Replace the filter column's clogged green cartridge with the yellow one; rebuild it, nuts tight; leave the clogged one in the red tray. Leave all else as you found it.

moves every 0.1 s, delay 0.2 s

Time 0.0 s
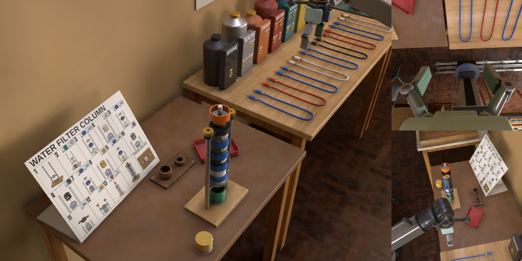C540 R598672573500600500561500580096e619623563

hold
R496499501
R489498502
R477495504
R464493506
R453491508
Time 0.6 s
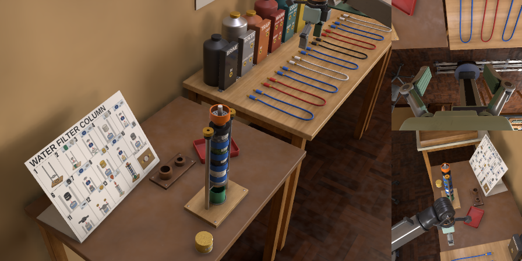C540 R594671573500600500561500580096e615623563

R446490509
R443489510
R442488510
R444488510
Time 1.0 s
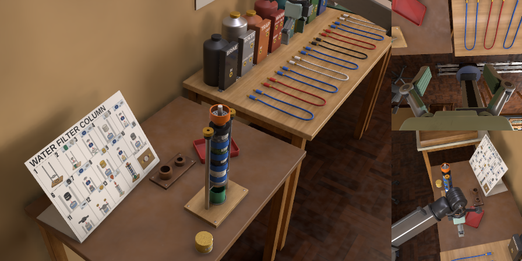C540 R576667576500600500561500580096e598619567

R448489509
R457491507
R469494505
R482496503
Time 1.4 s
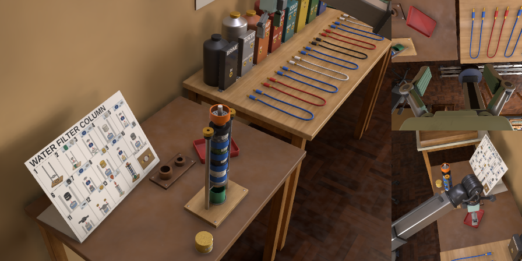C540 R558664579500600500561500580096e579615570

hold
hold
hold
B500501502
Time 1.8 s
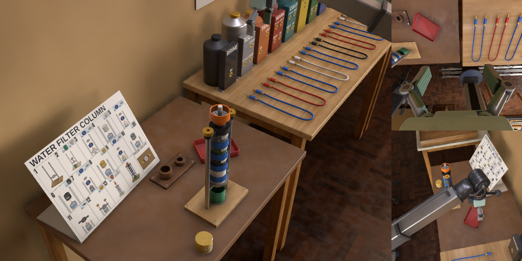C540 R553663580500600500561500580096e575614571

B500508511
B500519527
B500532544
B501541557
R499500499 B504545563
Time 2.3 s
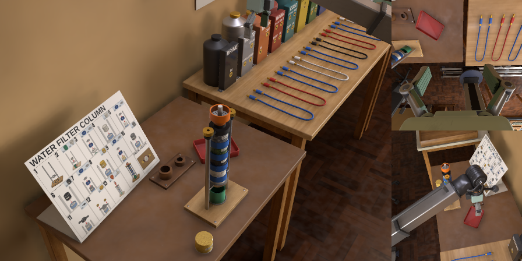C540 R545663564500600499556501583096e565614551

B506545563
B506540556
B506530544
B505518528
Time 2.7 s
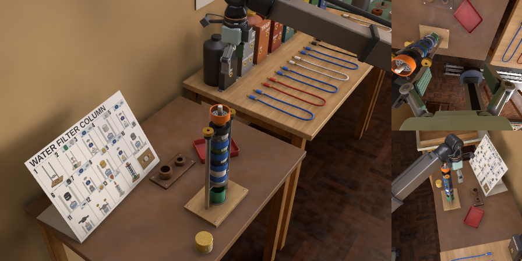C540 R522663507500600500540500592096e544614497

hold
hold
hold
hold
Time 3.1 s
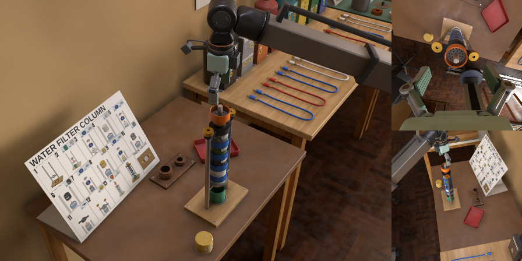C540 R516663485500600500533499594096e540614483

hold
hold
R500505499502500504480
R500510497504500509500
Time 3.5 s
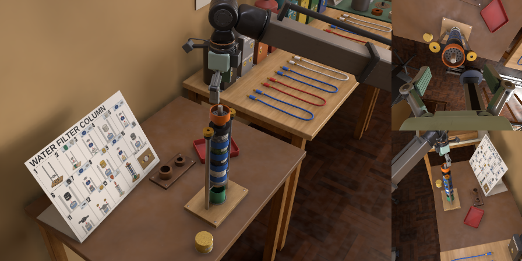C540 R517663486500600500534500594096e540614484

R501518494506500516500
R501523493507500520500
R501529494505500516500
R500532497
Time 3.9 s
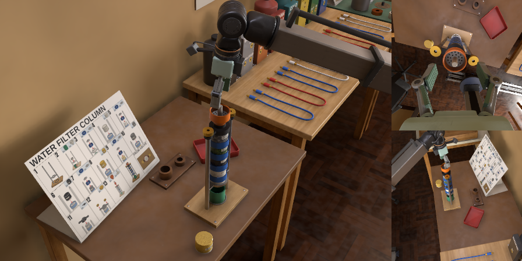C540 R517668484484599506534500594076e549619480

R499530499501500503500
R499523500
R501513500
R500506500500500500460
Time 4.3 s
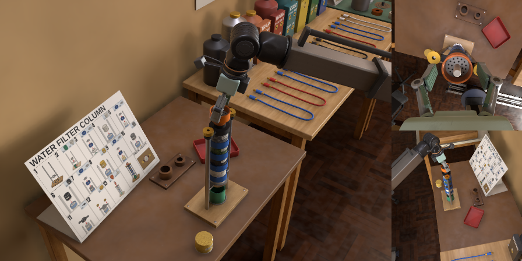C540 R517678483477597508534500594076e554630477

R500501500500500500460
R500500500500500500460
hold
R500500500500500500460
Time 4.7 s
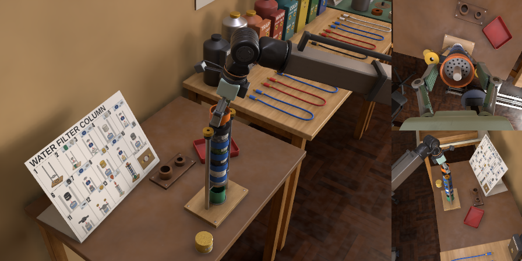C540 R517680483477597508534500594059e554631477

R500500500500500500490
R500500500500500500490
R500500500500500500490
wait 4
R500493500
R500485500
R500475500
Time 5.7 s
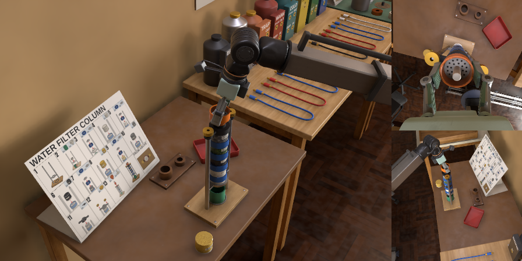C540 R517679484477597508534500594057e554631477

R499471502500499500500
R494475508500497500500
R488484517500495500500
R479501527500493500500
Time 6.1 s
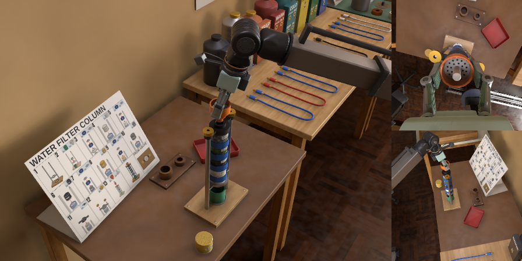C540 R516671484477597508533500594057e553622478

R472516536500492500500
R469530540500490500500
R470539541500489500500
R472546538500489500500
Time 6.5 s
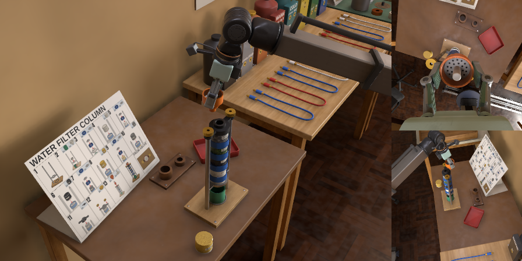C540 R509672494476597506525500597057e545625489

R474550536500489500500
R475553533500489500500
R477554531500489501500
R479556529500489501500
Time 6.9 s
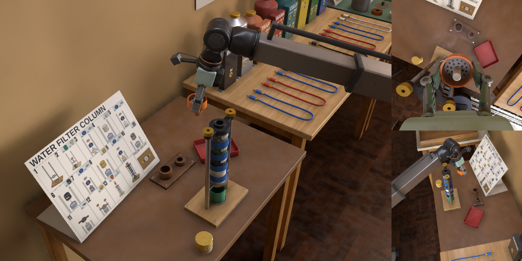C540 R499688507476597502511500599057e535640503

R480557527500489500500
R481559525501489500500
R482559524501490500500
R484558522500490500500
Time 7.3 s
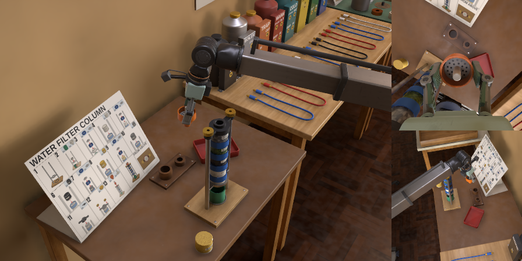C540 R491708517476597499497500600057e528658513

R487554518500491500500
R491543512500492500500
R495530507500495501500
R499516503500497500500
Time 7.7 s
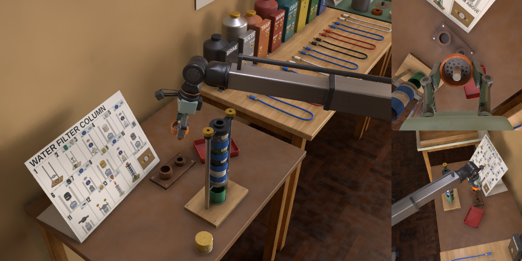C540 R485729524476597496485500599057e523676521

hold
hold
hold
hold
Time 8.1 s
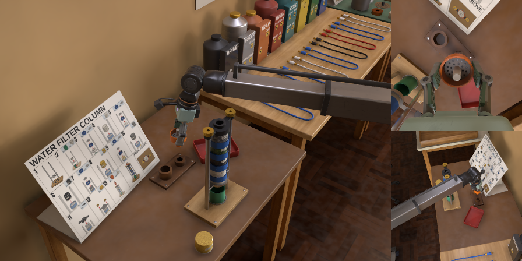C540 R484734525476597495482500598057e522679522

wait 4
R500507501
R501517502
R501530503
R501538503
R501537503
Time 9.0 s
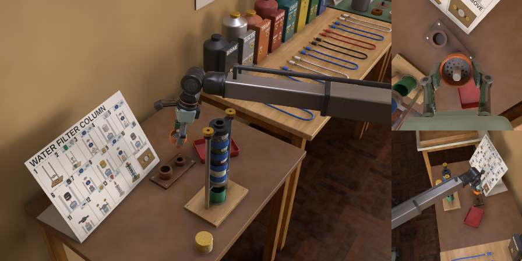C540 R485738526476597496482500598057e522684522

R501531502500500501500
R501523501
R500518500
R500515500
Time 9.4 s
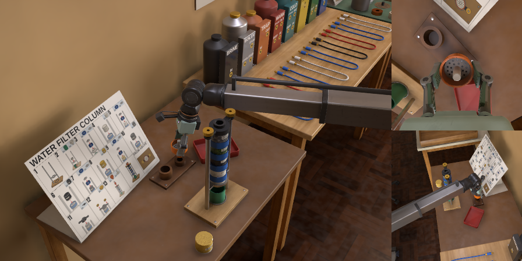C540 R485750527476597495482500598057e523694523

R500513500
R500508500
hold
hold
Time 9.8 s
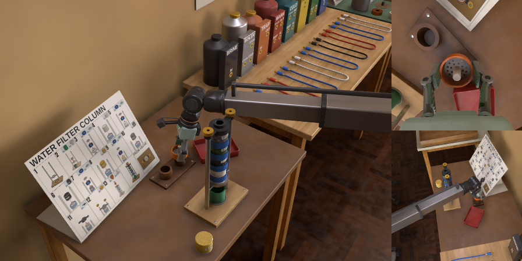C540 R485756527475597495482500598057e523699523

R500501500500500500519
hold
hold
hold
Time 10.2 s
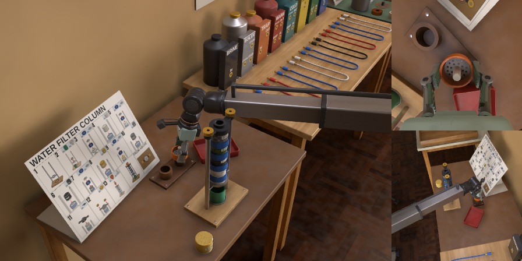C540 R485756527475597495482500598061e523699523

hold
hold
R500498500
R500491500
R500482499500501500466
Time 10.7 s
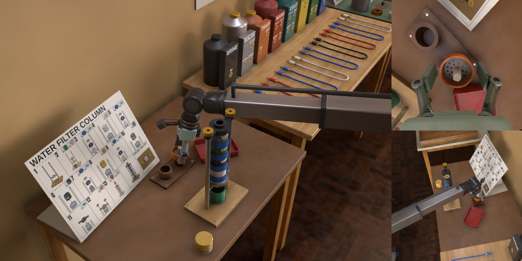C540 R485756527475597495482500598076e523699523

R501466499500509499500
R502452499500519498500
R505442497500535497500
R508437494500549496500
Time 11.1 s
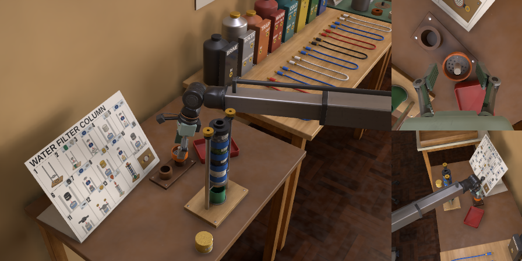C540 R485746527476597498491500600054e523690522

R511435492499558496500
R513435491498562496500
R514435490497562496500
R515436489496562496500
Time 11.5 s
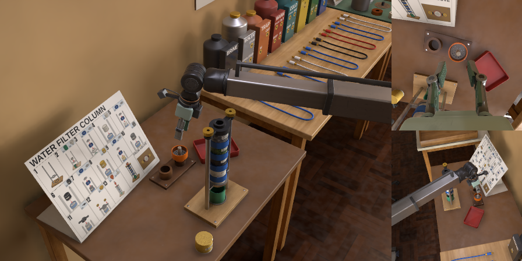C540 R489723524483598510553500585042e522669513

R517437487496562497500
R520438484496563498500
R524440480495563499500
R527443477495562500500
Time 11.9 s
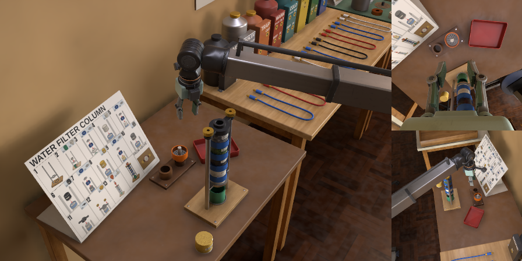C540 R495700520496599513597500525042e521648508

R532449473495562501500
R537454469496562501500
R541461465496562502500
R544468463496561503500
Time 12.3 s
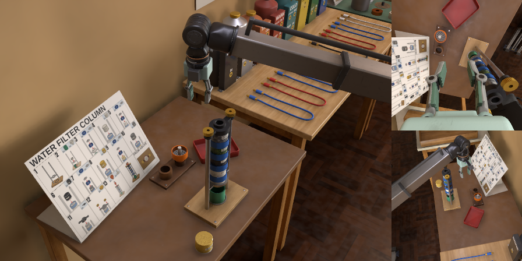C540 R506681511503600507587501451042e528630503

R543479463497557504500
R539489467498551503500
R528501477499539502500
R516509487499528502500
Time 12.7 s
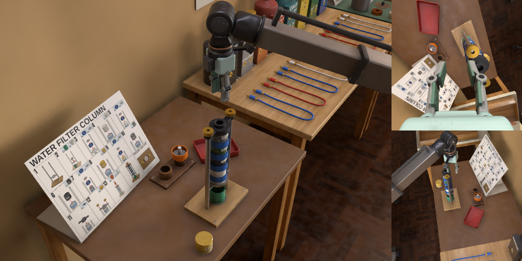C540 R521672498501600501535500406042e544623494

R506509494499515501500
hold
R500502499500502500500
hold
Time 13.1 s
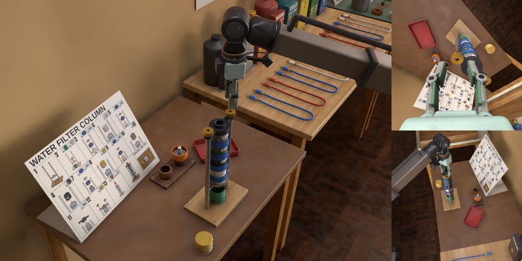C540 R525675495500600500511500401042e549625492

hold
R500505500
R499511500
R499519500
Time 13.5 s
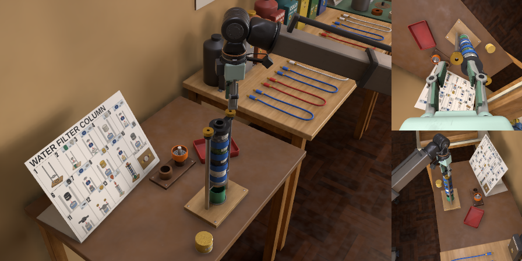C540 R525675495500600500510500400042e549625492

R499524500
R500522500
R500517500
hold
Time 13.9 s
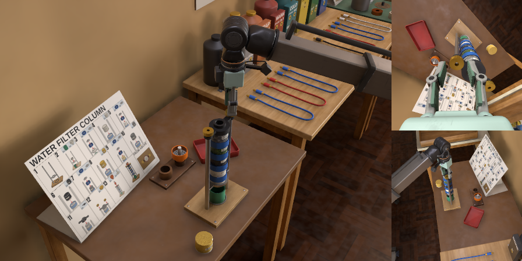C540 R525683495500600500510500400042e549632491

R500504500
hold
R500500500500500500475
hold
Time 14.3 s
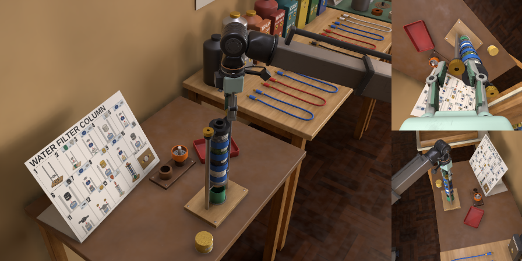C540 R525685495500600500510500400042e549634491

hold
hold
hold
hold
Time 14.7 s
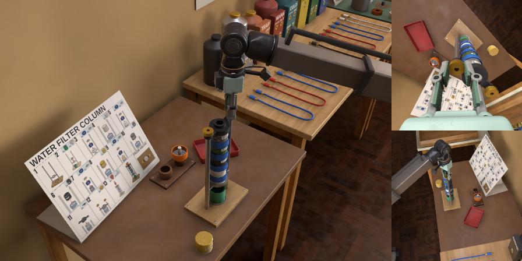C540 R525685495500600500510500400028e549634491

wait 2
R500500500500475500500
R500500500500450500500
R500500500500432500500
R500500501500428500500
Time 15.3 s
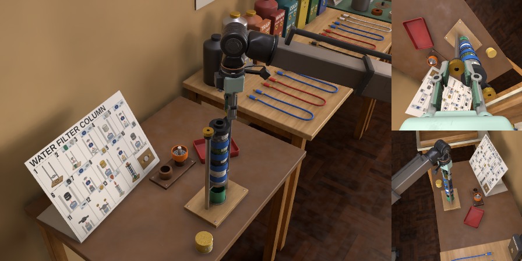C540 R525685495500600500534500406028e549634491

R500500501500427500500
R500500501500426500500
R500500501500426500500
R500500501500426500500
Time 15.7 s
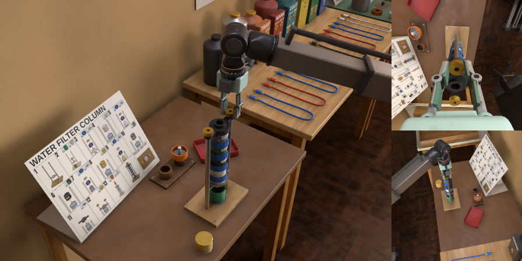C540 R525685494500600500595500467028e549634491

R499500501500427500500
R499500501500427500500
R499500501500427500500
R499500501500426500500
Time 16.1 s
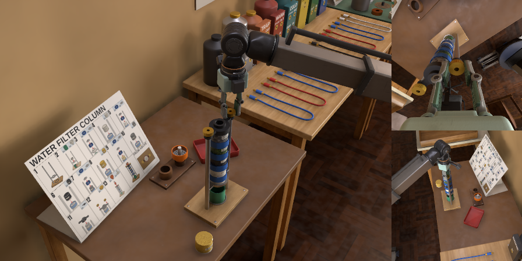C540 R525685495500600500585500553028e549634492

R499500501500426500500
R499500501500426500500
R499500501500427500500
R499500500500427500500
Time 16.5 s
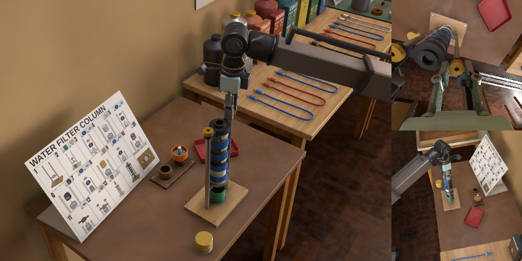C540 R525685495500600500511500599028e549634492

R499500500500427500500
R499500500500426500500
R499500500500426500500
R499500500500426500500
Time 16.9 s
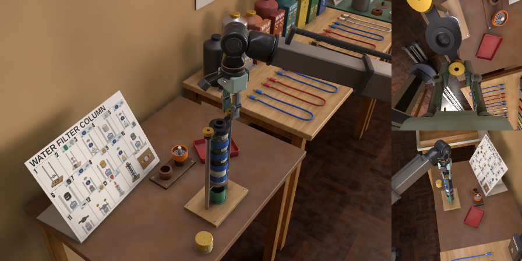C540 R525685495500600500429500571028e549634492

R499500500500427500500
R499500500500427500500
R499500500500427500500
R500500499500426500500
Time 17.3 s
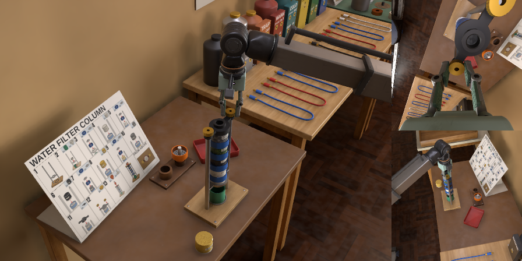C540 R525685495500600500401500489028e549634492

R500500499500426500500
R500500500500430500500
R500500500500451500500
hold
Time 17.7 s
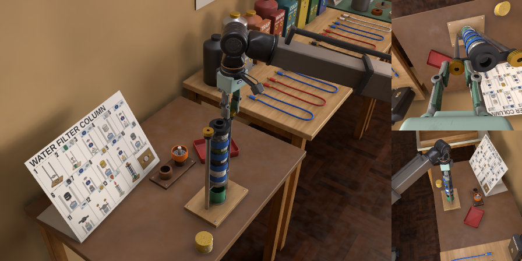C540 R525685495500600500446500416028e549634491

hold
hold
hold
R500500500500525500511
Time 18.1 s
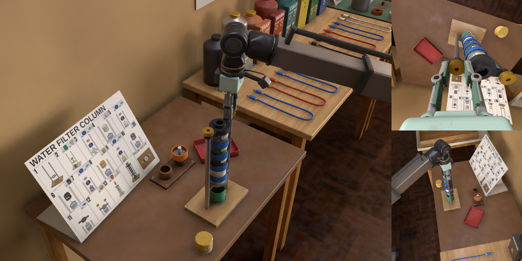C540 R525685495500600500465500406028e549634491

R500500500500550500500
R500500500500568500500
R500499500500572500500
R500500500500573500500
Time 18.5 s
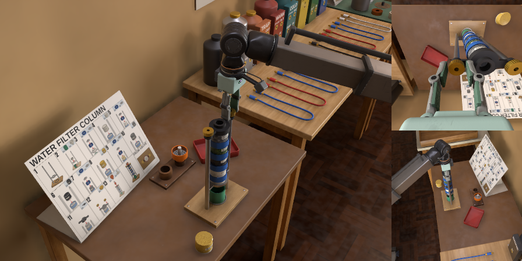C540 R525685495500600500427500432039e549634492

R500500500500573500500
R500500500500573500500
R500500500500573500500
R500500500500573500500
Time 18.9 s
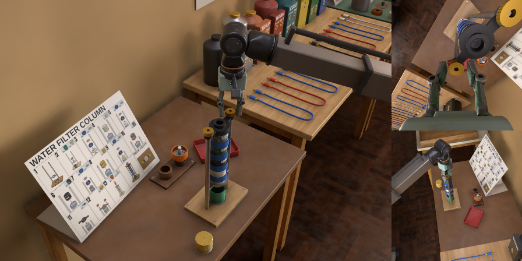C540 R525685495500600500401500514039e549634492

R500500500500573500500
R500500500500574500500
R500500500500574500500
R500500500500574500500
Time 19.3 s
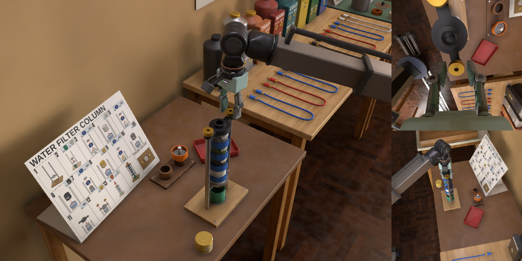C540 R525685495500600500449500586039e549634492

R500500500500573500500
R500500500500573500500
R500500500500573500500
R500500500500573500500
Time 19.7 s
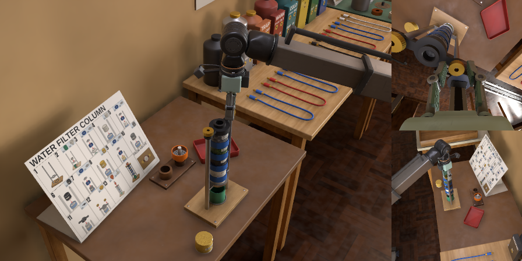C540 R525685495500600500536500593039e549634492

R500500500500573500500
R500500500500573500500
R500500500500574500500
R500500500500574500500
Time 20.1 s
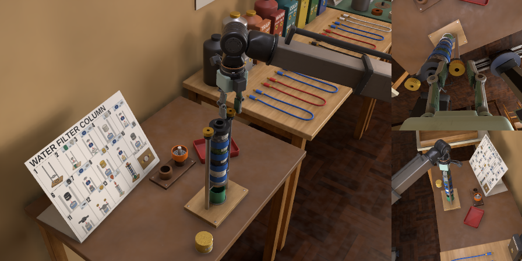C540 R525685495500600500595500531039e549634492

R500500500500574500500
R500500500500573500500
R500500500500573500500
R500500500500573500500
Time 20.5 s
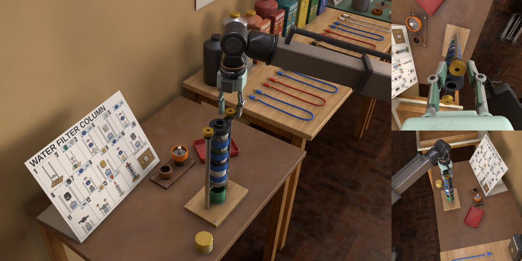C540 R525685495500600500583500444039e549634492

R500500500500569500500
R500500500500549500500
R500500500500521500478
R500500500500483500500
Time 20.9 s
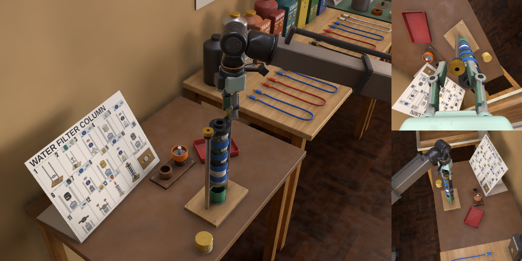C540 R525685495500600500517500401039e549634492

R500500500500453500500
R500500500500434500500
R500500500500428500500
R500500500500427500500
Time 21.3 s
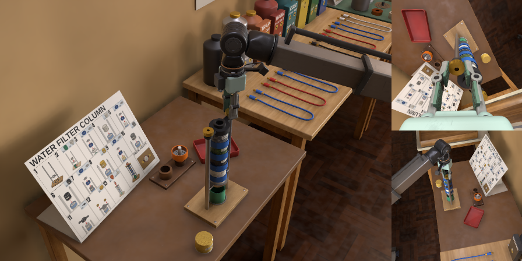C540 R525685495500600500554500416028e549634492

R500500501500427500500
R500500501500426500500
R500500501500426500500
R500500501500426500500
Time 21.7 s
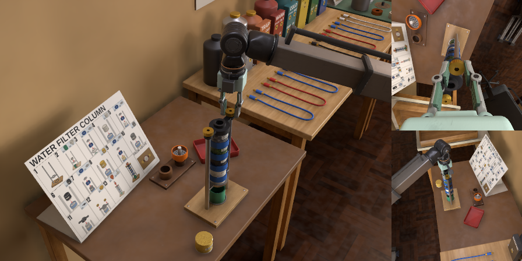C540 R525685495500600500599500489028e549634491

R499500501500427500500
R499500501500427500500
R499500501500427500500
R499500501500426500500
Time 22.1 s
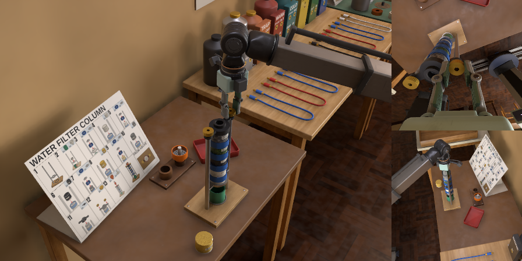C540 R525685495500600500570500571028e549634491

R499500501500426500500
R499500501500426500500
R499500500500427500500
R499500500500427500500
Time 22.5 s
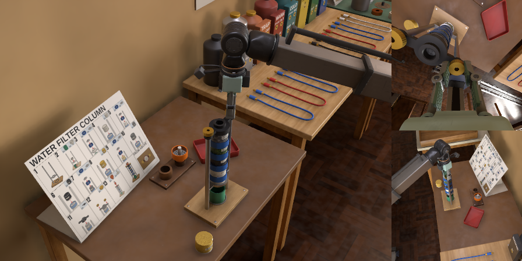C540 R525685495500600500488500599028e549634492

R499500500500427500500
R499500500500426500500
R499500500500426500500
R499500500500426500500
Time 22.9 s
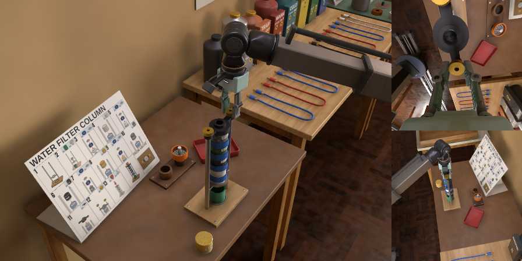C540 R525685495500600500415500553028e549634492

R499500500500427500500
R499500500500427500500
R500500500500427500500
R500500500500426500500
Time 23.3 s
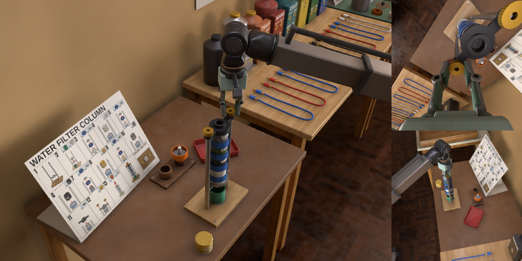C540 R525684495500600500406500467028e549634492

R500500500500430500500
R500500500500451500500
hold
hold
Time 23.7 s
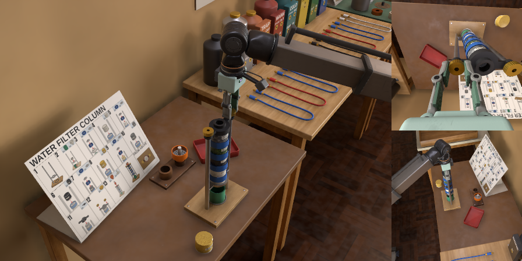C540 R525684495500600500460500409028e549634492

hold
R500500500
R500500500500504500511
R500500500500524500500
R500500500500548500500
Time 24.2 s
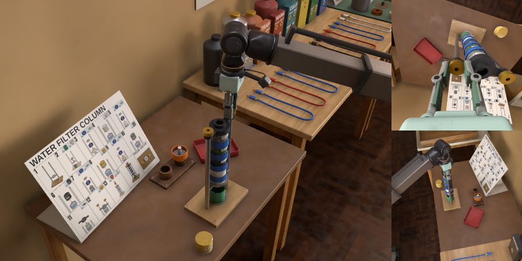C540 R525684495500600500465500406028e549634492

R500500500500566500500
R500500500500572500500
R500500500500573500500
R500500500500573500500
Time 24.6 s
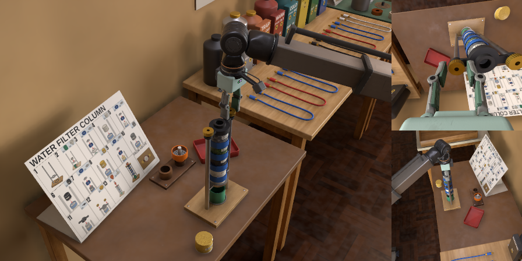C540 R525684495500600500420500440039e549634492

R500500500500573500500
R500500500500573500500
R500500500500574500500
R500500500500574500500
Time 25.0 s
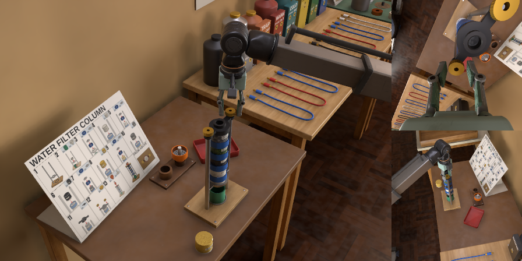C540 R525684495500600500403500525039e549634492

R500500500500573500500
R500500500500573500500
R500500500500573500500
R500500500500574500500
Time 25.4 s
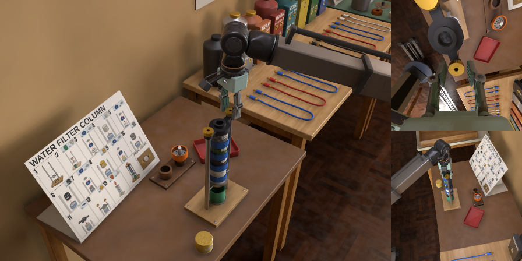C540 R525684495500600500459500591039e549634492

R500500500500574500500
R500500500500573500500
R500500500500573500500
R500500500500573500500
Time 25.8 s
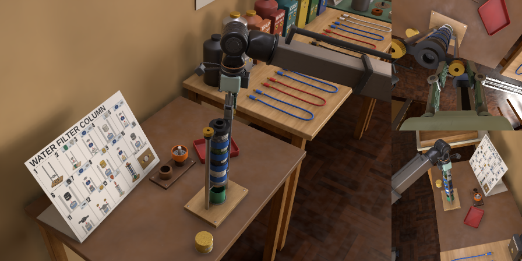C540 R525684495500600500546500589039e549634491

R500500500500574500500
R500500500500573500500
R500500500500573501500
R500500500500573501500
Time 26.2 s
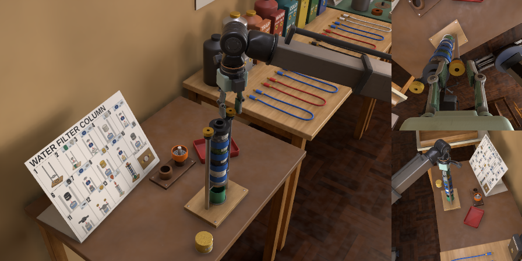C540 R525684495500600500598500519039e549634492

R500500500500574501500
R500500500500574500500
R500500500500573500500
R500500500500569500500
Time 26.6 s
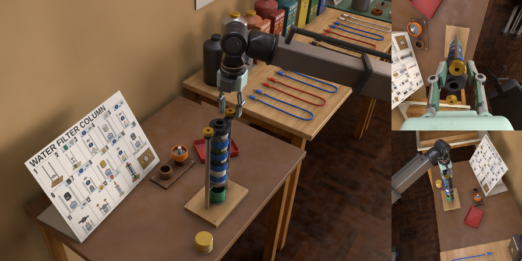C540 R525684495500600500576500435039e549634492

R500500500500548500500
R500500500500521500478
R500500500500483500500
R500500500500453500500
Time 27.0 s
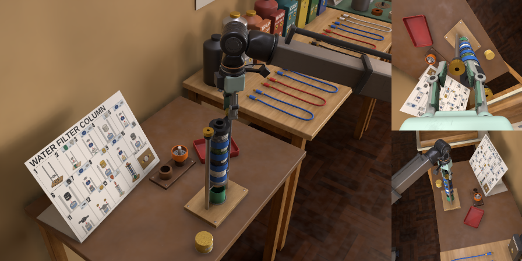C540 R525684495500600500514500401039e549634492

R500500500500434500500
R500500500500428500500
R500500500500427500500
R500500500500427500500
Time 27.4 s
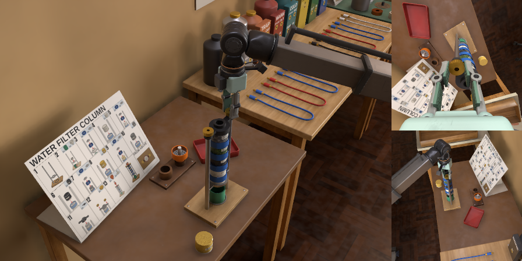C540 R525684495500600500563500422028e549634491

R500500501500427500500
R500500501500426500500
R500500501500426500500
R499500501500426500500
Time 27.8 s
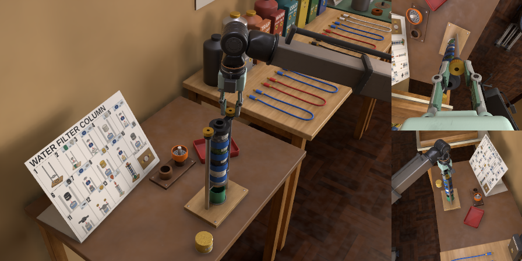C540 R525684495500600500600500500028e549633491

R499500501500427500500
R499500501500427500500
R499500501500427500500
R499500500500426500500
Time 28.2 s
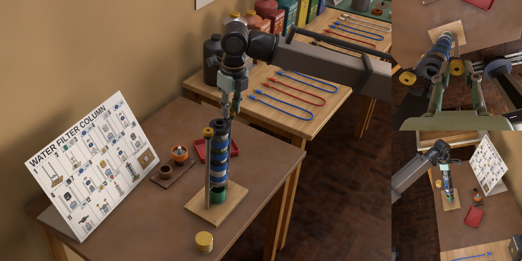C540 R525684495500600500562500579028e549633492

R499500500500426500500
R499500500500427500500
R499500500500427500500
R499500500500427500500
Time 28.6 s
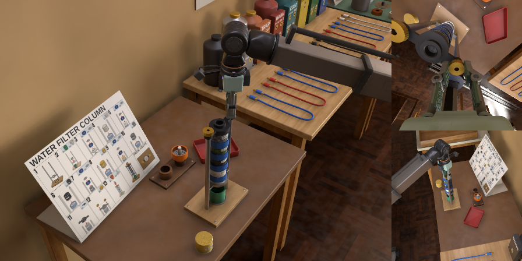C540 R525684495500600500477500597028e549633492

R499500500500426500500
R499500500500426500500
R499500500500426500500
R499500500500427500500
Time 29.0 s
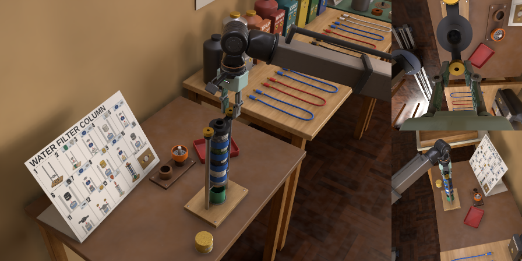C540 R525684495500600500410500543028e549633492

R499500500500427500500
R500500500500427500500
R500500500500426500500
R500500500500430500500
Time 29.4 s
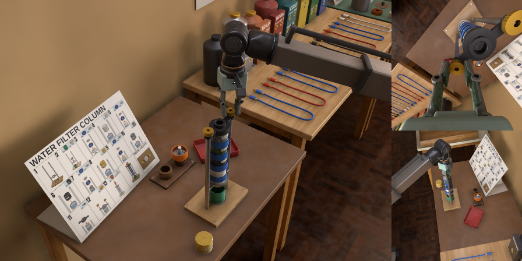C540 R525684495500600500410500457028e549633492

R500500500500451500500
hold
hold
hold
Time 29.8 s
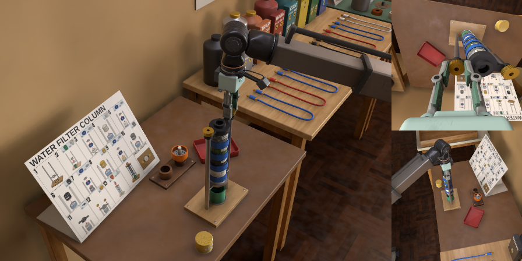C540 R525684495500600500463500407028e549633492

hold
R500500500500524500511
R500500500500549500500
R500500500500567500500
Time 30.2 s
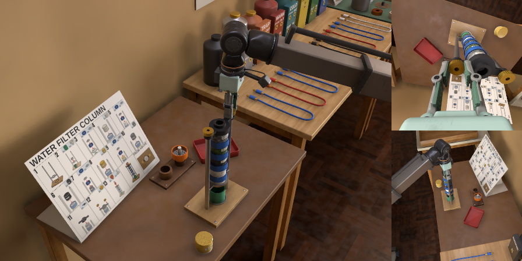C540 R525684495500600500464500407028e549633492

R500500500500572500500
R500500500500573500500
R500500500500574500500
R500500500500574500500
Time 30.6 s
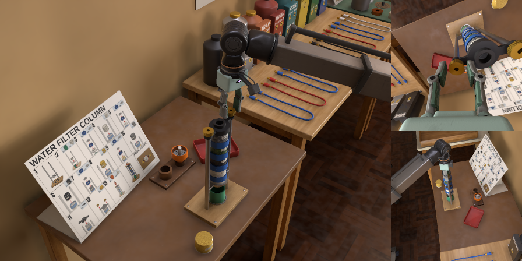C540 R525684495500600500409500459039e549633492

R500500500500574500500
R500500500500573500500
R500500500500573500500
R500500500500573500500
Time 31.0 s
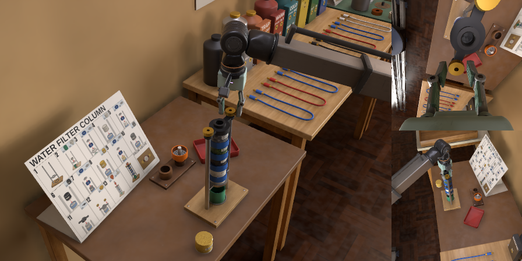C540 R525684495500600500411500546039e549633492

R500500500500573500500
R500500500500573500500
R500500500500574500500
R500500500500574500500
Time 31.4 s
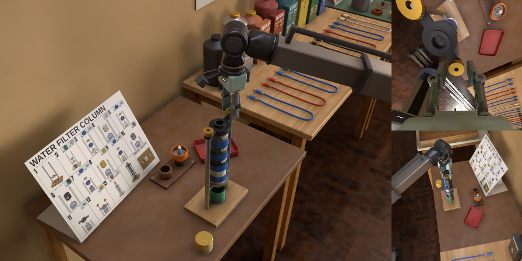C540 R525684495500600500480500598039e549633492

R500500500500574500500
R500500500500573500500
R500500500500573500500
R500500500500573500500
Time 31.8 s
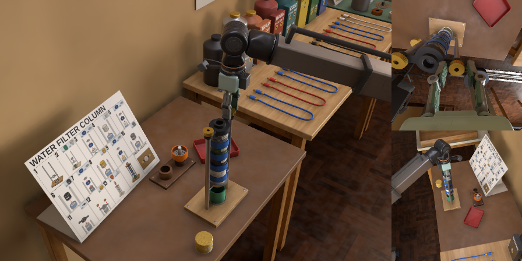C540 R525684495500600500565500576039e549633491

R500500500500573500500
R500500500500573500500
R500500500500574500500
R500500500500574500500
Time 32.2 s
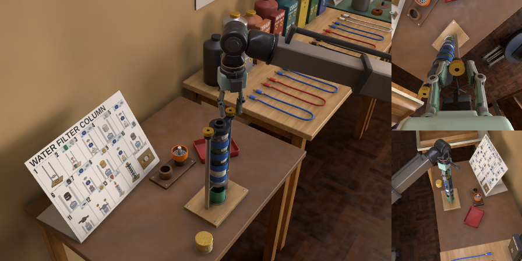C540 R525684495500600500600500497039e549633492

R500500500500573501500
R500500500500573501500
R500500500500569500500
R500500500500549500500
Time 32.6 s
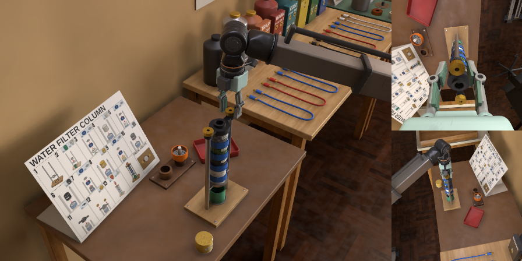C540 R525684495500600500560500420039e549633492

R500500500500521500478
R500500500500483500500
R500500500500453500500
R500500500500434500500
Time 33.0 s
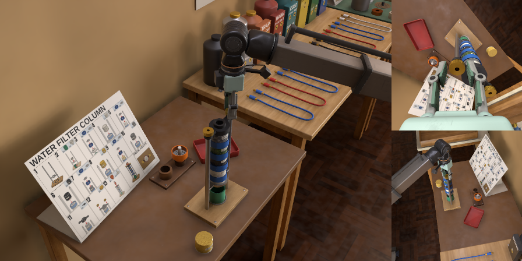C540 R525684495500600500514500401037e549633492

R500500500500428500500
R500500500500427500500
R500500500500427500500
R500500501500426500500
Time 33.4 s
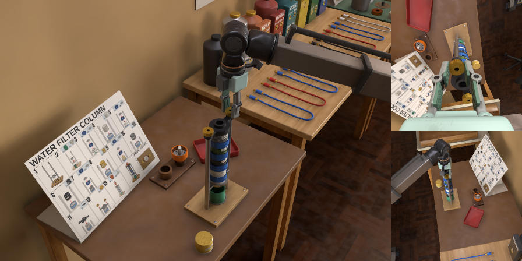C540 R525684495500600500579500438028e549633492

R500500501500426500500
R500500501500426500500
R499500501500427500500
R499500500500427500500
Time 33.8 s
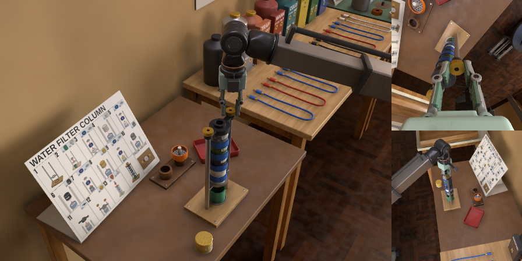C540 R525684495500600500597500523028e549633492

R499500500500427500500
R499500500500426500500
R499500501500426500500
R499500501500426500500
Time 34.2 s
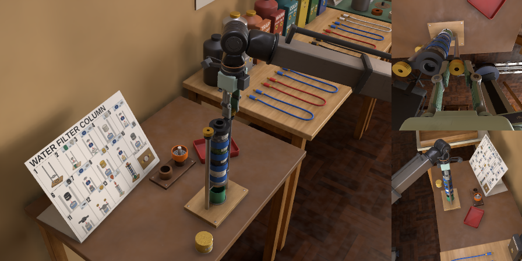C540 R525684495500600500543500590028e549633492

R499500500500427500500
R499500500500427500500
R499500500500427500500
R499500500500426500500
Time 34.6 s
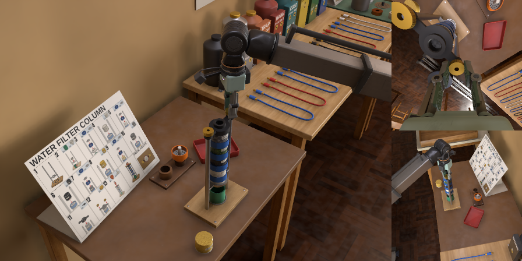C540 R525684495500600500456500590028e549633492

R499500500500426500500
R499500500500426500500
R499500500500427500500
R499500500500427500500
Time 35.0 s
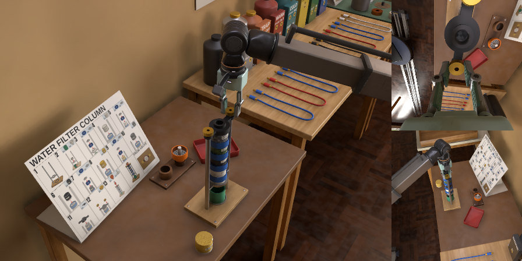C540 R525684495500600500402500522028e549633492

R500500500500427500500
R500500500500426500500
R500500500500430500500
R500500500500451500500
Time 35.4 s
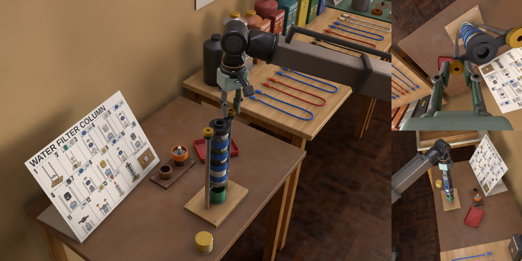C540 R525684495500600500422500438028e549633492

hold
hold
hold
hold
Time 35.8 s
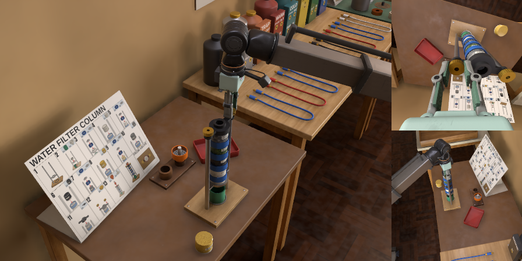C540 R525684495500600500465500406028e549633492

R500500500500524500511
R500500500500549500500
R500500500500567500500
R500500500500572500500
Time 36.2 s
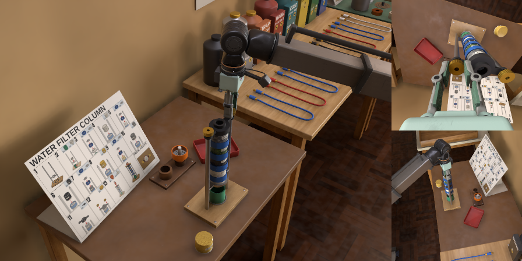C540 R525684495500600500452500412028e549633492

R500500500500573500500
R500500500500573500500
R500500500500573500500
R500500500500573500500
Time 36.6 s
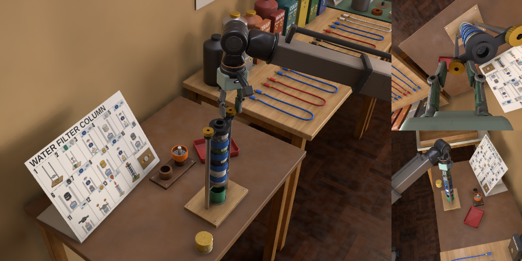C540 R525684495500600500402500480039e549633492

R500500500500573500500
R500500500500573500500
R500500500500573500500
R500500500500573500500
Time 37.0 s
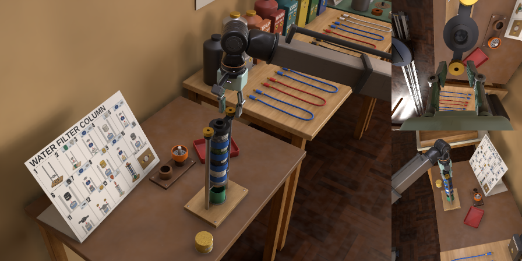C540 R525684495500600500423500564039e549633492

R500500500500572500500
R500500500500572500500
R500500500500573500500
R500500500500573500500
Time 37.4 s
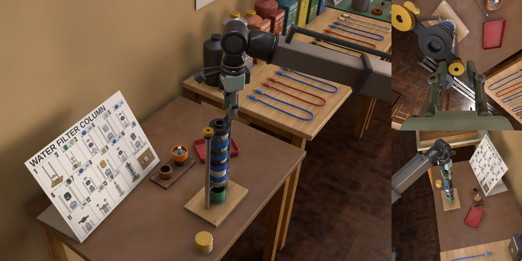C540 R525684495500600500501500600039e549633491

R500500500500573500500
R500500500500573500500
R500500500500573500500
R500500500500573500500
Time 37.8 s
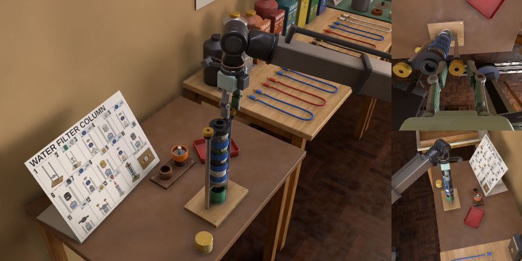C540 R525684495500600500578500562039e549633491

R500500500500573501500
R500500500500569501500
R500500500500548500500
R500500500500520500461
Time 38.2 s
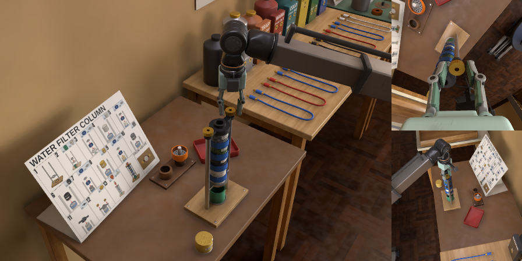C540 R525684495500600500598500478039e549633492

R500500500500483500500
R500500500500453500500
R500500500500435500500
R499500500500429500500
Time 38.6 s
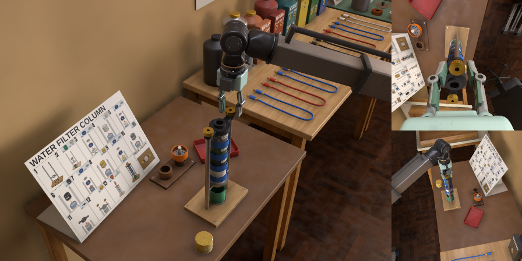C540 R525684495500600500593500463029e549633492

R499500500500427500500
R499500500500427500500
R500500500500427500500
R500500500500427500500
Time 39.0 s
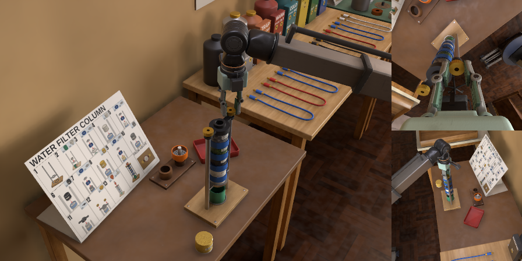C540 R525684495500600500589500546028e549633492

R500500500500427500500
R500500500500427500500
R500500500500427500500
R500500500500427500500
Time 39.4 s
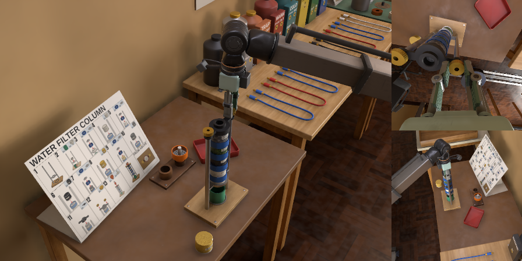C540 R525684495500600500520500598028e549633492

R500500500500427500500
R500500500500427500500
R500500500500427500500
R500500500500427500500
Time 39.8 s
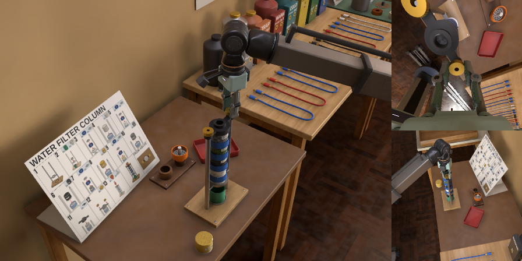C540 R525684495500600500436500577028e549633492

R500500500500427500500
R500500500500427500500
R500500500500427500500
R500500500500427500500
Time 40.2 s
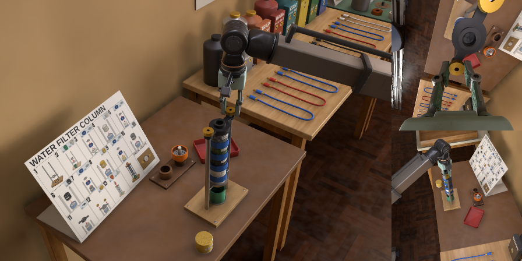C540 R525684495500600500400500499028e549633492

R500500500500427500500
R500500500500431500500
R500498500500452500500
R500497500500476500500
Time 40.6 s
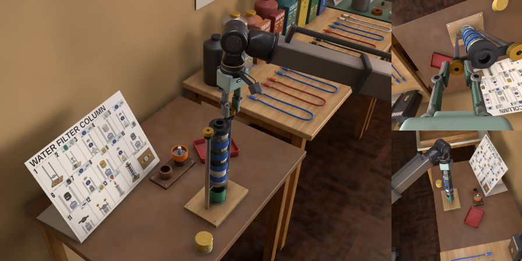C540 R525684495500600500438500422028e549633492

hold
hold
hold
R500492500500502500500
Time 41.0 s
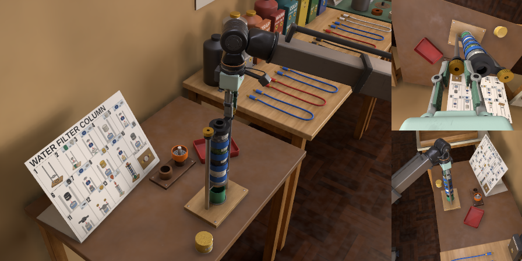C540 R525683495500600500465500406028e549632492

R501485502500505500500
R506483509500512500500
R513487517500520500500
R523499529500530500500
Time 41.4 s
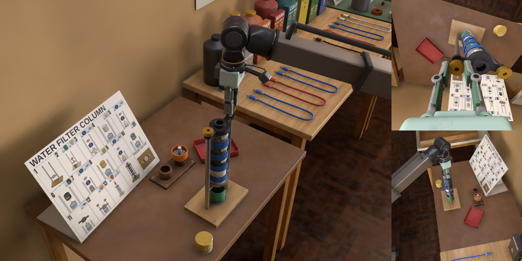C540 R525679496500600500460500408028e549629492

R530512537500539500500
R533524543500545500500
R533532543500547500500
R531538540501548500500
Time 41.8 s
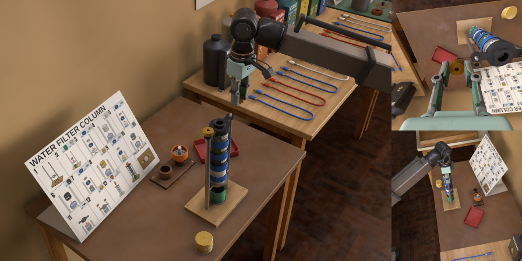C540 R534682508500600500425500434028e558631503

R529544537501549500500
R525549532501549500500
R522553529500549500500
R518557524500549500500
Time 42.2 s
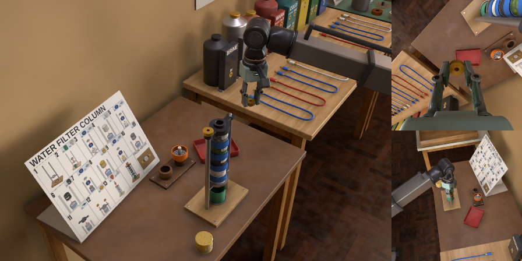C540 R545697521500600500401500487028e568645514

R516559520500550500500
R513560517500550500500
R512561515500549500500
R510562513500549500500
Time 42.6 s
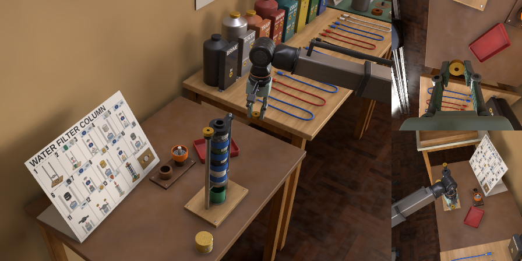C540 R551717529500600500411500546028e574663521

R510563512501549500500
R509563511501549500500
R508562510500549500500
R506559507500546500500
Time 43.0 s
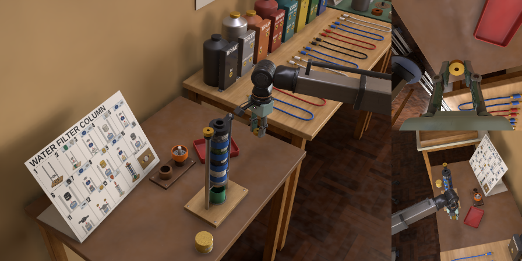C540 R554740534500600500453500588028e577683525

R504553505500541500500
R502542502500530500500
R501530501500518500500
R500521500500509500500
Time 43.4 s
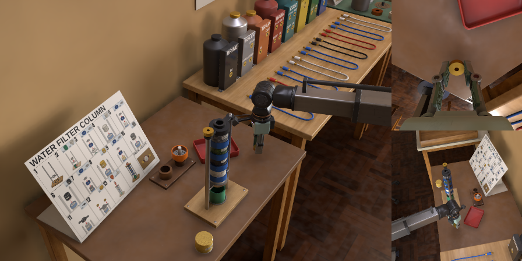C540 R556759536500600500502500600028e579700527

R500516500
R500510500
R500504500500500500514
hold
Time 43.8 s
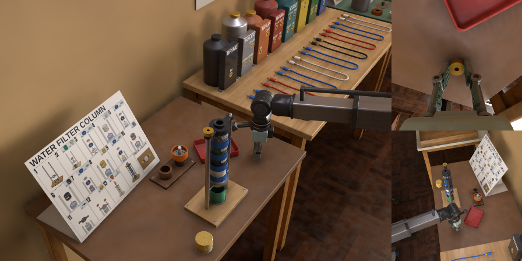C540 R556766536500600500510500599028e579705527

R500500500
hold
hold
hold
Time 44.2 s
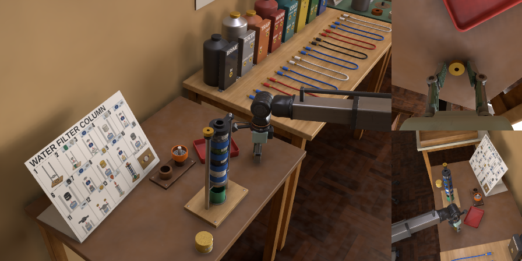C540 R556766536500600500510500600042e579706527

R500491500
R500481500500502500500
R498464497500513500500
R496452494500525500500
R492442489500535500500
R489438485500539500500
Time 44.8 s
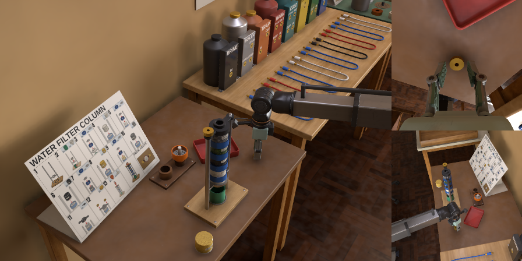C540 R555758535500600500518500598042e578696526

R485436482500541500500
R484437480500542500500
R483438478500542500500
R482439476500542500500
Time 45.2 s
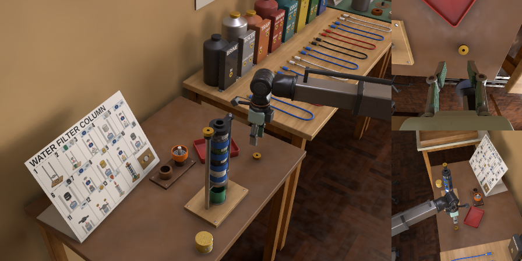C540 R551736530500600500561500579042e574677521

R481439475500542500500
R480440474500542500500
R479441473500541500500
R478442472500541500500
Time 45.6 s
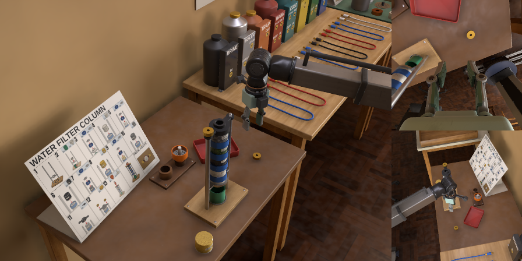C540 R545714521500600500592500538042e568658513

R476444470500541500500
R475445468499542500500
R473448466499542500500
R471451463500542500500
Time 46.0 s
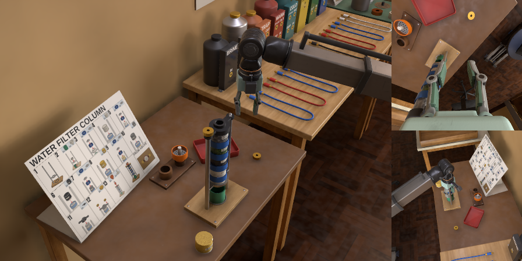C540 R537693511500600501599500489042e560640504

R468457459500542500500
R466463455500542500500
R463473452500542500500
R461482449500541500500
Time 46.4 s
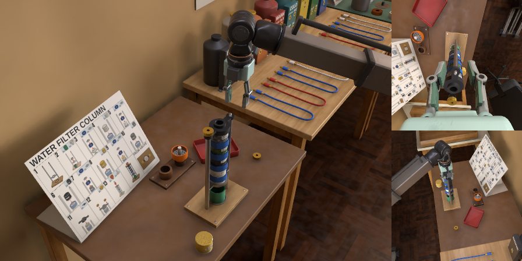C540 R527676497500600500581500441042e549625492

R461494450500539500500
R465502454500536501500
R475511467500529501500
R485515481500521501500
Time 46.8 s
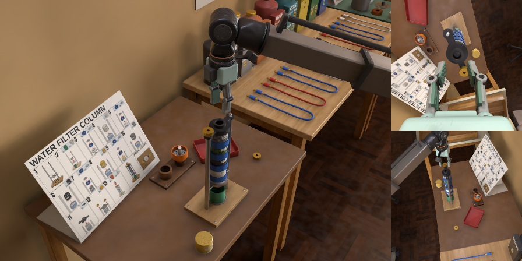C540 R514671480501600500543500410042e536621476

R494512492
R498506498499505500500
hold
R500500500
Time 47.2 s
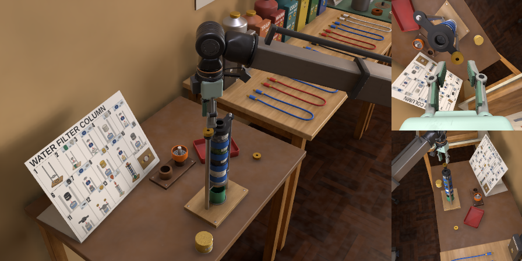C540 R508675473500600500521500402042e533625472

hold
R500501500
R500505500
R500511500
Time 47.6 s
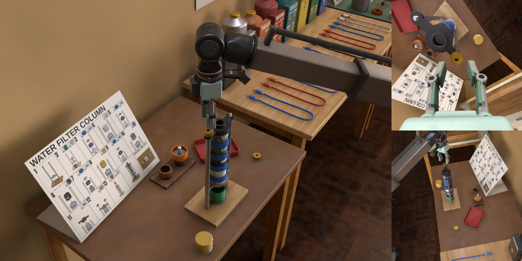C540 R508675473500600500520500402042e532625472

R500519500
R499524500
R499523500
R500517500
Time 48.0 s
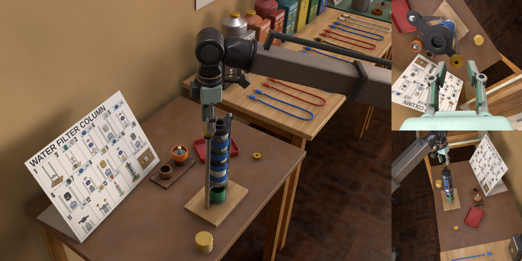C540 R508681473500600500520500402042e533630472

R500509500
hold
hold
R500500500500500500475
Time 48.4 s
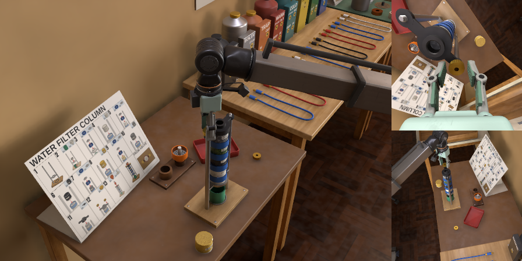C540 R508685473500600500520500402042e533634472

hold
hold
hold
hold
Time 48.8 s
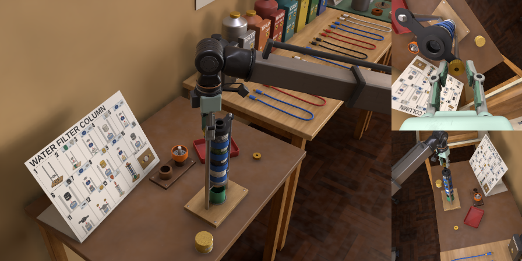C540 R508685473500600500520500402028e533634472

hold
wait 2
R500500500500475500500
R500500500500450500500
R500500500500432500500
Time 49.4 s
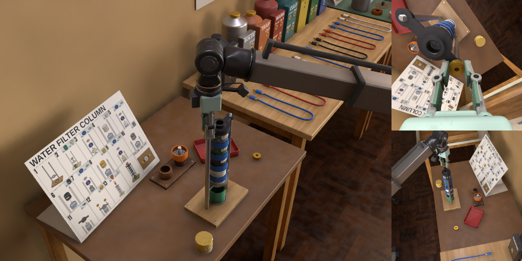C540 R508685473500600500527500404028e533634472

R500500500500428500500
R500500500500427500500
R500500500500427500500
R500500500500426500500
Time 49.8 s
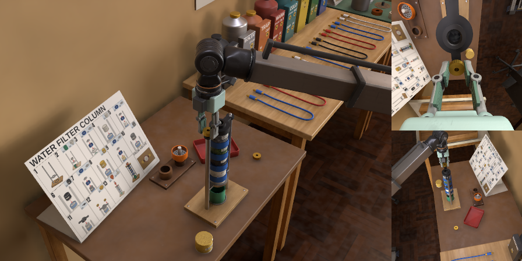C540 R508685473500600500590500456027e533634472

R500500500500426500500
R500500500500426500500
R500500500500427500500
R499500500500427500500
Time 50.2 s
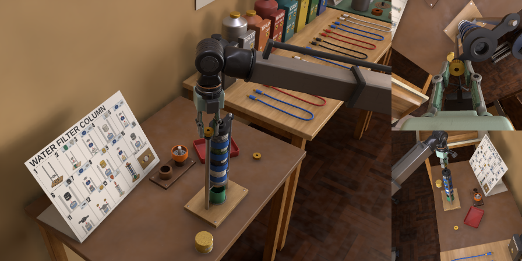C540 R508685473500600500590500543027e533634472

R499500500500427500500
R499500500500426500500
R499500500500426500500
R499500500500426500500
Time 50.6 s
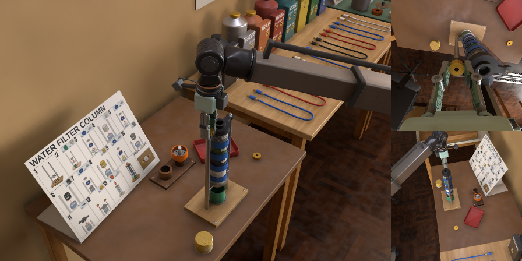C540 R508685473500600500523500597027e533634472

R499500500500427500500
R499500500500427500500
R499500500500427500500
R499500500500426500500
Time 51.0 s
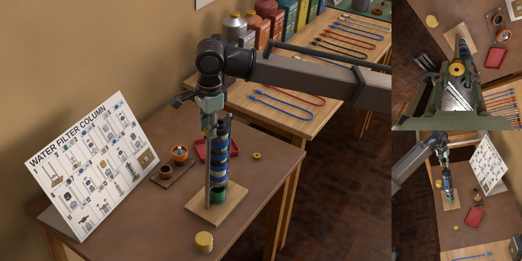C540 R508685473500600500438500579027e533634472

R499500499500426500500
R499500499500426500500
R500500499500427500500
R500500499500427500500
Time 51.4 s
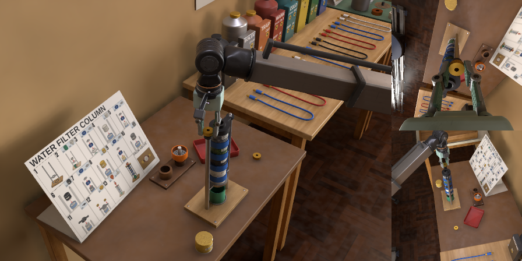C540 R508685473500600500400500500027e533634472

R500500500500427500500
R500500500500426500500
R500500500500430500500
R500500500500451500500
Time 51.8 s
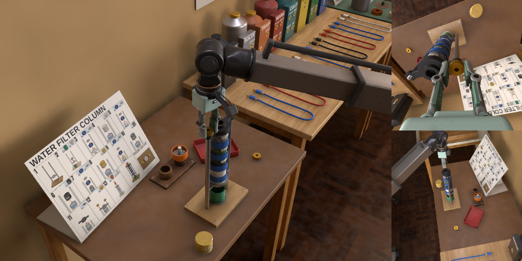C540 R508685473500600500437500422027e533634472

hold
hold
hold
hold
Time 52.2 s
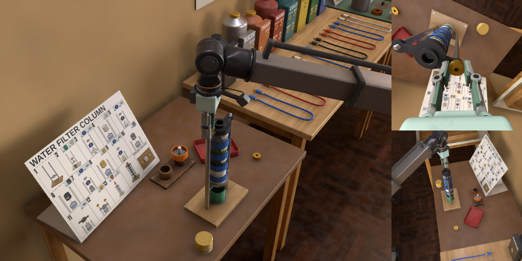C540 R508685473500600500475500403027e533634472

R500500500500524500511
R500500500500549500500
R500500500500568500500
R500500500500572500500
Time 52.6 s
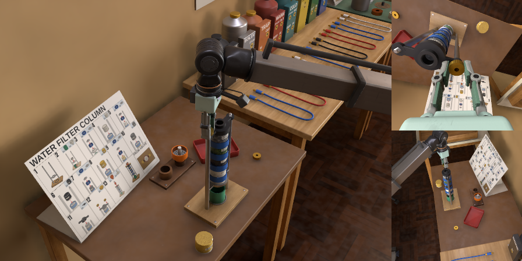C540 R508685473500600500452500412028e533634472

R500499500500573500500
R500500500500573500500
R500500500500574500500
R500500500500574500500
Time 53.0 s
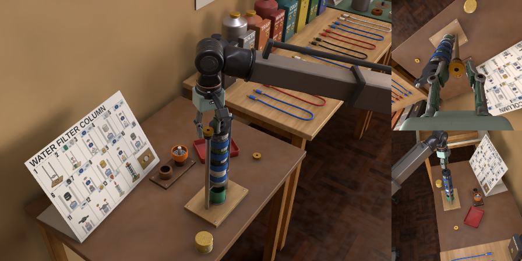C540 R508685473500600500402500481039e532634472

R500500500500574500500
R500500500500573500500
R500500500500573500500
R500500500500573500500
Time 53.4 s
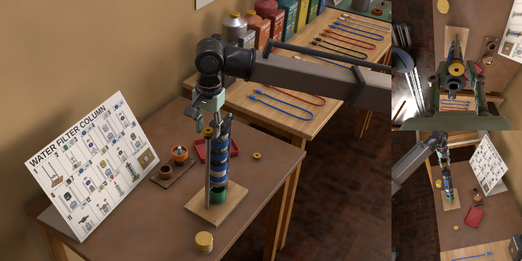C540 R508685473500600500424500565039e533634472

R500500500500573500500
R500500500500574500500
R500500500500574500500
R500500500500573500500
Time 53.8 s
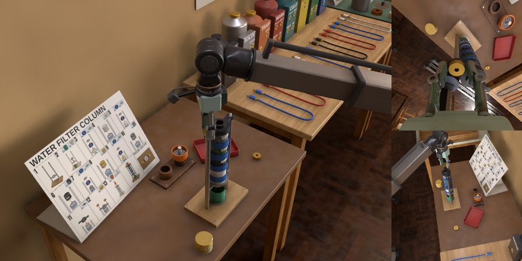C540 R508685473500600500504500600039e533634472

R500500500500573500500
R500500500500573500500
R500500500500574500500
R500500500500574500500
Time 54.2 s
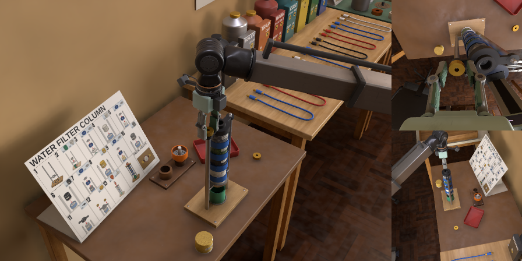C540 R508685473500600500580500559039e533634472

R500500500500573500500
R500500500500573500500
R500500500500573500500
R500500500500573500500
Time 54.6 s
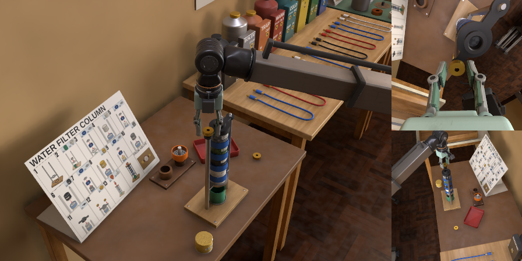C540 R508685473500600500597500474039e533634472

R500500500500573500500
R500500500500570500500
R500500500500549500500
R500500500500521500478
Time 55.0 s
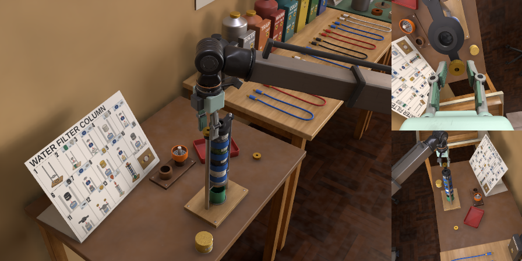C540 R508685473500600500541500409039e533634472

R500500500500483500500
R500500500500453500500
R500500500500434500500
R500500500500428500500
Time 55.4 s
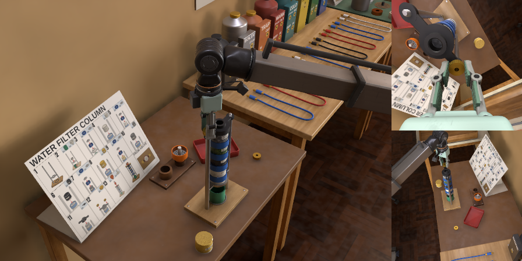C540 R508685473500600500544500410028e533634472

R500500500500427500500
R500500500500426500500
R500500500500426500500
R500500500500426500500
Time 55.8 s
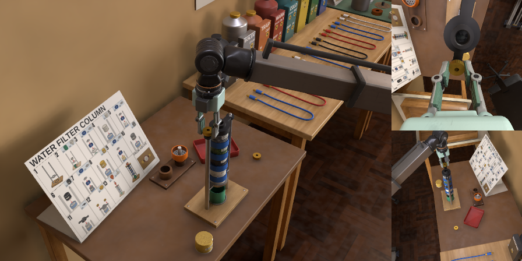C540 R508685473500600500597500477028e533634472

R500500500500427500500
R500500500500427500500
R500500500500427500500
R499500500500426500500
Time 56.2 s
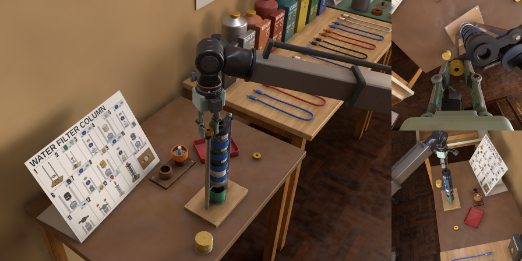C540 R508685473500600500578500562028e533634472

R499500500500426500500
R499500500500426500500
R499500500500427500500
R499500500500427500500
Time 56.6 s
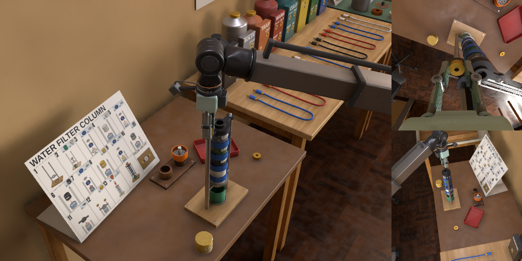C540 R508685473500600500500500600028e533634472

R499500500500427500500
R499499500500426500500
R499499500500426500500
R499499500500426500500
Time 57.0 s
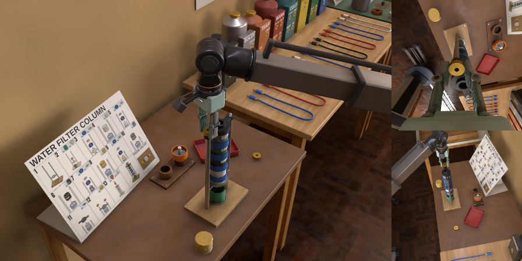C540 R508685473500600500422500563028e533634472

R500499499500427500500
R500499499500427500500
R500499499500427500500
R500499500500426500500
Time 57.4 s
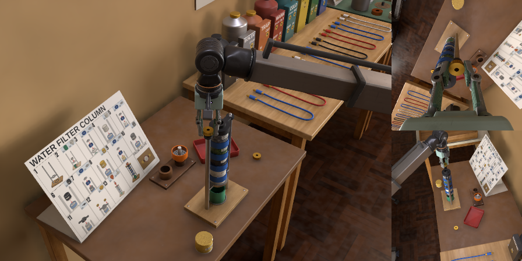C540 R508685473500600500402500478028e533633472

R500499500500426500500
R500499500500431500500
R500499500500452500500
R500499500500475500500
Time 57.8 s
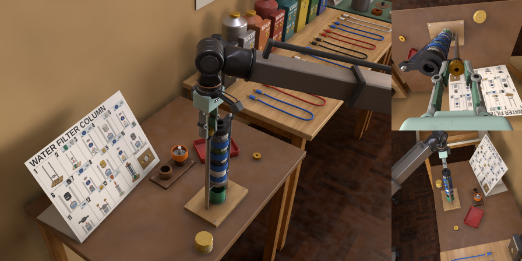C540 R508685473500600500455500411028e533633472

hold
hold
hold
R500499500500525500511
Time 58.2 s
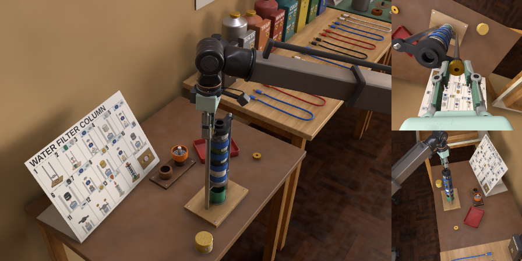C540 R508685473500600500476500403028e533633472

R500499500500550500500
R500499500500568500500
R500499500500572500500
R500499500500573500500
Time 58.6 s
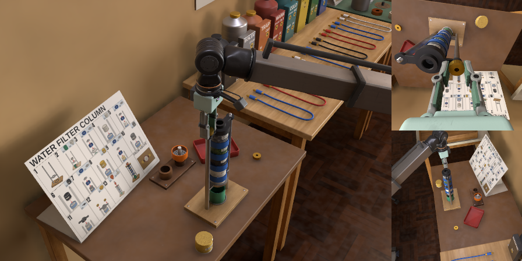C540 R508685473500600500434500425028e533633472

R500499500500573500500
R500500500500574500500
R500501500500574500500
R500500500500574500500
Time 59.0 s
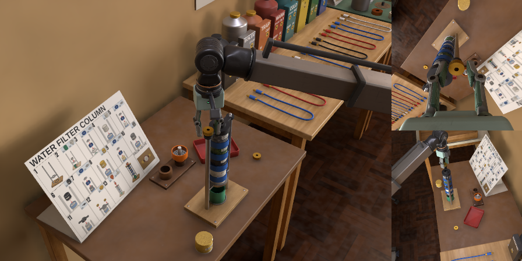C540 R508684473500600500400500504039e532633472

R500500500500573500500
R500500500500573500500
R500500500500573500500
R500500500500573500500
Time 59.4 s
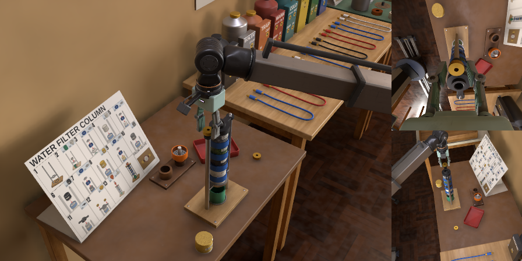C540 R508684473500600500441500581039e532633472

R500500500500573500500
R500500500500574500500
R500500500500574500500
R500500500500573500500
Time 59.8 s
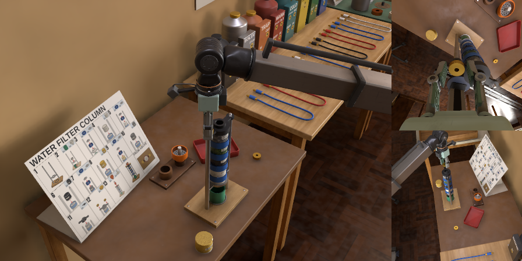C540 R508685473500600500526500597039e533633472

R500500500500573500500
R500500500500573500500
R500500500500574500500
R500500500500574500500
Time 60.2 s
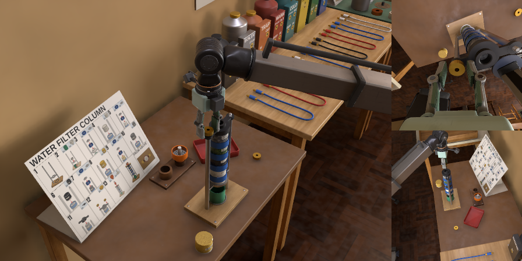C540 R508685473500600500592500540039e532633472

R500500500500573500500
R500500500500573500500
R500500500500573500500
R500500500500574500500
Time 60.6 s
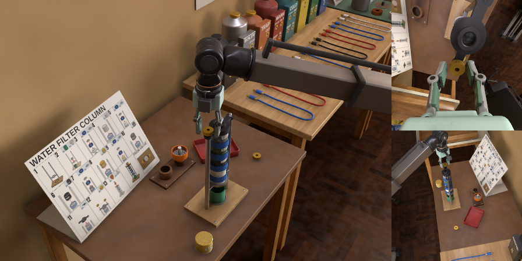C540 R508685473500600500589500453039e532633472

R500500500500569500500
R500500500500549500500
R500500500500521500478
R500500500500483500500
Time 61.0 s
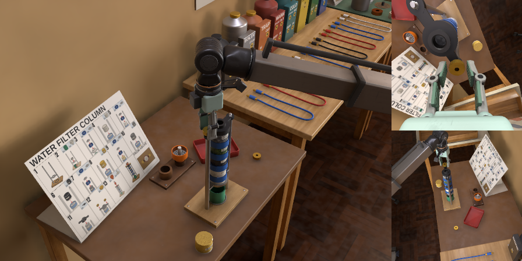C540 R508685473500600500527500404039e532633472

R500500500500452500500
R500500500500434500500
R500500500500428500500
R500500500500427500500
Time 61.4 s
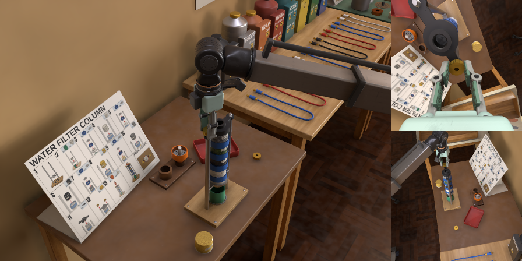C540 R508685473500600500563500422028e532633472

R500500500500427500500
R500500500500427500500
R500500500500427500500
R500500501500426500500
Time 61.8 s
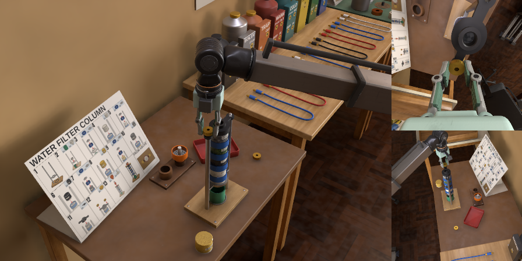C540 R508684473500600500600500500028e533633472

R499500501500426500500
R499500501500426500500
R499500500500427500500
R499500500500427500500
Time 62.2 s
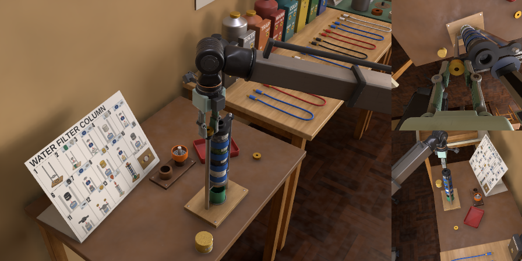C540 R509684473500600500562500578028e533633472

R499500500500427500500
R499500500500426500500
R499500500500426500500
R499500500500426500500
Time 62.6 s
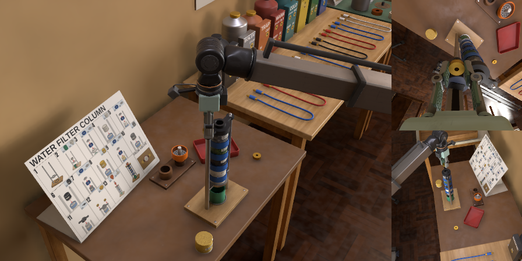C540 R509684473500600500478500598028e533633472

R499500500500427500500
R499500499500427500500
R499500499500427500500
R499500499500426500500
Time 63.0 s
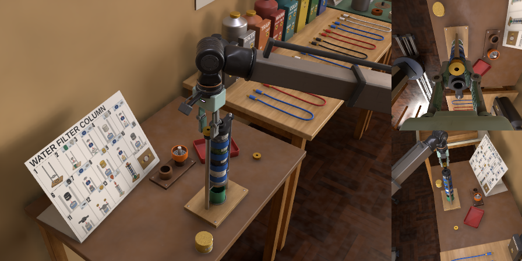C540 R508684473500600500410500544028e533633472

R499500499500426500500
R500500499500426500500
R500500499500427500500
R500500499500427500500
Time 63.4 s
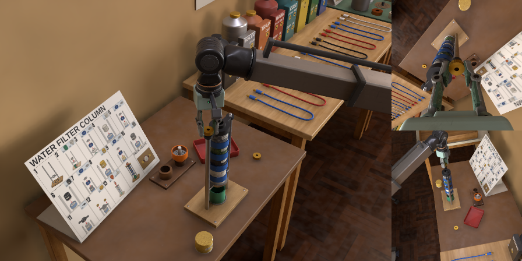C540 R508684473500600500410500457028e533633472

R500500499500431500500
R500500499500451500500
R500500499500475500500
hold
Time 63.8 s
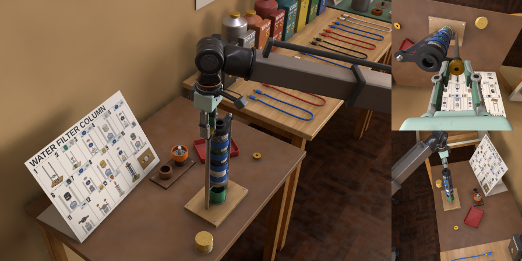C540 R508684473500600500469500405028e533633472

hold
hold
R500500500500525500511
R500500500500550500500
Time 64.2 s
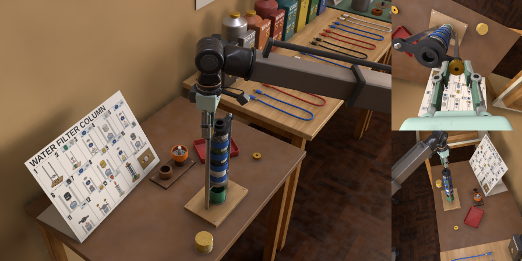C540 R508684473500600500475500403028e533633472

R500500500500568500500
R501499500500572500500
R500500500500573500500
R500500500500573500500
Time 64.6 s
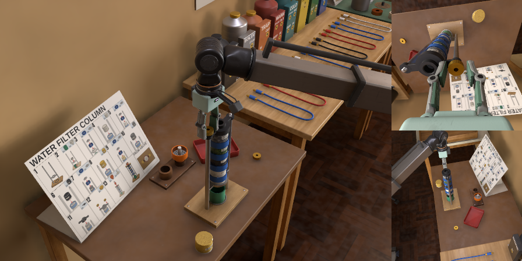C540 R508684473500600500419500441039e533633472

R500500500500574500500
R500500500500574500500
R500500500500573500500
R500500500500573500500
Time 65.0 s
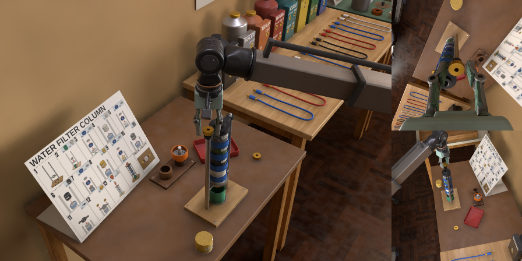C540 R508684473500600500404500526039e533633472

R500500500500573499500
R500500500500574500500
R500500500500574500500
R500500500500573500500
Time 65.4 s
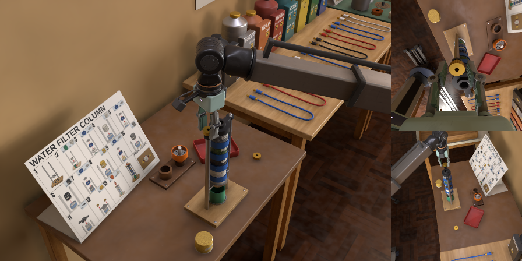C540 R508684473500600500460500592039e533633472

R500500500500573500500
R500500500500573500500
R500500500500573500500
R500500500500573500500
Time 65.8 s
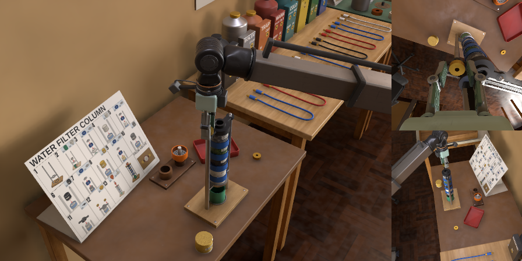C540 R508684473500600500547500588039e533633472

R500500500500574500500
R500500500500574500500
R500500500500574500500
R500500500500573500500
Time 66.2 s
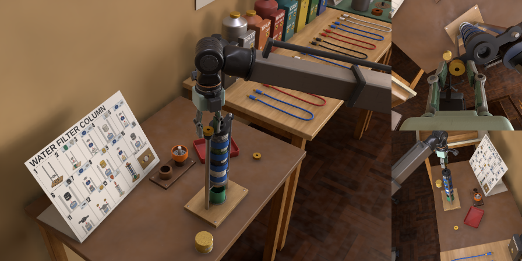C540 R508684473500600500598500518039e532633472

R500500500500573500500
R500500500500573500500
R500500500500573500500
R500500500501569500500
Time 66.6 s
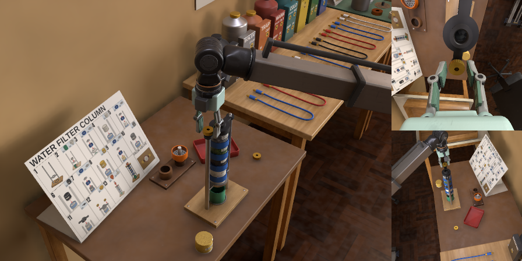C540 R508684473500600500576500435039e532633472

R500500500501549500500
R500500500500521500478
R500500500500483500500
R500500501500453500500
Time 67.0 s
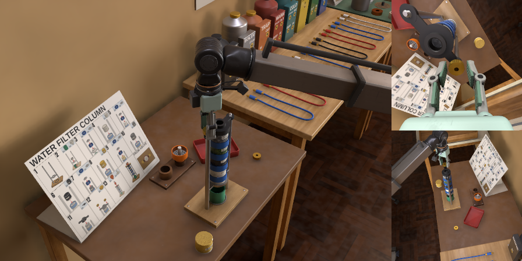C540 R508684473500600500523500403039e532633472

R500500500500434500500
R500500500500428500500
R500500500500427500500
R500500500500427500500
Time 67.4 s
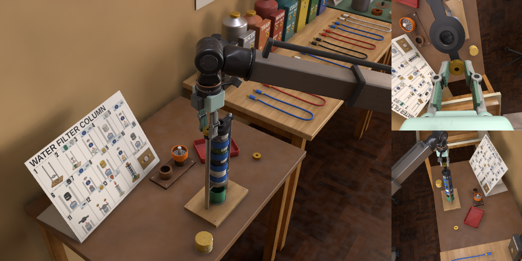C540 R508684473500600500578500438029e532633472

R500500500499427500500
R500500500499426500500
R500500500500426500500
R500500500500426500500
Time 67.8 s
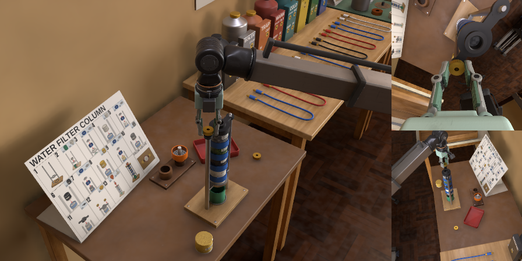C540 R508684473500600500598500522029e533633472

R499500500500427500500
R499500500500427500500
R499500500500427500500
R499500500500426500500
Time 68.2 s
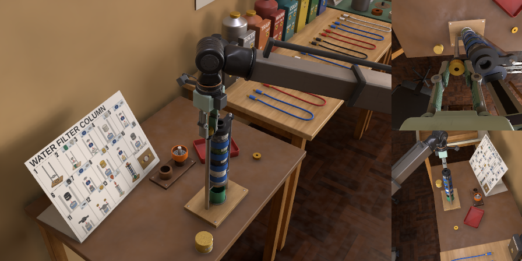C540 R508684473500600500544500590029e533633472

R499500500500426500500
R499500500500426500500
R499500500500427500500
R499500500500427500500
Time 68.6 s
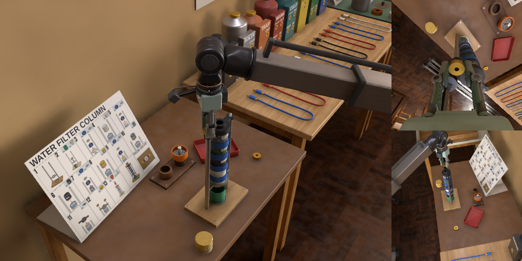C540 R508684473500600500457500590029e533633472

R499500499500427500500
R499500499500426500500
R499500499500426500500
R500500499500426500500
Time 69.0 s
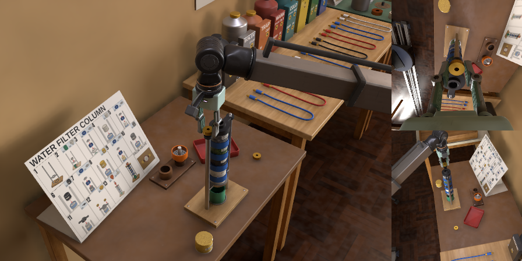C540 R508684473500600500403500523029e533633472

R500500499500427500500
R500500499500427500500
R500500499500427500500
R500500499500430500500
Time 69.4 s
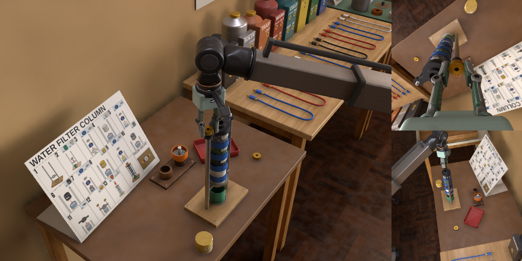C540 R508684473500600500421500438029e533633472

R500500500500451500500
R500500500500475500500
hold
hold
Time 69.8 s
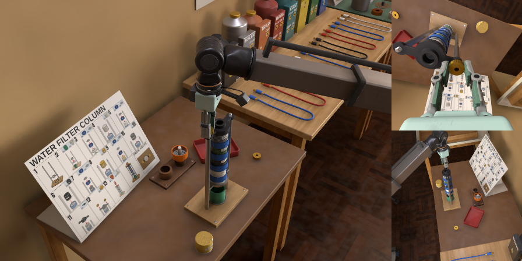C540 R508684473500600500474500403029e533633472

hold
R500500499500525500510
R500500499500549500500
R500500500500567500500
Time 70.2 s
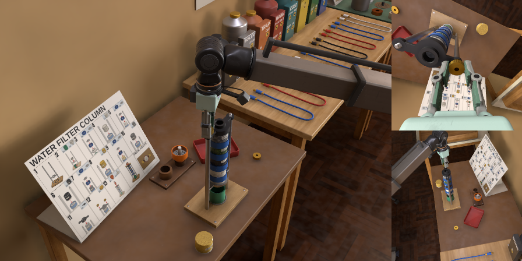C540 R508684473500600500469500405029e533633472

R500500500500572500500
R500500501500573500500
R500500500500573500500
R500500500500573500500
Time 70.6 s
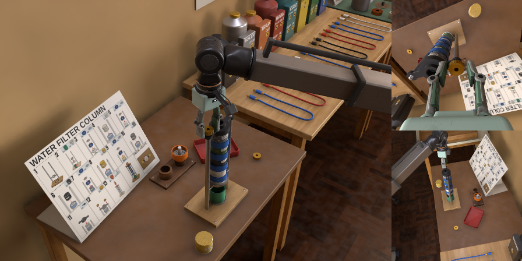C540 R508684473500600500408500460039e533633472

R500500500500573500500
R500500500500573500500
R500500500500573500500
R500500500500573500500
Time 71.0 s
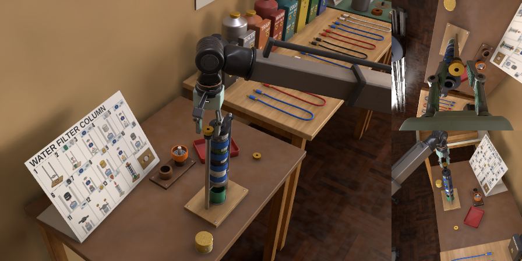C540 R508684473500600500411500546039e533633472

R500500500500573500500
R500500500500572500500
R500500500500572500500
R500500500500573500500
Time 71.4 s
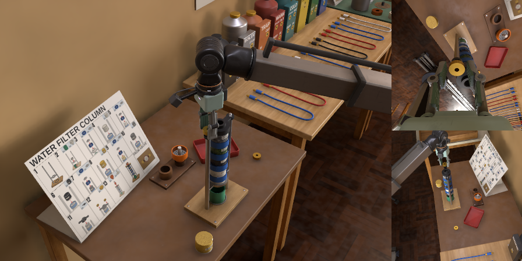C540 R508684473500600500480500598039e533633472

R500500500500573500500
R500500500500573500500
R500500500500573500500
R500500500500573500500
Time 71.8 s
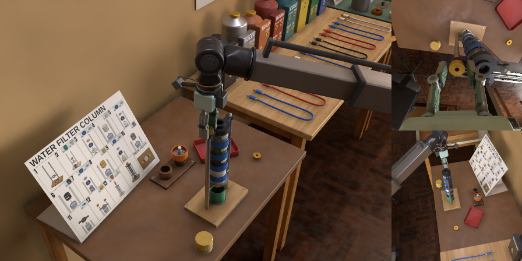C540 R508684473500600500563500577039e533633472

R500500500500573500500
R500500500500573500500
R500500500500569500500
R500500500500548500500
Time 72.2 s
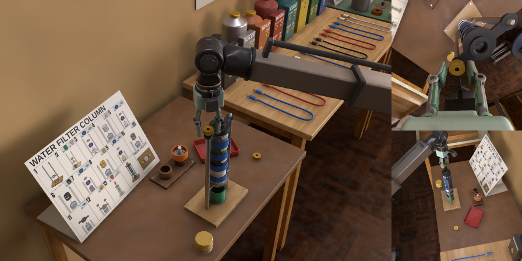C540 R508684473500600500600500499039e532633472

R500500500500520500461
R500500500500483500500
R500500500500453500500
R500500500500435501500
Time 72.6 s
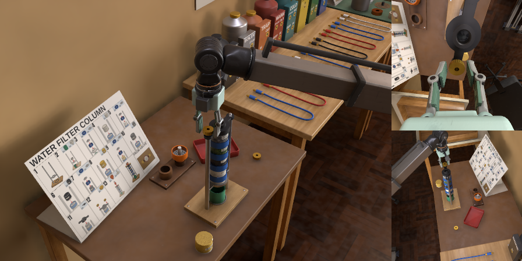C540 R508684473501600500594499466029e532633472

R500499500500429500500
R500499500500427500500
R500499500500427500500
R499499500500427500500
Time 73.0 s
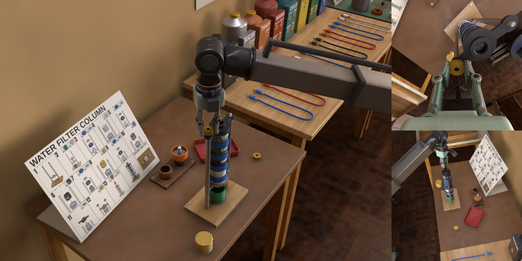C540 R508684473500600500589500545027e533633472

R499499500500427500500
R499499500500427500500
R499499500500427500500
R499499500500427500500
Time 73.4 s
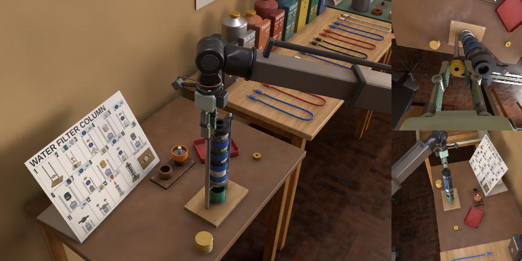C540 R509684473500600500521500598027e533633472

R499499500500427500500
R499499500500427500500
R499499500500427499500
R499499499500427499500
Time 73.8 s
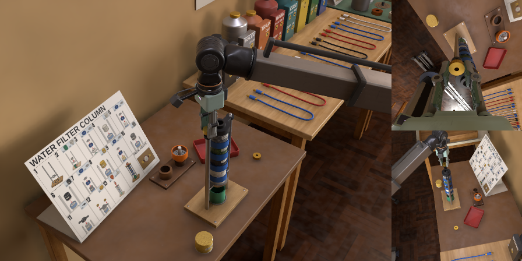C540 R508684473500600500437500578027e533633472

R499499499500427500500
R499499499500427500500
R500499499500427500500
R500499499500427500500
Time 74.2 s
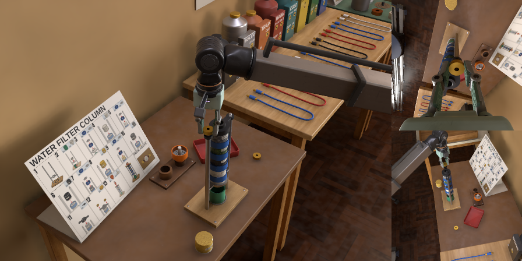C540 R508684473500600500400500500027e533633472

R500500500500427499500
R500500500500427499500
R500500500500431500500
R500498500499452500500
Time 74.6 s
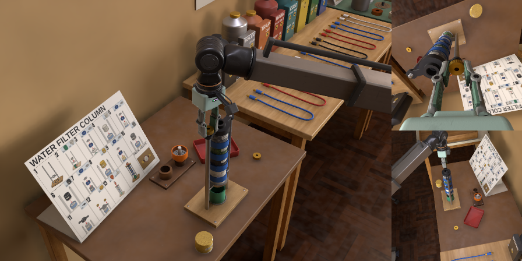C540 R508684473500600500437500422027e532632472

R500497500499475500500
R500497500
hold
hold
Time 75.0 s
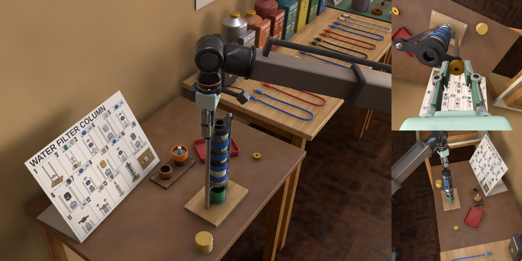C540 R508683473500600500476500403027e532632472

hold
R501491501500502500500
R502483503500504500500
R507478514500509500500
R513480527500514500500
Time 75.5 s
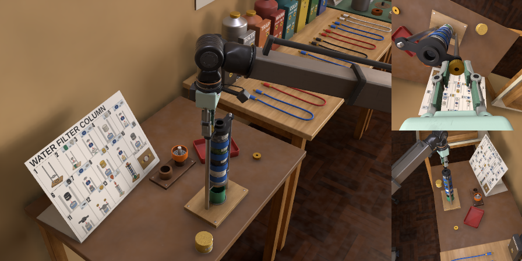C540 R508680473500600500474500403027e533629473

R521486543500520500500
R526493554500523500500
R529501560501525500500
R529508561501526500500
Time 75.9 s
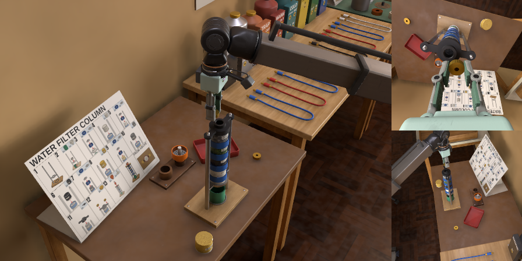C540 R515675486500600499454499411027e539625484

R529516558500526500500
R528524556500526500500
R526532554500526500500
R524538551501526499500
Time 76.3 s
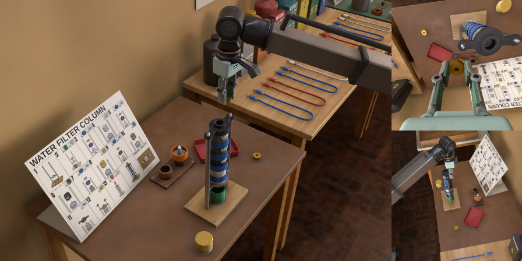C540 R524680507500600499428499430027e548629503

R523543547501526499500
R522546544500526500500
R520549542500526500500
R519551540500526500500
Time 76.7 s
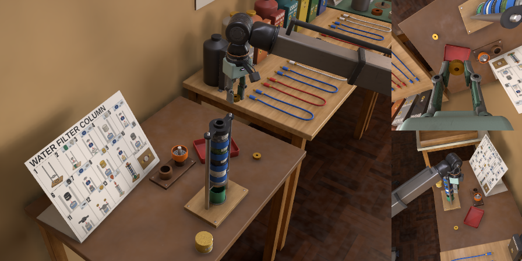C540 R533694525500600500410500456027e556642518

R518554538501526500500
R518555536501526500500
R517556534501526500500
R516557534500526500500
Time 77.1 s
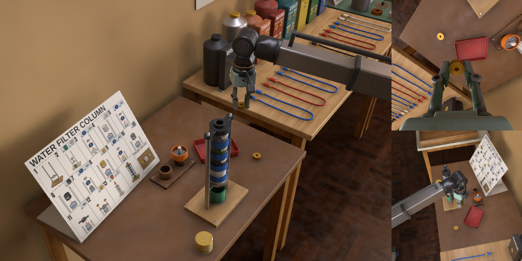C540 R539713538500600500401500487027e562659530

R516557532500526500500
R516558531500526500500
R514559528500526500500
R513560527501526500500
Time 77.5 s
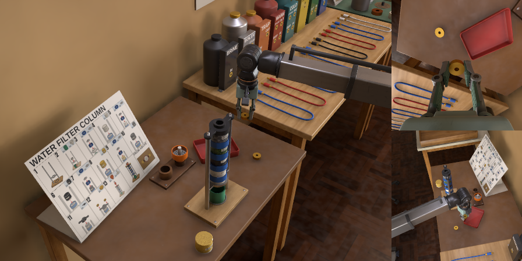C540 R545734550500600500402500520027e567677540

R510559522501524500500
R508555517501522500500
R505545510500516500500
R503534504500511500500
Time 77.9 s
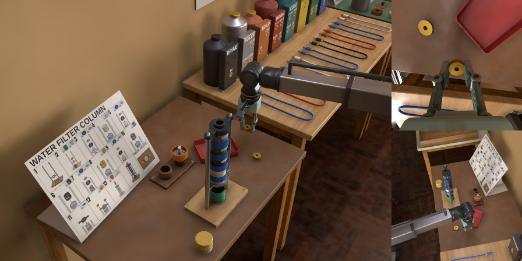C540 R548755559500600500412500548027e570696548

R501524501
R500517500
R500510500
R500505500500500500514
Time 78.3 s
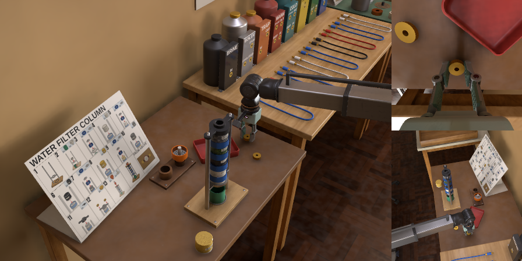C540 R549765560500600500417500556027e571705549

hold
hold
hold
hold
hold
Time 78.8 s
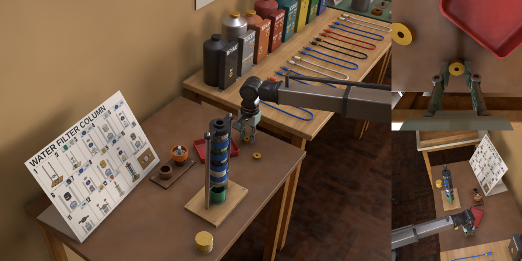C540 R549766560500600500417500556027e571706549

hold
hold
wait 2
R500492500
R500482500500500500531
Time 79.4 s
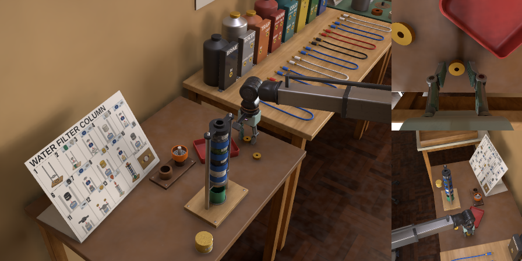C540 R549766560500600500417500556042e571706549

R499466496
R496455491
R493446483500501500500
R490443477
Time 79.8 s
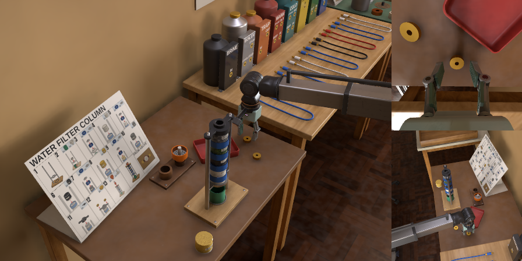C540 R548756558500600500417500556072e571697548

R487443471
R486444468
R485446466500501500500
R484447464
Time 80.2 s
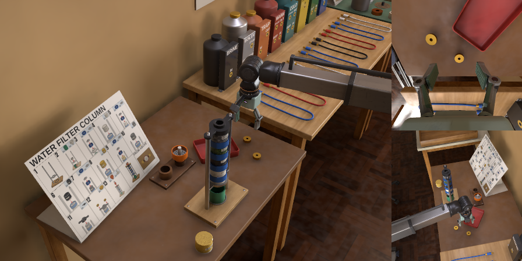C540 R545736549500600500418500557073e567680539

R483448463
R483449461
R483450461
R483451460499501500500
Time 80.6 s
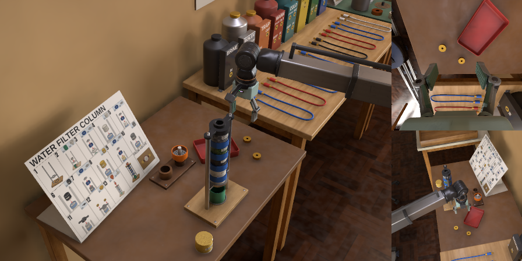C540 R539718536500600500418500558073e562663528

R482451459
R481452459
R481453458500501500500
R481454457
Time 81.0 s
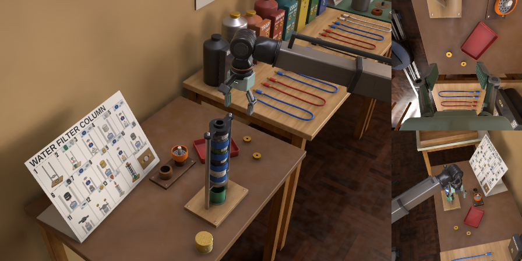C540 R533700522500600500419500558073e556648515

R480456455
R480458453
R478464451
R477471448500501500500
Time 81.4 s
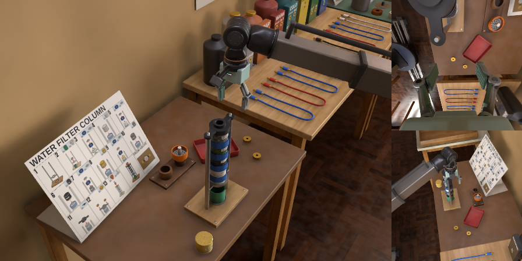C540 R526684506500600500419500559073e550633501

R478485450
R481497456
R487509470
R492514483
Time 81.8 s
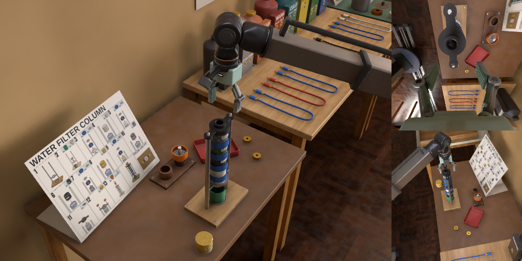C540 R519677488500600501420500560073e542627486

R497512494
hold
R500502499
hold
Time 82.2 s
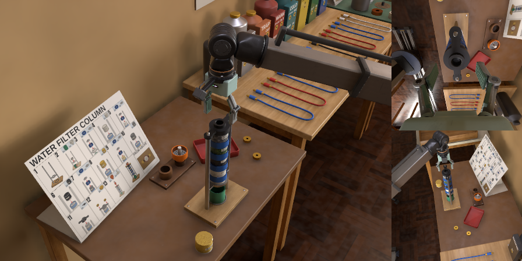C540 R517681484500600500420500560073e541630482

hold
R500508500
R499516500
R499527500
R500532500
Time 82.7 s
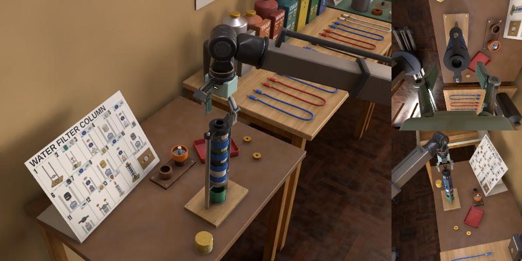C540 R517683484500600500420500560073e541632482

R500535500
R500536500
R500531500
R500524500
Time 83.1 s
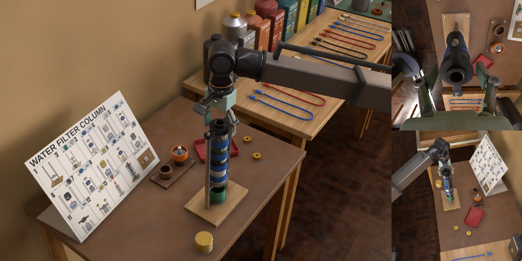C540 R517695484500600500420500560073e541643482

R500514500
hold
hold
R500500500500501500460
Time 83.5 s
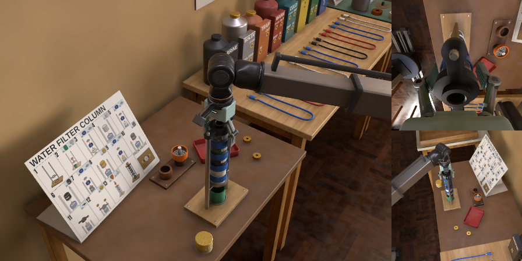C540 R517702484500600500420500560073e541649482

R500500500500501500460
R500500500500500500460
R500500500500500500460
R500501500500500500490
R500500500500500500490
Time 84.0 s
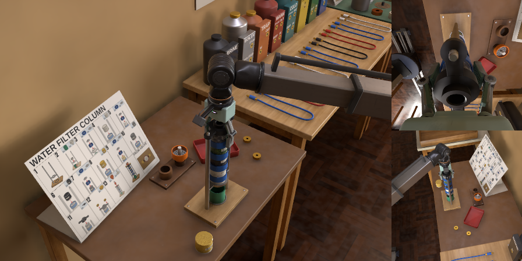C540 R517702484500600500420500560059e541649482

R500500500500500500490
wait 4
R500494500
R500486500
R500478500
R501472500
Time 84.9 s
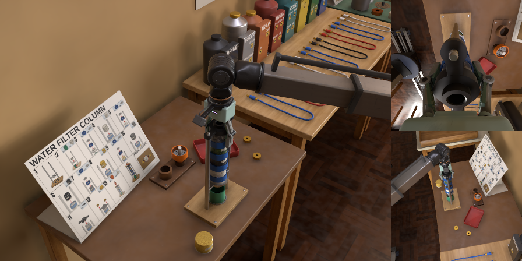C540 R516701484500600500420500560059e541647482

R501462500
R502452501
R504442505
R508441511
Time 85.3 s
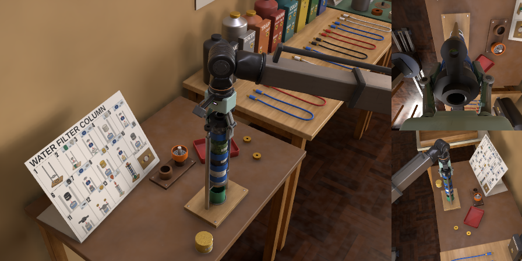C540 R517690484500600500420500560059e541636482

R515450520
R521466528
R528490536
R532509541
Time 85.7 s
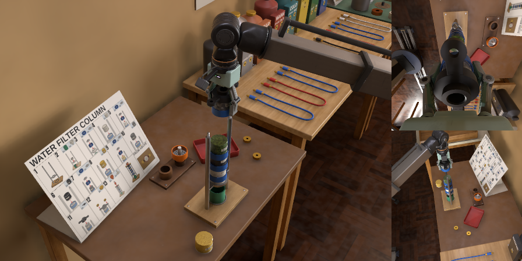C540 R520671488500600500420500560059e545620487

R533527543
R531538540
R527548534
R522554528500500500500
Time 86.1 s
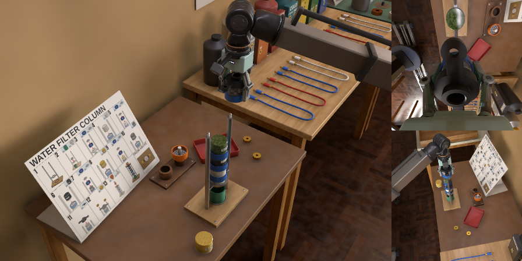C540 R531675503500600500420500560059e556627500

R516560521
R511563515
R507564509
R505565506
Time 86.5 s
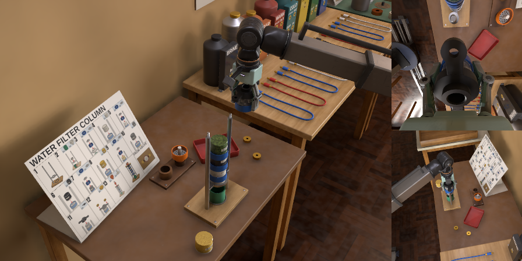C540 R538695512500600500420500560059e562645508

R504565504
R503566503
R503566502
R502566502
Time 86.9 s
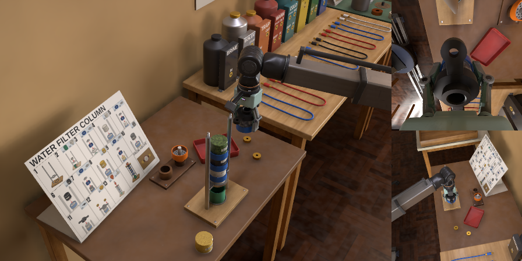C540 R540718515500600500420500560059e564666509

R502565502
R501565502
R501561501
R500556500
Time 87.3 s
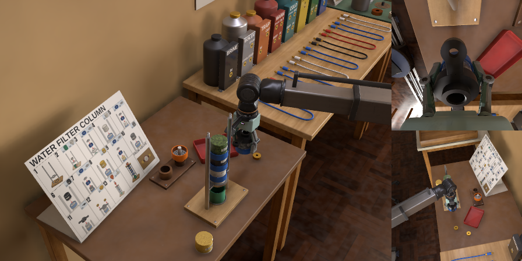C540 R540742515500600500420500560059e565687510

R500544500
R500532500
R501522500
R501516500
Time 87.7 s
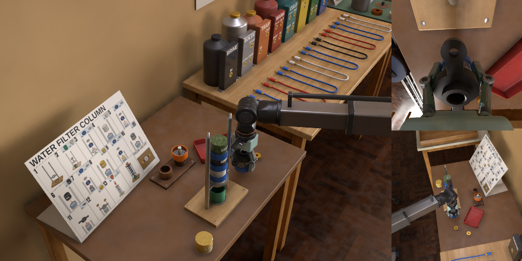C540 R540761516500600500420500560059e564702510

R501510500
R500505500500500500514
hold
hold
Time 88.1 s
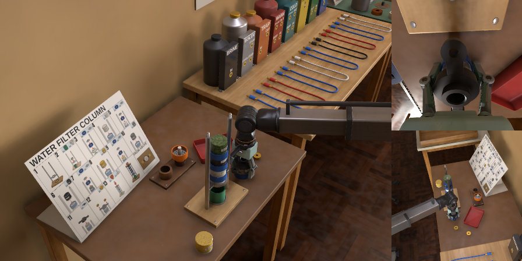C540 R541767516500600500420500560059e565706510

hold
hold
hold
R500492500
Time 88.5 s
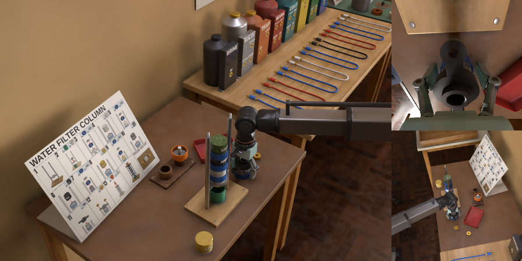C540 R541767516500600500420500560073e565706510

R500483500
R500468500
R500456500500500500495
R500446500
R500440499
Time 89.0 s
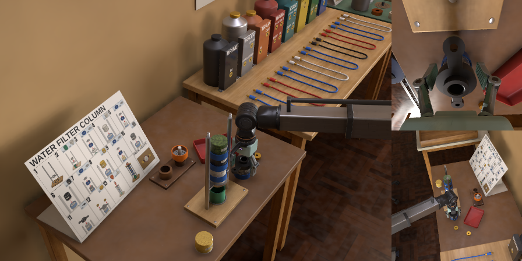C540 R541760516500600500420500560073e565698510

R499438499
R498438497
R496438496
R495438493
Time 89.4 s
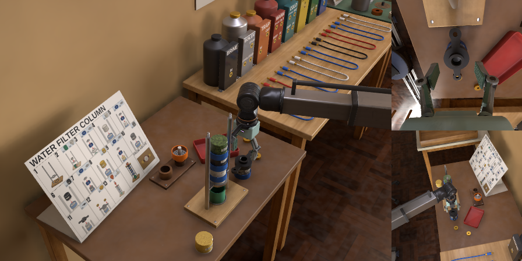C540 R540739515500600500420500560068e565679509

R492439490
R490440487
R486443481
R481446476
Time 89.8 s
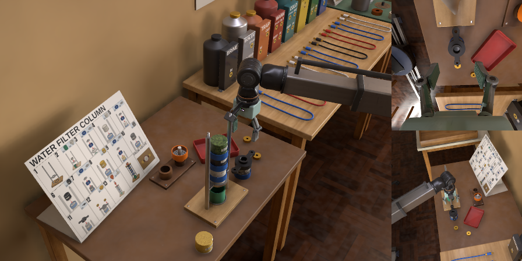C540 R538716513500600500420500560068e562660507

R476452469
R472459464
R468467458
R466475456
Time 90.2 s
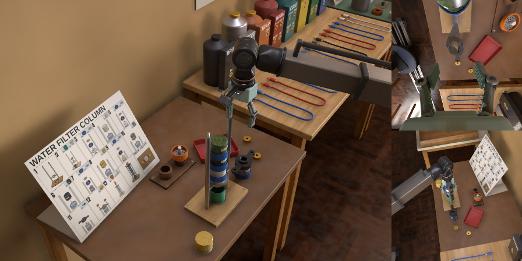C540 R532698504500600500420500560068e555644498

R468487458
R472498464
R481508476
R489513486
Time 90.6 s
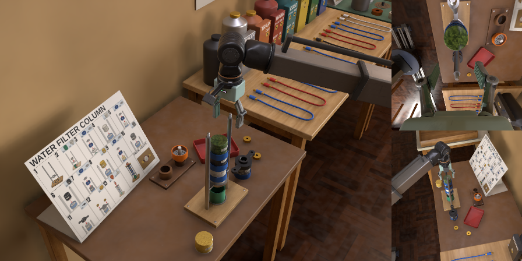C540 R521690489500600500420500560068e544638485

R496511495
hold
hold
hold
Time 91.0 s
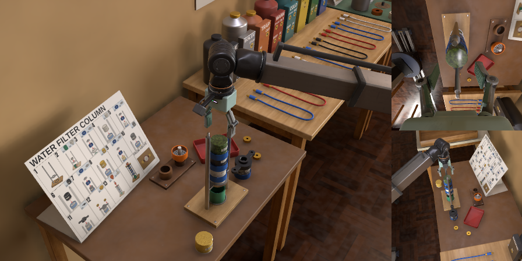C540 R517693484500600500420500560068e541641482

R500507500500499500500
R500514500
R500523500
R500528500
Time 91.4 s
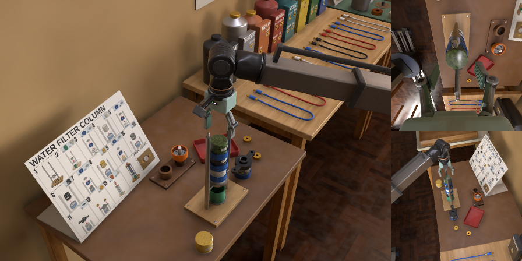C540 R517695484500600500420500560068e541643482

R501527500
R501522500
R500513500
hold
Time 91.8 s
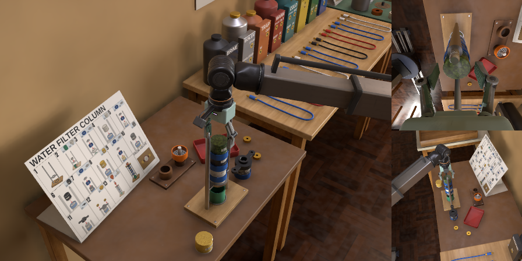C540 R517705484500600500420500560068e541651482

hold
R500499500500500500460
R500500500500500500460
R500500500500500500460
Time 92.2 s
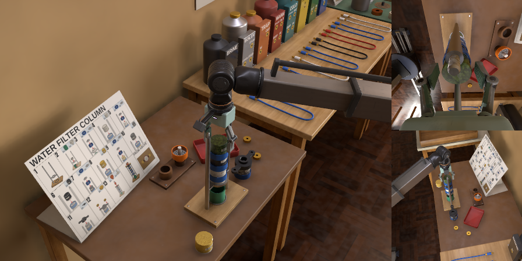C540 R517706484500600500420500560068e541653482

R500500500500500500460
R500500500500500500490
R500500500500500500490
R500500500500500500490
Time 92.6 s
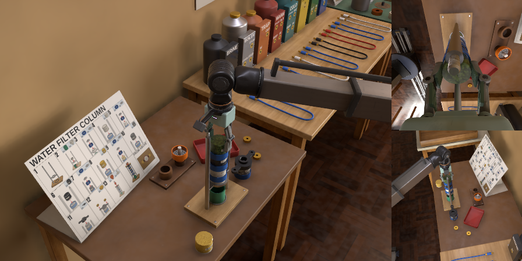C540 R517706484500600500420500560051e541653482

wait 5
R500493500
R500483500500501500500
R500468501500503500500
R500455501500505500500
R500444503500508500500
R501438506500510500500
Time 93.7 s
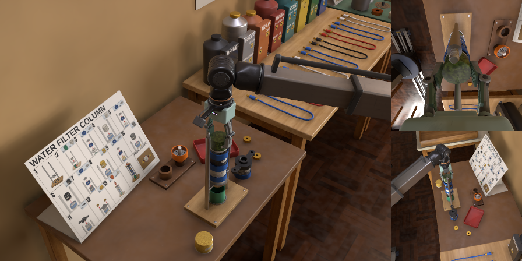C540 R517699484500600500421500561051e541644482

R502437514500511500500
R503441522500511500500
R504454532500511500500
R505471541500511500500
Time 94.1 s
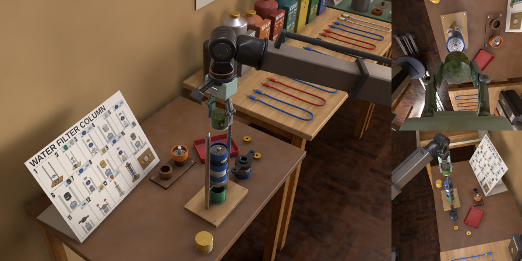C540 R517678487500600500429500570051e541625486

R505494550500511500500
R506512556500511500500
R506527557500511500500
R506534555500511500500
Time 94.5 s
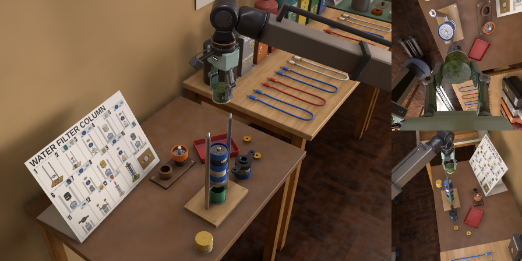C540 R518669502500600500439500579051e542620500

R506539553500512500500
R506542550500512500500
R505545547501512500500
R505549544501512500500
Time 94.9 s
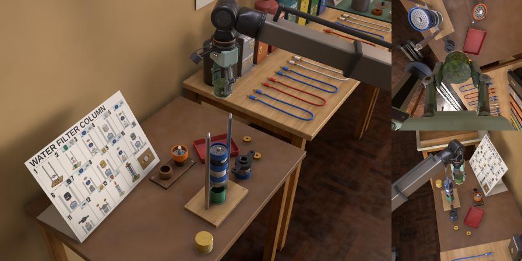C540 R520681521500600499451501587051e544632518

R504552539501512500500
R504555535500511500500
R503558530500511500500
R503559525500511500500
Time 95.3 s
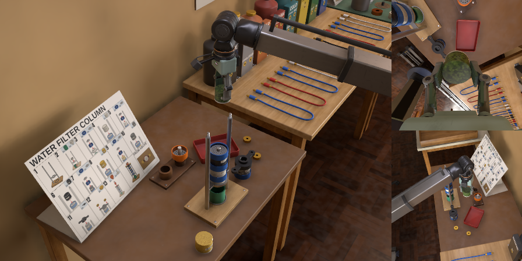C540 R522699536500600500464500593051e545648530

R502559518500511500500
R502555513500510500500
R501543508500508500500
R501529504501506500500
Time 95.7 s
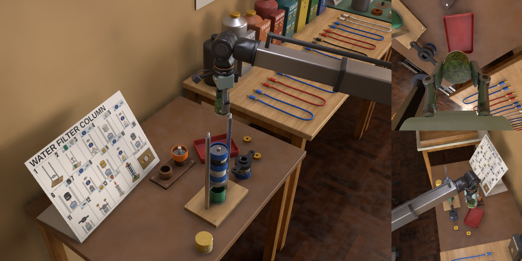C540 R522720545500600500477500597051e546667537

R501515501
hold
hold
hold
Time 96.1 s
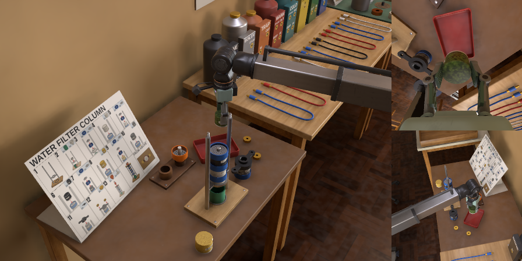C540 R523730547500600500484500599051e546674538

R498507499
R497516499
R495528498
R494536498
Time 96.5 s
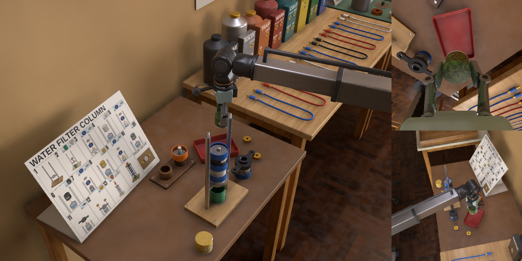C540 R522732546500600500484500599051e546676537

R493541498
R493543498
R495540498
R496536499
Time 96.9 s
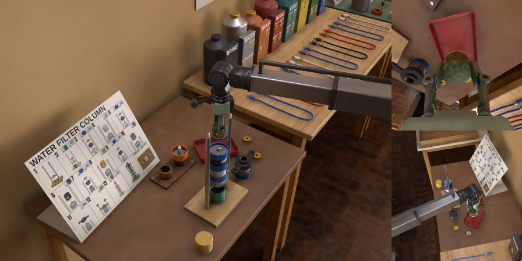C540 R520746546500600500484500599051e543688537

R498530499
R499526500
R500520500
R500514500
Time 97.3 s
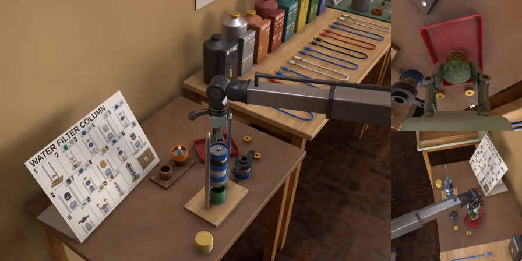C540 R519758545500600500484500599051e542699537

R500508500
R500504500500500500511
hold
hold
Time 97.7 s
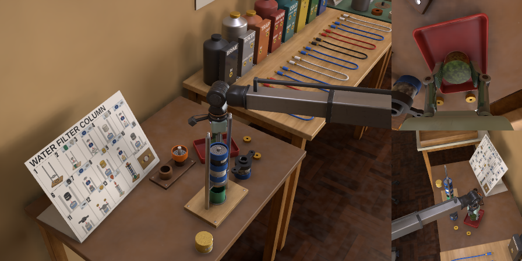C540 R519762545500600500484500599051e542702537

hold
hold
hold
hold
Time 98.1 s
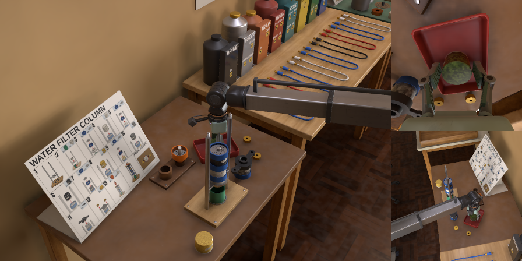C540 R519762545500600500484500599062e542703537

hold
R501491500
R500480500500500500506
R500463500500498500500
R500450499500495500500
R500439497500492500500
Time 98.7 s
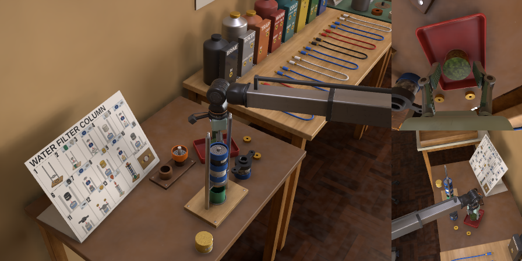C540 R519756545500600500483500599064e542697537

R500434495500491500500
R499433492499490500500
R498433490499490500500
R498433486500490500500
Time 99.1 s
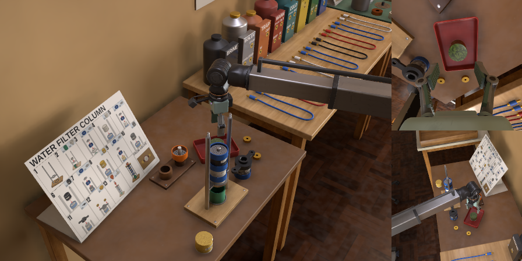C540 R519734544500600500473500596068e542677535

R497434483500490500500
R497435478500490500500
R496437474500490500500
R496440468500491500500
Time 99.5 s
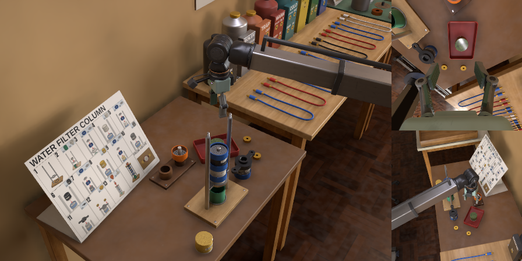C540 R518710538500600500461500592068e542656530

R495443464500491500500
R494448457500490500500
R493452452500490499500
R493458447500490499500
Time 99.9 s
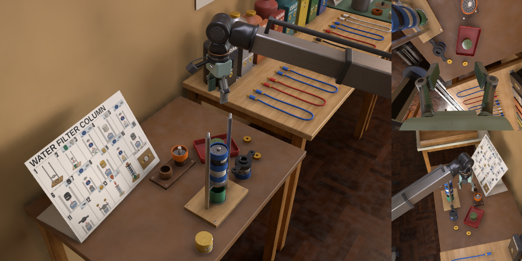C540 R517689526500600500451500587068e540638519

R492463444500490500500
R492469440499490500500
R491475438499490500500
R491482435500490500500
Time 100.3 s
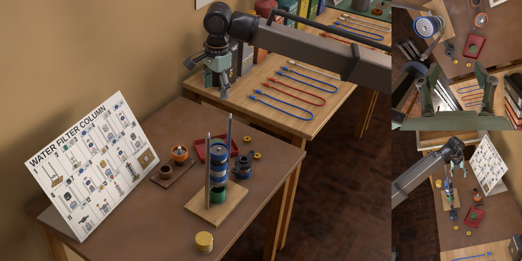C540 R514675506500600500440500580068e538625502

R491489433500490500500
R491499433500490500500
R491508434499491500500
R491521438499491500500
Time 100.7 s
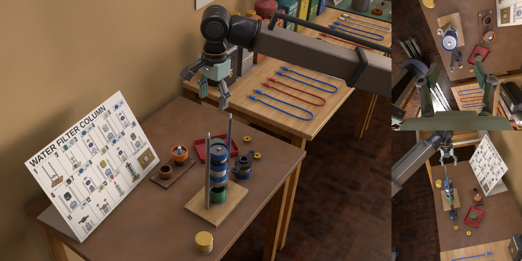C540 R511671483500600500431500572068e535621481

R492532442500490500500
R493544450500490500500
R494551456500492500500
R495557463499495500500
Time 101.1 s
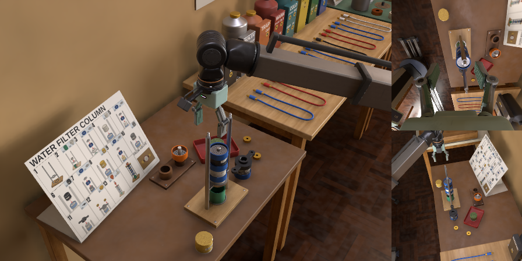C540 R509681462500600501423500564068e533630462

R496560468
R496562471
R497563474
R497564477
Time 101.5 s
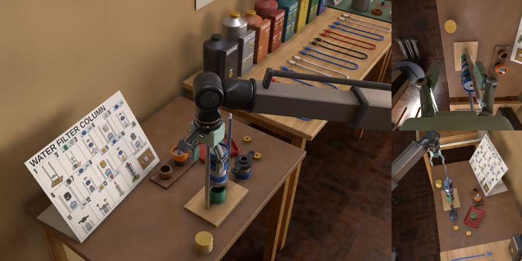C540 R507702449500600500420500560068e532648451

R497565479
R498566482
R498566485
R499564489
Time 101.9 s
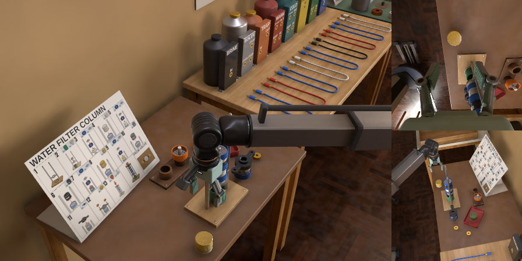C540 R506725442500600500420500560068e531669444

R499559492
R499547495
R500533498
R500517499
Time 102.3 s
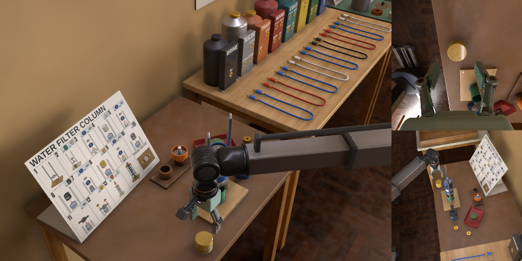C540 R506746438500600500420500560068e530688442

hold
R500501500
hold
hold
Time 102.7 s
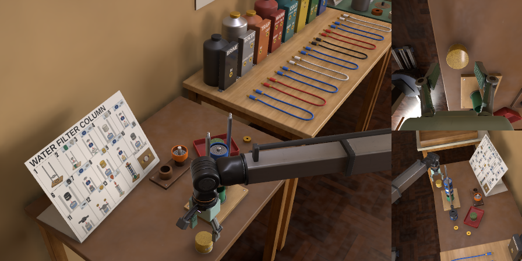C540 R506750438500600500420500560068e530692441

R500506501
R499514501
R499524502
R499529501
R500527501
R500521500
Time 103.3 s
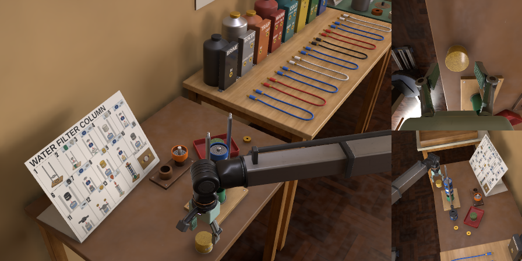C540 R506756439500600500420500560068e530698442

R500513500
hold
hold
hold
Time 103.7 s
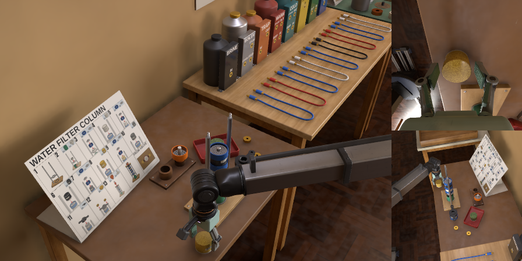C540 R505763439500600500420500560068e530703442

R500499500500500500460
R500499500500500500460
R500500500500500500460
R500500500500500500460
R500500500500500500460
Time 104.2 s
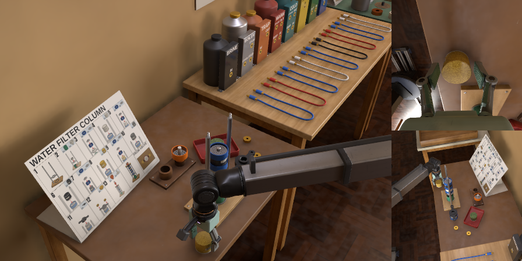C540 R506763439500600500420500560051e530703442

R500500500500500500490
R500501500500500500490
R500501500500500500490
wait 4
R500492500
R500481501
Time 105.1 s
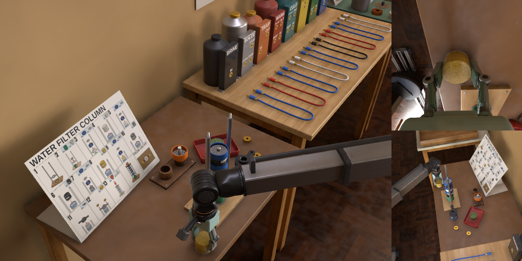C540 R505763439500600499420500560051e530703442

R501463503
R501448505
R502438507
R502433509
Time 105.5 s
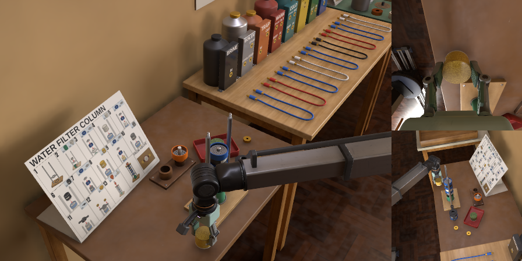C540 R506752440500600500420500560051e530694443

R503432510
R503432511
R503432511
R503432511
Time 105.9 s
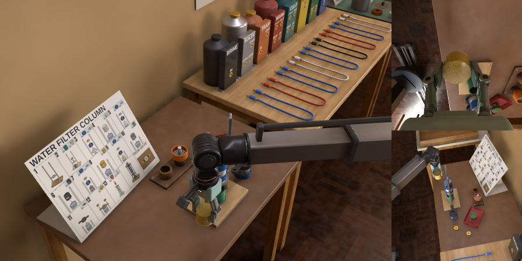C540 R507728443500600500420500560051e531672446

R503432512
R503432514
R504433516
R505434519
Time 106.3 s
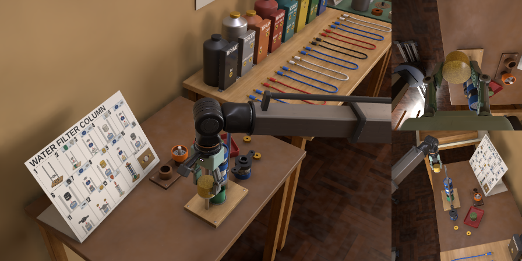C540 R508704447500600500420500560051e532651450

R507436523
R508439529
R510446538
R512456546
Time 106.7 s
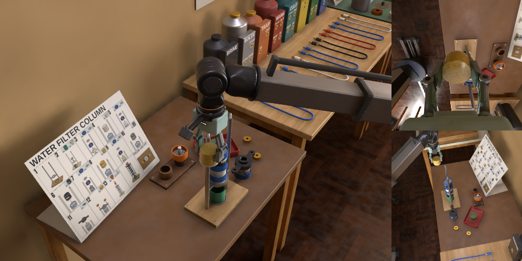C540 R510681455500600500420500560051e534630457

R514473556
R516491558
R514513551
R510528539501500500500
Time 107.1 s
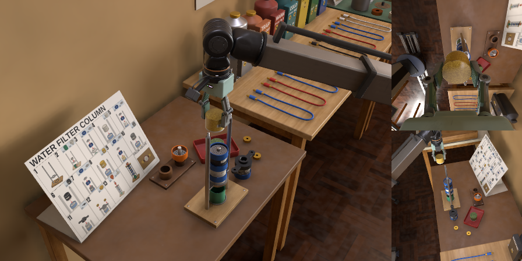C540 R514670473500600499420500560051e538620473

R506532522
R502527511
R501516503
hold
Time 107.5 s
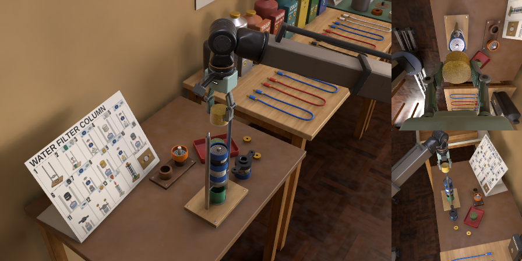C540 R517680484500600500420500560051e541629482

hold
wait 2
R500507500
R500516500
R500528500
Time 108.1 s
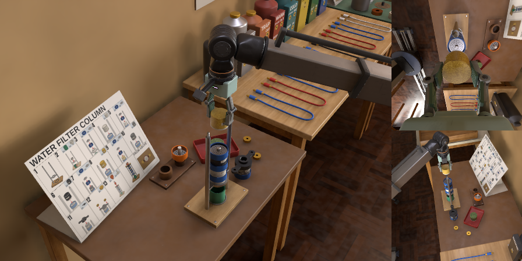C540 R517681484500600500420500560051e541631482

R501536500
R501540500
R500541500
R500534500
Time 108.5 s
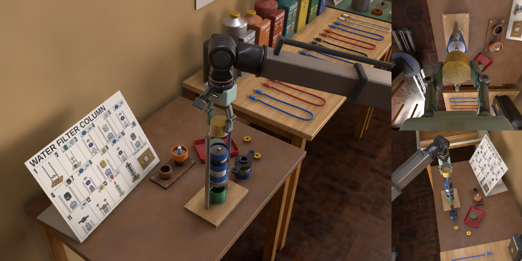C540 R517692484500600500420500560051e541642482

R500526500
R500518500
R500513500
R500508500
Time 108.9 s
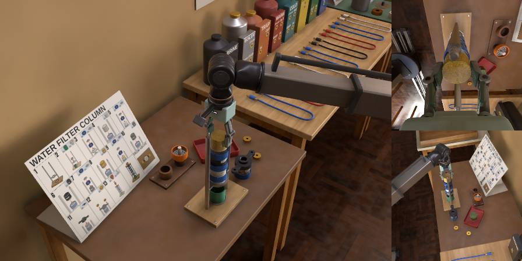C540 R517703484500600500420500560051e541651482

hold
hold
R500501500500500500517
hold
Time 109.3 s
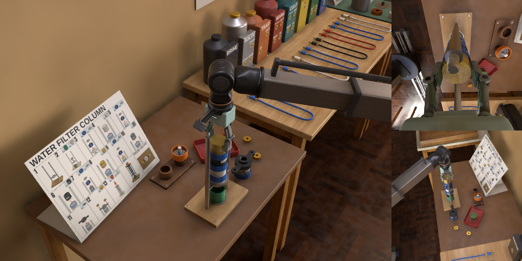C540 R517706484500600500420500560051e541653482

hold
hold
hold
hold
R500498500
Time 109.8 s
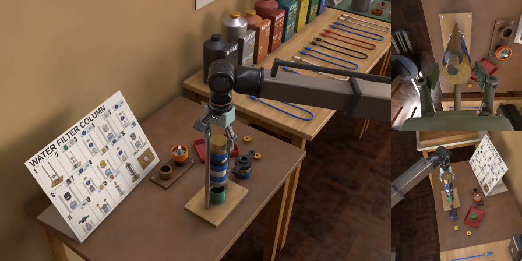C540 R517706484500600500420500560068e541653482

R500492500
R501484500500500500505
R502475502
R505470506
R513473518
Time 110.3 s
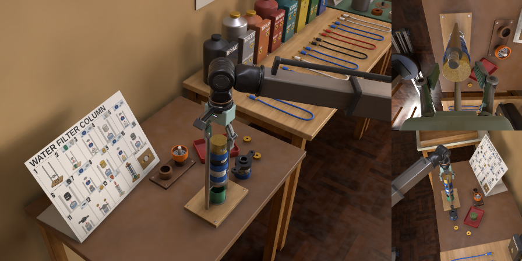C540 R517703484500600500420500560068e542649482

R523481529
R531495540
R535506545
R535518545
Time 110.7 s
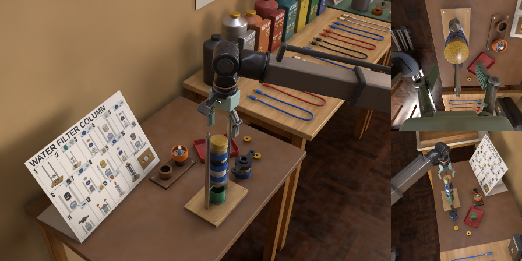C540 R522694491500600500420500560073e548642490

R533528542
R527540535
R522549529
R516555521
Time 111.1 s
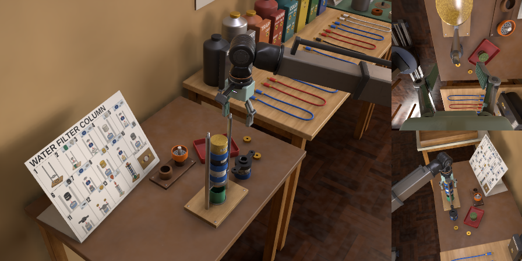C540 R534701506500600500420500560073e559650503

R512558516
R508560510
R506561507
R504558504
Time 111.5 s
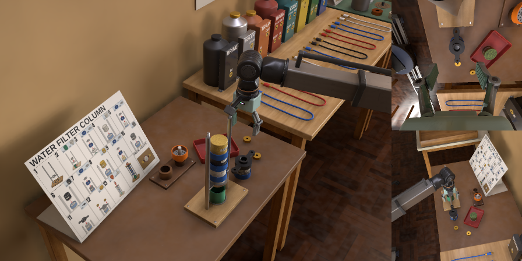C540 R539720514500600500420500560073e564668509

R502553503
R501541501
R500528501
R500514500
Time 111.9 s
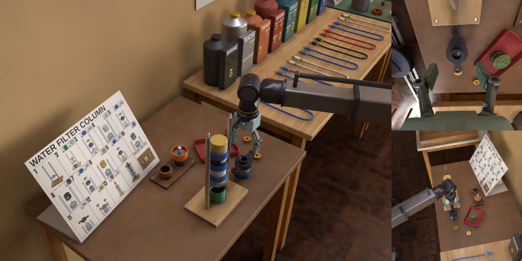C540 R541741516500600500420500560073e565685510

R500506500
hold
hold
hold
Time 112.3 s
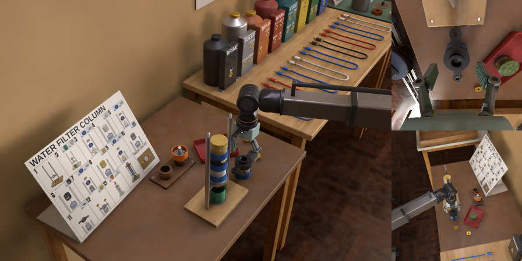C540 R541746516500600500420500560073e565688510

R500507500
R501516500
R501526500
R500532500
R500536500
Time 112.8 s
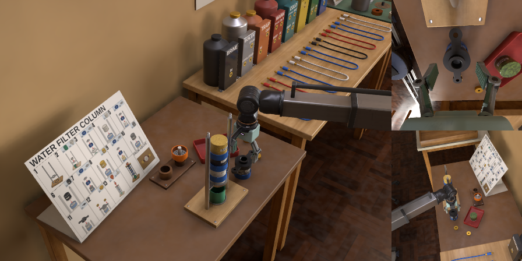C540 R541749516500600500420500560073e565692510

R500536500
R500531500
R500524500
R500514500
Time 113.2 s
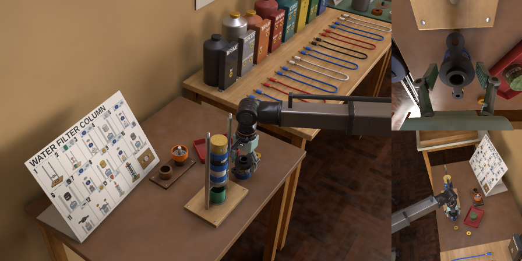C540 R541762516500600500420500560073e565703510

hold
hold
R500500500500500500460
R500500500500500500460
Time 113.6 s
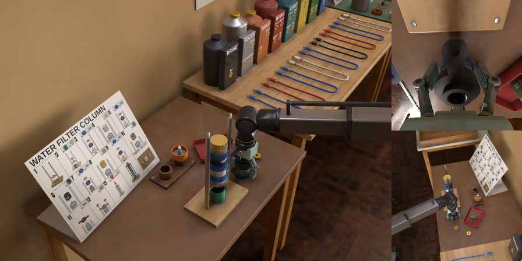C540 R541767516500600500420500560073e565706510

R500500500500500500460
R500500500500500500460
R500500500500500500460
R500500500500500500490
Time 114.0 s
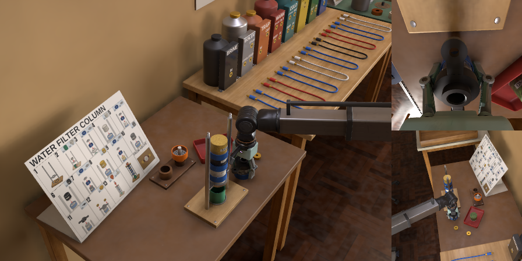C540 R541767516500600500420500560059e565706510

R500500500500500500490
R500500500500500500490
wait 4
R500491500
R500481500
R500463500
R500450500
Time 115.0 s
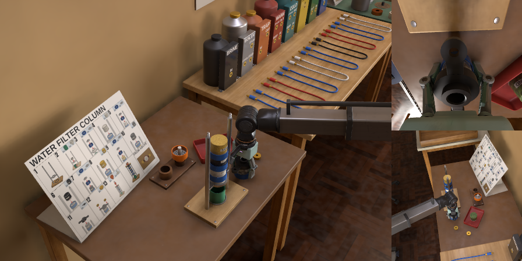C540 R541764516500600500420500560059e565704510

R500439500
R500434499
R499432498
R498432498
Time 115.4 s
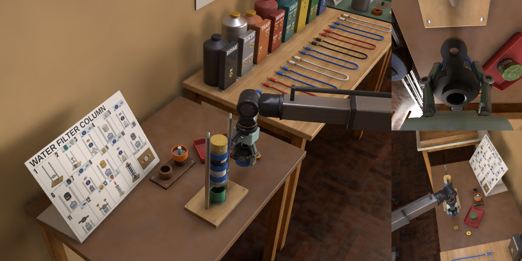C540 R541745516500600500420500560059e565687509

R498432498
R498432497
R497432496
R496433495
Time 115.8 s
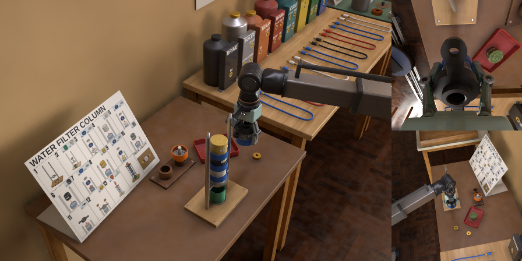C540 R540720515500600500420500560059e565666509

R495433493
R493434491
R489436485
R484439479
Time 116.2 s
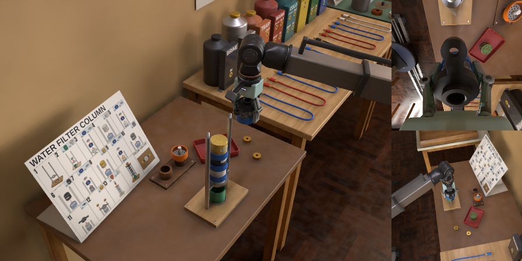C540 R539697512500600500420500560059e563645507

R478444471
R473450465
R467458459
R465467456
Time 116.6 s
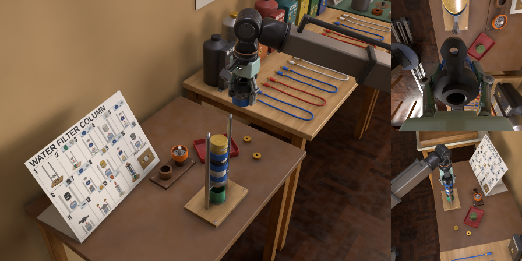C540 R532676503500600500420500560059e555626499

R465479456
R469491460
R478504472
R488511484
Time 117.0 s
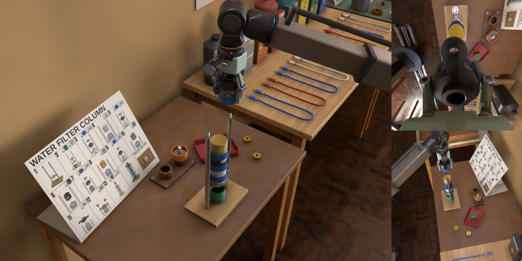C540 R520668488500600500420500560059e543618485

R496510494
hold
hold
hold
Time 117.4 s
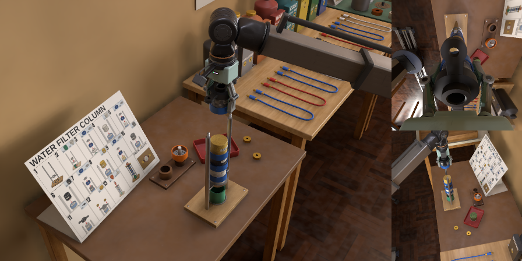C540 R517671484500600500420500560059e541621482

hold
R500507500
R500515500
R500528500
R500537500
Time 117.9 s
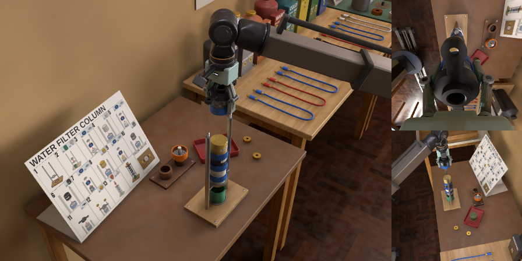C540 R517673484500600500420500560059e541623482

R500543501
R500542501
R500536501
R500528500
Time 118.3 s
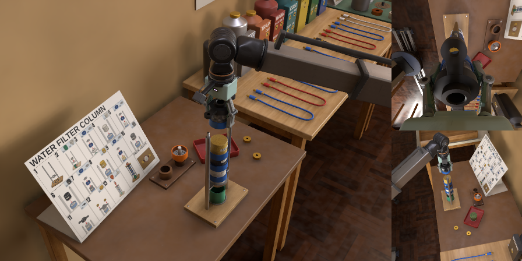C540 R517687484500600500420500560059e541636482

R500521500
R500516500
R500514500
R500513500
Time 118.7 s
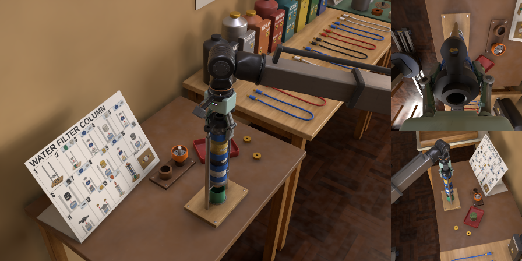C540 R517696484500600500420500560059e541644482

R500513500
R500511500
R500507500
hold
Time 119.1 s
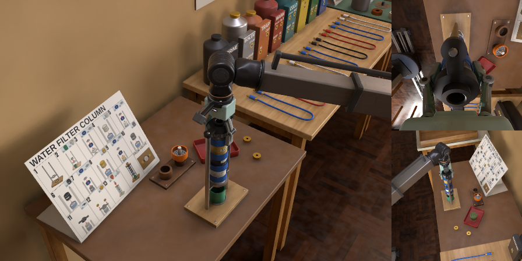C540 R517701484500600500420500560059e541648482

hold
R500501500500500500514
hold
hold
hold
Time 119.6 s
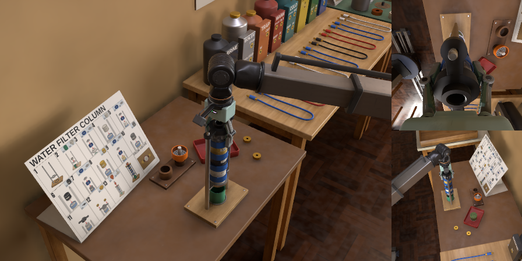C540 R516702484500600500420500560060e541649482

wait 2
R500499500
R500491500
R500481500
R500464500
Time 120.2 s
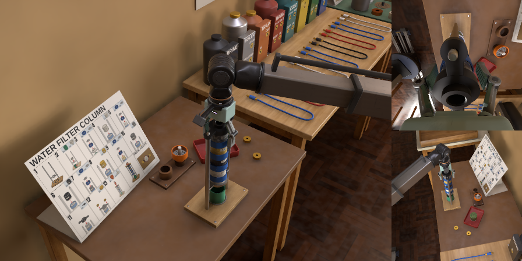C540 R516702484500600500420500560073e541648482

R501450500500500500469
R503445505500502500500
R506448512500504500500
R512464527500506500500
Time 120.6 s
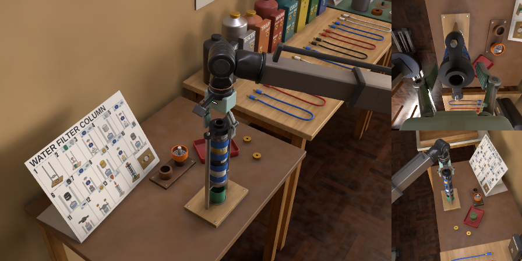C540 R517688484500600500420500560066e541635482

R518480541500507499500
R523498553500507499500
R525511558500508500500
R526520559500508500500
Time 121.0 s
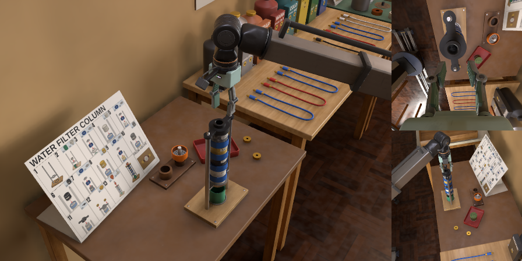C540 R521677494500600500425500566042e546626494

R526525559500509500500
R525530557500508500500
R524534555500508500500
R523540552501508500500
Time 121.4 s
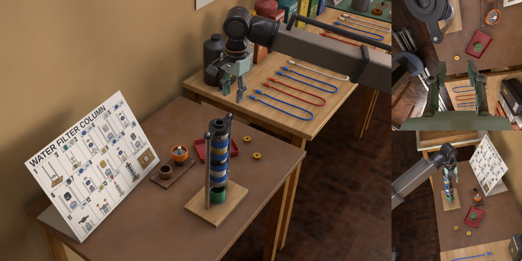C540 R530683515500600500432500573042e554634512

R522543549501509500500
R520548545501509500500
R518551541500509500500
R516556536500508500500
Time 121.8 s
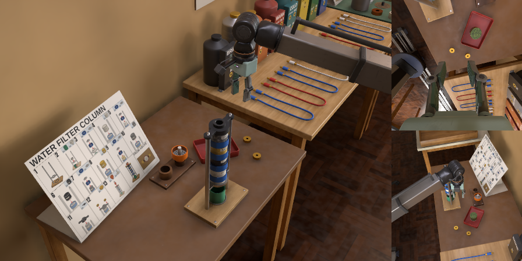C540 R538698534500600500440500580042e562647528

R515558533500508500500
R513561529500508500500
R512562527500509500500
R511563525501509500500
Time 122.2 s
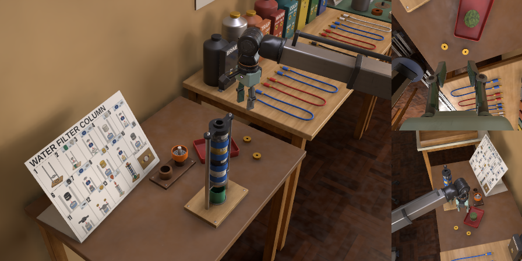C540 R543718547500600499448500586042e567665539

R511563523501509500500
R509561520501508500500
R508557517500507500500
R505546512500506500500
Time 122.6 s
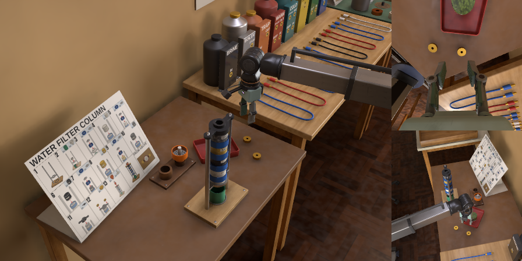C540 R547740555500600500458500591042e570685546

R503532507500504500500
R501517503
R501507501
hold
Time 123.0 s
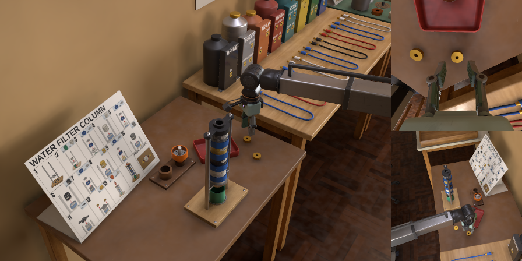C540 R549755560500600500464500593042e571697549

hold
hold
R500505500
R500511500
R500519500
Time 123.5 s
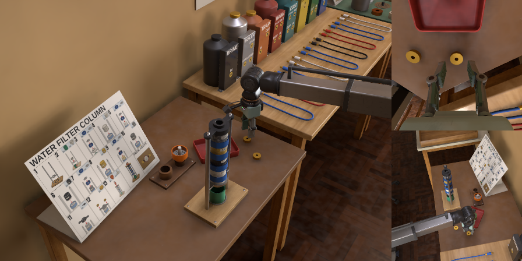C540 R549756560500600500464500593042e571698549

R500523500
R500522499
R500517500
hold
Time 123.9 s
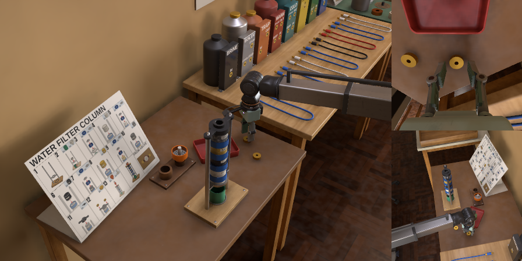C540 R549763560500600500464500593042e571704549

R500504500
hold
R500500500500500500460
R500500500500500500460
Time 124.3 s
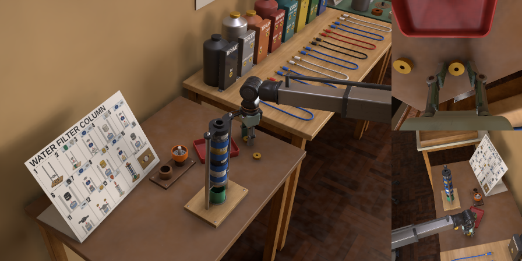C540 R549766560500600500464500593042e571706549

R500500500500500500460
R500500500500500500469
hold
hold
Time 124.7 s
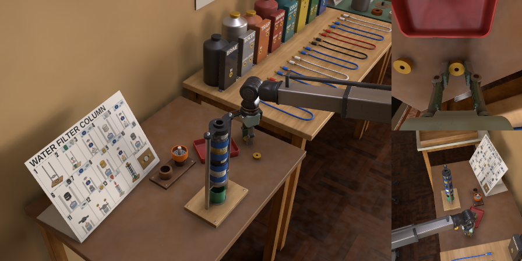C540 R549766560500600500464500593028e571706549

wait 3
R500492499500499500500
R499481498500495500500
R496465492500487500500
R493453486500478500500
R490445479500471500500
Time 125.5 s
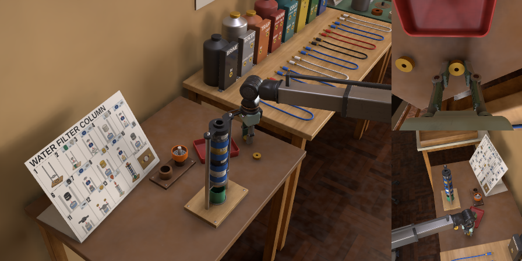C540 R549762559500600500461500592028e571701548

R488441474500468500500
R487440472500467500500
R486440470500467500500
R485441469500467500500
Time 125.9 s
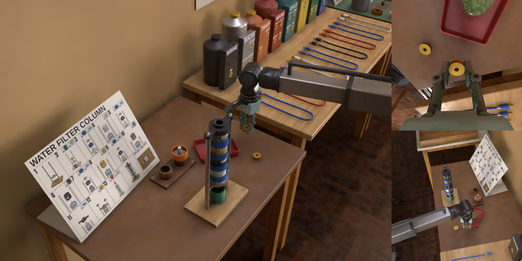C540 R545743552500600500432500573027e568683540

R485442469500466500500
R485442469499466500500
R485442468499466499500
R484443467500467500500
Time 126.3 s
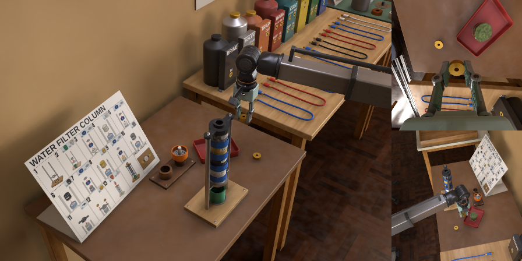C540 R540722541500600500408500540027e563665531

R483444466500467500500
R483446464500467500500
R482447462500466500500
R481449460500466500500
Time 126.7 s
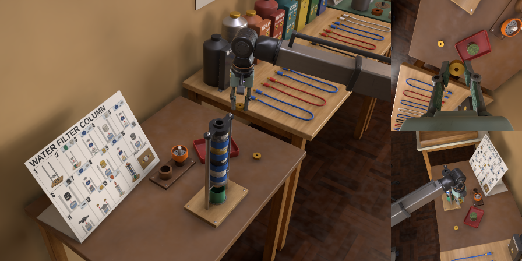C540 R535702529500600500400500499027e557647520

R480451458500467500500
R478454455499467500500
R477458452499467500500
R475464449500466500500
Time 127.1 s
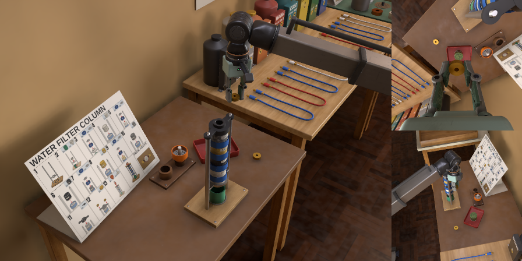C540 R528684515500600501409500459027e551631507

R474469446500466500500
R473475444500467500500
R472481442500467500500
R473488443500468500500
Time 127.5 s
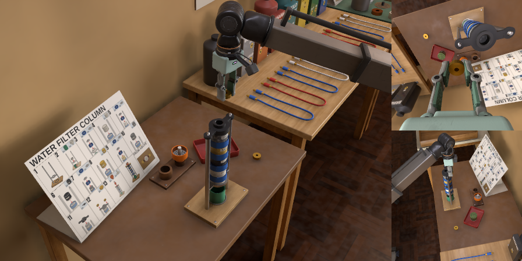C540 R519671496500600500433500426027e542620491

R475496448499471500500
R482505463499477500500
R489511478499484500500
R496510490
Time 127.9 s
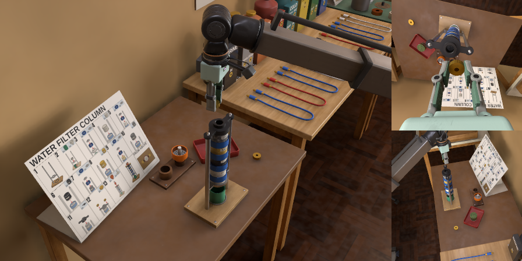C540 R510667477500600500465500406027e533618474

R499505496500497500500
hold
hold
hold
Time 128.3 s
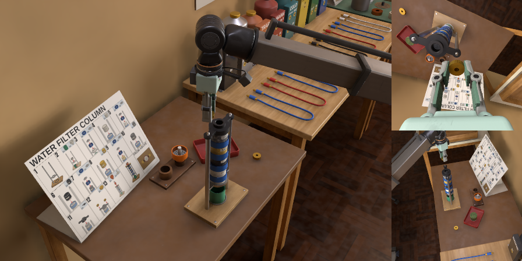C540 R509670473500600500475500403027e533620472

R499506501
R499512501
R499521501
R499527500
R500527500
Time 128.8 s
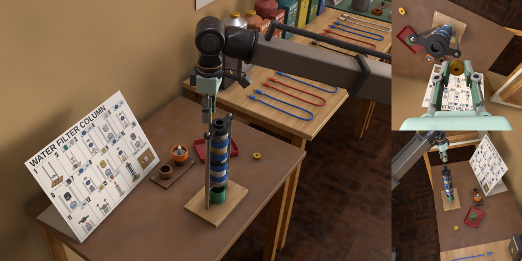C540 R508673473500600500475500403027e532624472

R500523500
R500517500
R500512500
R500507500
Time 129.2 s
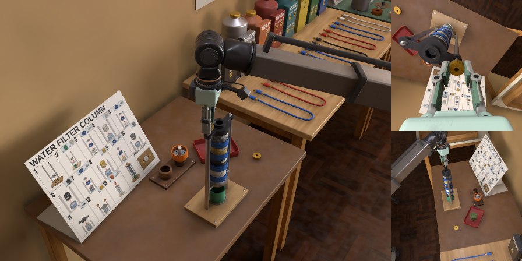C540 R508682473500600500475500403027e532631472

hold
hold
R499502500500524500500
R499502500500549500500
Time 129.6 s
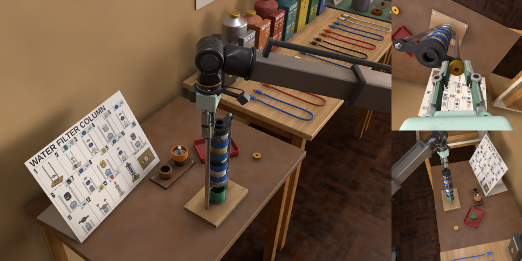C540 R508684473500600500475500403027e532633472

R499502500500568500500
R499502500500573500500
R499502500500574500500
R499502500500574500500
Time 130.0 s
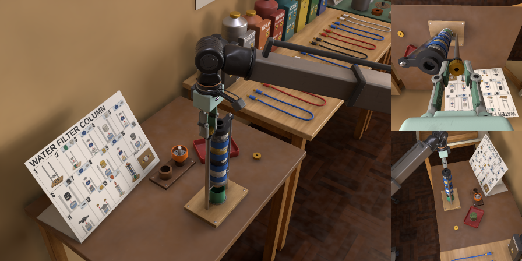C540 R508684473500600500427500432027e532633472

R499502500500574500500
R499502500500574500500
R499502500501574500500
R499502500501575500500
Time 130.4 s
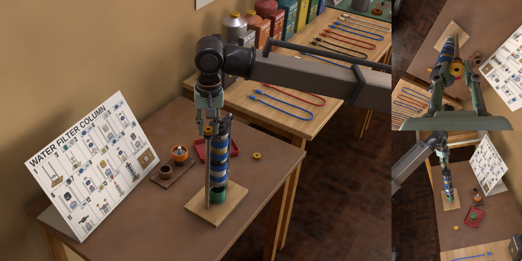C540 R508684473500600500401500514027e532633472

R499502500501575500500
R499502501500574500500
R499502501500574500500
R499502501501574500500
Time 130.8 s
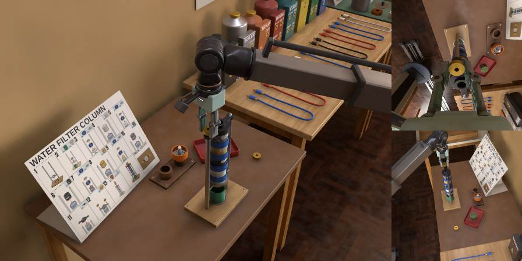C540 R508684473500600500450500586027e532633472

R499502501501574500500
R499502501501574500500
R499502501501575500500
R499502501501575500500
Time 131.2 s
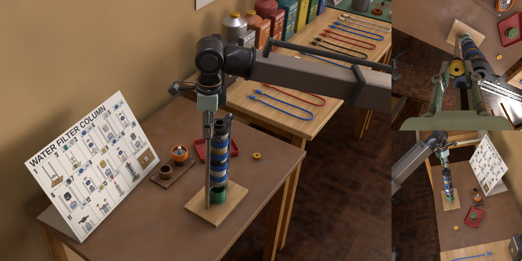C540 R508684473500600500535500593027e532633472

R499502501501574500500
R499502501500574500500
R499502501500574500500
R499502501500575500500
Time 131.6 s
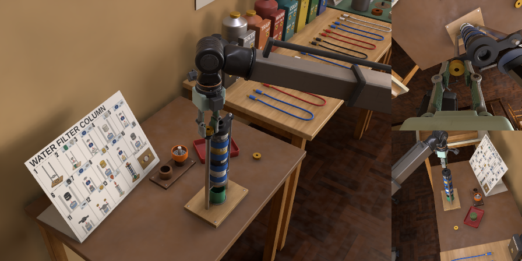C540 R508684473500600500595500530027e533633472

R499502501500574500500
R499502501500574500500
R499502500500574500500
R499502500500570500500
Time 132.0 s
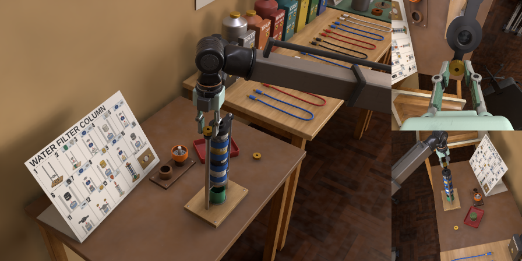C540 R508684473500600500583500445027e533633472

R499502500500550500500
hold
hold
hold
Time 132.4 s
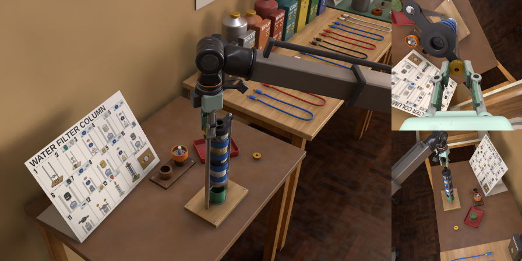C540 R508684473500600500524500403027e533633472

R500502501500501500500
hold
R499502500500497500511
R499502500500476499500
R499502500500451499500
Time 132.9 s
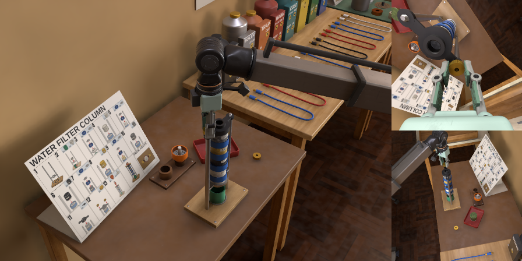C540 R508684473500600500521500402027e533633472

R500501500500434500500
R501499500500428500500
R501499500500427500500
R499500500500427500500
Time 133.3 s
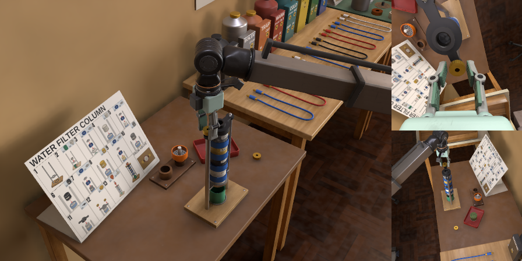C540 R508685473500600500571500429039e533633472

R500500500500427500500
R500500500500427500500
R500500500500426500500
R500500500500426500500
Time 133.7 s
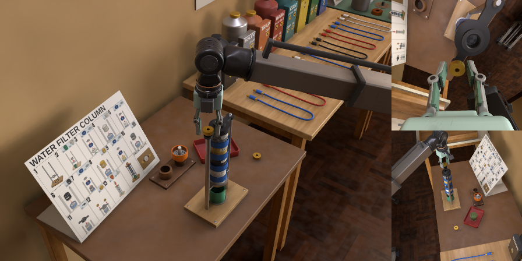C540 R508684473500600500599500511039e533633472

R500500500500427500500
R500500500500427499500
R500500500500427499500
R500500500500426500500
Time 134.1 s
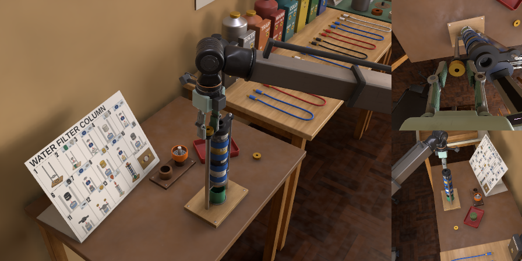C540 R508684473500600500554500584039e533633472

R500500500500426500500
R500500500500427500500
R500500500500427500500
R500500500500427500500
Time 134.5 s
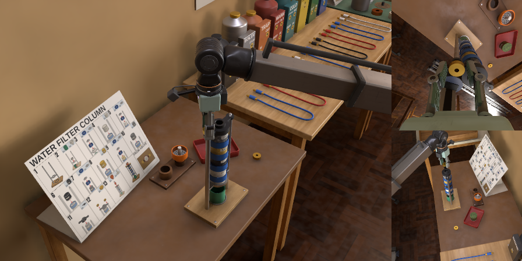C540 R508684473500600500467500594039e533633472

R500500500500426500500
R500500500500427500500
R500500500500427500500
R500500500500427500500
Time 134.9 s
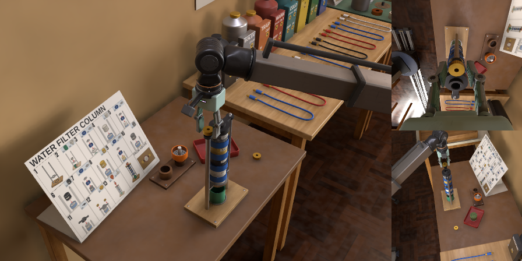C540 R508684473500600500406500533039e533633472

R500499500500426500500
R500499500500426500500
R500500500500427500500
R500500500500431500500
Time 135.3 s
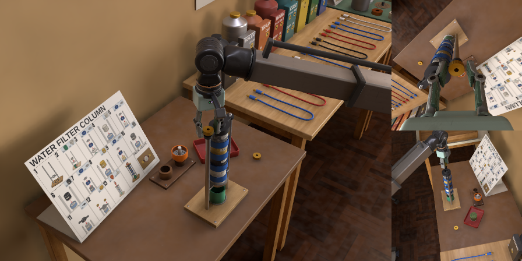C540 R508684473500600500415500447039e533633472

R500500500500452500500
R500500500500479500478
R500500500500517500500
R500500500500547500500
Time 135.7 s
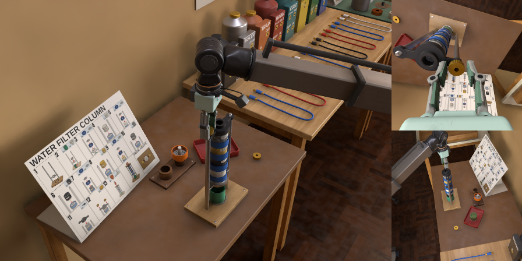C540 R508684473500600500472500404039e533633472

R500500500500566500500
R500500500500572500500
R500500500500573500500
R500500500500573500500
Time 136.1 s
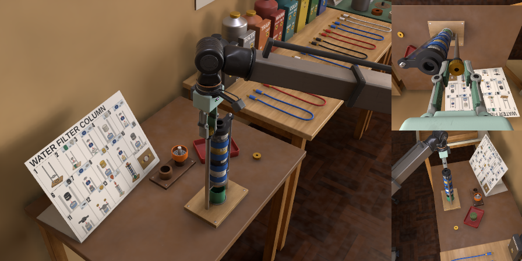C540 R508684473500600500426500432027e532633472

R500500500500573500500
R500500500500574500500
R499500500500574500500
R499500500500574500500
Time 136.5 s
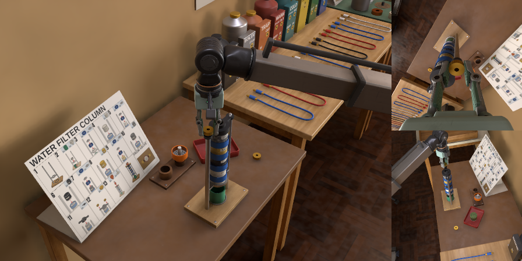C540 R508684473500600500401500515027e533633472

R499500500500573500500
R499500500500573500500
R499500500500573500500
R499500500500574500500
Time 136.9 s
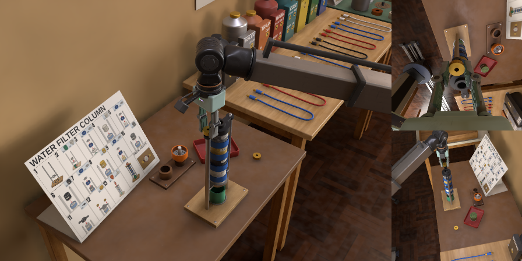C540 R508684473500600500450500587027e533633472

R499500500500574500500
R499500500500574500500
R499500500500573500500
R499500501500573500500
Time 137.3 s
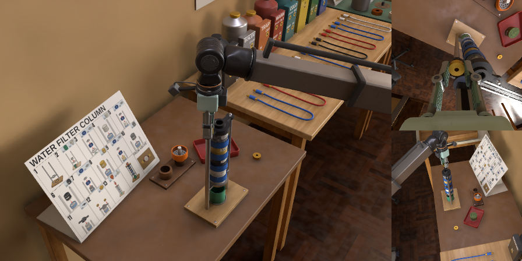C540 R508684473500600500537500593027e533633472

R499500501500573500500
R499500501500574500500
R499500501500574500500
R499500501500574500500
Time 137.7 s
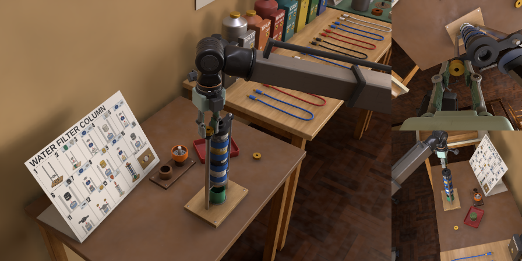C540 R508684473500600500595500530027e533633472

R499500501500573500500
R500500501500573500500
R500500501500573500500
R500500501500570500500
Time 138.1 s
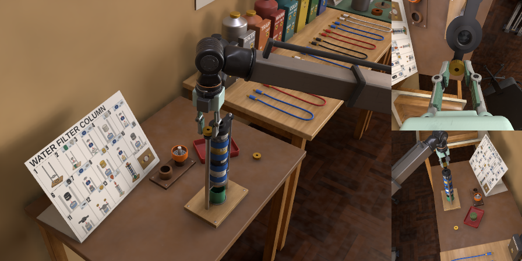C540 R508685473500600500583500444027e533633472

R500500501500549500500
R500500500500525500500
hold
hold
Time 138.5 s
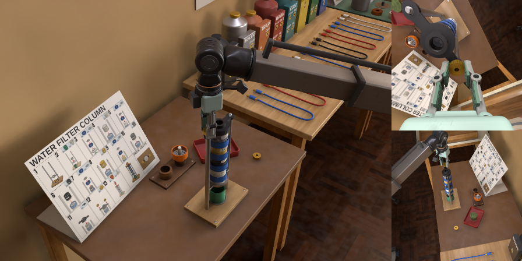C540 R508685473500600500524500403027e533633472

hold
R500500501500475500511
R500500501500450500500
R500500501500432500500
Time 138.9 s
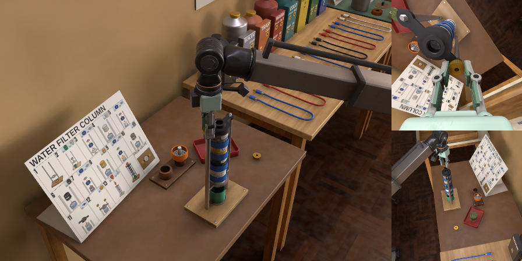C540 R508685473500600500522500402027e533633472

R500500500500428500500
R500500499500427500500
R500500499500427500500
R500500500500427500500
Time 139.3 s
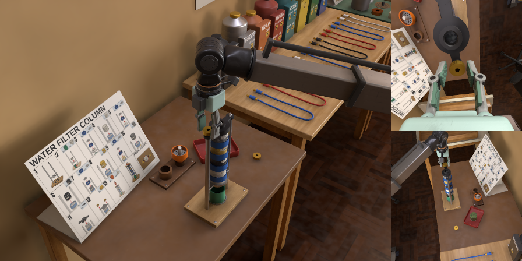C540 R508685473500600500585500447038e533633472

R500500500500427500500
R500500500500427500500
R500500500500426500500
R500500500500426500500
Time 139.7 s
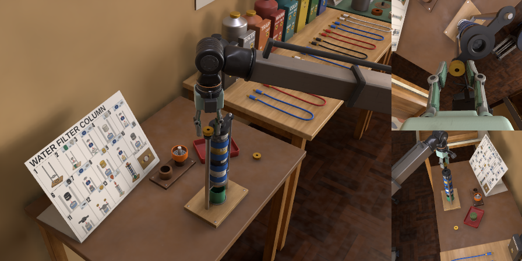C540 R508685473500600500595500533038e533633472

R500500500500426500500
R500500500500427500500
R500500500500427500500
R500500500500427500500
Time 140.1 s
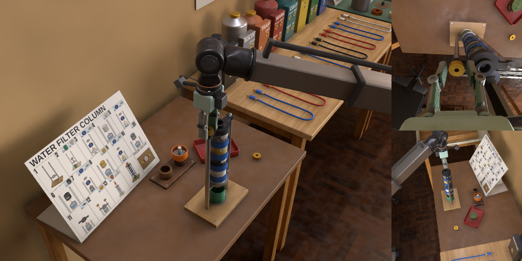C540 R508685473500600500533500594038e533633472

R500500500500427500500
R500500500500427500500
R500500500501426500500
R500500500501426500500
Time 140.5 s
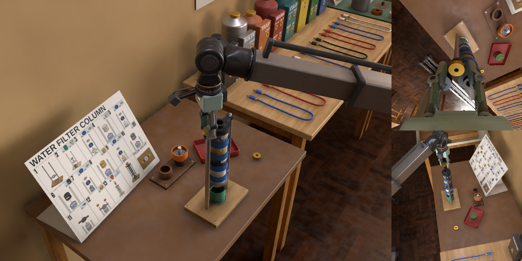C540 R508685473500600499447500585038e533633472

R500500500500426500500
R500500500500427500500
R500500500500427500500
R500500500500427500500
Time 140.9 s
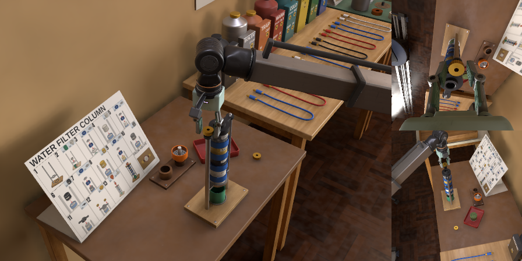C540 R508685473500600500401500511038e533633472

R500500500500427500500
R500500500500427500500
R500500500500431500500
R500500500500451500500
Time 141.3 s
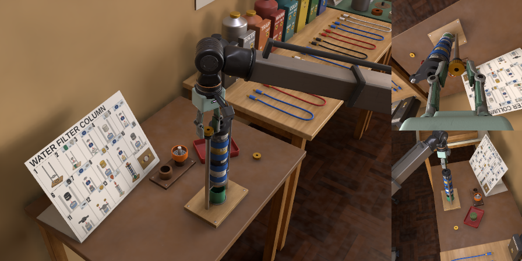C540 R508685473500600500429500430038e533633472

R500500500500479500479
R500500500500517500500
R500500500500547500500
R500500500500566500500
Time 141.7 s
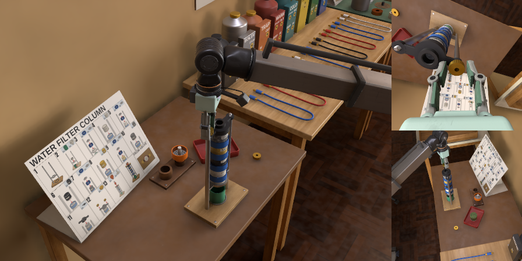C540 R508685473500600500472500404038e533633472

R500500500500572500500
R500500500500573500500
R500500500500573500500
R500500500500573500500
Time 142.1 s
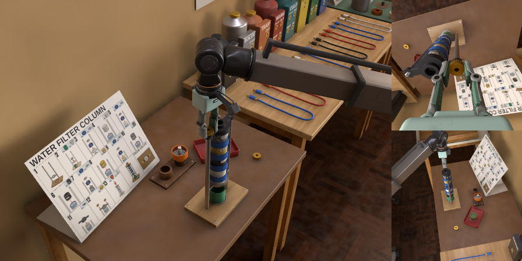C540 R508685473500600500413500450027e533633472

R500500500500574500500
R499500500500574500500
R499500500500574500500
R499500500500573500500
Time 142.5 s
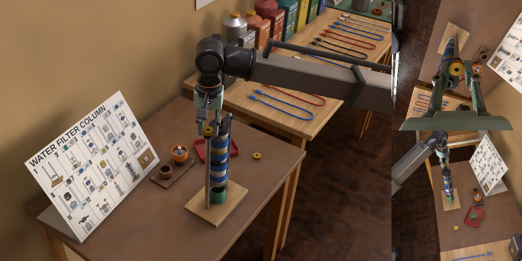C540 R508685473500600500407500537027e533633472

R499500500500573500500
R499500500500573500500
R499500500500574500500
R499500500500574500500
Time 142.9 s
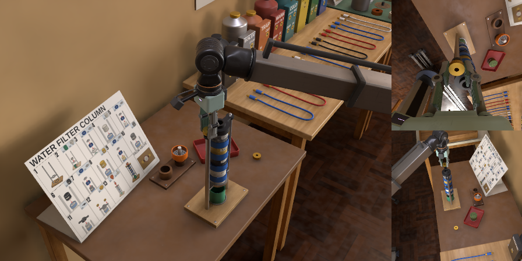C540 R508685473500600500470500595027e533633472

R499500500500574500500
R499500500500573500500
R499500501500573500500
R499500501500573500500
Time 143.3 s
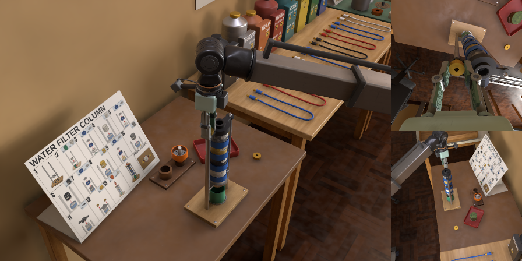C540 R508685473500600500556500583027e533634472

R499500501500574500500
R499500501500574500500
R499500501500574500500
R499500501500573500500
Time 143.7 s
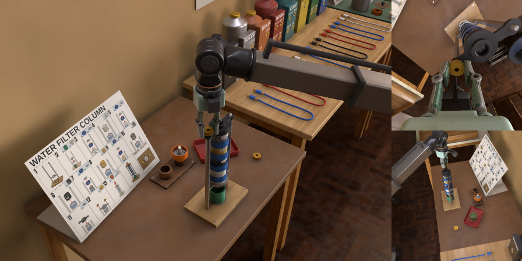C540 R508685473500600500600500508027e533634472

R500500501500573500500
R500500501500573500500
R500500501500570500500
R500500501500549500500
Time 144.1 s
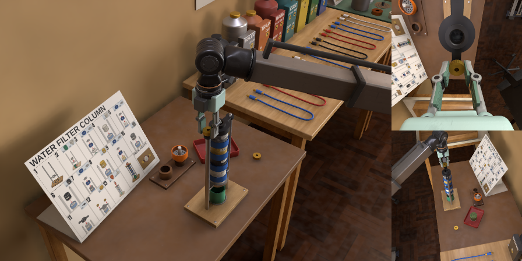C540 R508685473500600500568500427027e533634472

R500500501500525500500
hold
hold
hold
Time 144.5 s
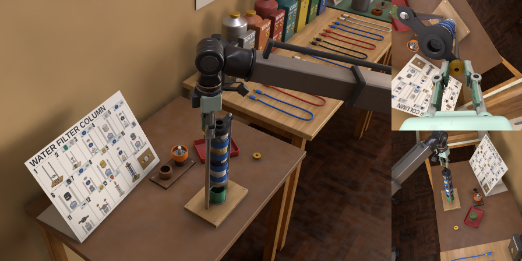C540 R508685473500600500521500402027e533634472

R500500500500475500511
R500500500500450500500
R500500500500432500500
R500500500500428500500
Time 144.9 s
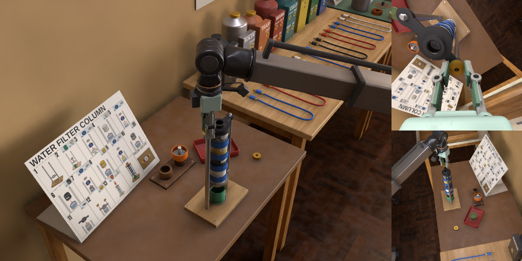C540 R508685473500600500535500406032e533634472

R500500500500427500500
R500500500500427500500
R500500500500427500500
R500500500500426500500
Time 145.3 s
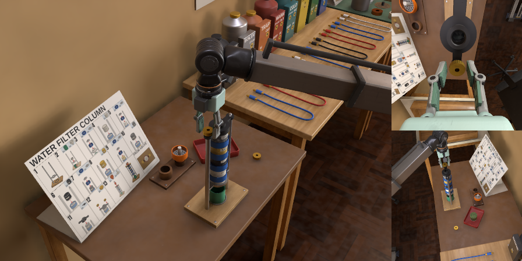C540 R508685473500600500594500467038e533634472

R500500500500426500500
R500500500500426500500
R500500500500427500500
R500500500500427500500
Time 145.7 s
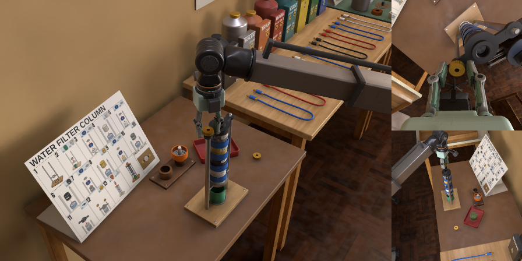C540 R508685473500600500585500553038e533634472

R500500500500427500500
R500500500500427500500
R500500500500427500500
R500500500500426500500
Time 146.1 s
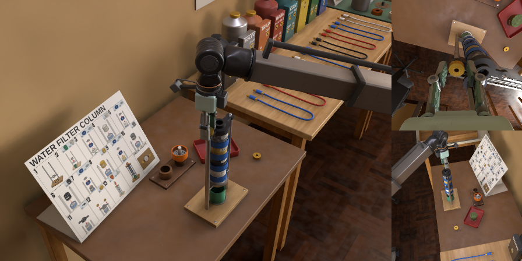C540 R508685473500600500512500599038e533634472

R500500500501426500500
R500500500500427500500
R500500500500427500500
R500500500500427500500
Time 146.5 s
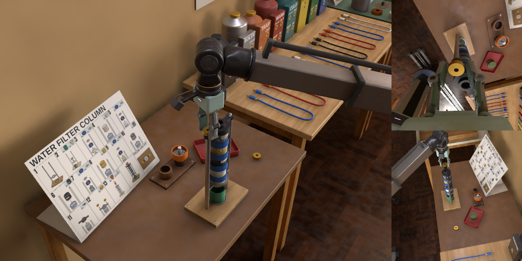C540 R508685473500600500429500571038e533634472

R500500500500426500500
R500500500500426500500
R500500500500427500500
R500500500500427500500
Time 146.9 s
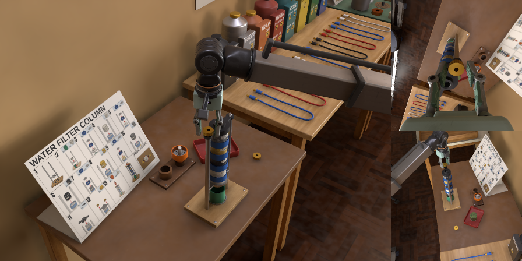C540 R508685473500600500401500489038e532634472

R500500500500427500500
R500500500500431500500
R500500500500451500500
R500500500500479500478
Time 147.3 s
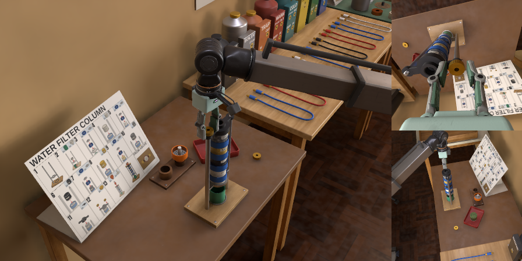C540 R508685473500600500446500416038e532634472

R500500500500517500500
R500500500500547500500
R500500500500566500500
R500500500500572500500
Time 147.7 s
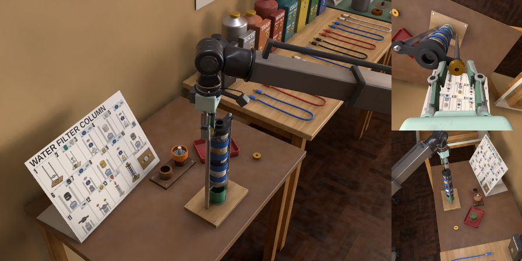C540 R508685473500600500460500408031e532634472

R500500500500573500500
R500500500500573500500
R500500500500574500500
R500500500500574500500
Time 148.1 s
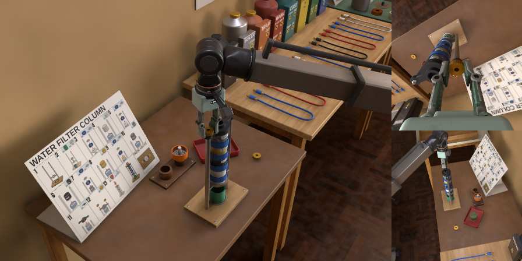C540 R508685473500600500404500471028e533634472

R499500500500574500500
R499500500500573500500
R499500500500573500500
R499500500500573500500
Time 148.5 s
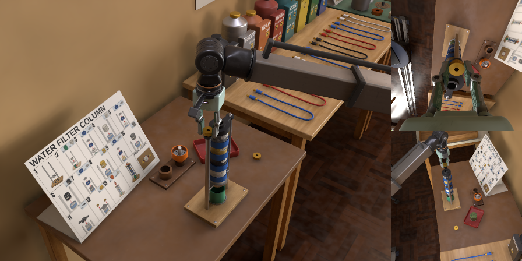C540 R508685473500600500418500557028e533634472

R499500500501574500500
R499500500501574500500
R499500500501574500500
R499500500500573500500
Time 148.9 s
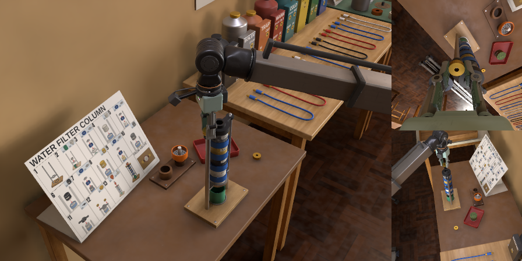C540 R508685473500600500493500600028e533634472

R499500501500573500500
R499500501500573500500
R499500501500574500500
R499500501500574500500
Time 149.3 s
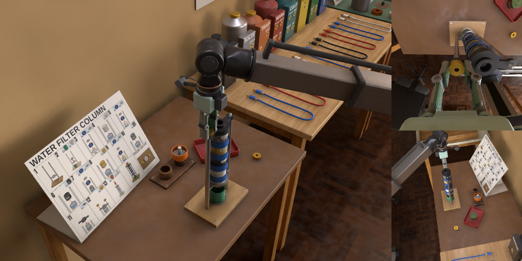C540 R508685473500600500573500568028e533634472

R499500501501574500500
R499500501501573500500
R499500501500573500500
R500500501500573500500
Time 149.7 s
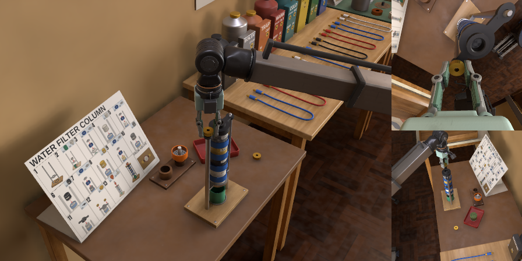C540 R508685473500600500599500485027e533634472

R500500501500574500500
R500500501500570500500
R500500501500549500500
R500500501500525500500
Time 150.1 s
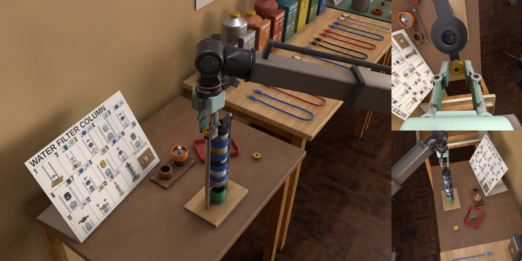C540 R508685473500600500550500414027e533634472

hold
hold
hold
R500500500500475500511
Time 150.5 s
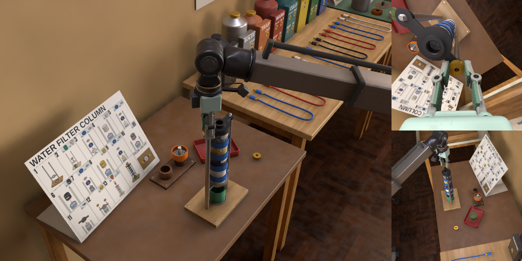C540 R508685473500600500520500402027e533634472

R500500500500450500500
R500500500500432500500
R500500500500428500500
R500500500500428500500
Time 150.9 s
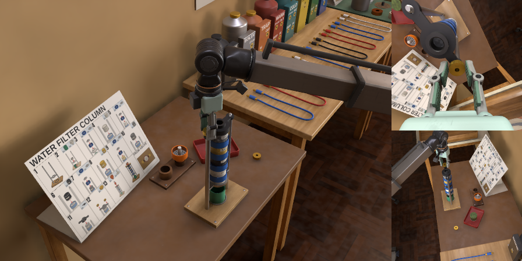C540 R508685473500600500553500415039e533634472

R500500500500427500500
R500500500500427500500
R500500500500427500500
R500500500500427500500
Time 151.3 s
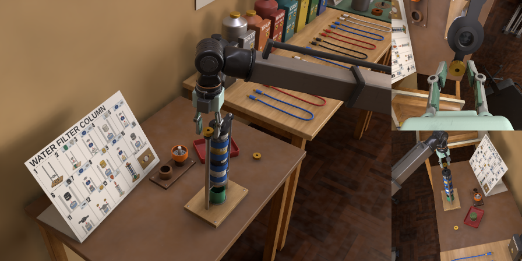C540 R508685473500600500599500488039e533634472

R500500500500427500500
R500500500500427500500
R500500500500427500500
R500500500500427500500
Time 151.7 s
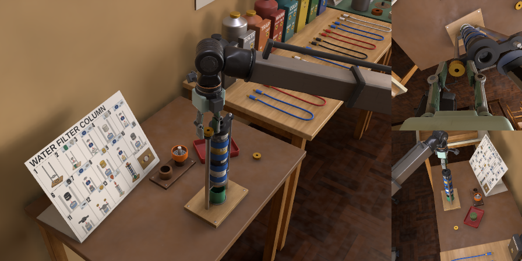C540 R508685473500600500572500570039e533634472

R500500500500427500500
R500500500500427500500
R500500500500427500500
R500500500500427500500
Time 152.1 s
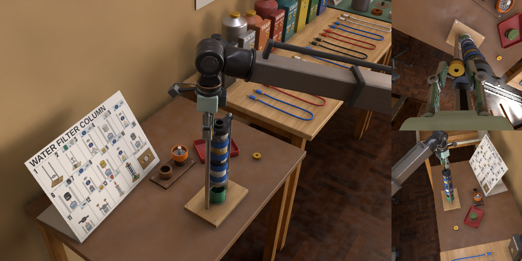C540 R508685473500600500491500600039e533634472

R500500500500427500500
R500500500500427500500
R500500500500427500500
R500500500500427500500
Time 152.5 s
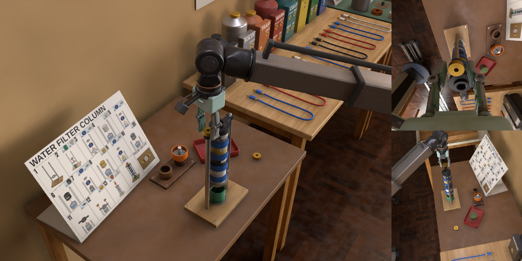C540 R508685473500600500417500555039e533634472

R500500500500427500500
R500500500500427500500
R500500500500432500500
R500500500500452500500
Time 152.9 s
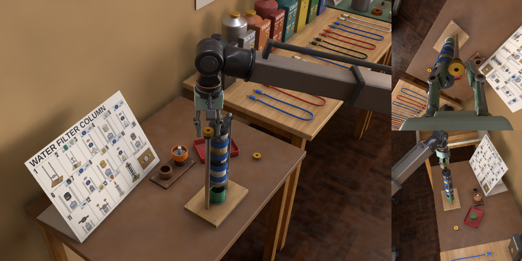C540 R508685473500600500405500470039e532634472

R500500500500480500478
R500500500500517500500
R500500500500547500500
R500500500500565500500
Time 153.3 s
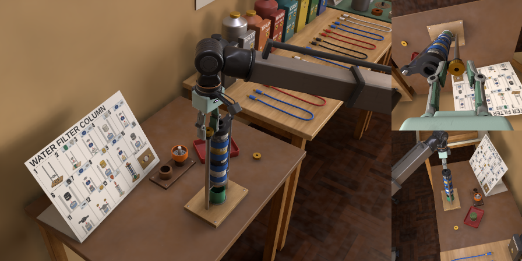C540 R508685473500600500431500428034e532634472

R500500500500571500500
R500500500501573500500
R500500500501573500500
R499500500500573500500
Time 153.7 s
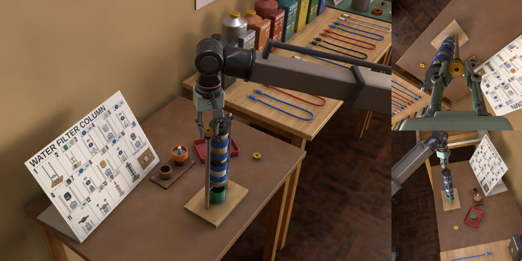C540 R508685473500600500400500495028e533634472

R499500500500573500500
R499500500500573500500
R499500500500573500500
R499500500500573500500
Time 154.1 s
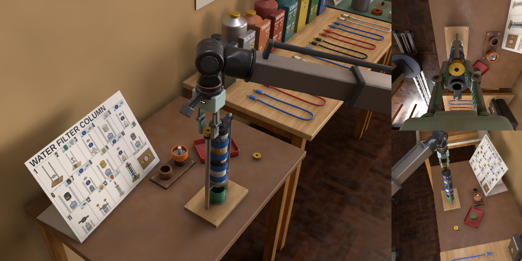C540 R509685473500600500434500575028e533634472

R499500500500573500500
R499500500500573500500
R499500500500573500500
R499500500500573500500
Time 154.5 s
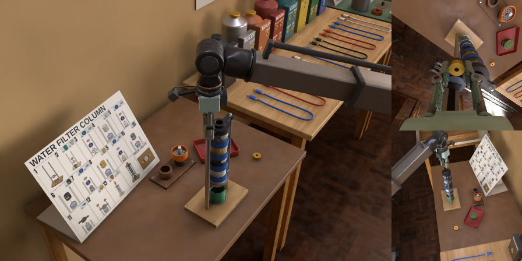C540 R508685473500600500516500599028e533634472

R500500500500574500500
R500500500500574500500
R500500500500575500500
R500500500501575500500
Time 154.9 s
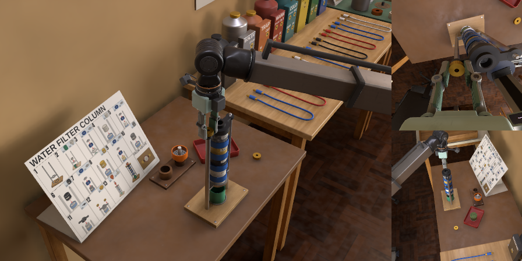C540 R508685473500600500586500551029e533634472

R500500500501575500500
R499500500500575500500
R499500500500570500500
R499500500500549500500
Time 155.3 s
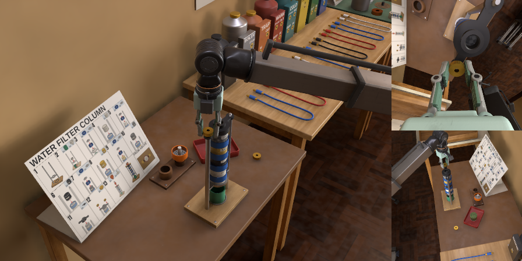C540 R508686473500600500593500464029e532634472

R500500500500526500500
hold
R500500501
hold
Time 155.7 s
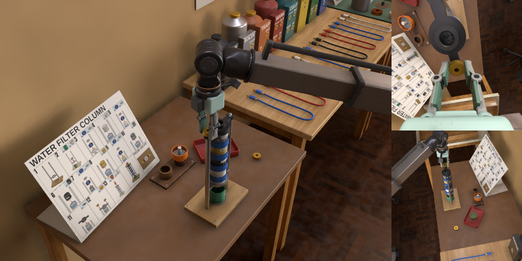C540 R508686473500600500562499422028e532634472

hold
hold
R500500501501513500500
R500500501501523500500
R500500500500521500500
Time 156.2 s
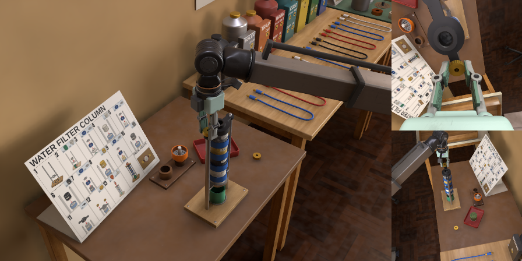C540 R508686473500600500559499419028e532634472

R499500500500512501500
hold
hold
R500500501500502500500
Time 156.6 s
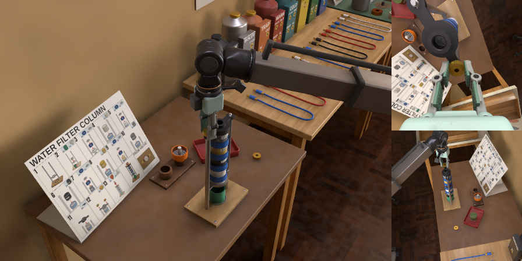C540 R508686473500600500544500410027e533634472

R500500501500502500515
hold
hold
R500500500
R500498499
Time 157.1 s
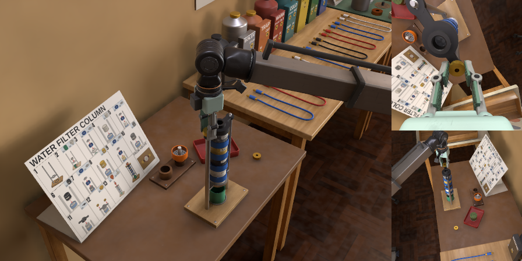C540 R508686473500600500543500409043e533634472

R500491499500500500500
R501483501500498500500
R506476507500490500500
R513473516500481500500
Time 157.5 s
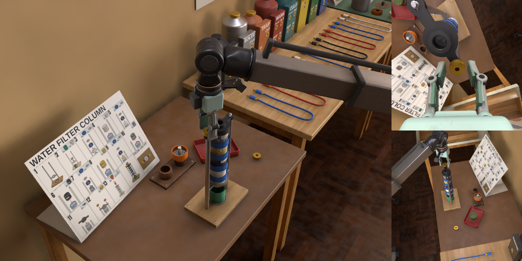C540 R508683473500600500543500410043e533632472

R524478530500471500500
R532486542500464500500
R538497549500460500500
R540506552500459499500
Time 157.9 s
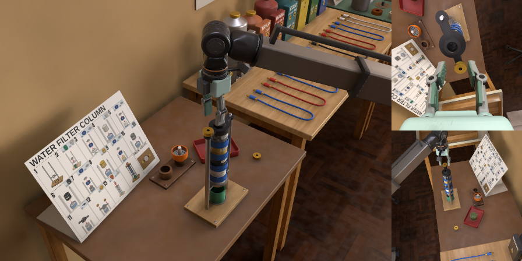C540 R515675482500600500568500427043e539625480

R539518550500459499500
R537528547500458500500
R534537543500458500500
R531543539500458500500
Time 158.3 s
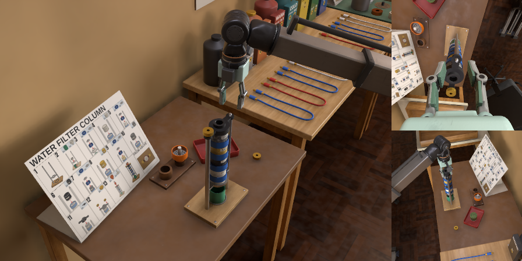C540 R529680500500600500595500469042e552630496

R528548536501458500500
R526552534501458500500
R524554531501458500500
R523556529500458500500
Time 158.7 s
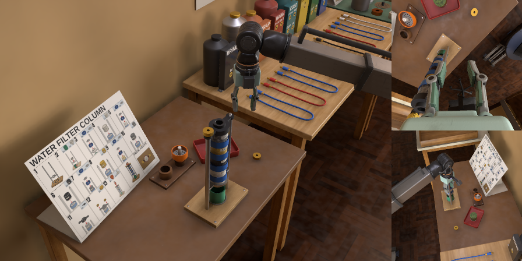C540 R539696513500600500598500520042e563645508

R522557528500459500500
R521558527500459500500
R520558525500458500500
R519560524500458500500
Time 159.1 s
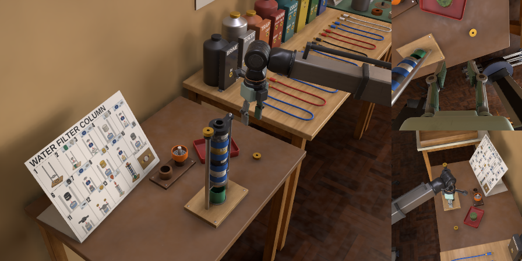C540 R547717524500600500576500565042e571662517

R517561522500458500500
R516561521501459500500
R513559517501460500500
R511555513501463500500
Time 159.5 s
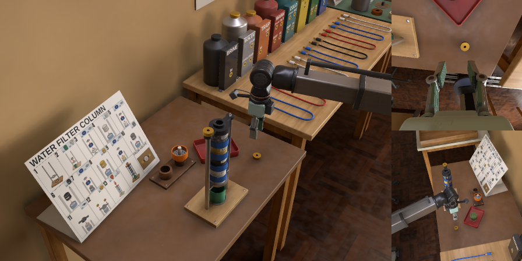C540 R553738532500600499534501594043e576681524

R507544508500471500500
R503531504500480500500
R501516501500489500500
hold
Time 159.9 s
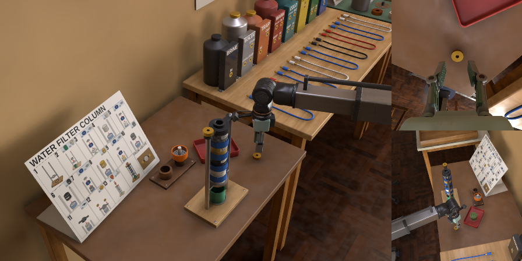C540 R556755536500600500497500600043e579696527

R500502500
hold
hold
R500505500
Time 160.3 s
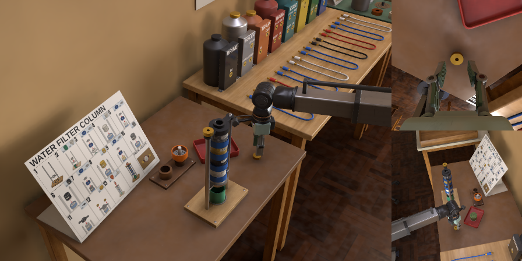C540 R556757536500600500493500600043e579697527

R500510500
R500518500
R500522500
R500521500
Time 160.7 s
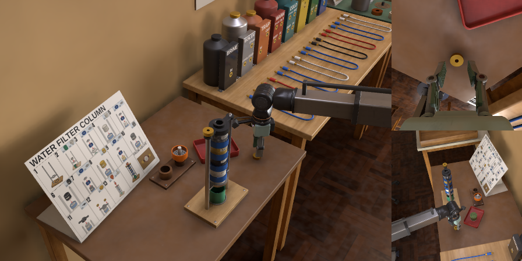C540 R556760536500600500493500600042e579700527

R500516500
R500509500
hold
hold
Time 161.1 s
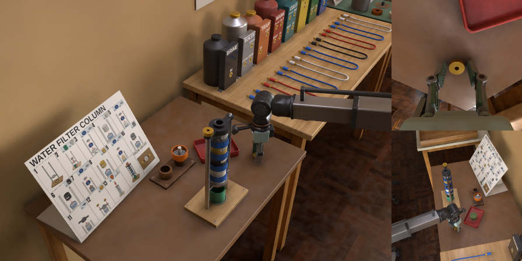C540 R556766536500600500493500600043e579706527

R500500500500500500460
R500500500500500500460
R500500500500500500460
R500500500500500500460
hold
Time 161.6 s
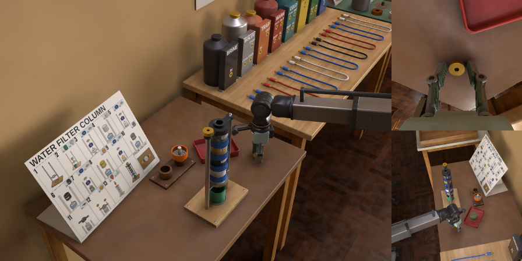C540 R556766536500600500493500600029e579706527

hold
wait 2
R500492500500498500500
R500482500500494500500
R499466498500483500500
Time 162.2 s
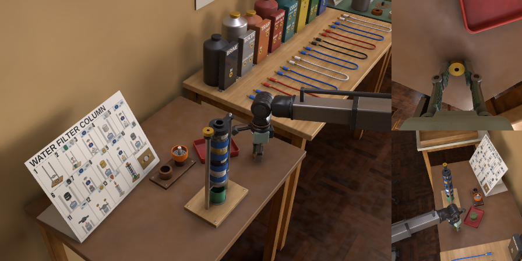C540 R556766536500600500493500600028e579705527

R497454495500472500500
R493444492500462500500
R491439488500457500500
R488438485500455500500
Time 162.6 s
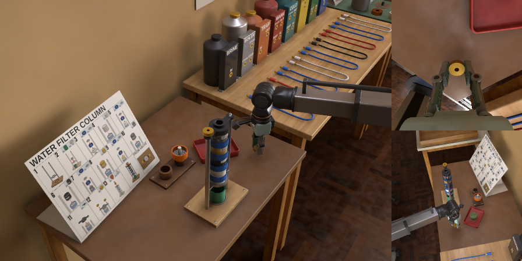C540 R555751534500600500464500593028e578693526

R487438483500455500500
R486439482500455500500
R485440481500455499500
R484440479500455499500
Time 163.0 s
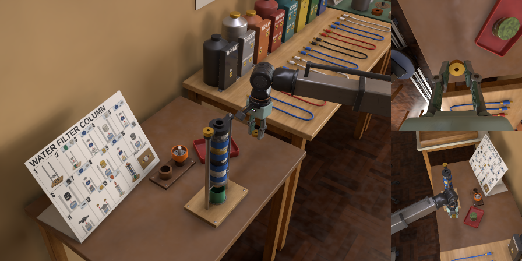C540 R550729529500600500420500561028e574673521

R483441479500455500500
R482441478499455500500
R482442476499455500500
R481443475500455500500
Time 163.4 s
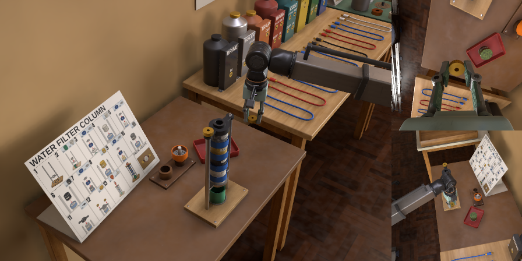C540 R545708521500600500400500510028e569655514

R480444473500455500500
R478445472500455500500
R477447470500455500500
R475450468500455500500
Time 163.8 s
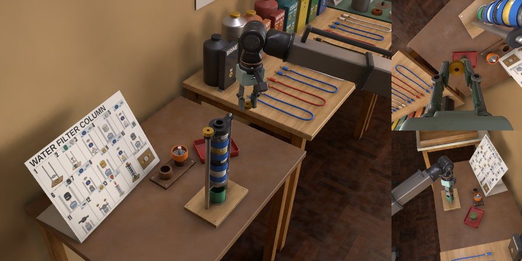C540 R538688512500600500410500456028e561637506

R474454467500457500500
R475464468499462500500
R479475473499469500500
R486491481500477500500
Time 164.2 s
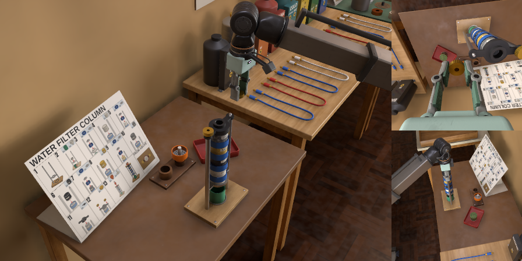C540 R529671500500600500445500417028e553622496

R491503489500485500500
R496507495500492500500
hold
hold
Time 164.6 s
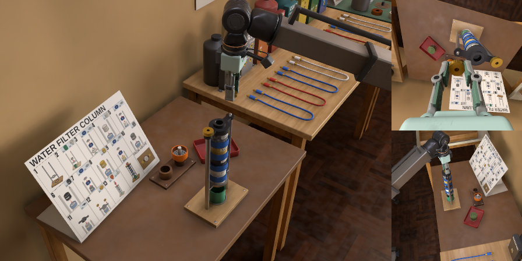C540 R525670495500600500465500406028e549621492

hold
hold
R500506500
R500512500
R500521499
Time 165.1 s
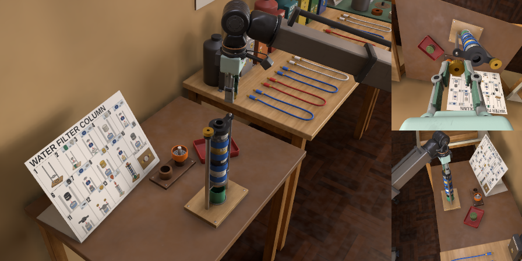C540 R525671495500600500465500406028e549621492

R500526499
R500527499
R500524500
R500517500
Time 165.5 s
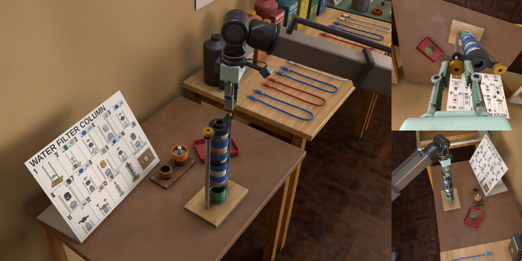C540 R525679495500600500465500406028e549629491

R500511500
R500507500
hold
hold
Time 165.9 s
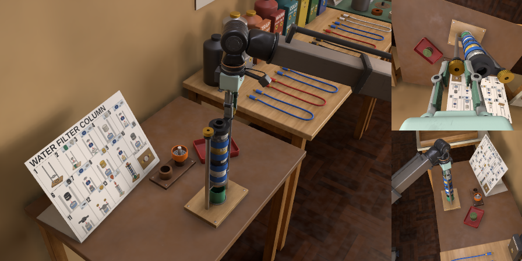C540 R525684495500600500465500406028e549633492

R500502500500524500500
R500502500500549500500
R500502500500568500500
R500502500500573500500
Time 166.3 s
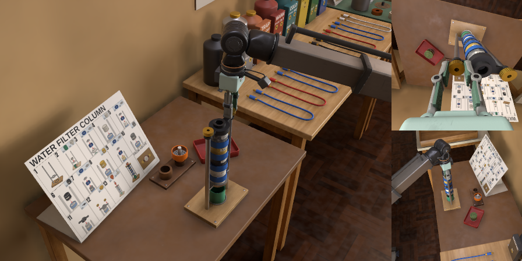C540 R525684495500600500444500417028e549633492

R500501500500574500500
R500501500500574500500
R500501500500574500500
R500501500500573500500
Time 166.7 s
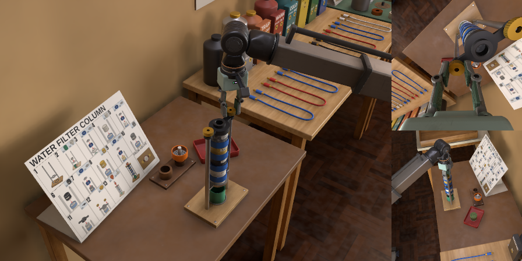C540 R525684495500600500400500492028e549633491

R500501500500573500500
R500501500500574500500
R500501500500574500500
R500501500500574500500
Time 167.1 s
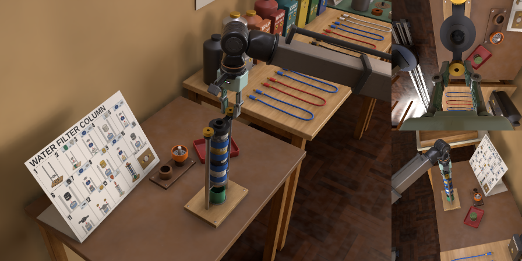C540 R525684495500600500431500573028e549633491

R500501500500573500500
R500501500500573500500
R500501500500573500500
R500501500500574500500
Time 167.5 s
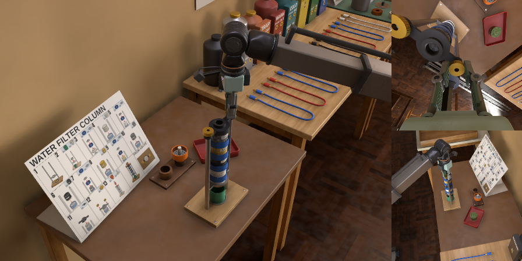C540 R525684495500600500514500599027e549633491

R500501500500574500500
R500501500500574500500
R500501500500573500500
R500501500501573500500
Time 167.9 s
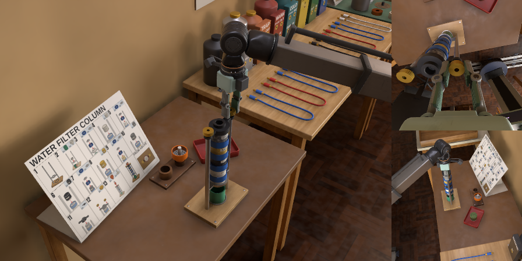C540 R525684495500600500586500551027e549633492

R500501500501573500500
R500501500500574500500
R500501500500574500500
R500501500500574500500
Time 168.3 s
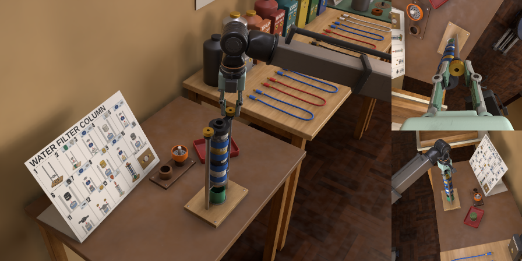C540 R525684495500600500593500464027e549634492

R500501500500573500500
R500501500500569500500
R500501500500548500500
R500501500500525500500
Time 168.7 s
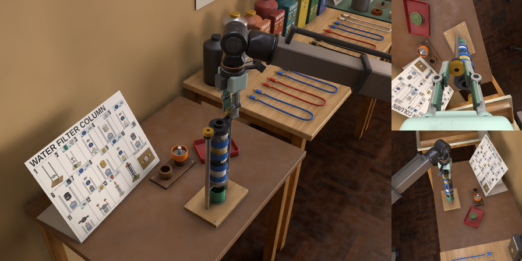C540 R525684495500600500532500405027e549634492

hold
hold
hold
R500501500500475500511
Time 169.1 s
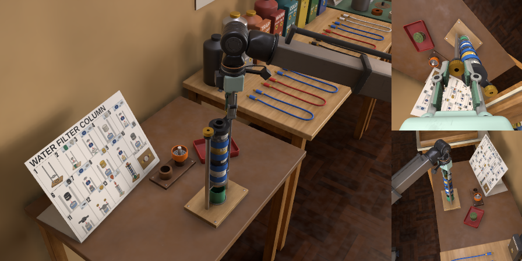C540 R525684495500600500510500400027e549634492

R500501500500450500500
R500501500500431500500
R500500500500427500500
R500499500500426500500
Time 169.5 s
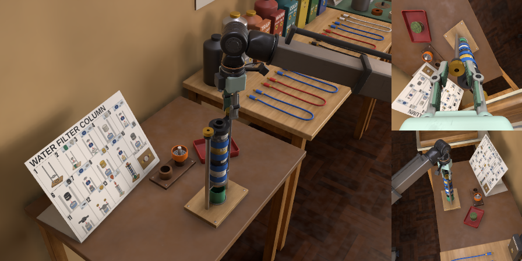C540 R525685495500600500554500416039e549634492

R500499500500427500500
R500500500500427500500
R500500500500427500500
R500500500500426500500
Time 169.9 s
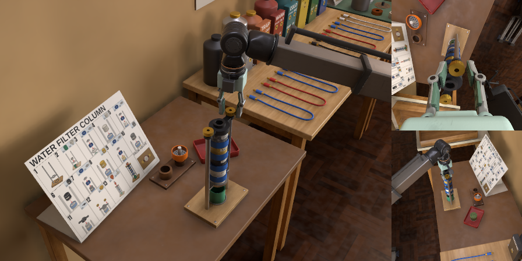C540 R525685495500600500599500489039e549634492

R500500500500426500500
R500500500500427500500
R500500500500427500500
R500500500500427500500
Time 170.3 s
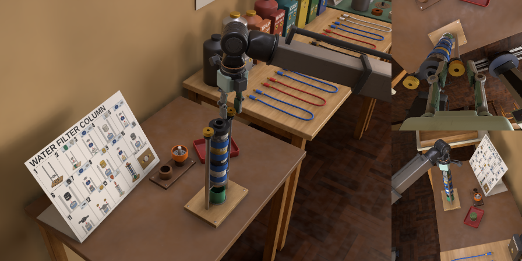C540 R525685495500600500570500571039e549634492

R500500500500426500500
R500500500500426500500
R500500500500427500500
R500500500500427500500
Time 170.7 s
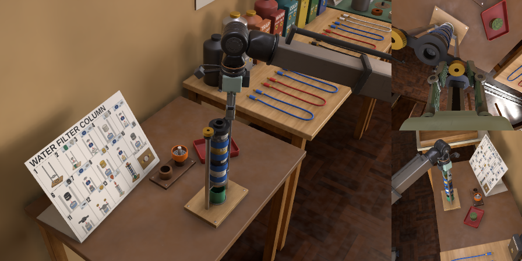C540 R525685495500600500488500599039e549634492

R500500500500427500500
R500500500500427500500
R500500500500427500500
R500500500500426500500
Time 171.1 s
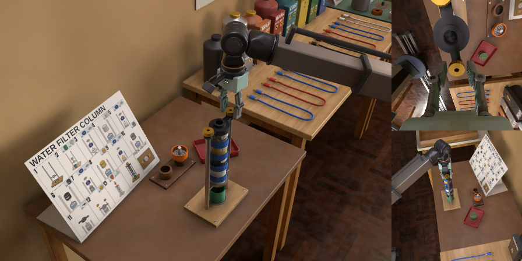C540 R525684495500600500415500553039e549634492

R500500500500426500500
R500499500500426500500
R500499500500427500500
R500500500500427500500
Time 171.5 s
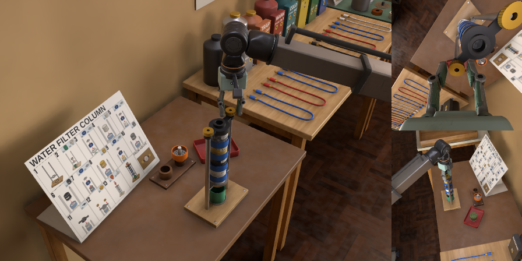C540 R525684495500600500406500466039e549634492

R500500500500431500500
R500500500500451500500
R500500500500479500478
R500500500500517500500
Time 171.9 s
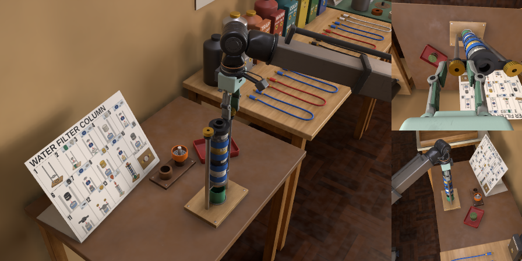C540 R525684495500600500459500409039e549633492

R500500500500548500500
R500500500500566500500
R500500500500572500500
R500500500501573500500
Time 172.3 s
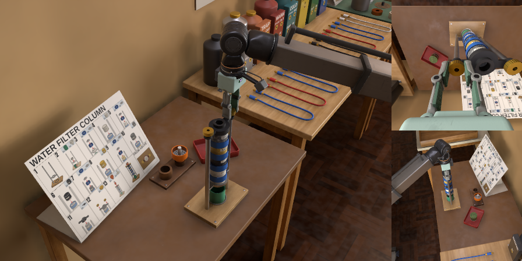C540 R525684495500600500427500432028e549633492

R500500500501573500500
R500500500501573500500
R500500500500573500500
R500500500500574500500
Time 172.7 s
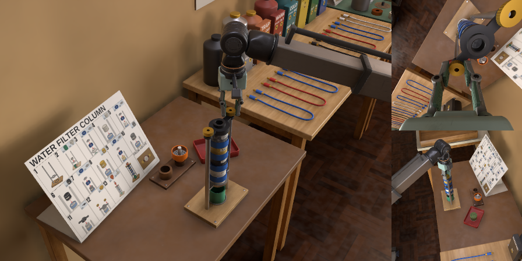C540 R525684495500600500401500514028e549634491

R500500500500574500500
R500500500500574500500
R500500500500573500500
R500500500500573500500
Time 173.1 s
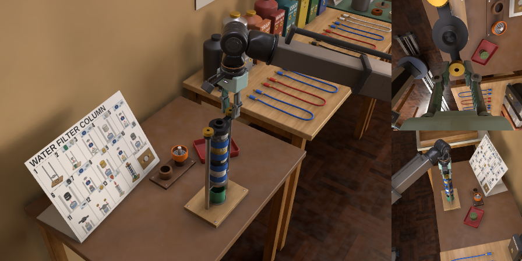C540 R525684495500600500449500586028e549634492

R500500500500573500500
R500500500500574500500
R500500500500574500500
R500500500500574500500
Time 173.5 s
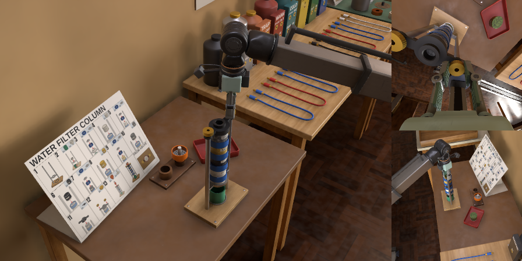C540 R525684495500600500536500593028e549634492

R500500500500573500500
R500500500500573500500
R500500500500573500500
R500500500500574500500
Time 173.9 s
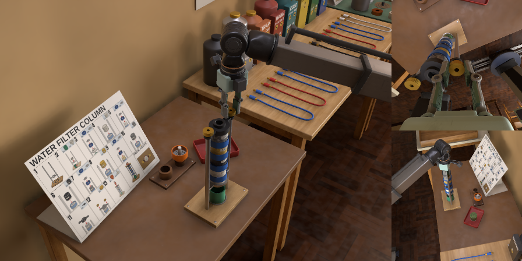C540 R525685495500600500595500531028e549634492

R500500500500574500500
R500500500500574500500
R500500500500573500500
R500500500500573500500
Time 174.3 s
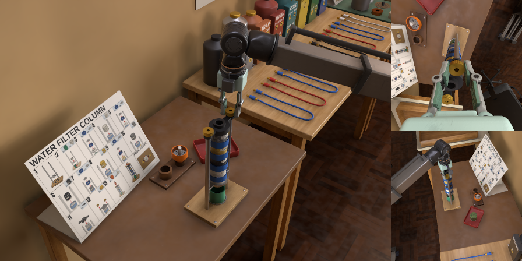C540 R525685495500600500583500444028e549634492

R500500500500569500500
R500500500500549500500
hold
hold
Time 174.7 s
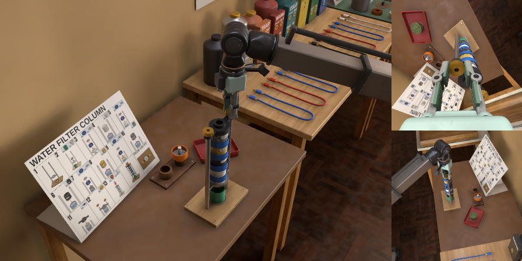C540 R525685495500600500517500401028e549634492

hold
hold
R500500500500476500511
R500500500500451500500
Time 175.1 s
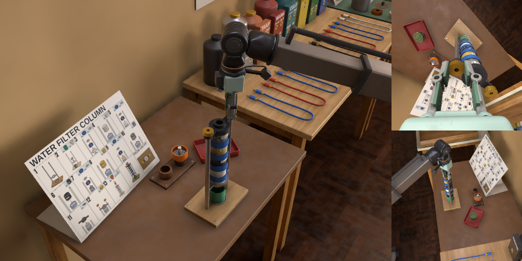C540 R525685495500600500511500401028e549634492

R500500500500432500500
R500500500500428500500
R500500500500427500500
R500500500500427500500
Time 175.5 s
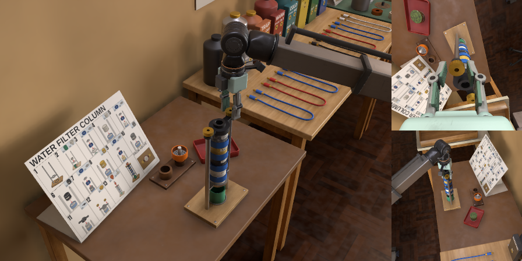C540 R525685495500600500571500430039e549634492

R500500500500426500500
R500500500500426500500
R500500500500427500500
R500500500500427500500
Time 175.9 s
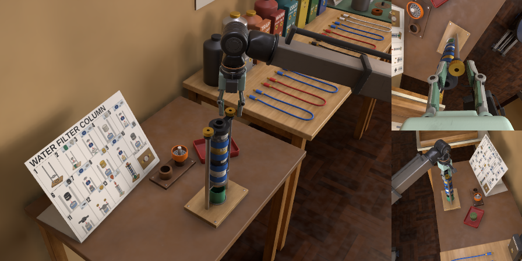C540 R525685495500600500599500512039e549634492

R500500500500427500500
R500500500500426500500
R500500500500426500500
R500500500500427500500
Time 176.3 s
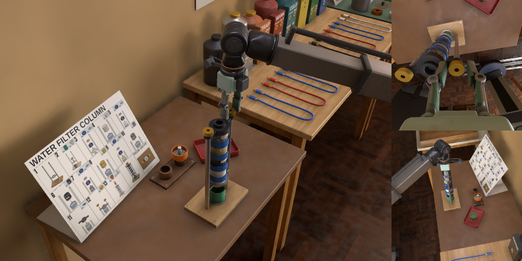C540 R525685495500600500553500585039e549634492

R500500500500427500500
R500500500500427500500
R500500500500427500500
R500500500500427500500
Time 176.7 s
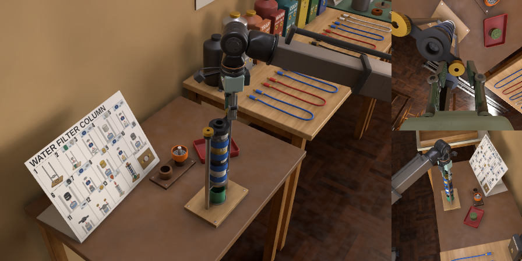C540 R525685495500600500467500594039e549634492

R500500500500426500500
R500500500500426500500
R500500500500426500500
R500500500500427500500
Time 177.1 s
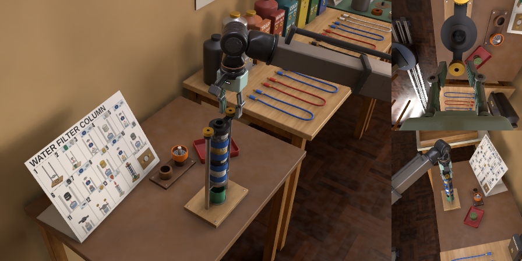C540 R525685495500600500405500532039e549634492

R500500500500427500500
R500500500500427500500
R500500500500427500500
R500500500500431500500
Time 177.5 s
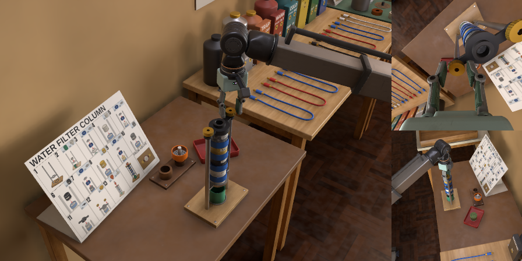C540 R525685495500600500415500447039e549634492

R500500500500451500500
R500500500500479500478
R500500500500517500500
R500500500500547500500
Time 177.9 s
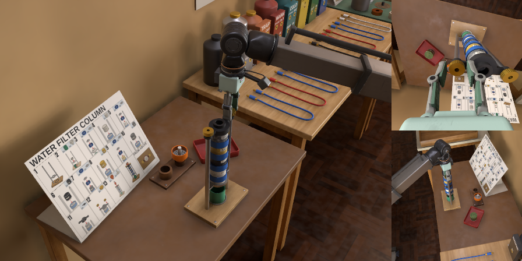C540 R525685495500600500464500407039e549634491

R500500500500566500500
R500500500500572500500
R500500500500573500500
R500500500500573500500
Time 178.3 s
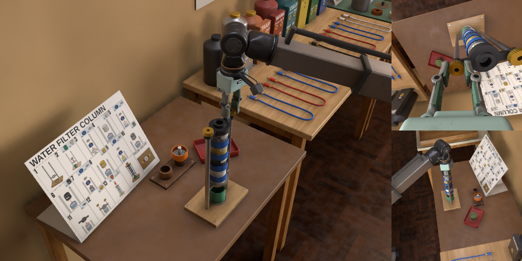C540 R525685495500600500414500449027e549634491

R500500500500574500500
R500500500500574500500
R500500500501574500500
R500500500501573500500
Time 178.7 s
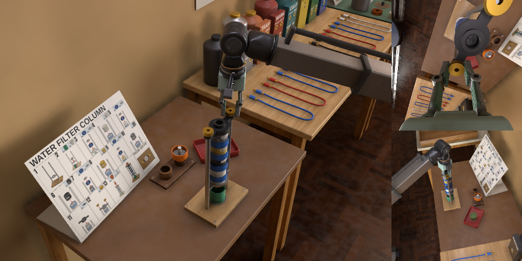C540 R525685495500600500407500536027e549634492

R500500500501573500500
R500500500500573500500
R500500500500574500500
R500500500500574500500
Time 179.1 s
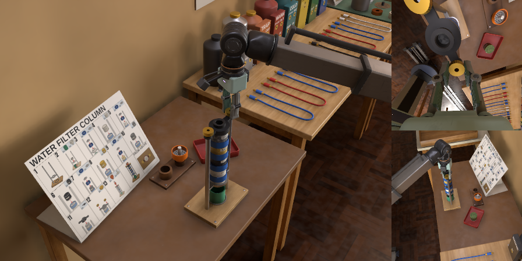C540 R525685495500600500470500595027e549634492

R500500500501574500500
R500500500501573500500
R500500500501573500500
R500500500500573500500
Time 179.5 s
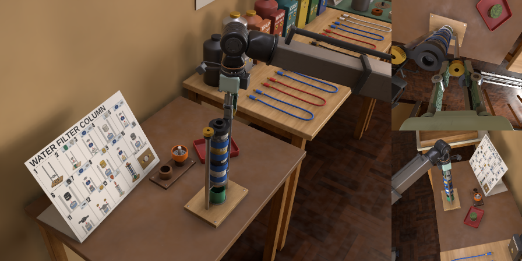C540 R525685495500600500556500583027e549634492

R500500500500574500500
R500500500500574500500
R500500500500574500500
R500500500500573500500
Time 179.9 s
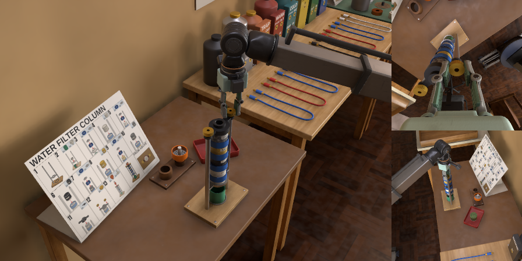C540 R525685495500600500600500508027e549634492

R500500500500573500500
R500500500500573500500
R500500500500574500500
R500500500500570500500
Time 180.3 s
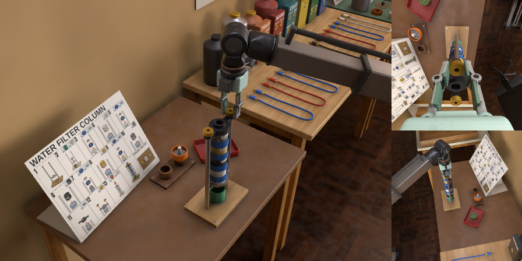C540 R525685495500600500569500428027e549634492

R500500500500549500500
hold
hold
hold
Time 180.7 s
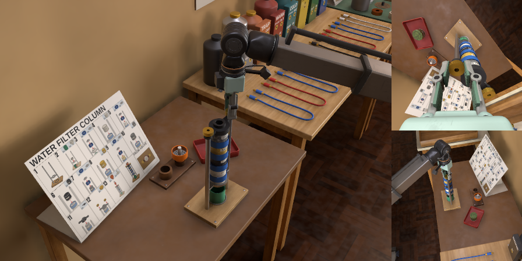C540 R525685495500600500511500401027e549634492

hold
R500500500500476500511
R500500500500451500500
R500500500500432500500
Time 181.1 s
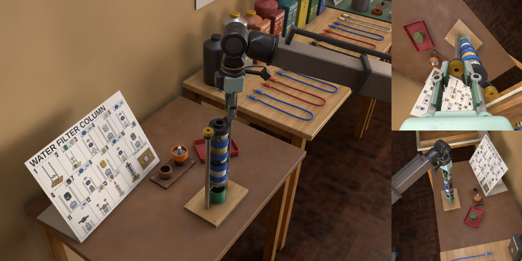C540 R525685495500600500517500401027e549634492

R500500500500427500500
R500500500500427500500
R500500500500427500500
R500500500500427500500
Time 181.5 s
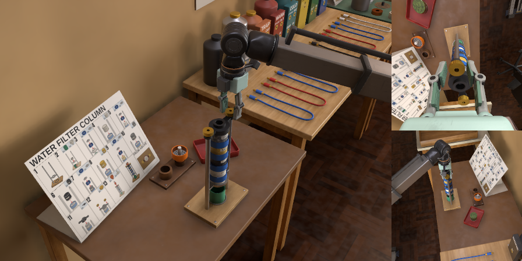C540 R525685495500600500585500447039e549634492

R500500500500426500500
R500500500500426500500
R500500500500427500500
R500500500500427500500
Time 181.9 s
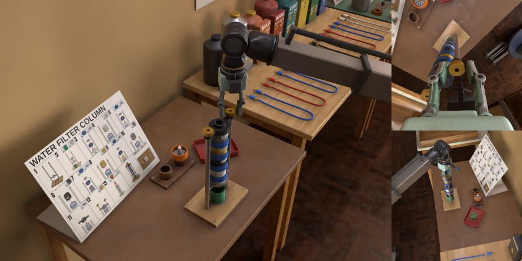C540 R525685495500600500594500534039e549634492

R500500500500427500500
R500500500500426500500
R500500500500427500500
R500500500500427500500
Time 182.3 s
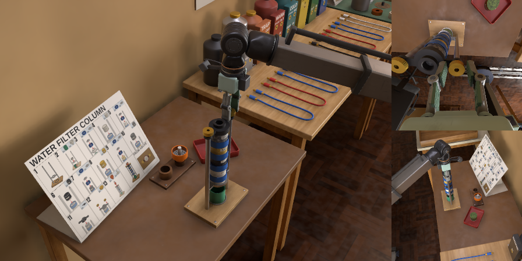C540 R525685495500600500533500595039e549634492

R500500500500427500500
R500500500500426500500
R500500500500426500500
R500500500500427500500
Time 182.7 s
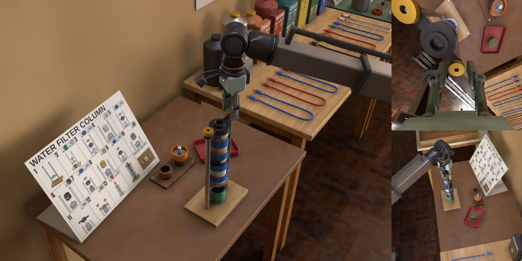C540 R525685495500600500446500584039e549634492

R500500500500427500500
R500500500500427500500
R500500500500426500500
R500500500500426500500
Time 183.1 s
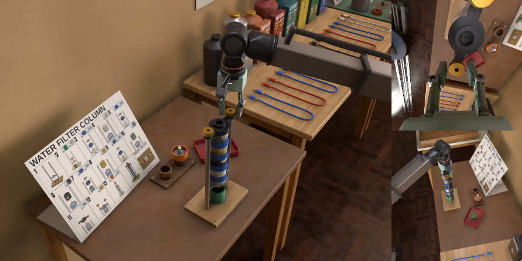C540 R525685495500600500401500511039e549634492

R500500500500427500500
R500500500500427500500
R500500500500431500500
R500500500500451500500
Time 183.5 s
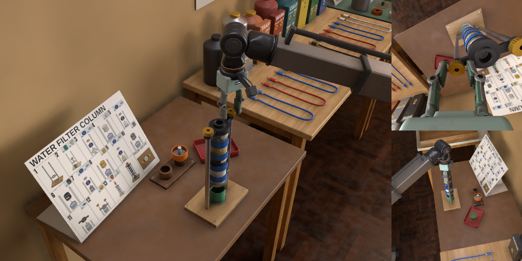C540 R525685495501600500429500429039e549634492

R500500500500479500478
R500500500500517500500
R500500500500547500500
R500500500500566501500
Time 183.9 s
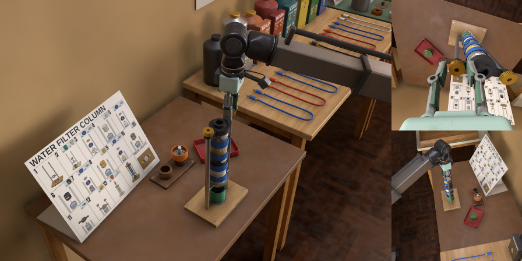C540 R525685495500600500458500409037e549634491

R500500500500572501500
R500500500500573500500
R500500500500573500500
R500500500500574500500
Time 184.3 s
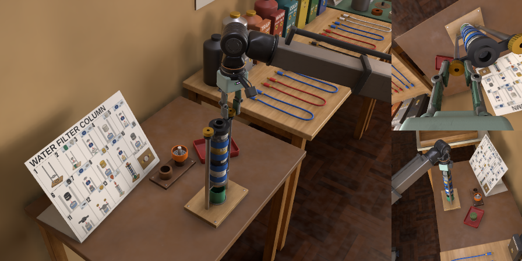C540 R525685495500600500405500470028e549634492

R500500500500574500500
R500500500500574500500
R500500500500573500500
R500500500500573500500
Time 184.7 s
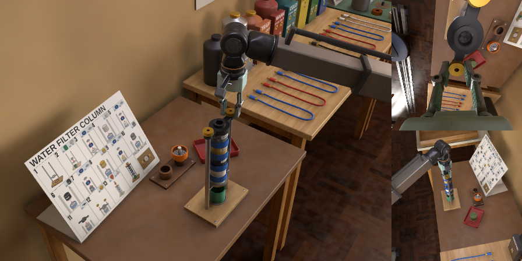C540 R525685495500600500417500556028e549634492

R500500500500573500500
R500500500500574500500
R500500500500574500500
R500500500500574500500
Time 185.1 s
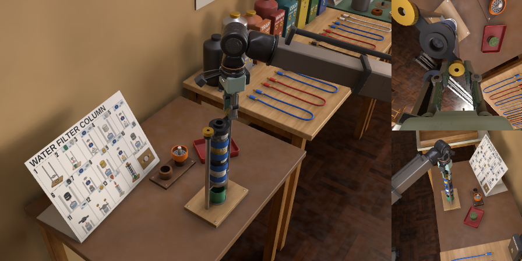C540 R525685495500600500492500600028e549634492

R500500500500573500500
R500500500500573500500
R500500500500573500500
R500500500500574500500
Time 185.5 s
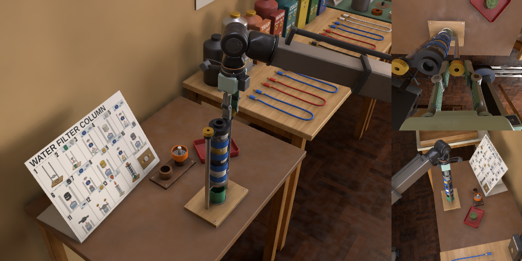C540 R525685495500600500573500569028e549634492

R500500500500574500500
R500500500500574500500
R500500500500573500500
R500500500500573500500
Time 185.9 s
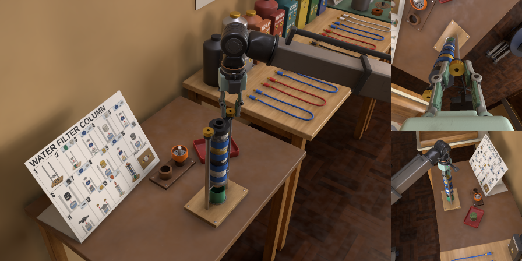C540 R525685495500600500599500486028e549634492

R500500500500573500500
R500500500500574500500
R500500500500570500500
R500500500500549500500
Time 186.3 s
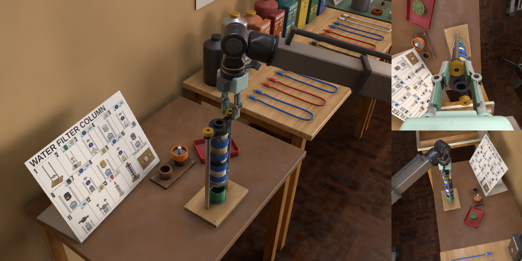C540 R525685495500600500551500414028e549634492

hold
hold
hold
hold
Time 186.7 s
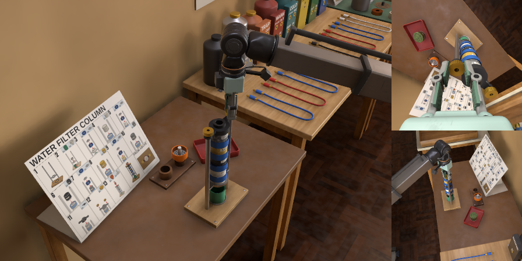C540 R525685495500600500511500401028e549634491

R500500500500476500511
R500500500500451500500
R500500500500433500500
R500500500500428500500
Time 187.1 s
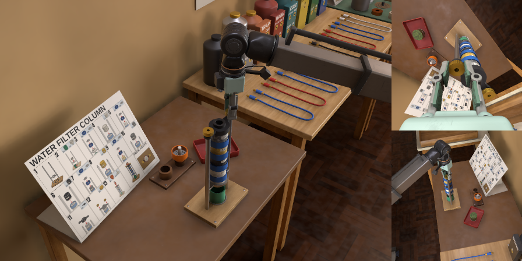C540 R525685495500600500535500406033e549634491

R500500500500427500500
R500500500500427500500
R500500500500427499500
R500500500500427499500
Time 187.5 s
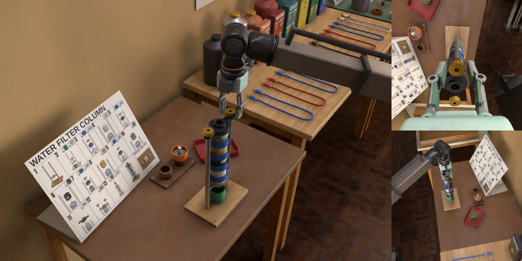C540 R525685495500600500594500467039e549634492

R500500500500427500500
R500500500500427500500
R500500500500427500500
R500500500500427500500
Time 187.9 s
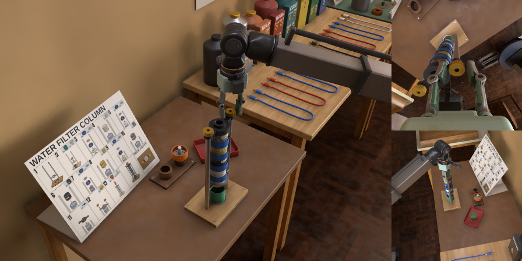C540 R525685495500600500585500553039e549634492

R500500500500427500500
R500500500500427500500
R500500500500427500500
R500500500500427500500
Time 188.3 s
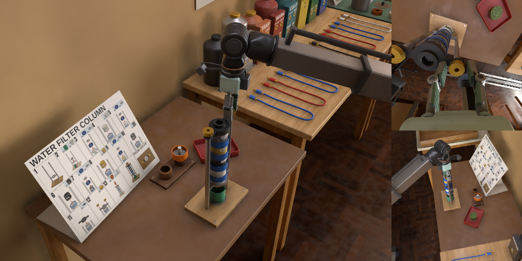C540 R525685495500600500512500599039e549634492

R500500500500427500500
R500500500500427500500
R500500500500427500500
R500500500500427500500
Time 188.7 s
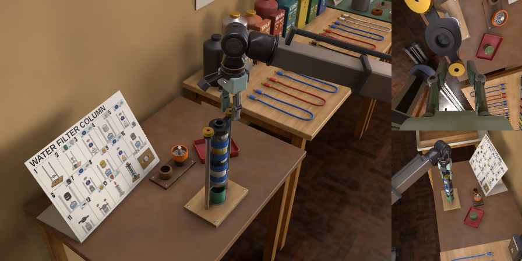C540 R525685495500600500430500572039e549634492

R500500500500427500500
R500500500500428500500
R500500500500428500500
R500500500500431500500
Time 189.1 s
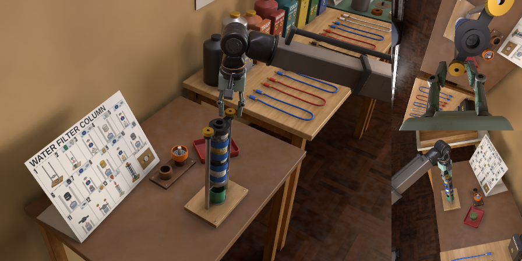C540 R525685495500600500400500491039e549634492

R500500500500451500500
R500500500500479500478
R500500500500517500500
R500500500500547500500
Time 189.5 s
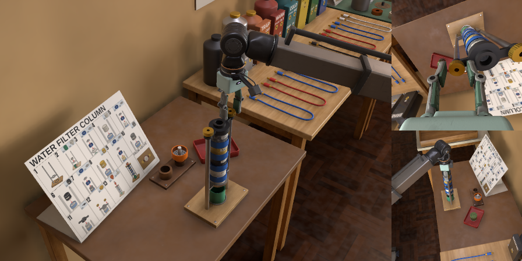C540 R525685495500600500425500434039e549634492

R500500500501565500500
R500500500501572500500
R500500500500573500500
R500500500500573500500
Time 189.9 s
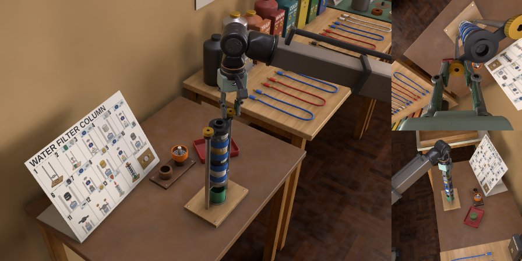C540 R525685495500600500400500494028e549634491

R500500500500573500500
R500500500500573500500
R500500500500573500500
R500500500500573500500
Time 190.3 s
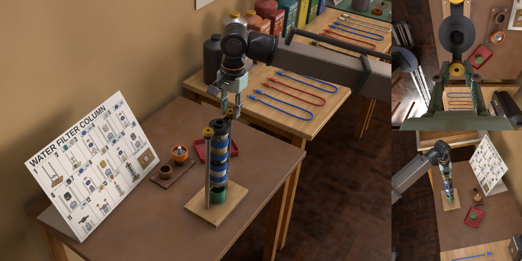C540 R525685495500600500433500574028e549634492

R500500500500573500500
R500500500500573500500
R500500500500573500500
R500500500500573500500
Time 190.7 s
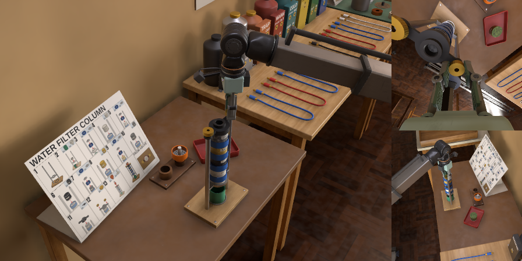C540 R525685495500600500516500599028e549634492

R500500500500573500500
R500500500500573500500
R500500500500573500500
R500500500500574500500
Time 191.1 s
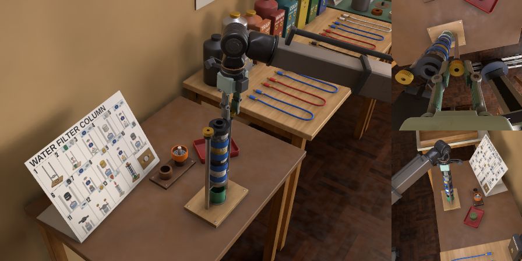C540 R525685495500600500586500551028e549634492

R500500500500575500500
R500500500500575500500
R500500500500575500500
R500500500500571500500
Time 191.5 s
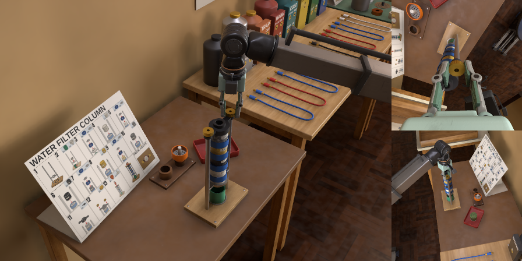C540 R525686495500600500594500466029e549635492

R500500500500550500500
hold
R500500500500509500500
hold
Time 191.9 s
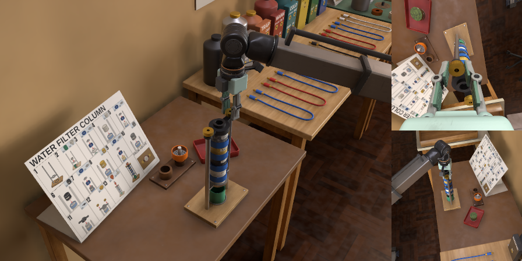C540 R525686495500600500555500416029e549635492

hold
R500500500500501500514
hold
hold
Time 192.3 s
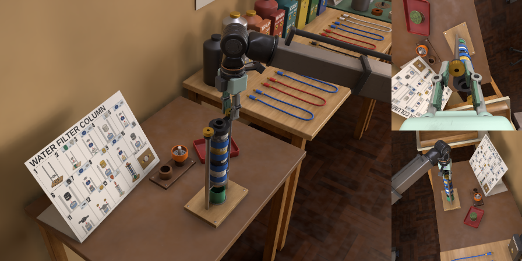C540 R525686495500600500553500415031e549635492

hold
R500498500
R500492500
R499485500500499500534
R495477504501490499500
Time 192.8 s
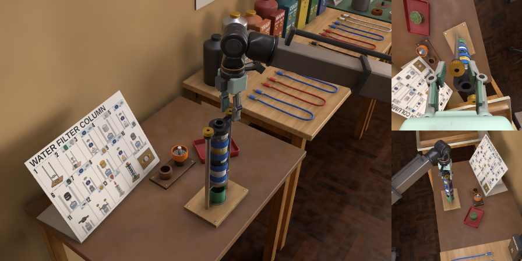C540 R525685495500600500553500415043e549634492

R489475510501479498500
R477481520502467498500
R467492528503459497500
R459507534504453498500
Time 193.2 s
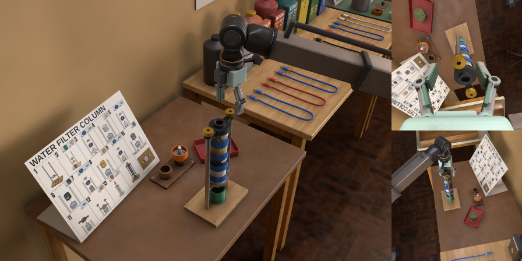C540 R523678497501600501565500424076e544627494

R456519536504450498500
R459530536504448499500
R461537533505447499500
R465543530505447500500
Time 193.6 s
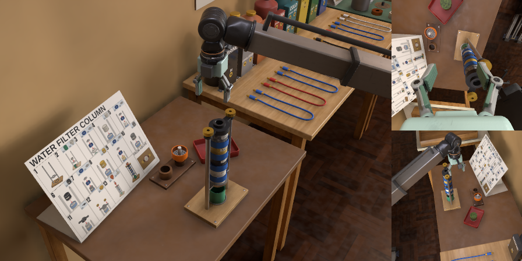C540 R508680508502600506596500471077e530631502

R468547527505447501500
R471551525505448502500
R474554522504448503500
R478556518504448503500
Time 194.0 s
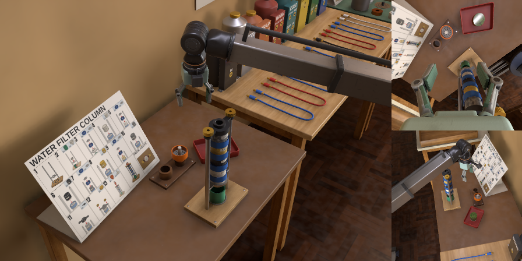C540 R496696519496599511594500535077e522646508

R481558514503447504500
R485560511503447504500
R489560509502448505500
R492558506502451505500
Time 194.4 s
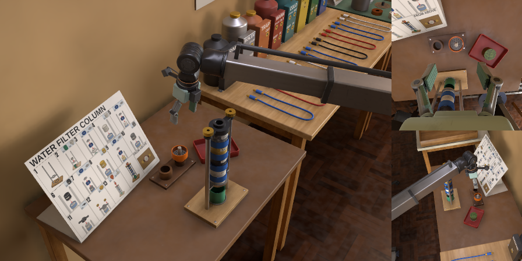C540 R488716525485598509554500584077e521664515

R495553502501455505500
R497541501500465504500
R499528501500476502500
R500515500500487501500
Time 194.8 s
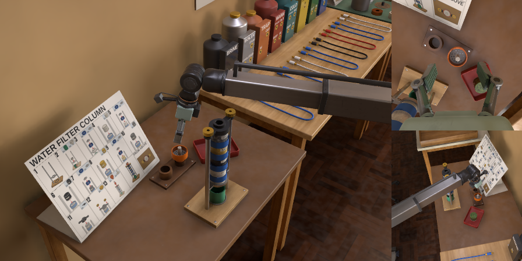C540 R485736526477597500498500600077e523682521

hold
hold
hold
R501508501500500500500
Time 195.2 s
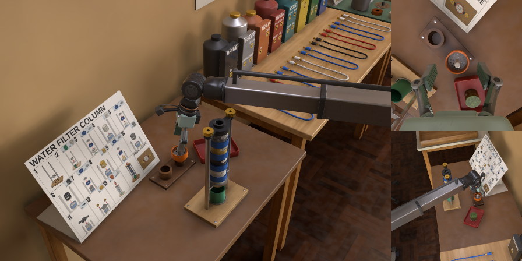C540 R485741527476597496482500598077e523686523

R501516501
R501527501
R500532500
R500531500
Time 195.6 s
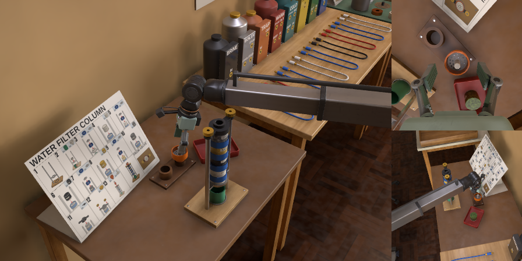C540 R485746527476597496482500598077e523690523

R500524500
R500515500
hold
hold
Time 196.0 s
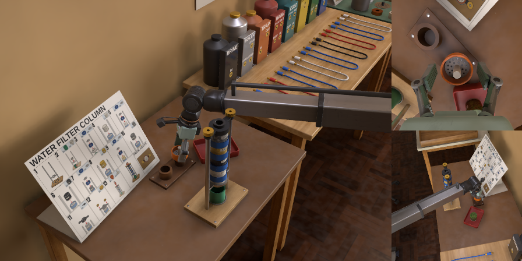C540 R485755527476597496482500598077e523698523

hold
R500500500500500500460
R500500500500500500460
R500500500500500500460
R500500500500500500460
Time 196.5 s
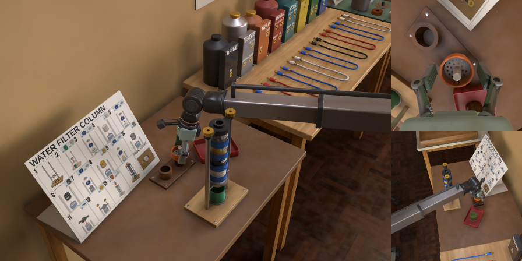C540 R485756527476597496482500598069e523699523

R500500500500500500490
R500500500500500500490
R500500500500500500490
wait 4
R500493500
R500485500
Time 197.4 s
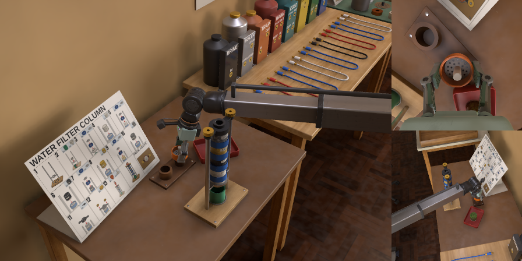C540 R485756527476597496482500598057e523699523

R500474500
R501466499500501500500
R503454495500504500500
R506444491500507500500
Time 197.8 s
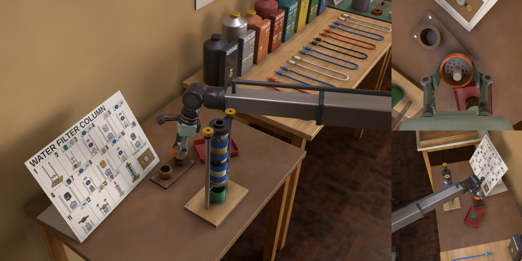C540 R485748527476597496482500598057e523692523

R510438487500509500500
R512436484500509500500
R514437482500509500500
R515438480500509500500
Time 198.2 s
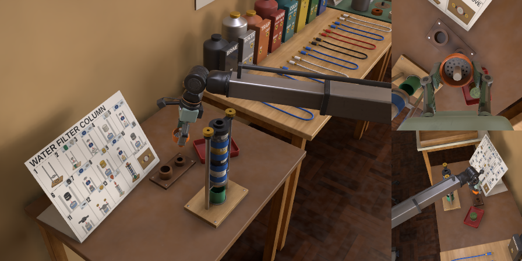C540 R488728523475597498492500600057e526673518

R516439477500510500500
R517440475500510500500
R519442473500510500500
R520443472500509500500
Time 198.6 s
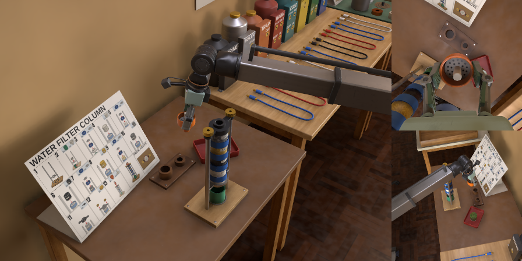C540 R494705515475597501503500600057e532654509

R521444470500509500500
R522445469500509499500
R523447468500509499500
R524448466499509500500
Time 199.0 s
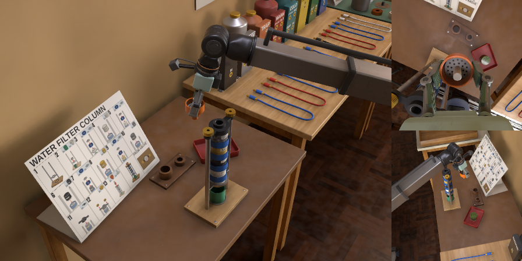C540 R501685505475597504515500599057e539636499

R525449465500510500500
R526451465500510500500
R524459466500508500500
R521469470500507500500
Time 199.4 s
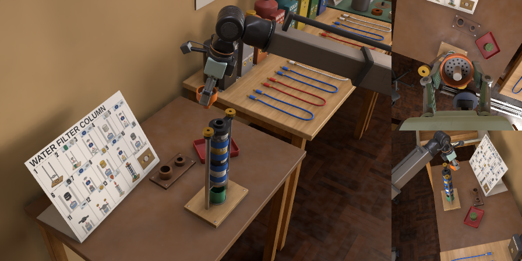C540 R510667493476597507527500596057e547620487

R515485479500505500500
R509498487
R504504494
hold
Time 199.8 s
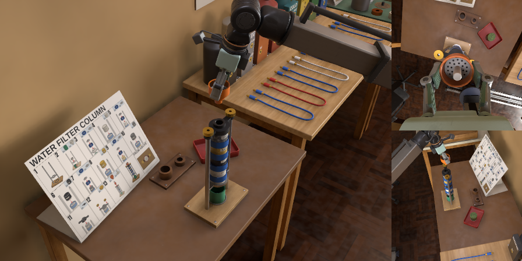C540 R516660484476597509533500594057e553613478

hold
hold
R500507500
R500516500500501500500
R500527500
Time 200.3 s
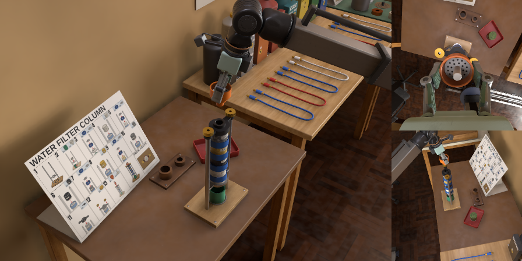C540 R517661484477597508533500594057e553614478

R500534500
R500532500
R500527500
R500520500
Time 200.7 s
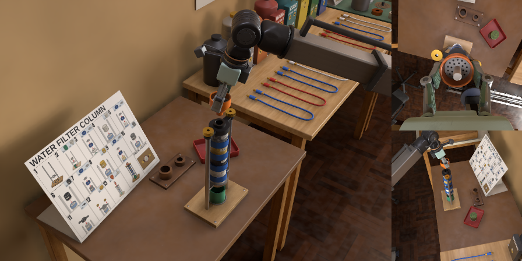C540 R517671484477597509534500594057e554624477

R501516500
R500514500
R500512500
hold
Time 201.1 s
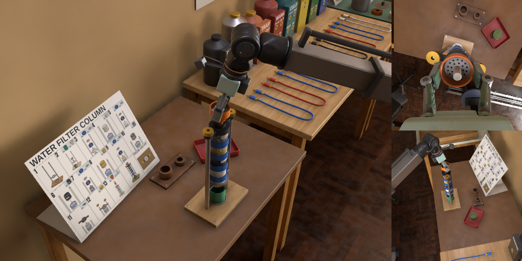C540 R517678484477597509534500594057e554630477

R500503500
hold
hold
R500502500500500500519
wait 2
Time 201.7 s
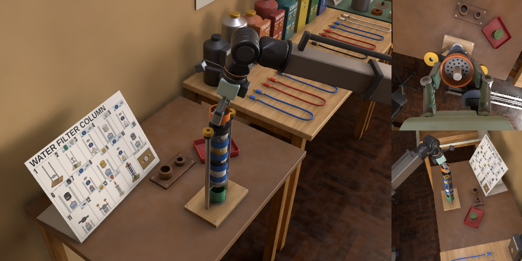C540 R517679484477597509534500594057e554631478

hold
hold
hold
R500495500
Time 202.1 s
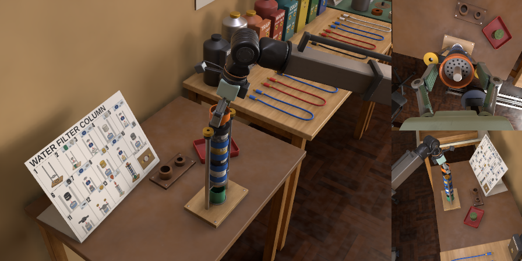C540 R517680484476597509534500594076e554631478

R500487500
R501474500500500499500
R502461500499500498500
R512456499498500495500
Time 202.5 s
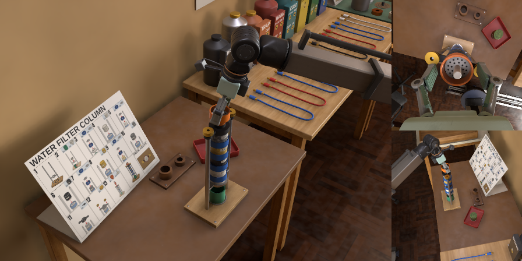C540 R517676484477597509534500594076e554628478

R527460497497500493500
R544470496497500491500
R556479495496500490500
R562485495496500489500
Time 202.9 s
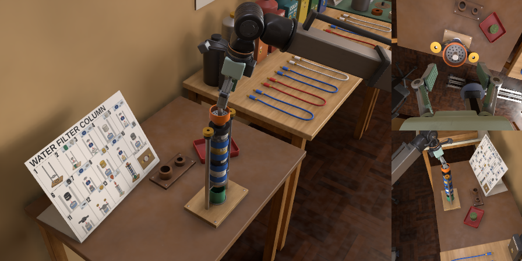C540 R525662483484598506534500594076e557614478

R562488494496500489500
R553491494497500491500
R540493496497500493500
R524496498498500495500
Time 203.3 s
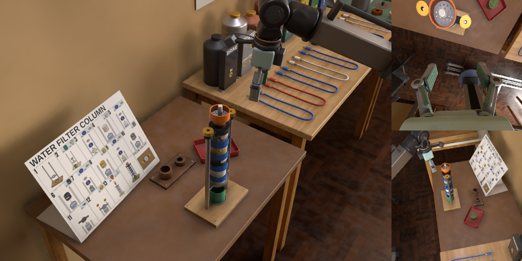C540 R546657481496600502534500594076e571610479

R511499499
hold
hold
R500500500
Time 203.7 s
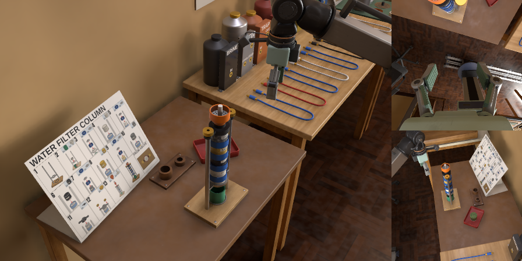C540 R552656481500600500534500594076e575609479

hold
hold
hold
hold
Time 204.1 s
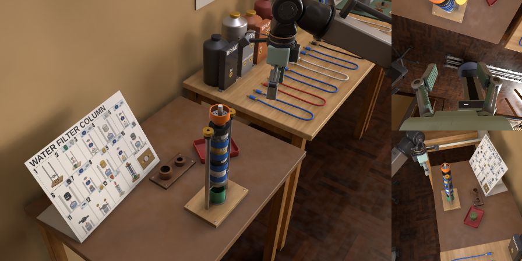C540 R552656481500600500534500594076e575609479

hold
hold
hold
hold
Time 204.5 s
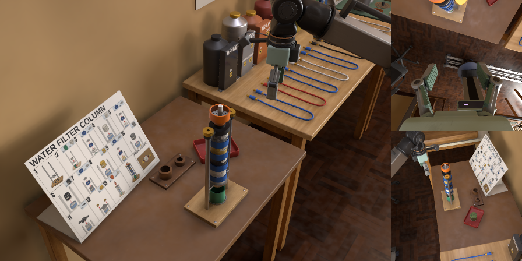C540 R552656481500600500534500594076e575609479

done
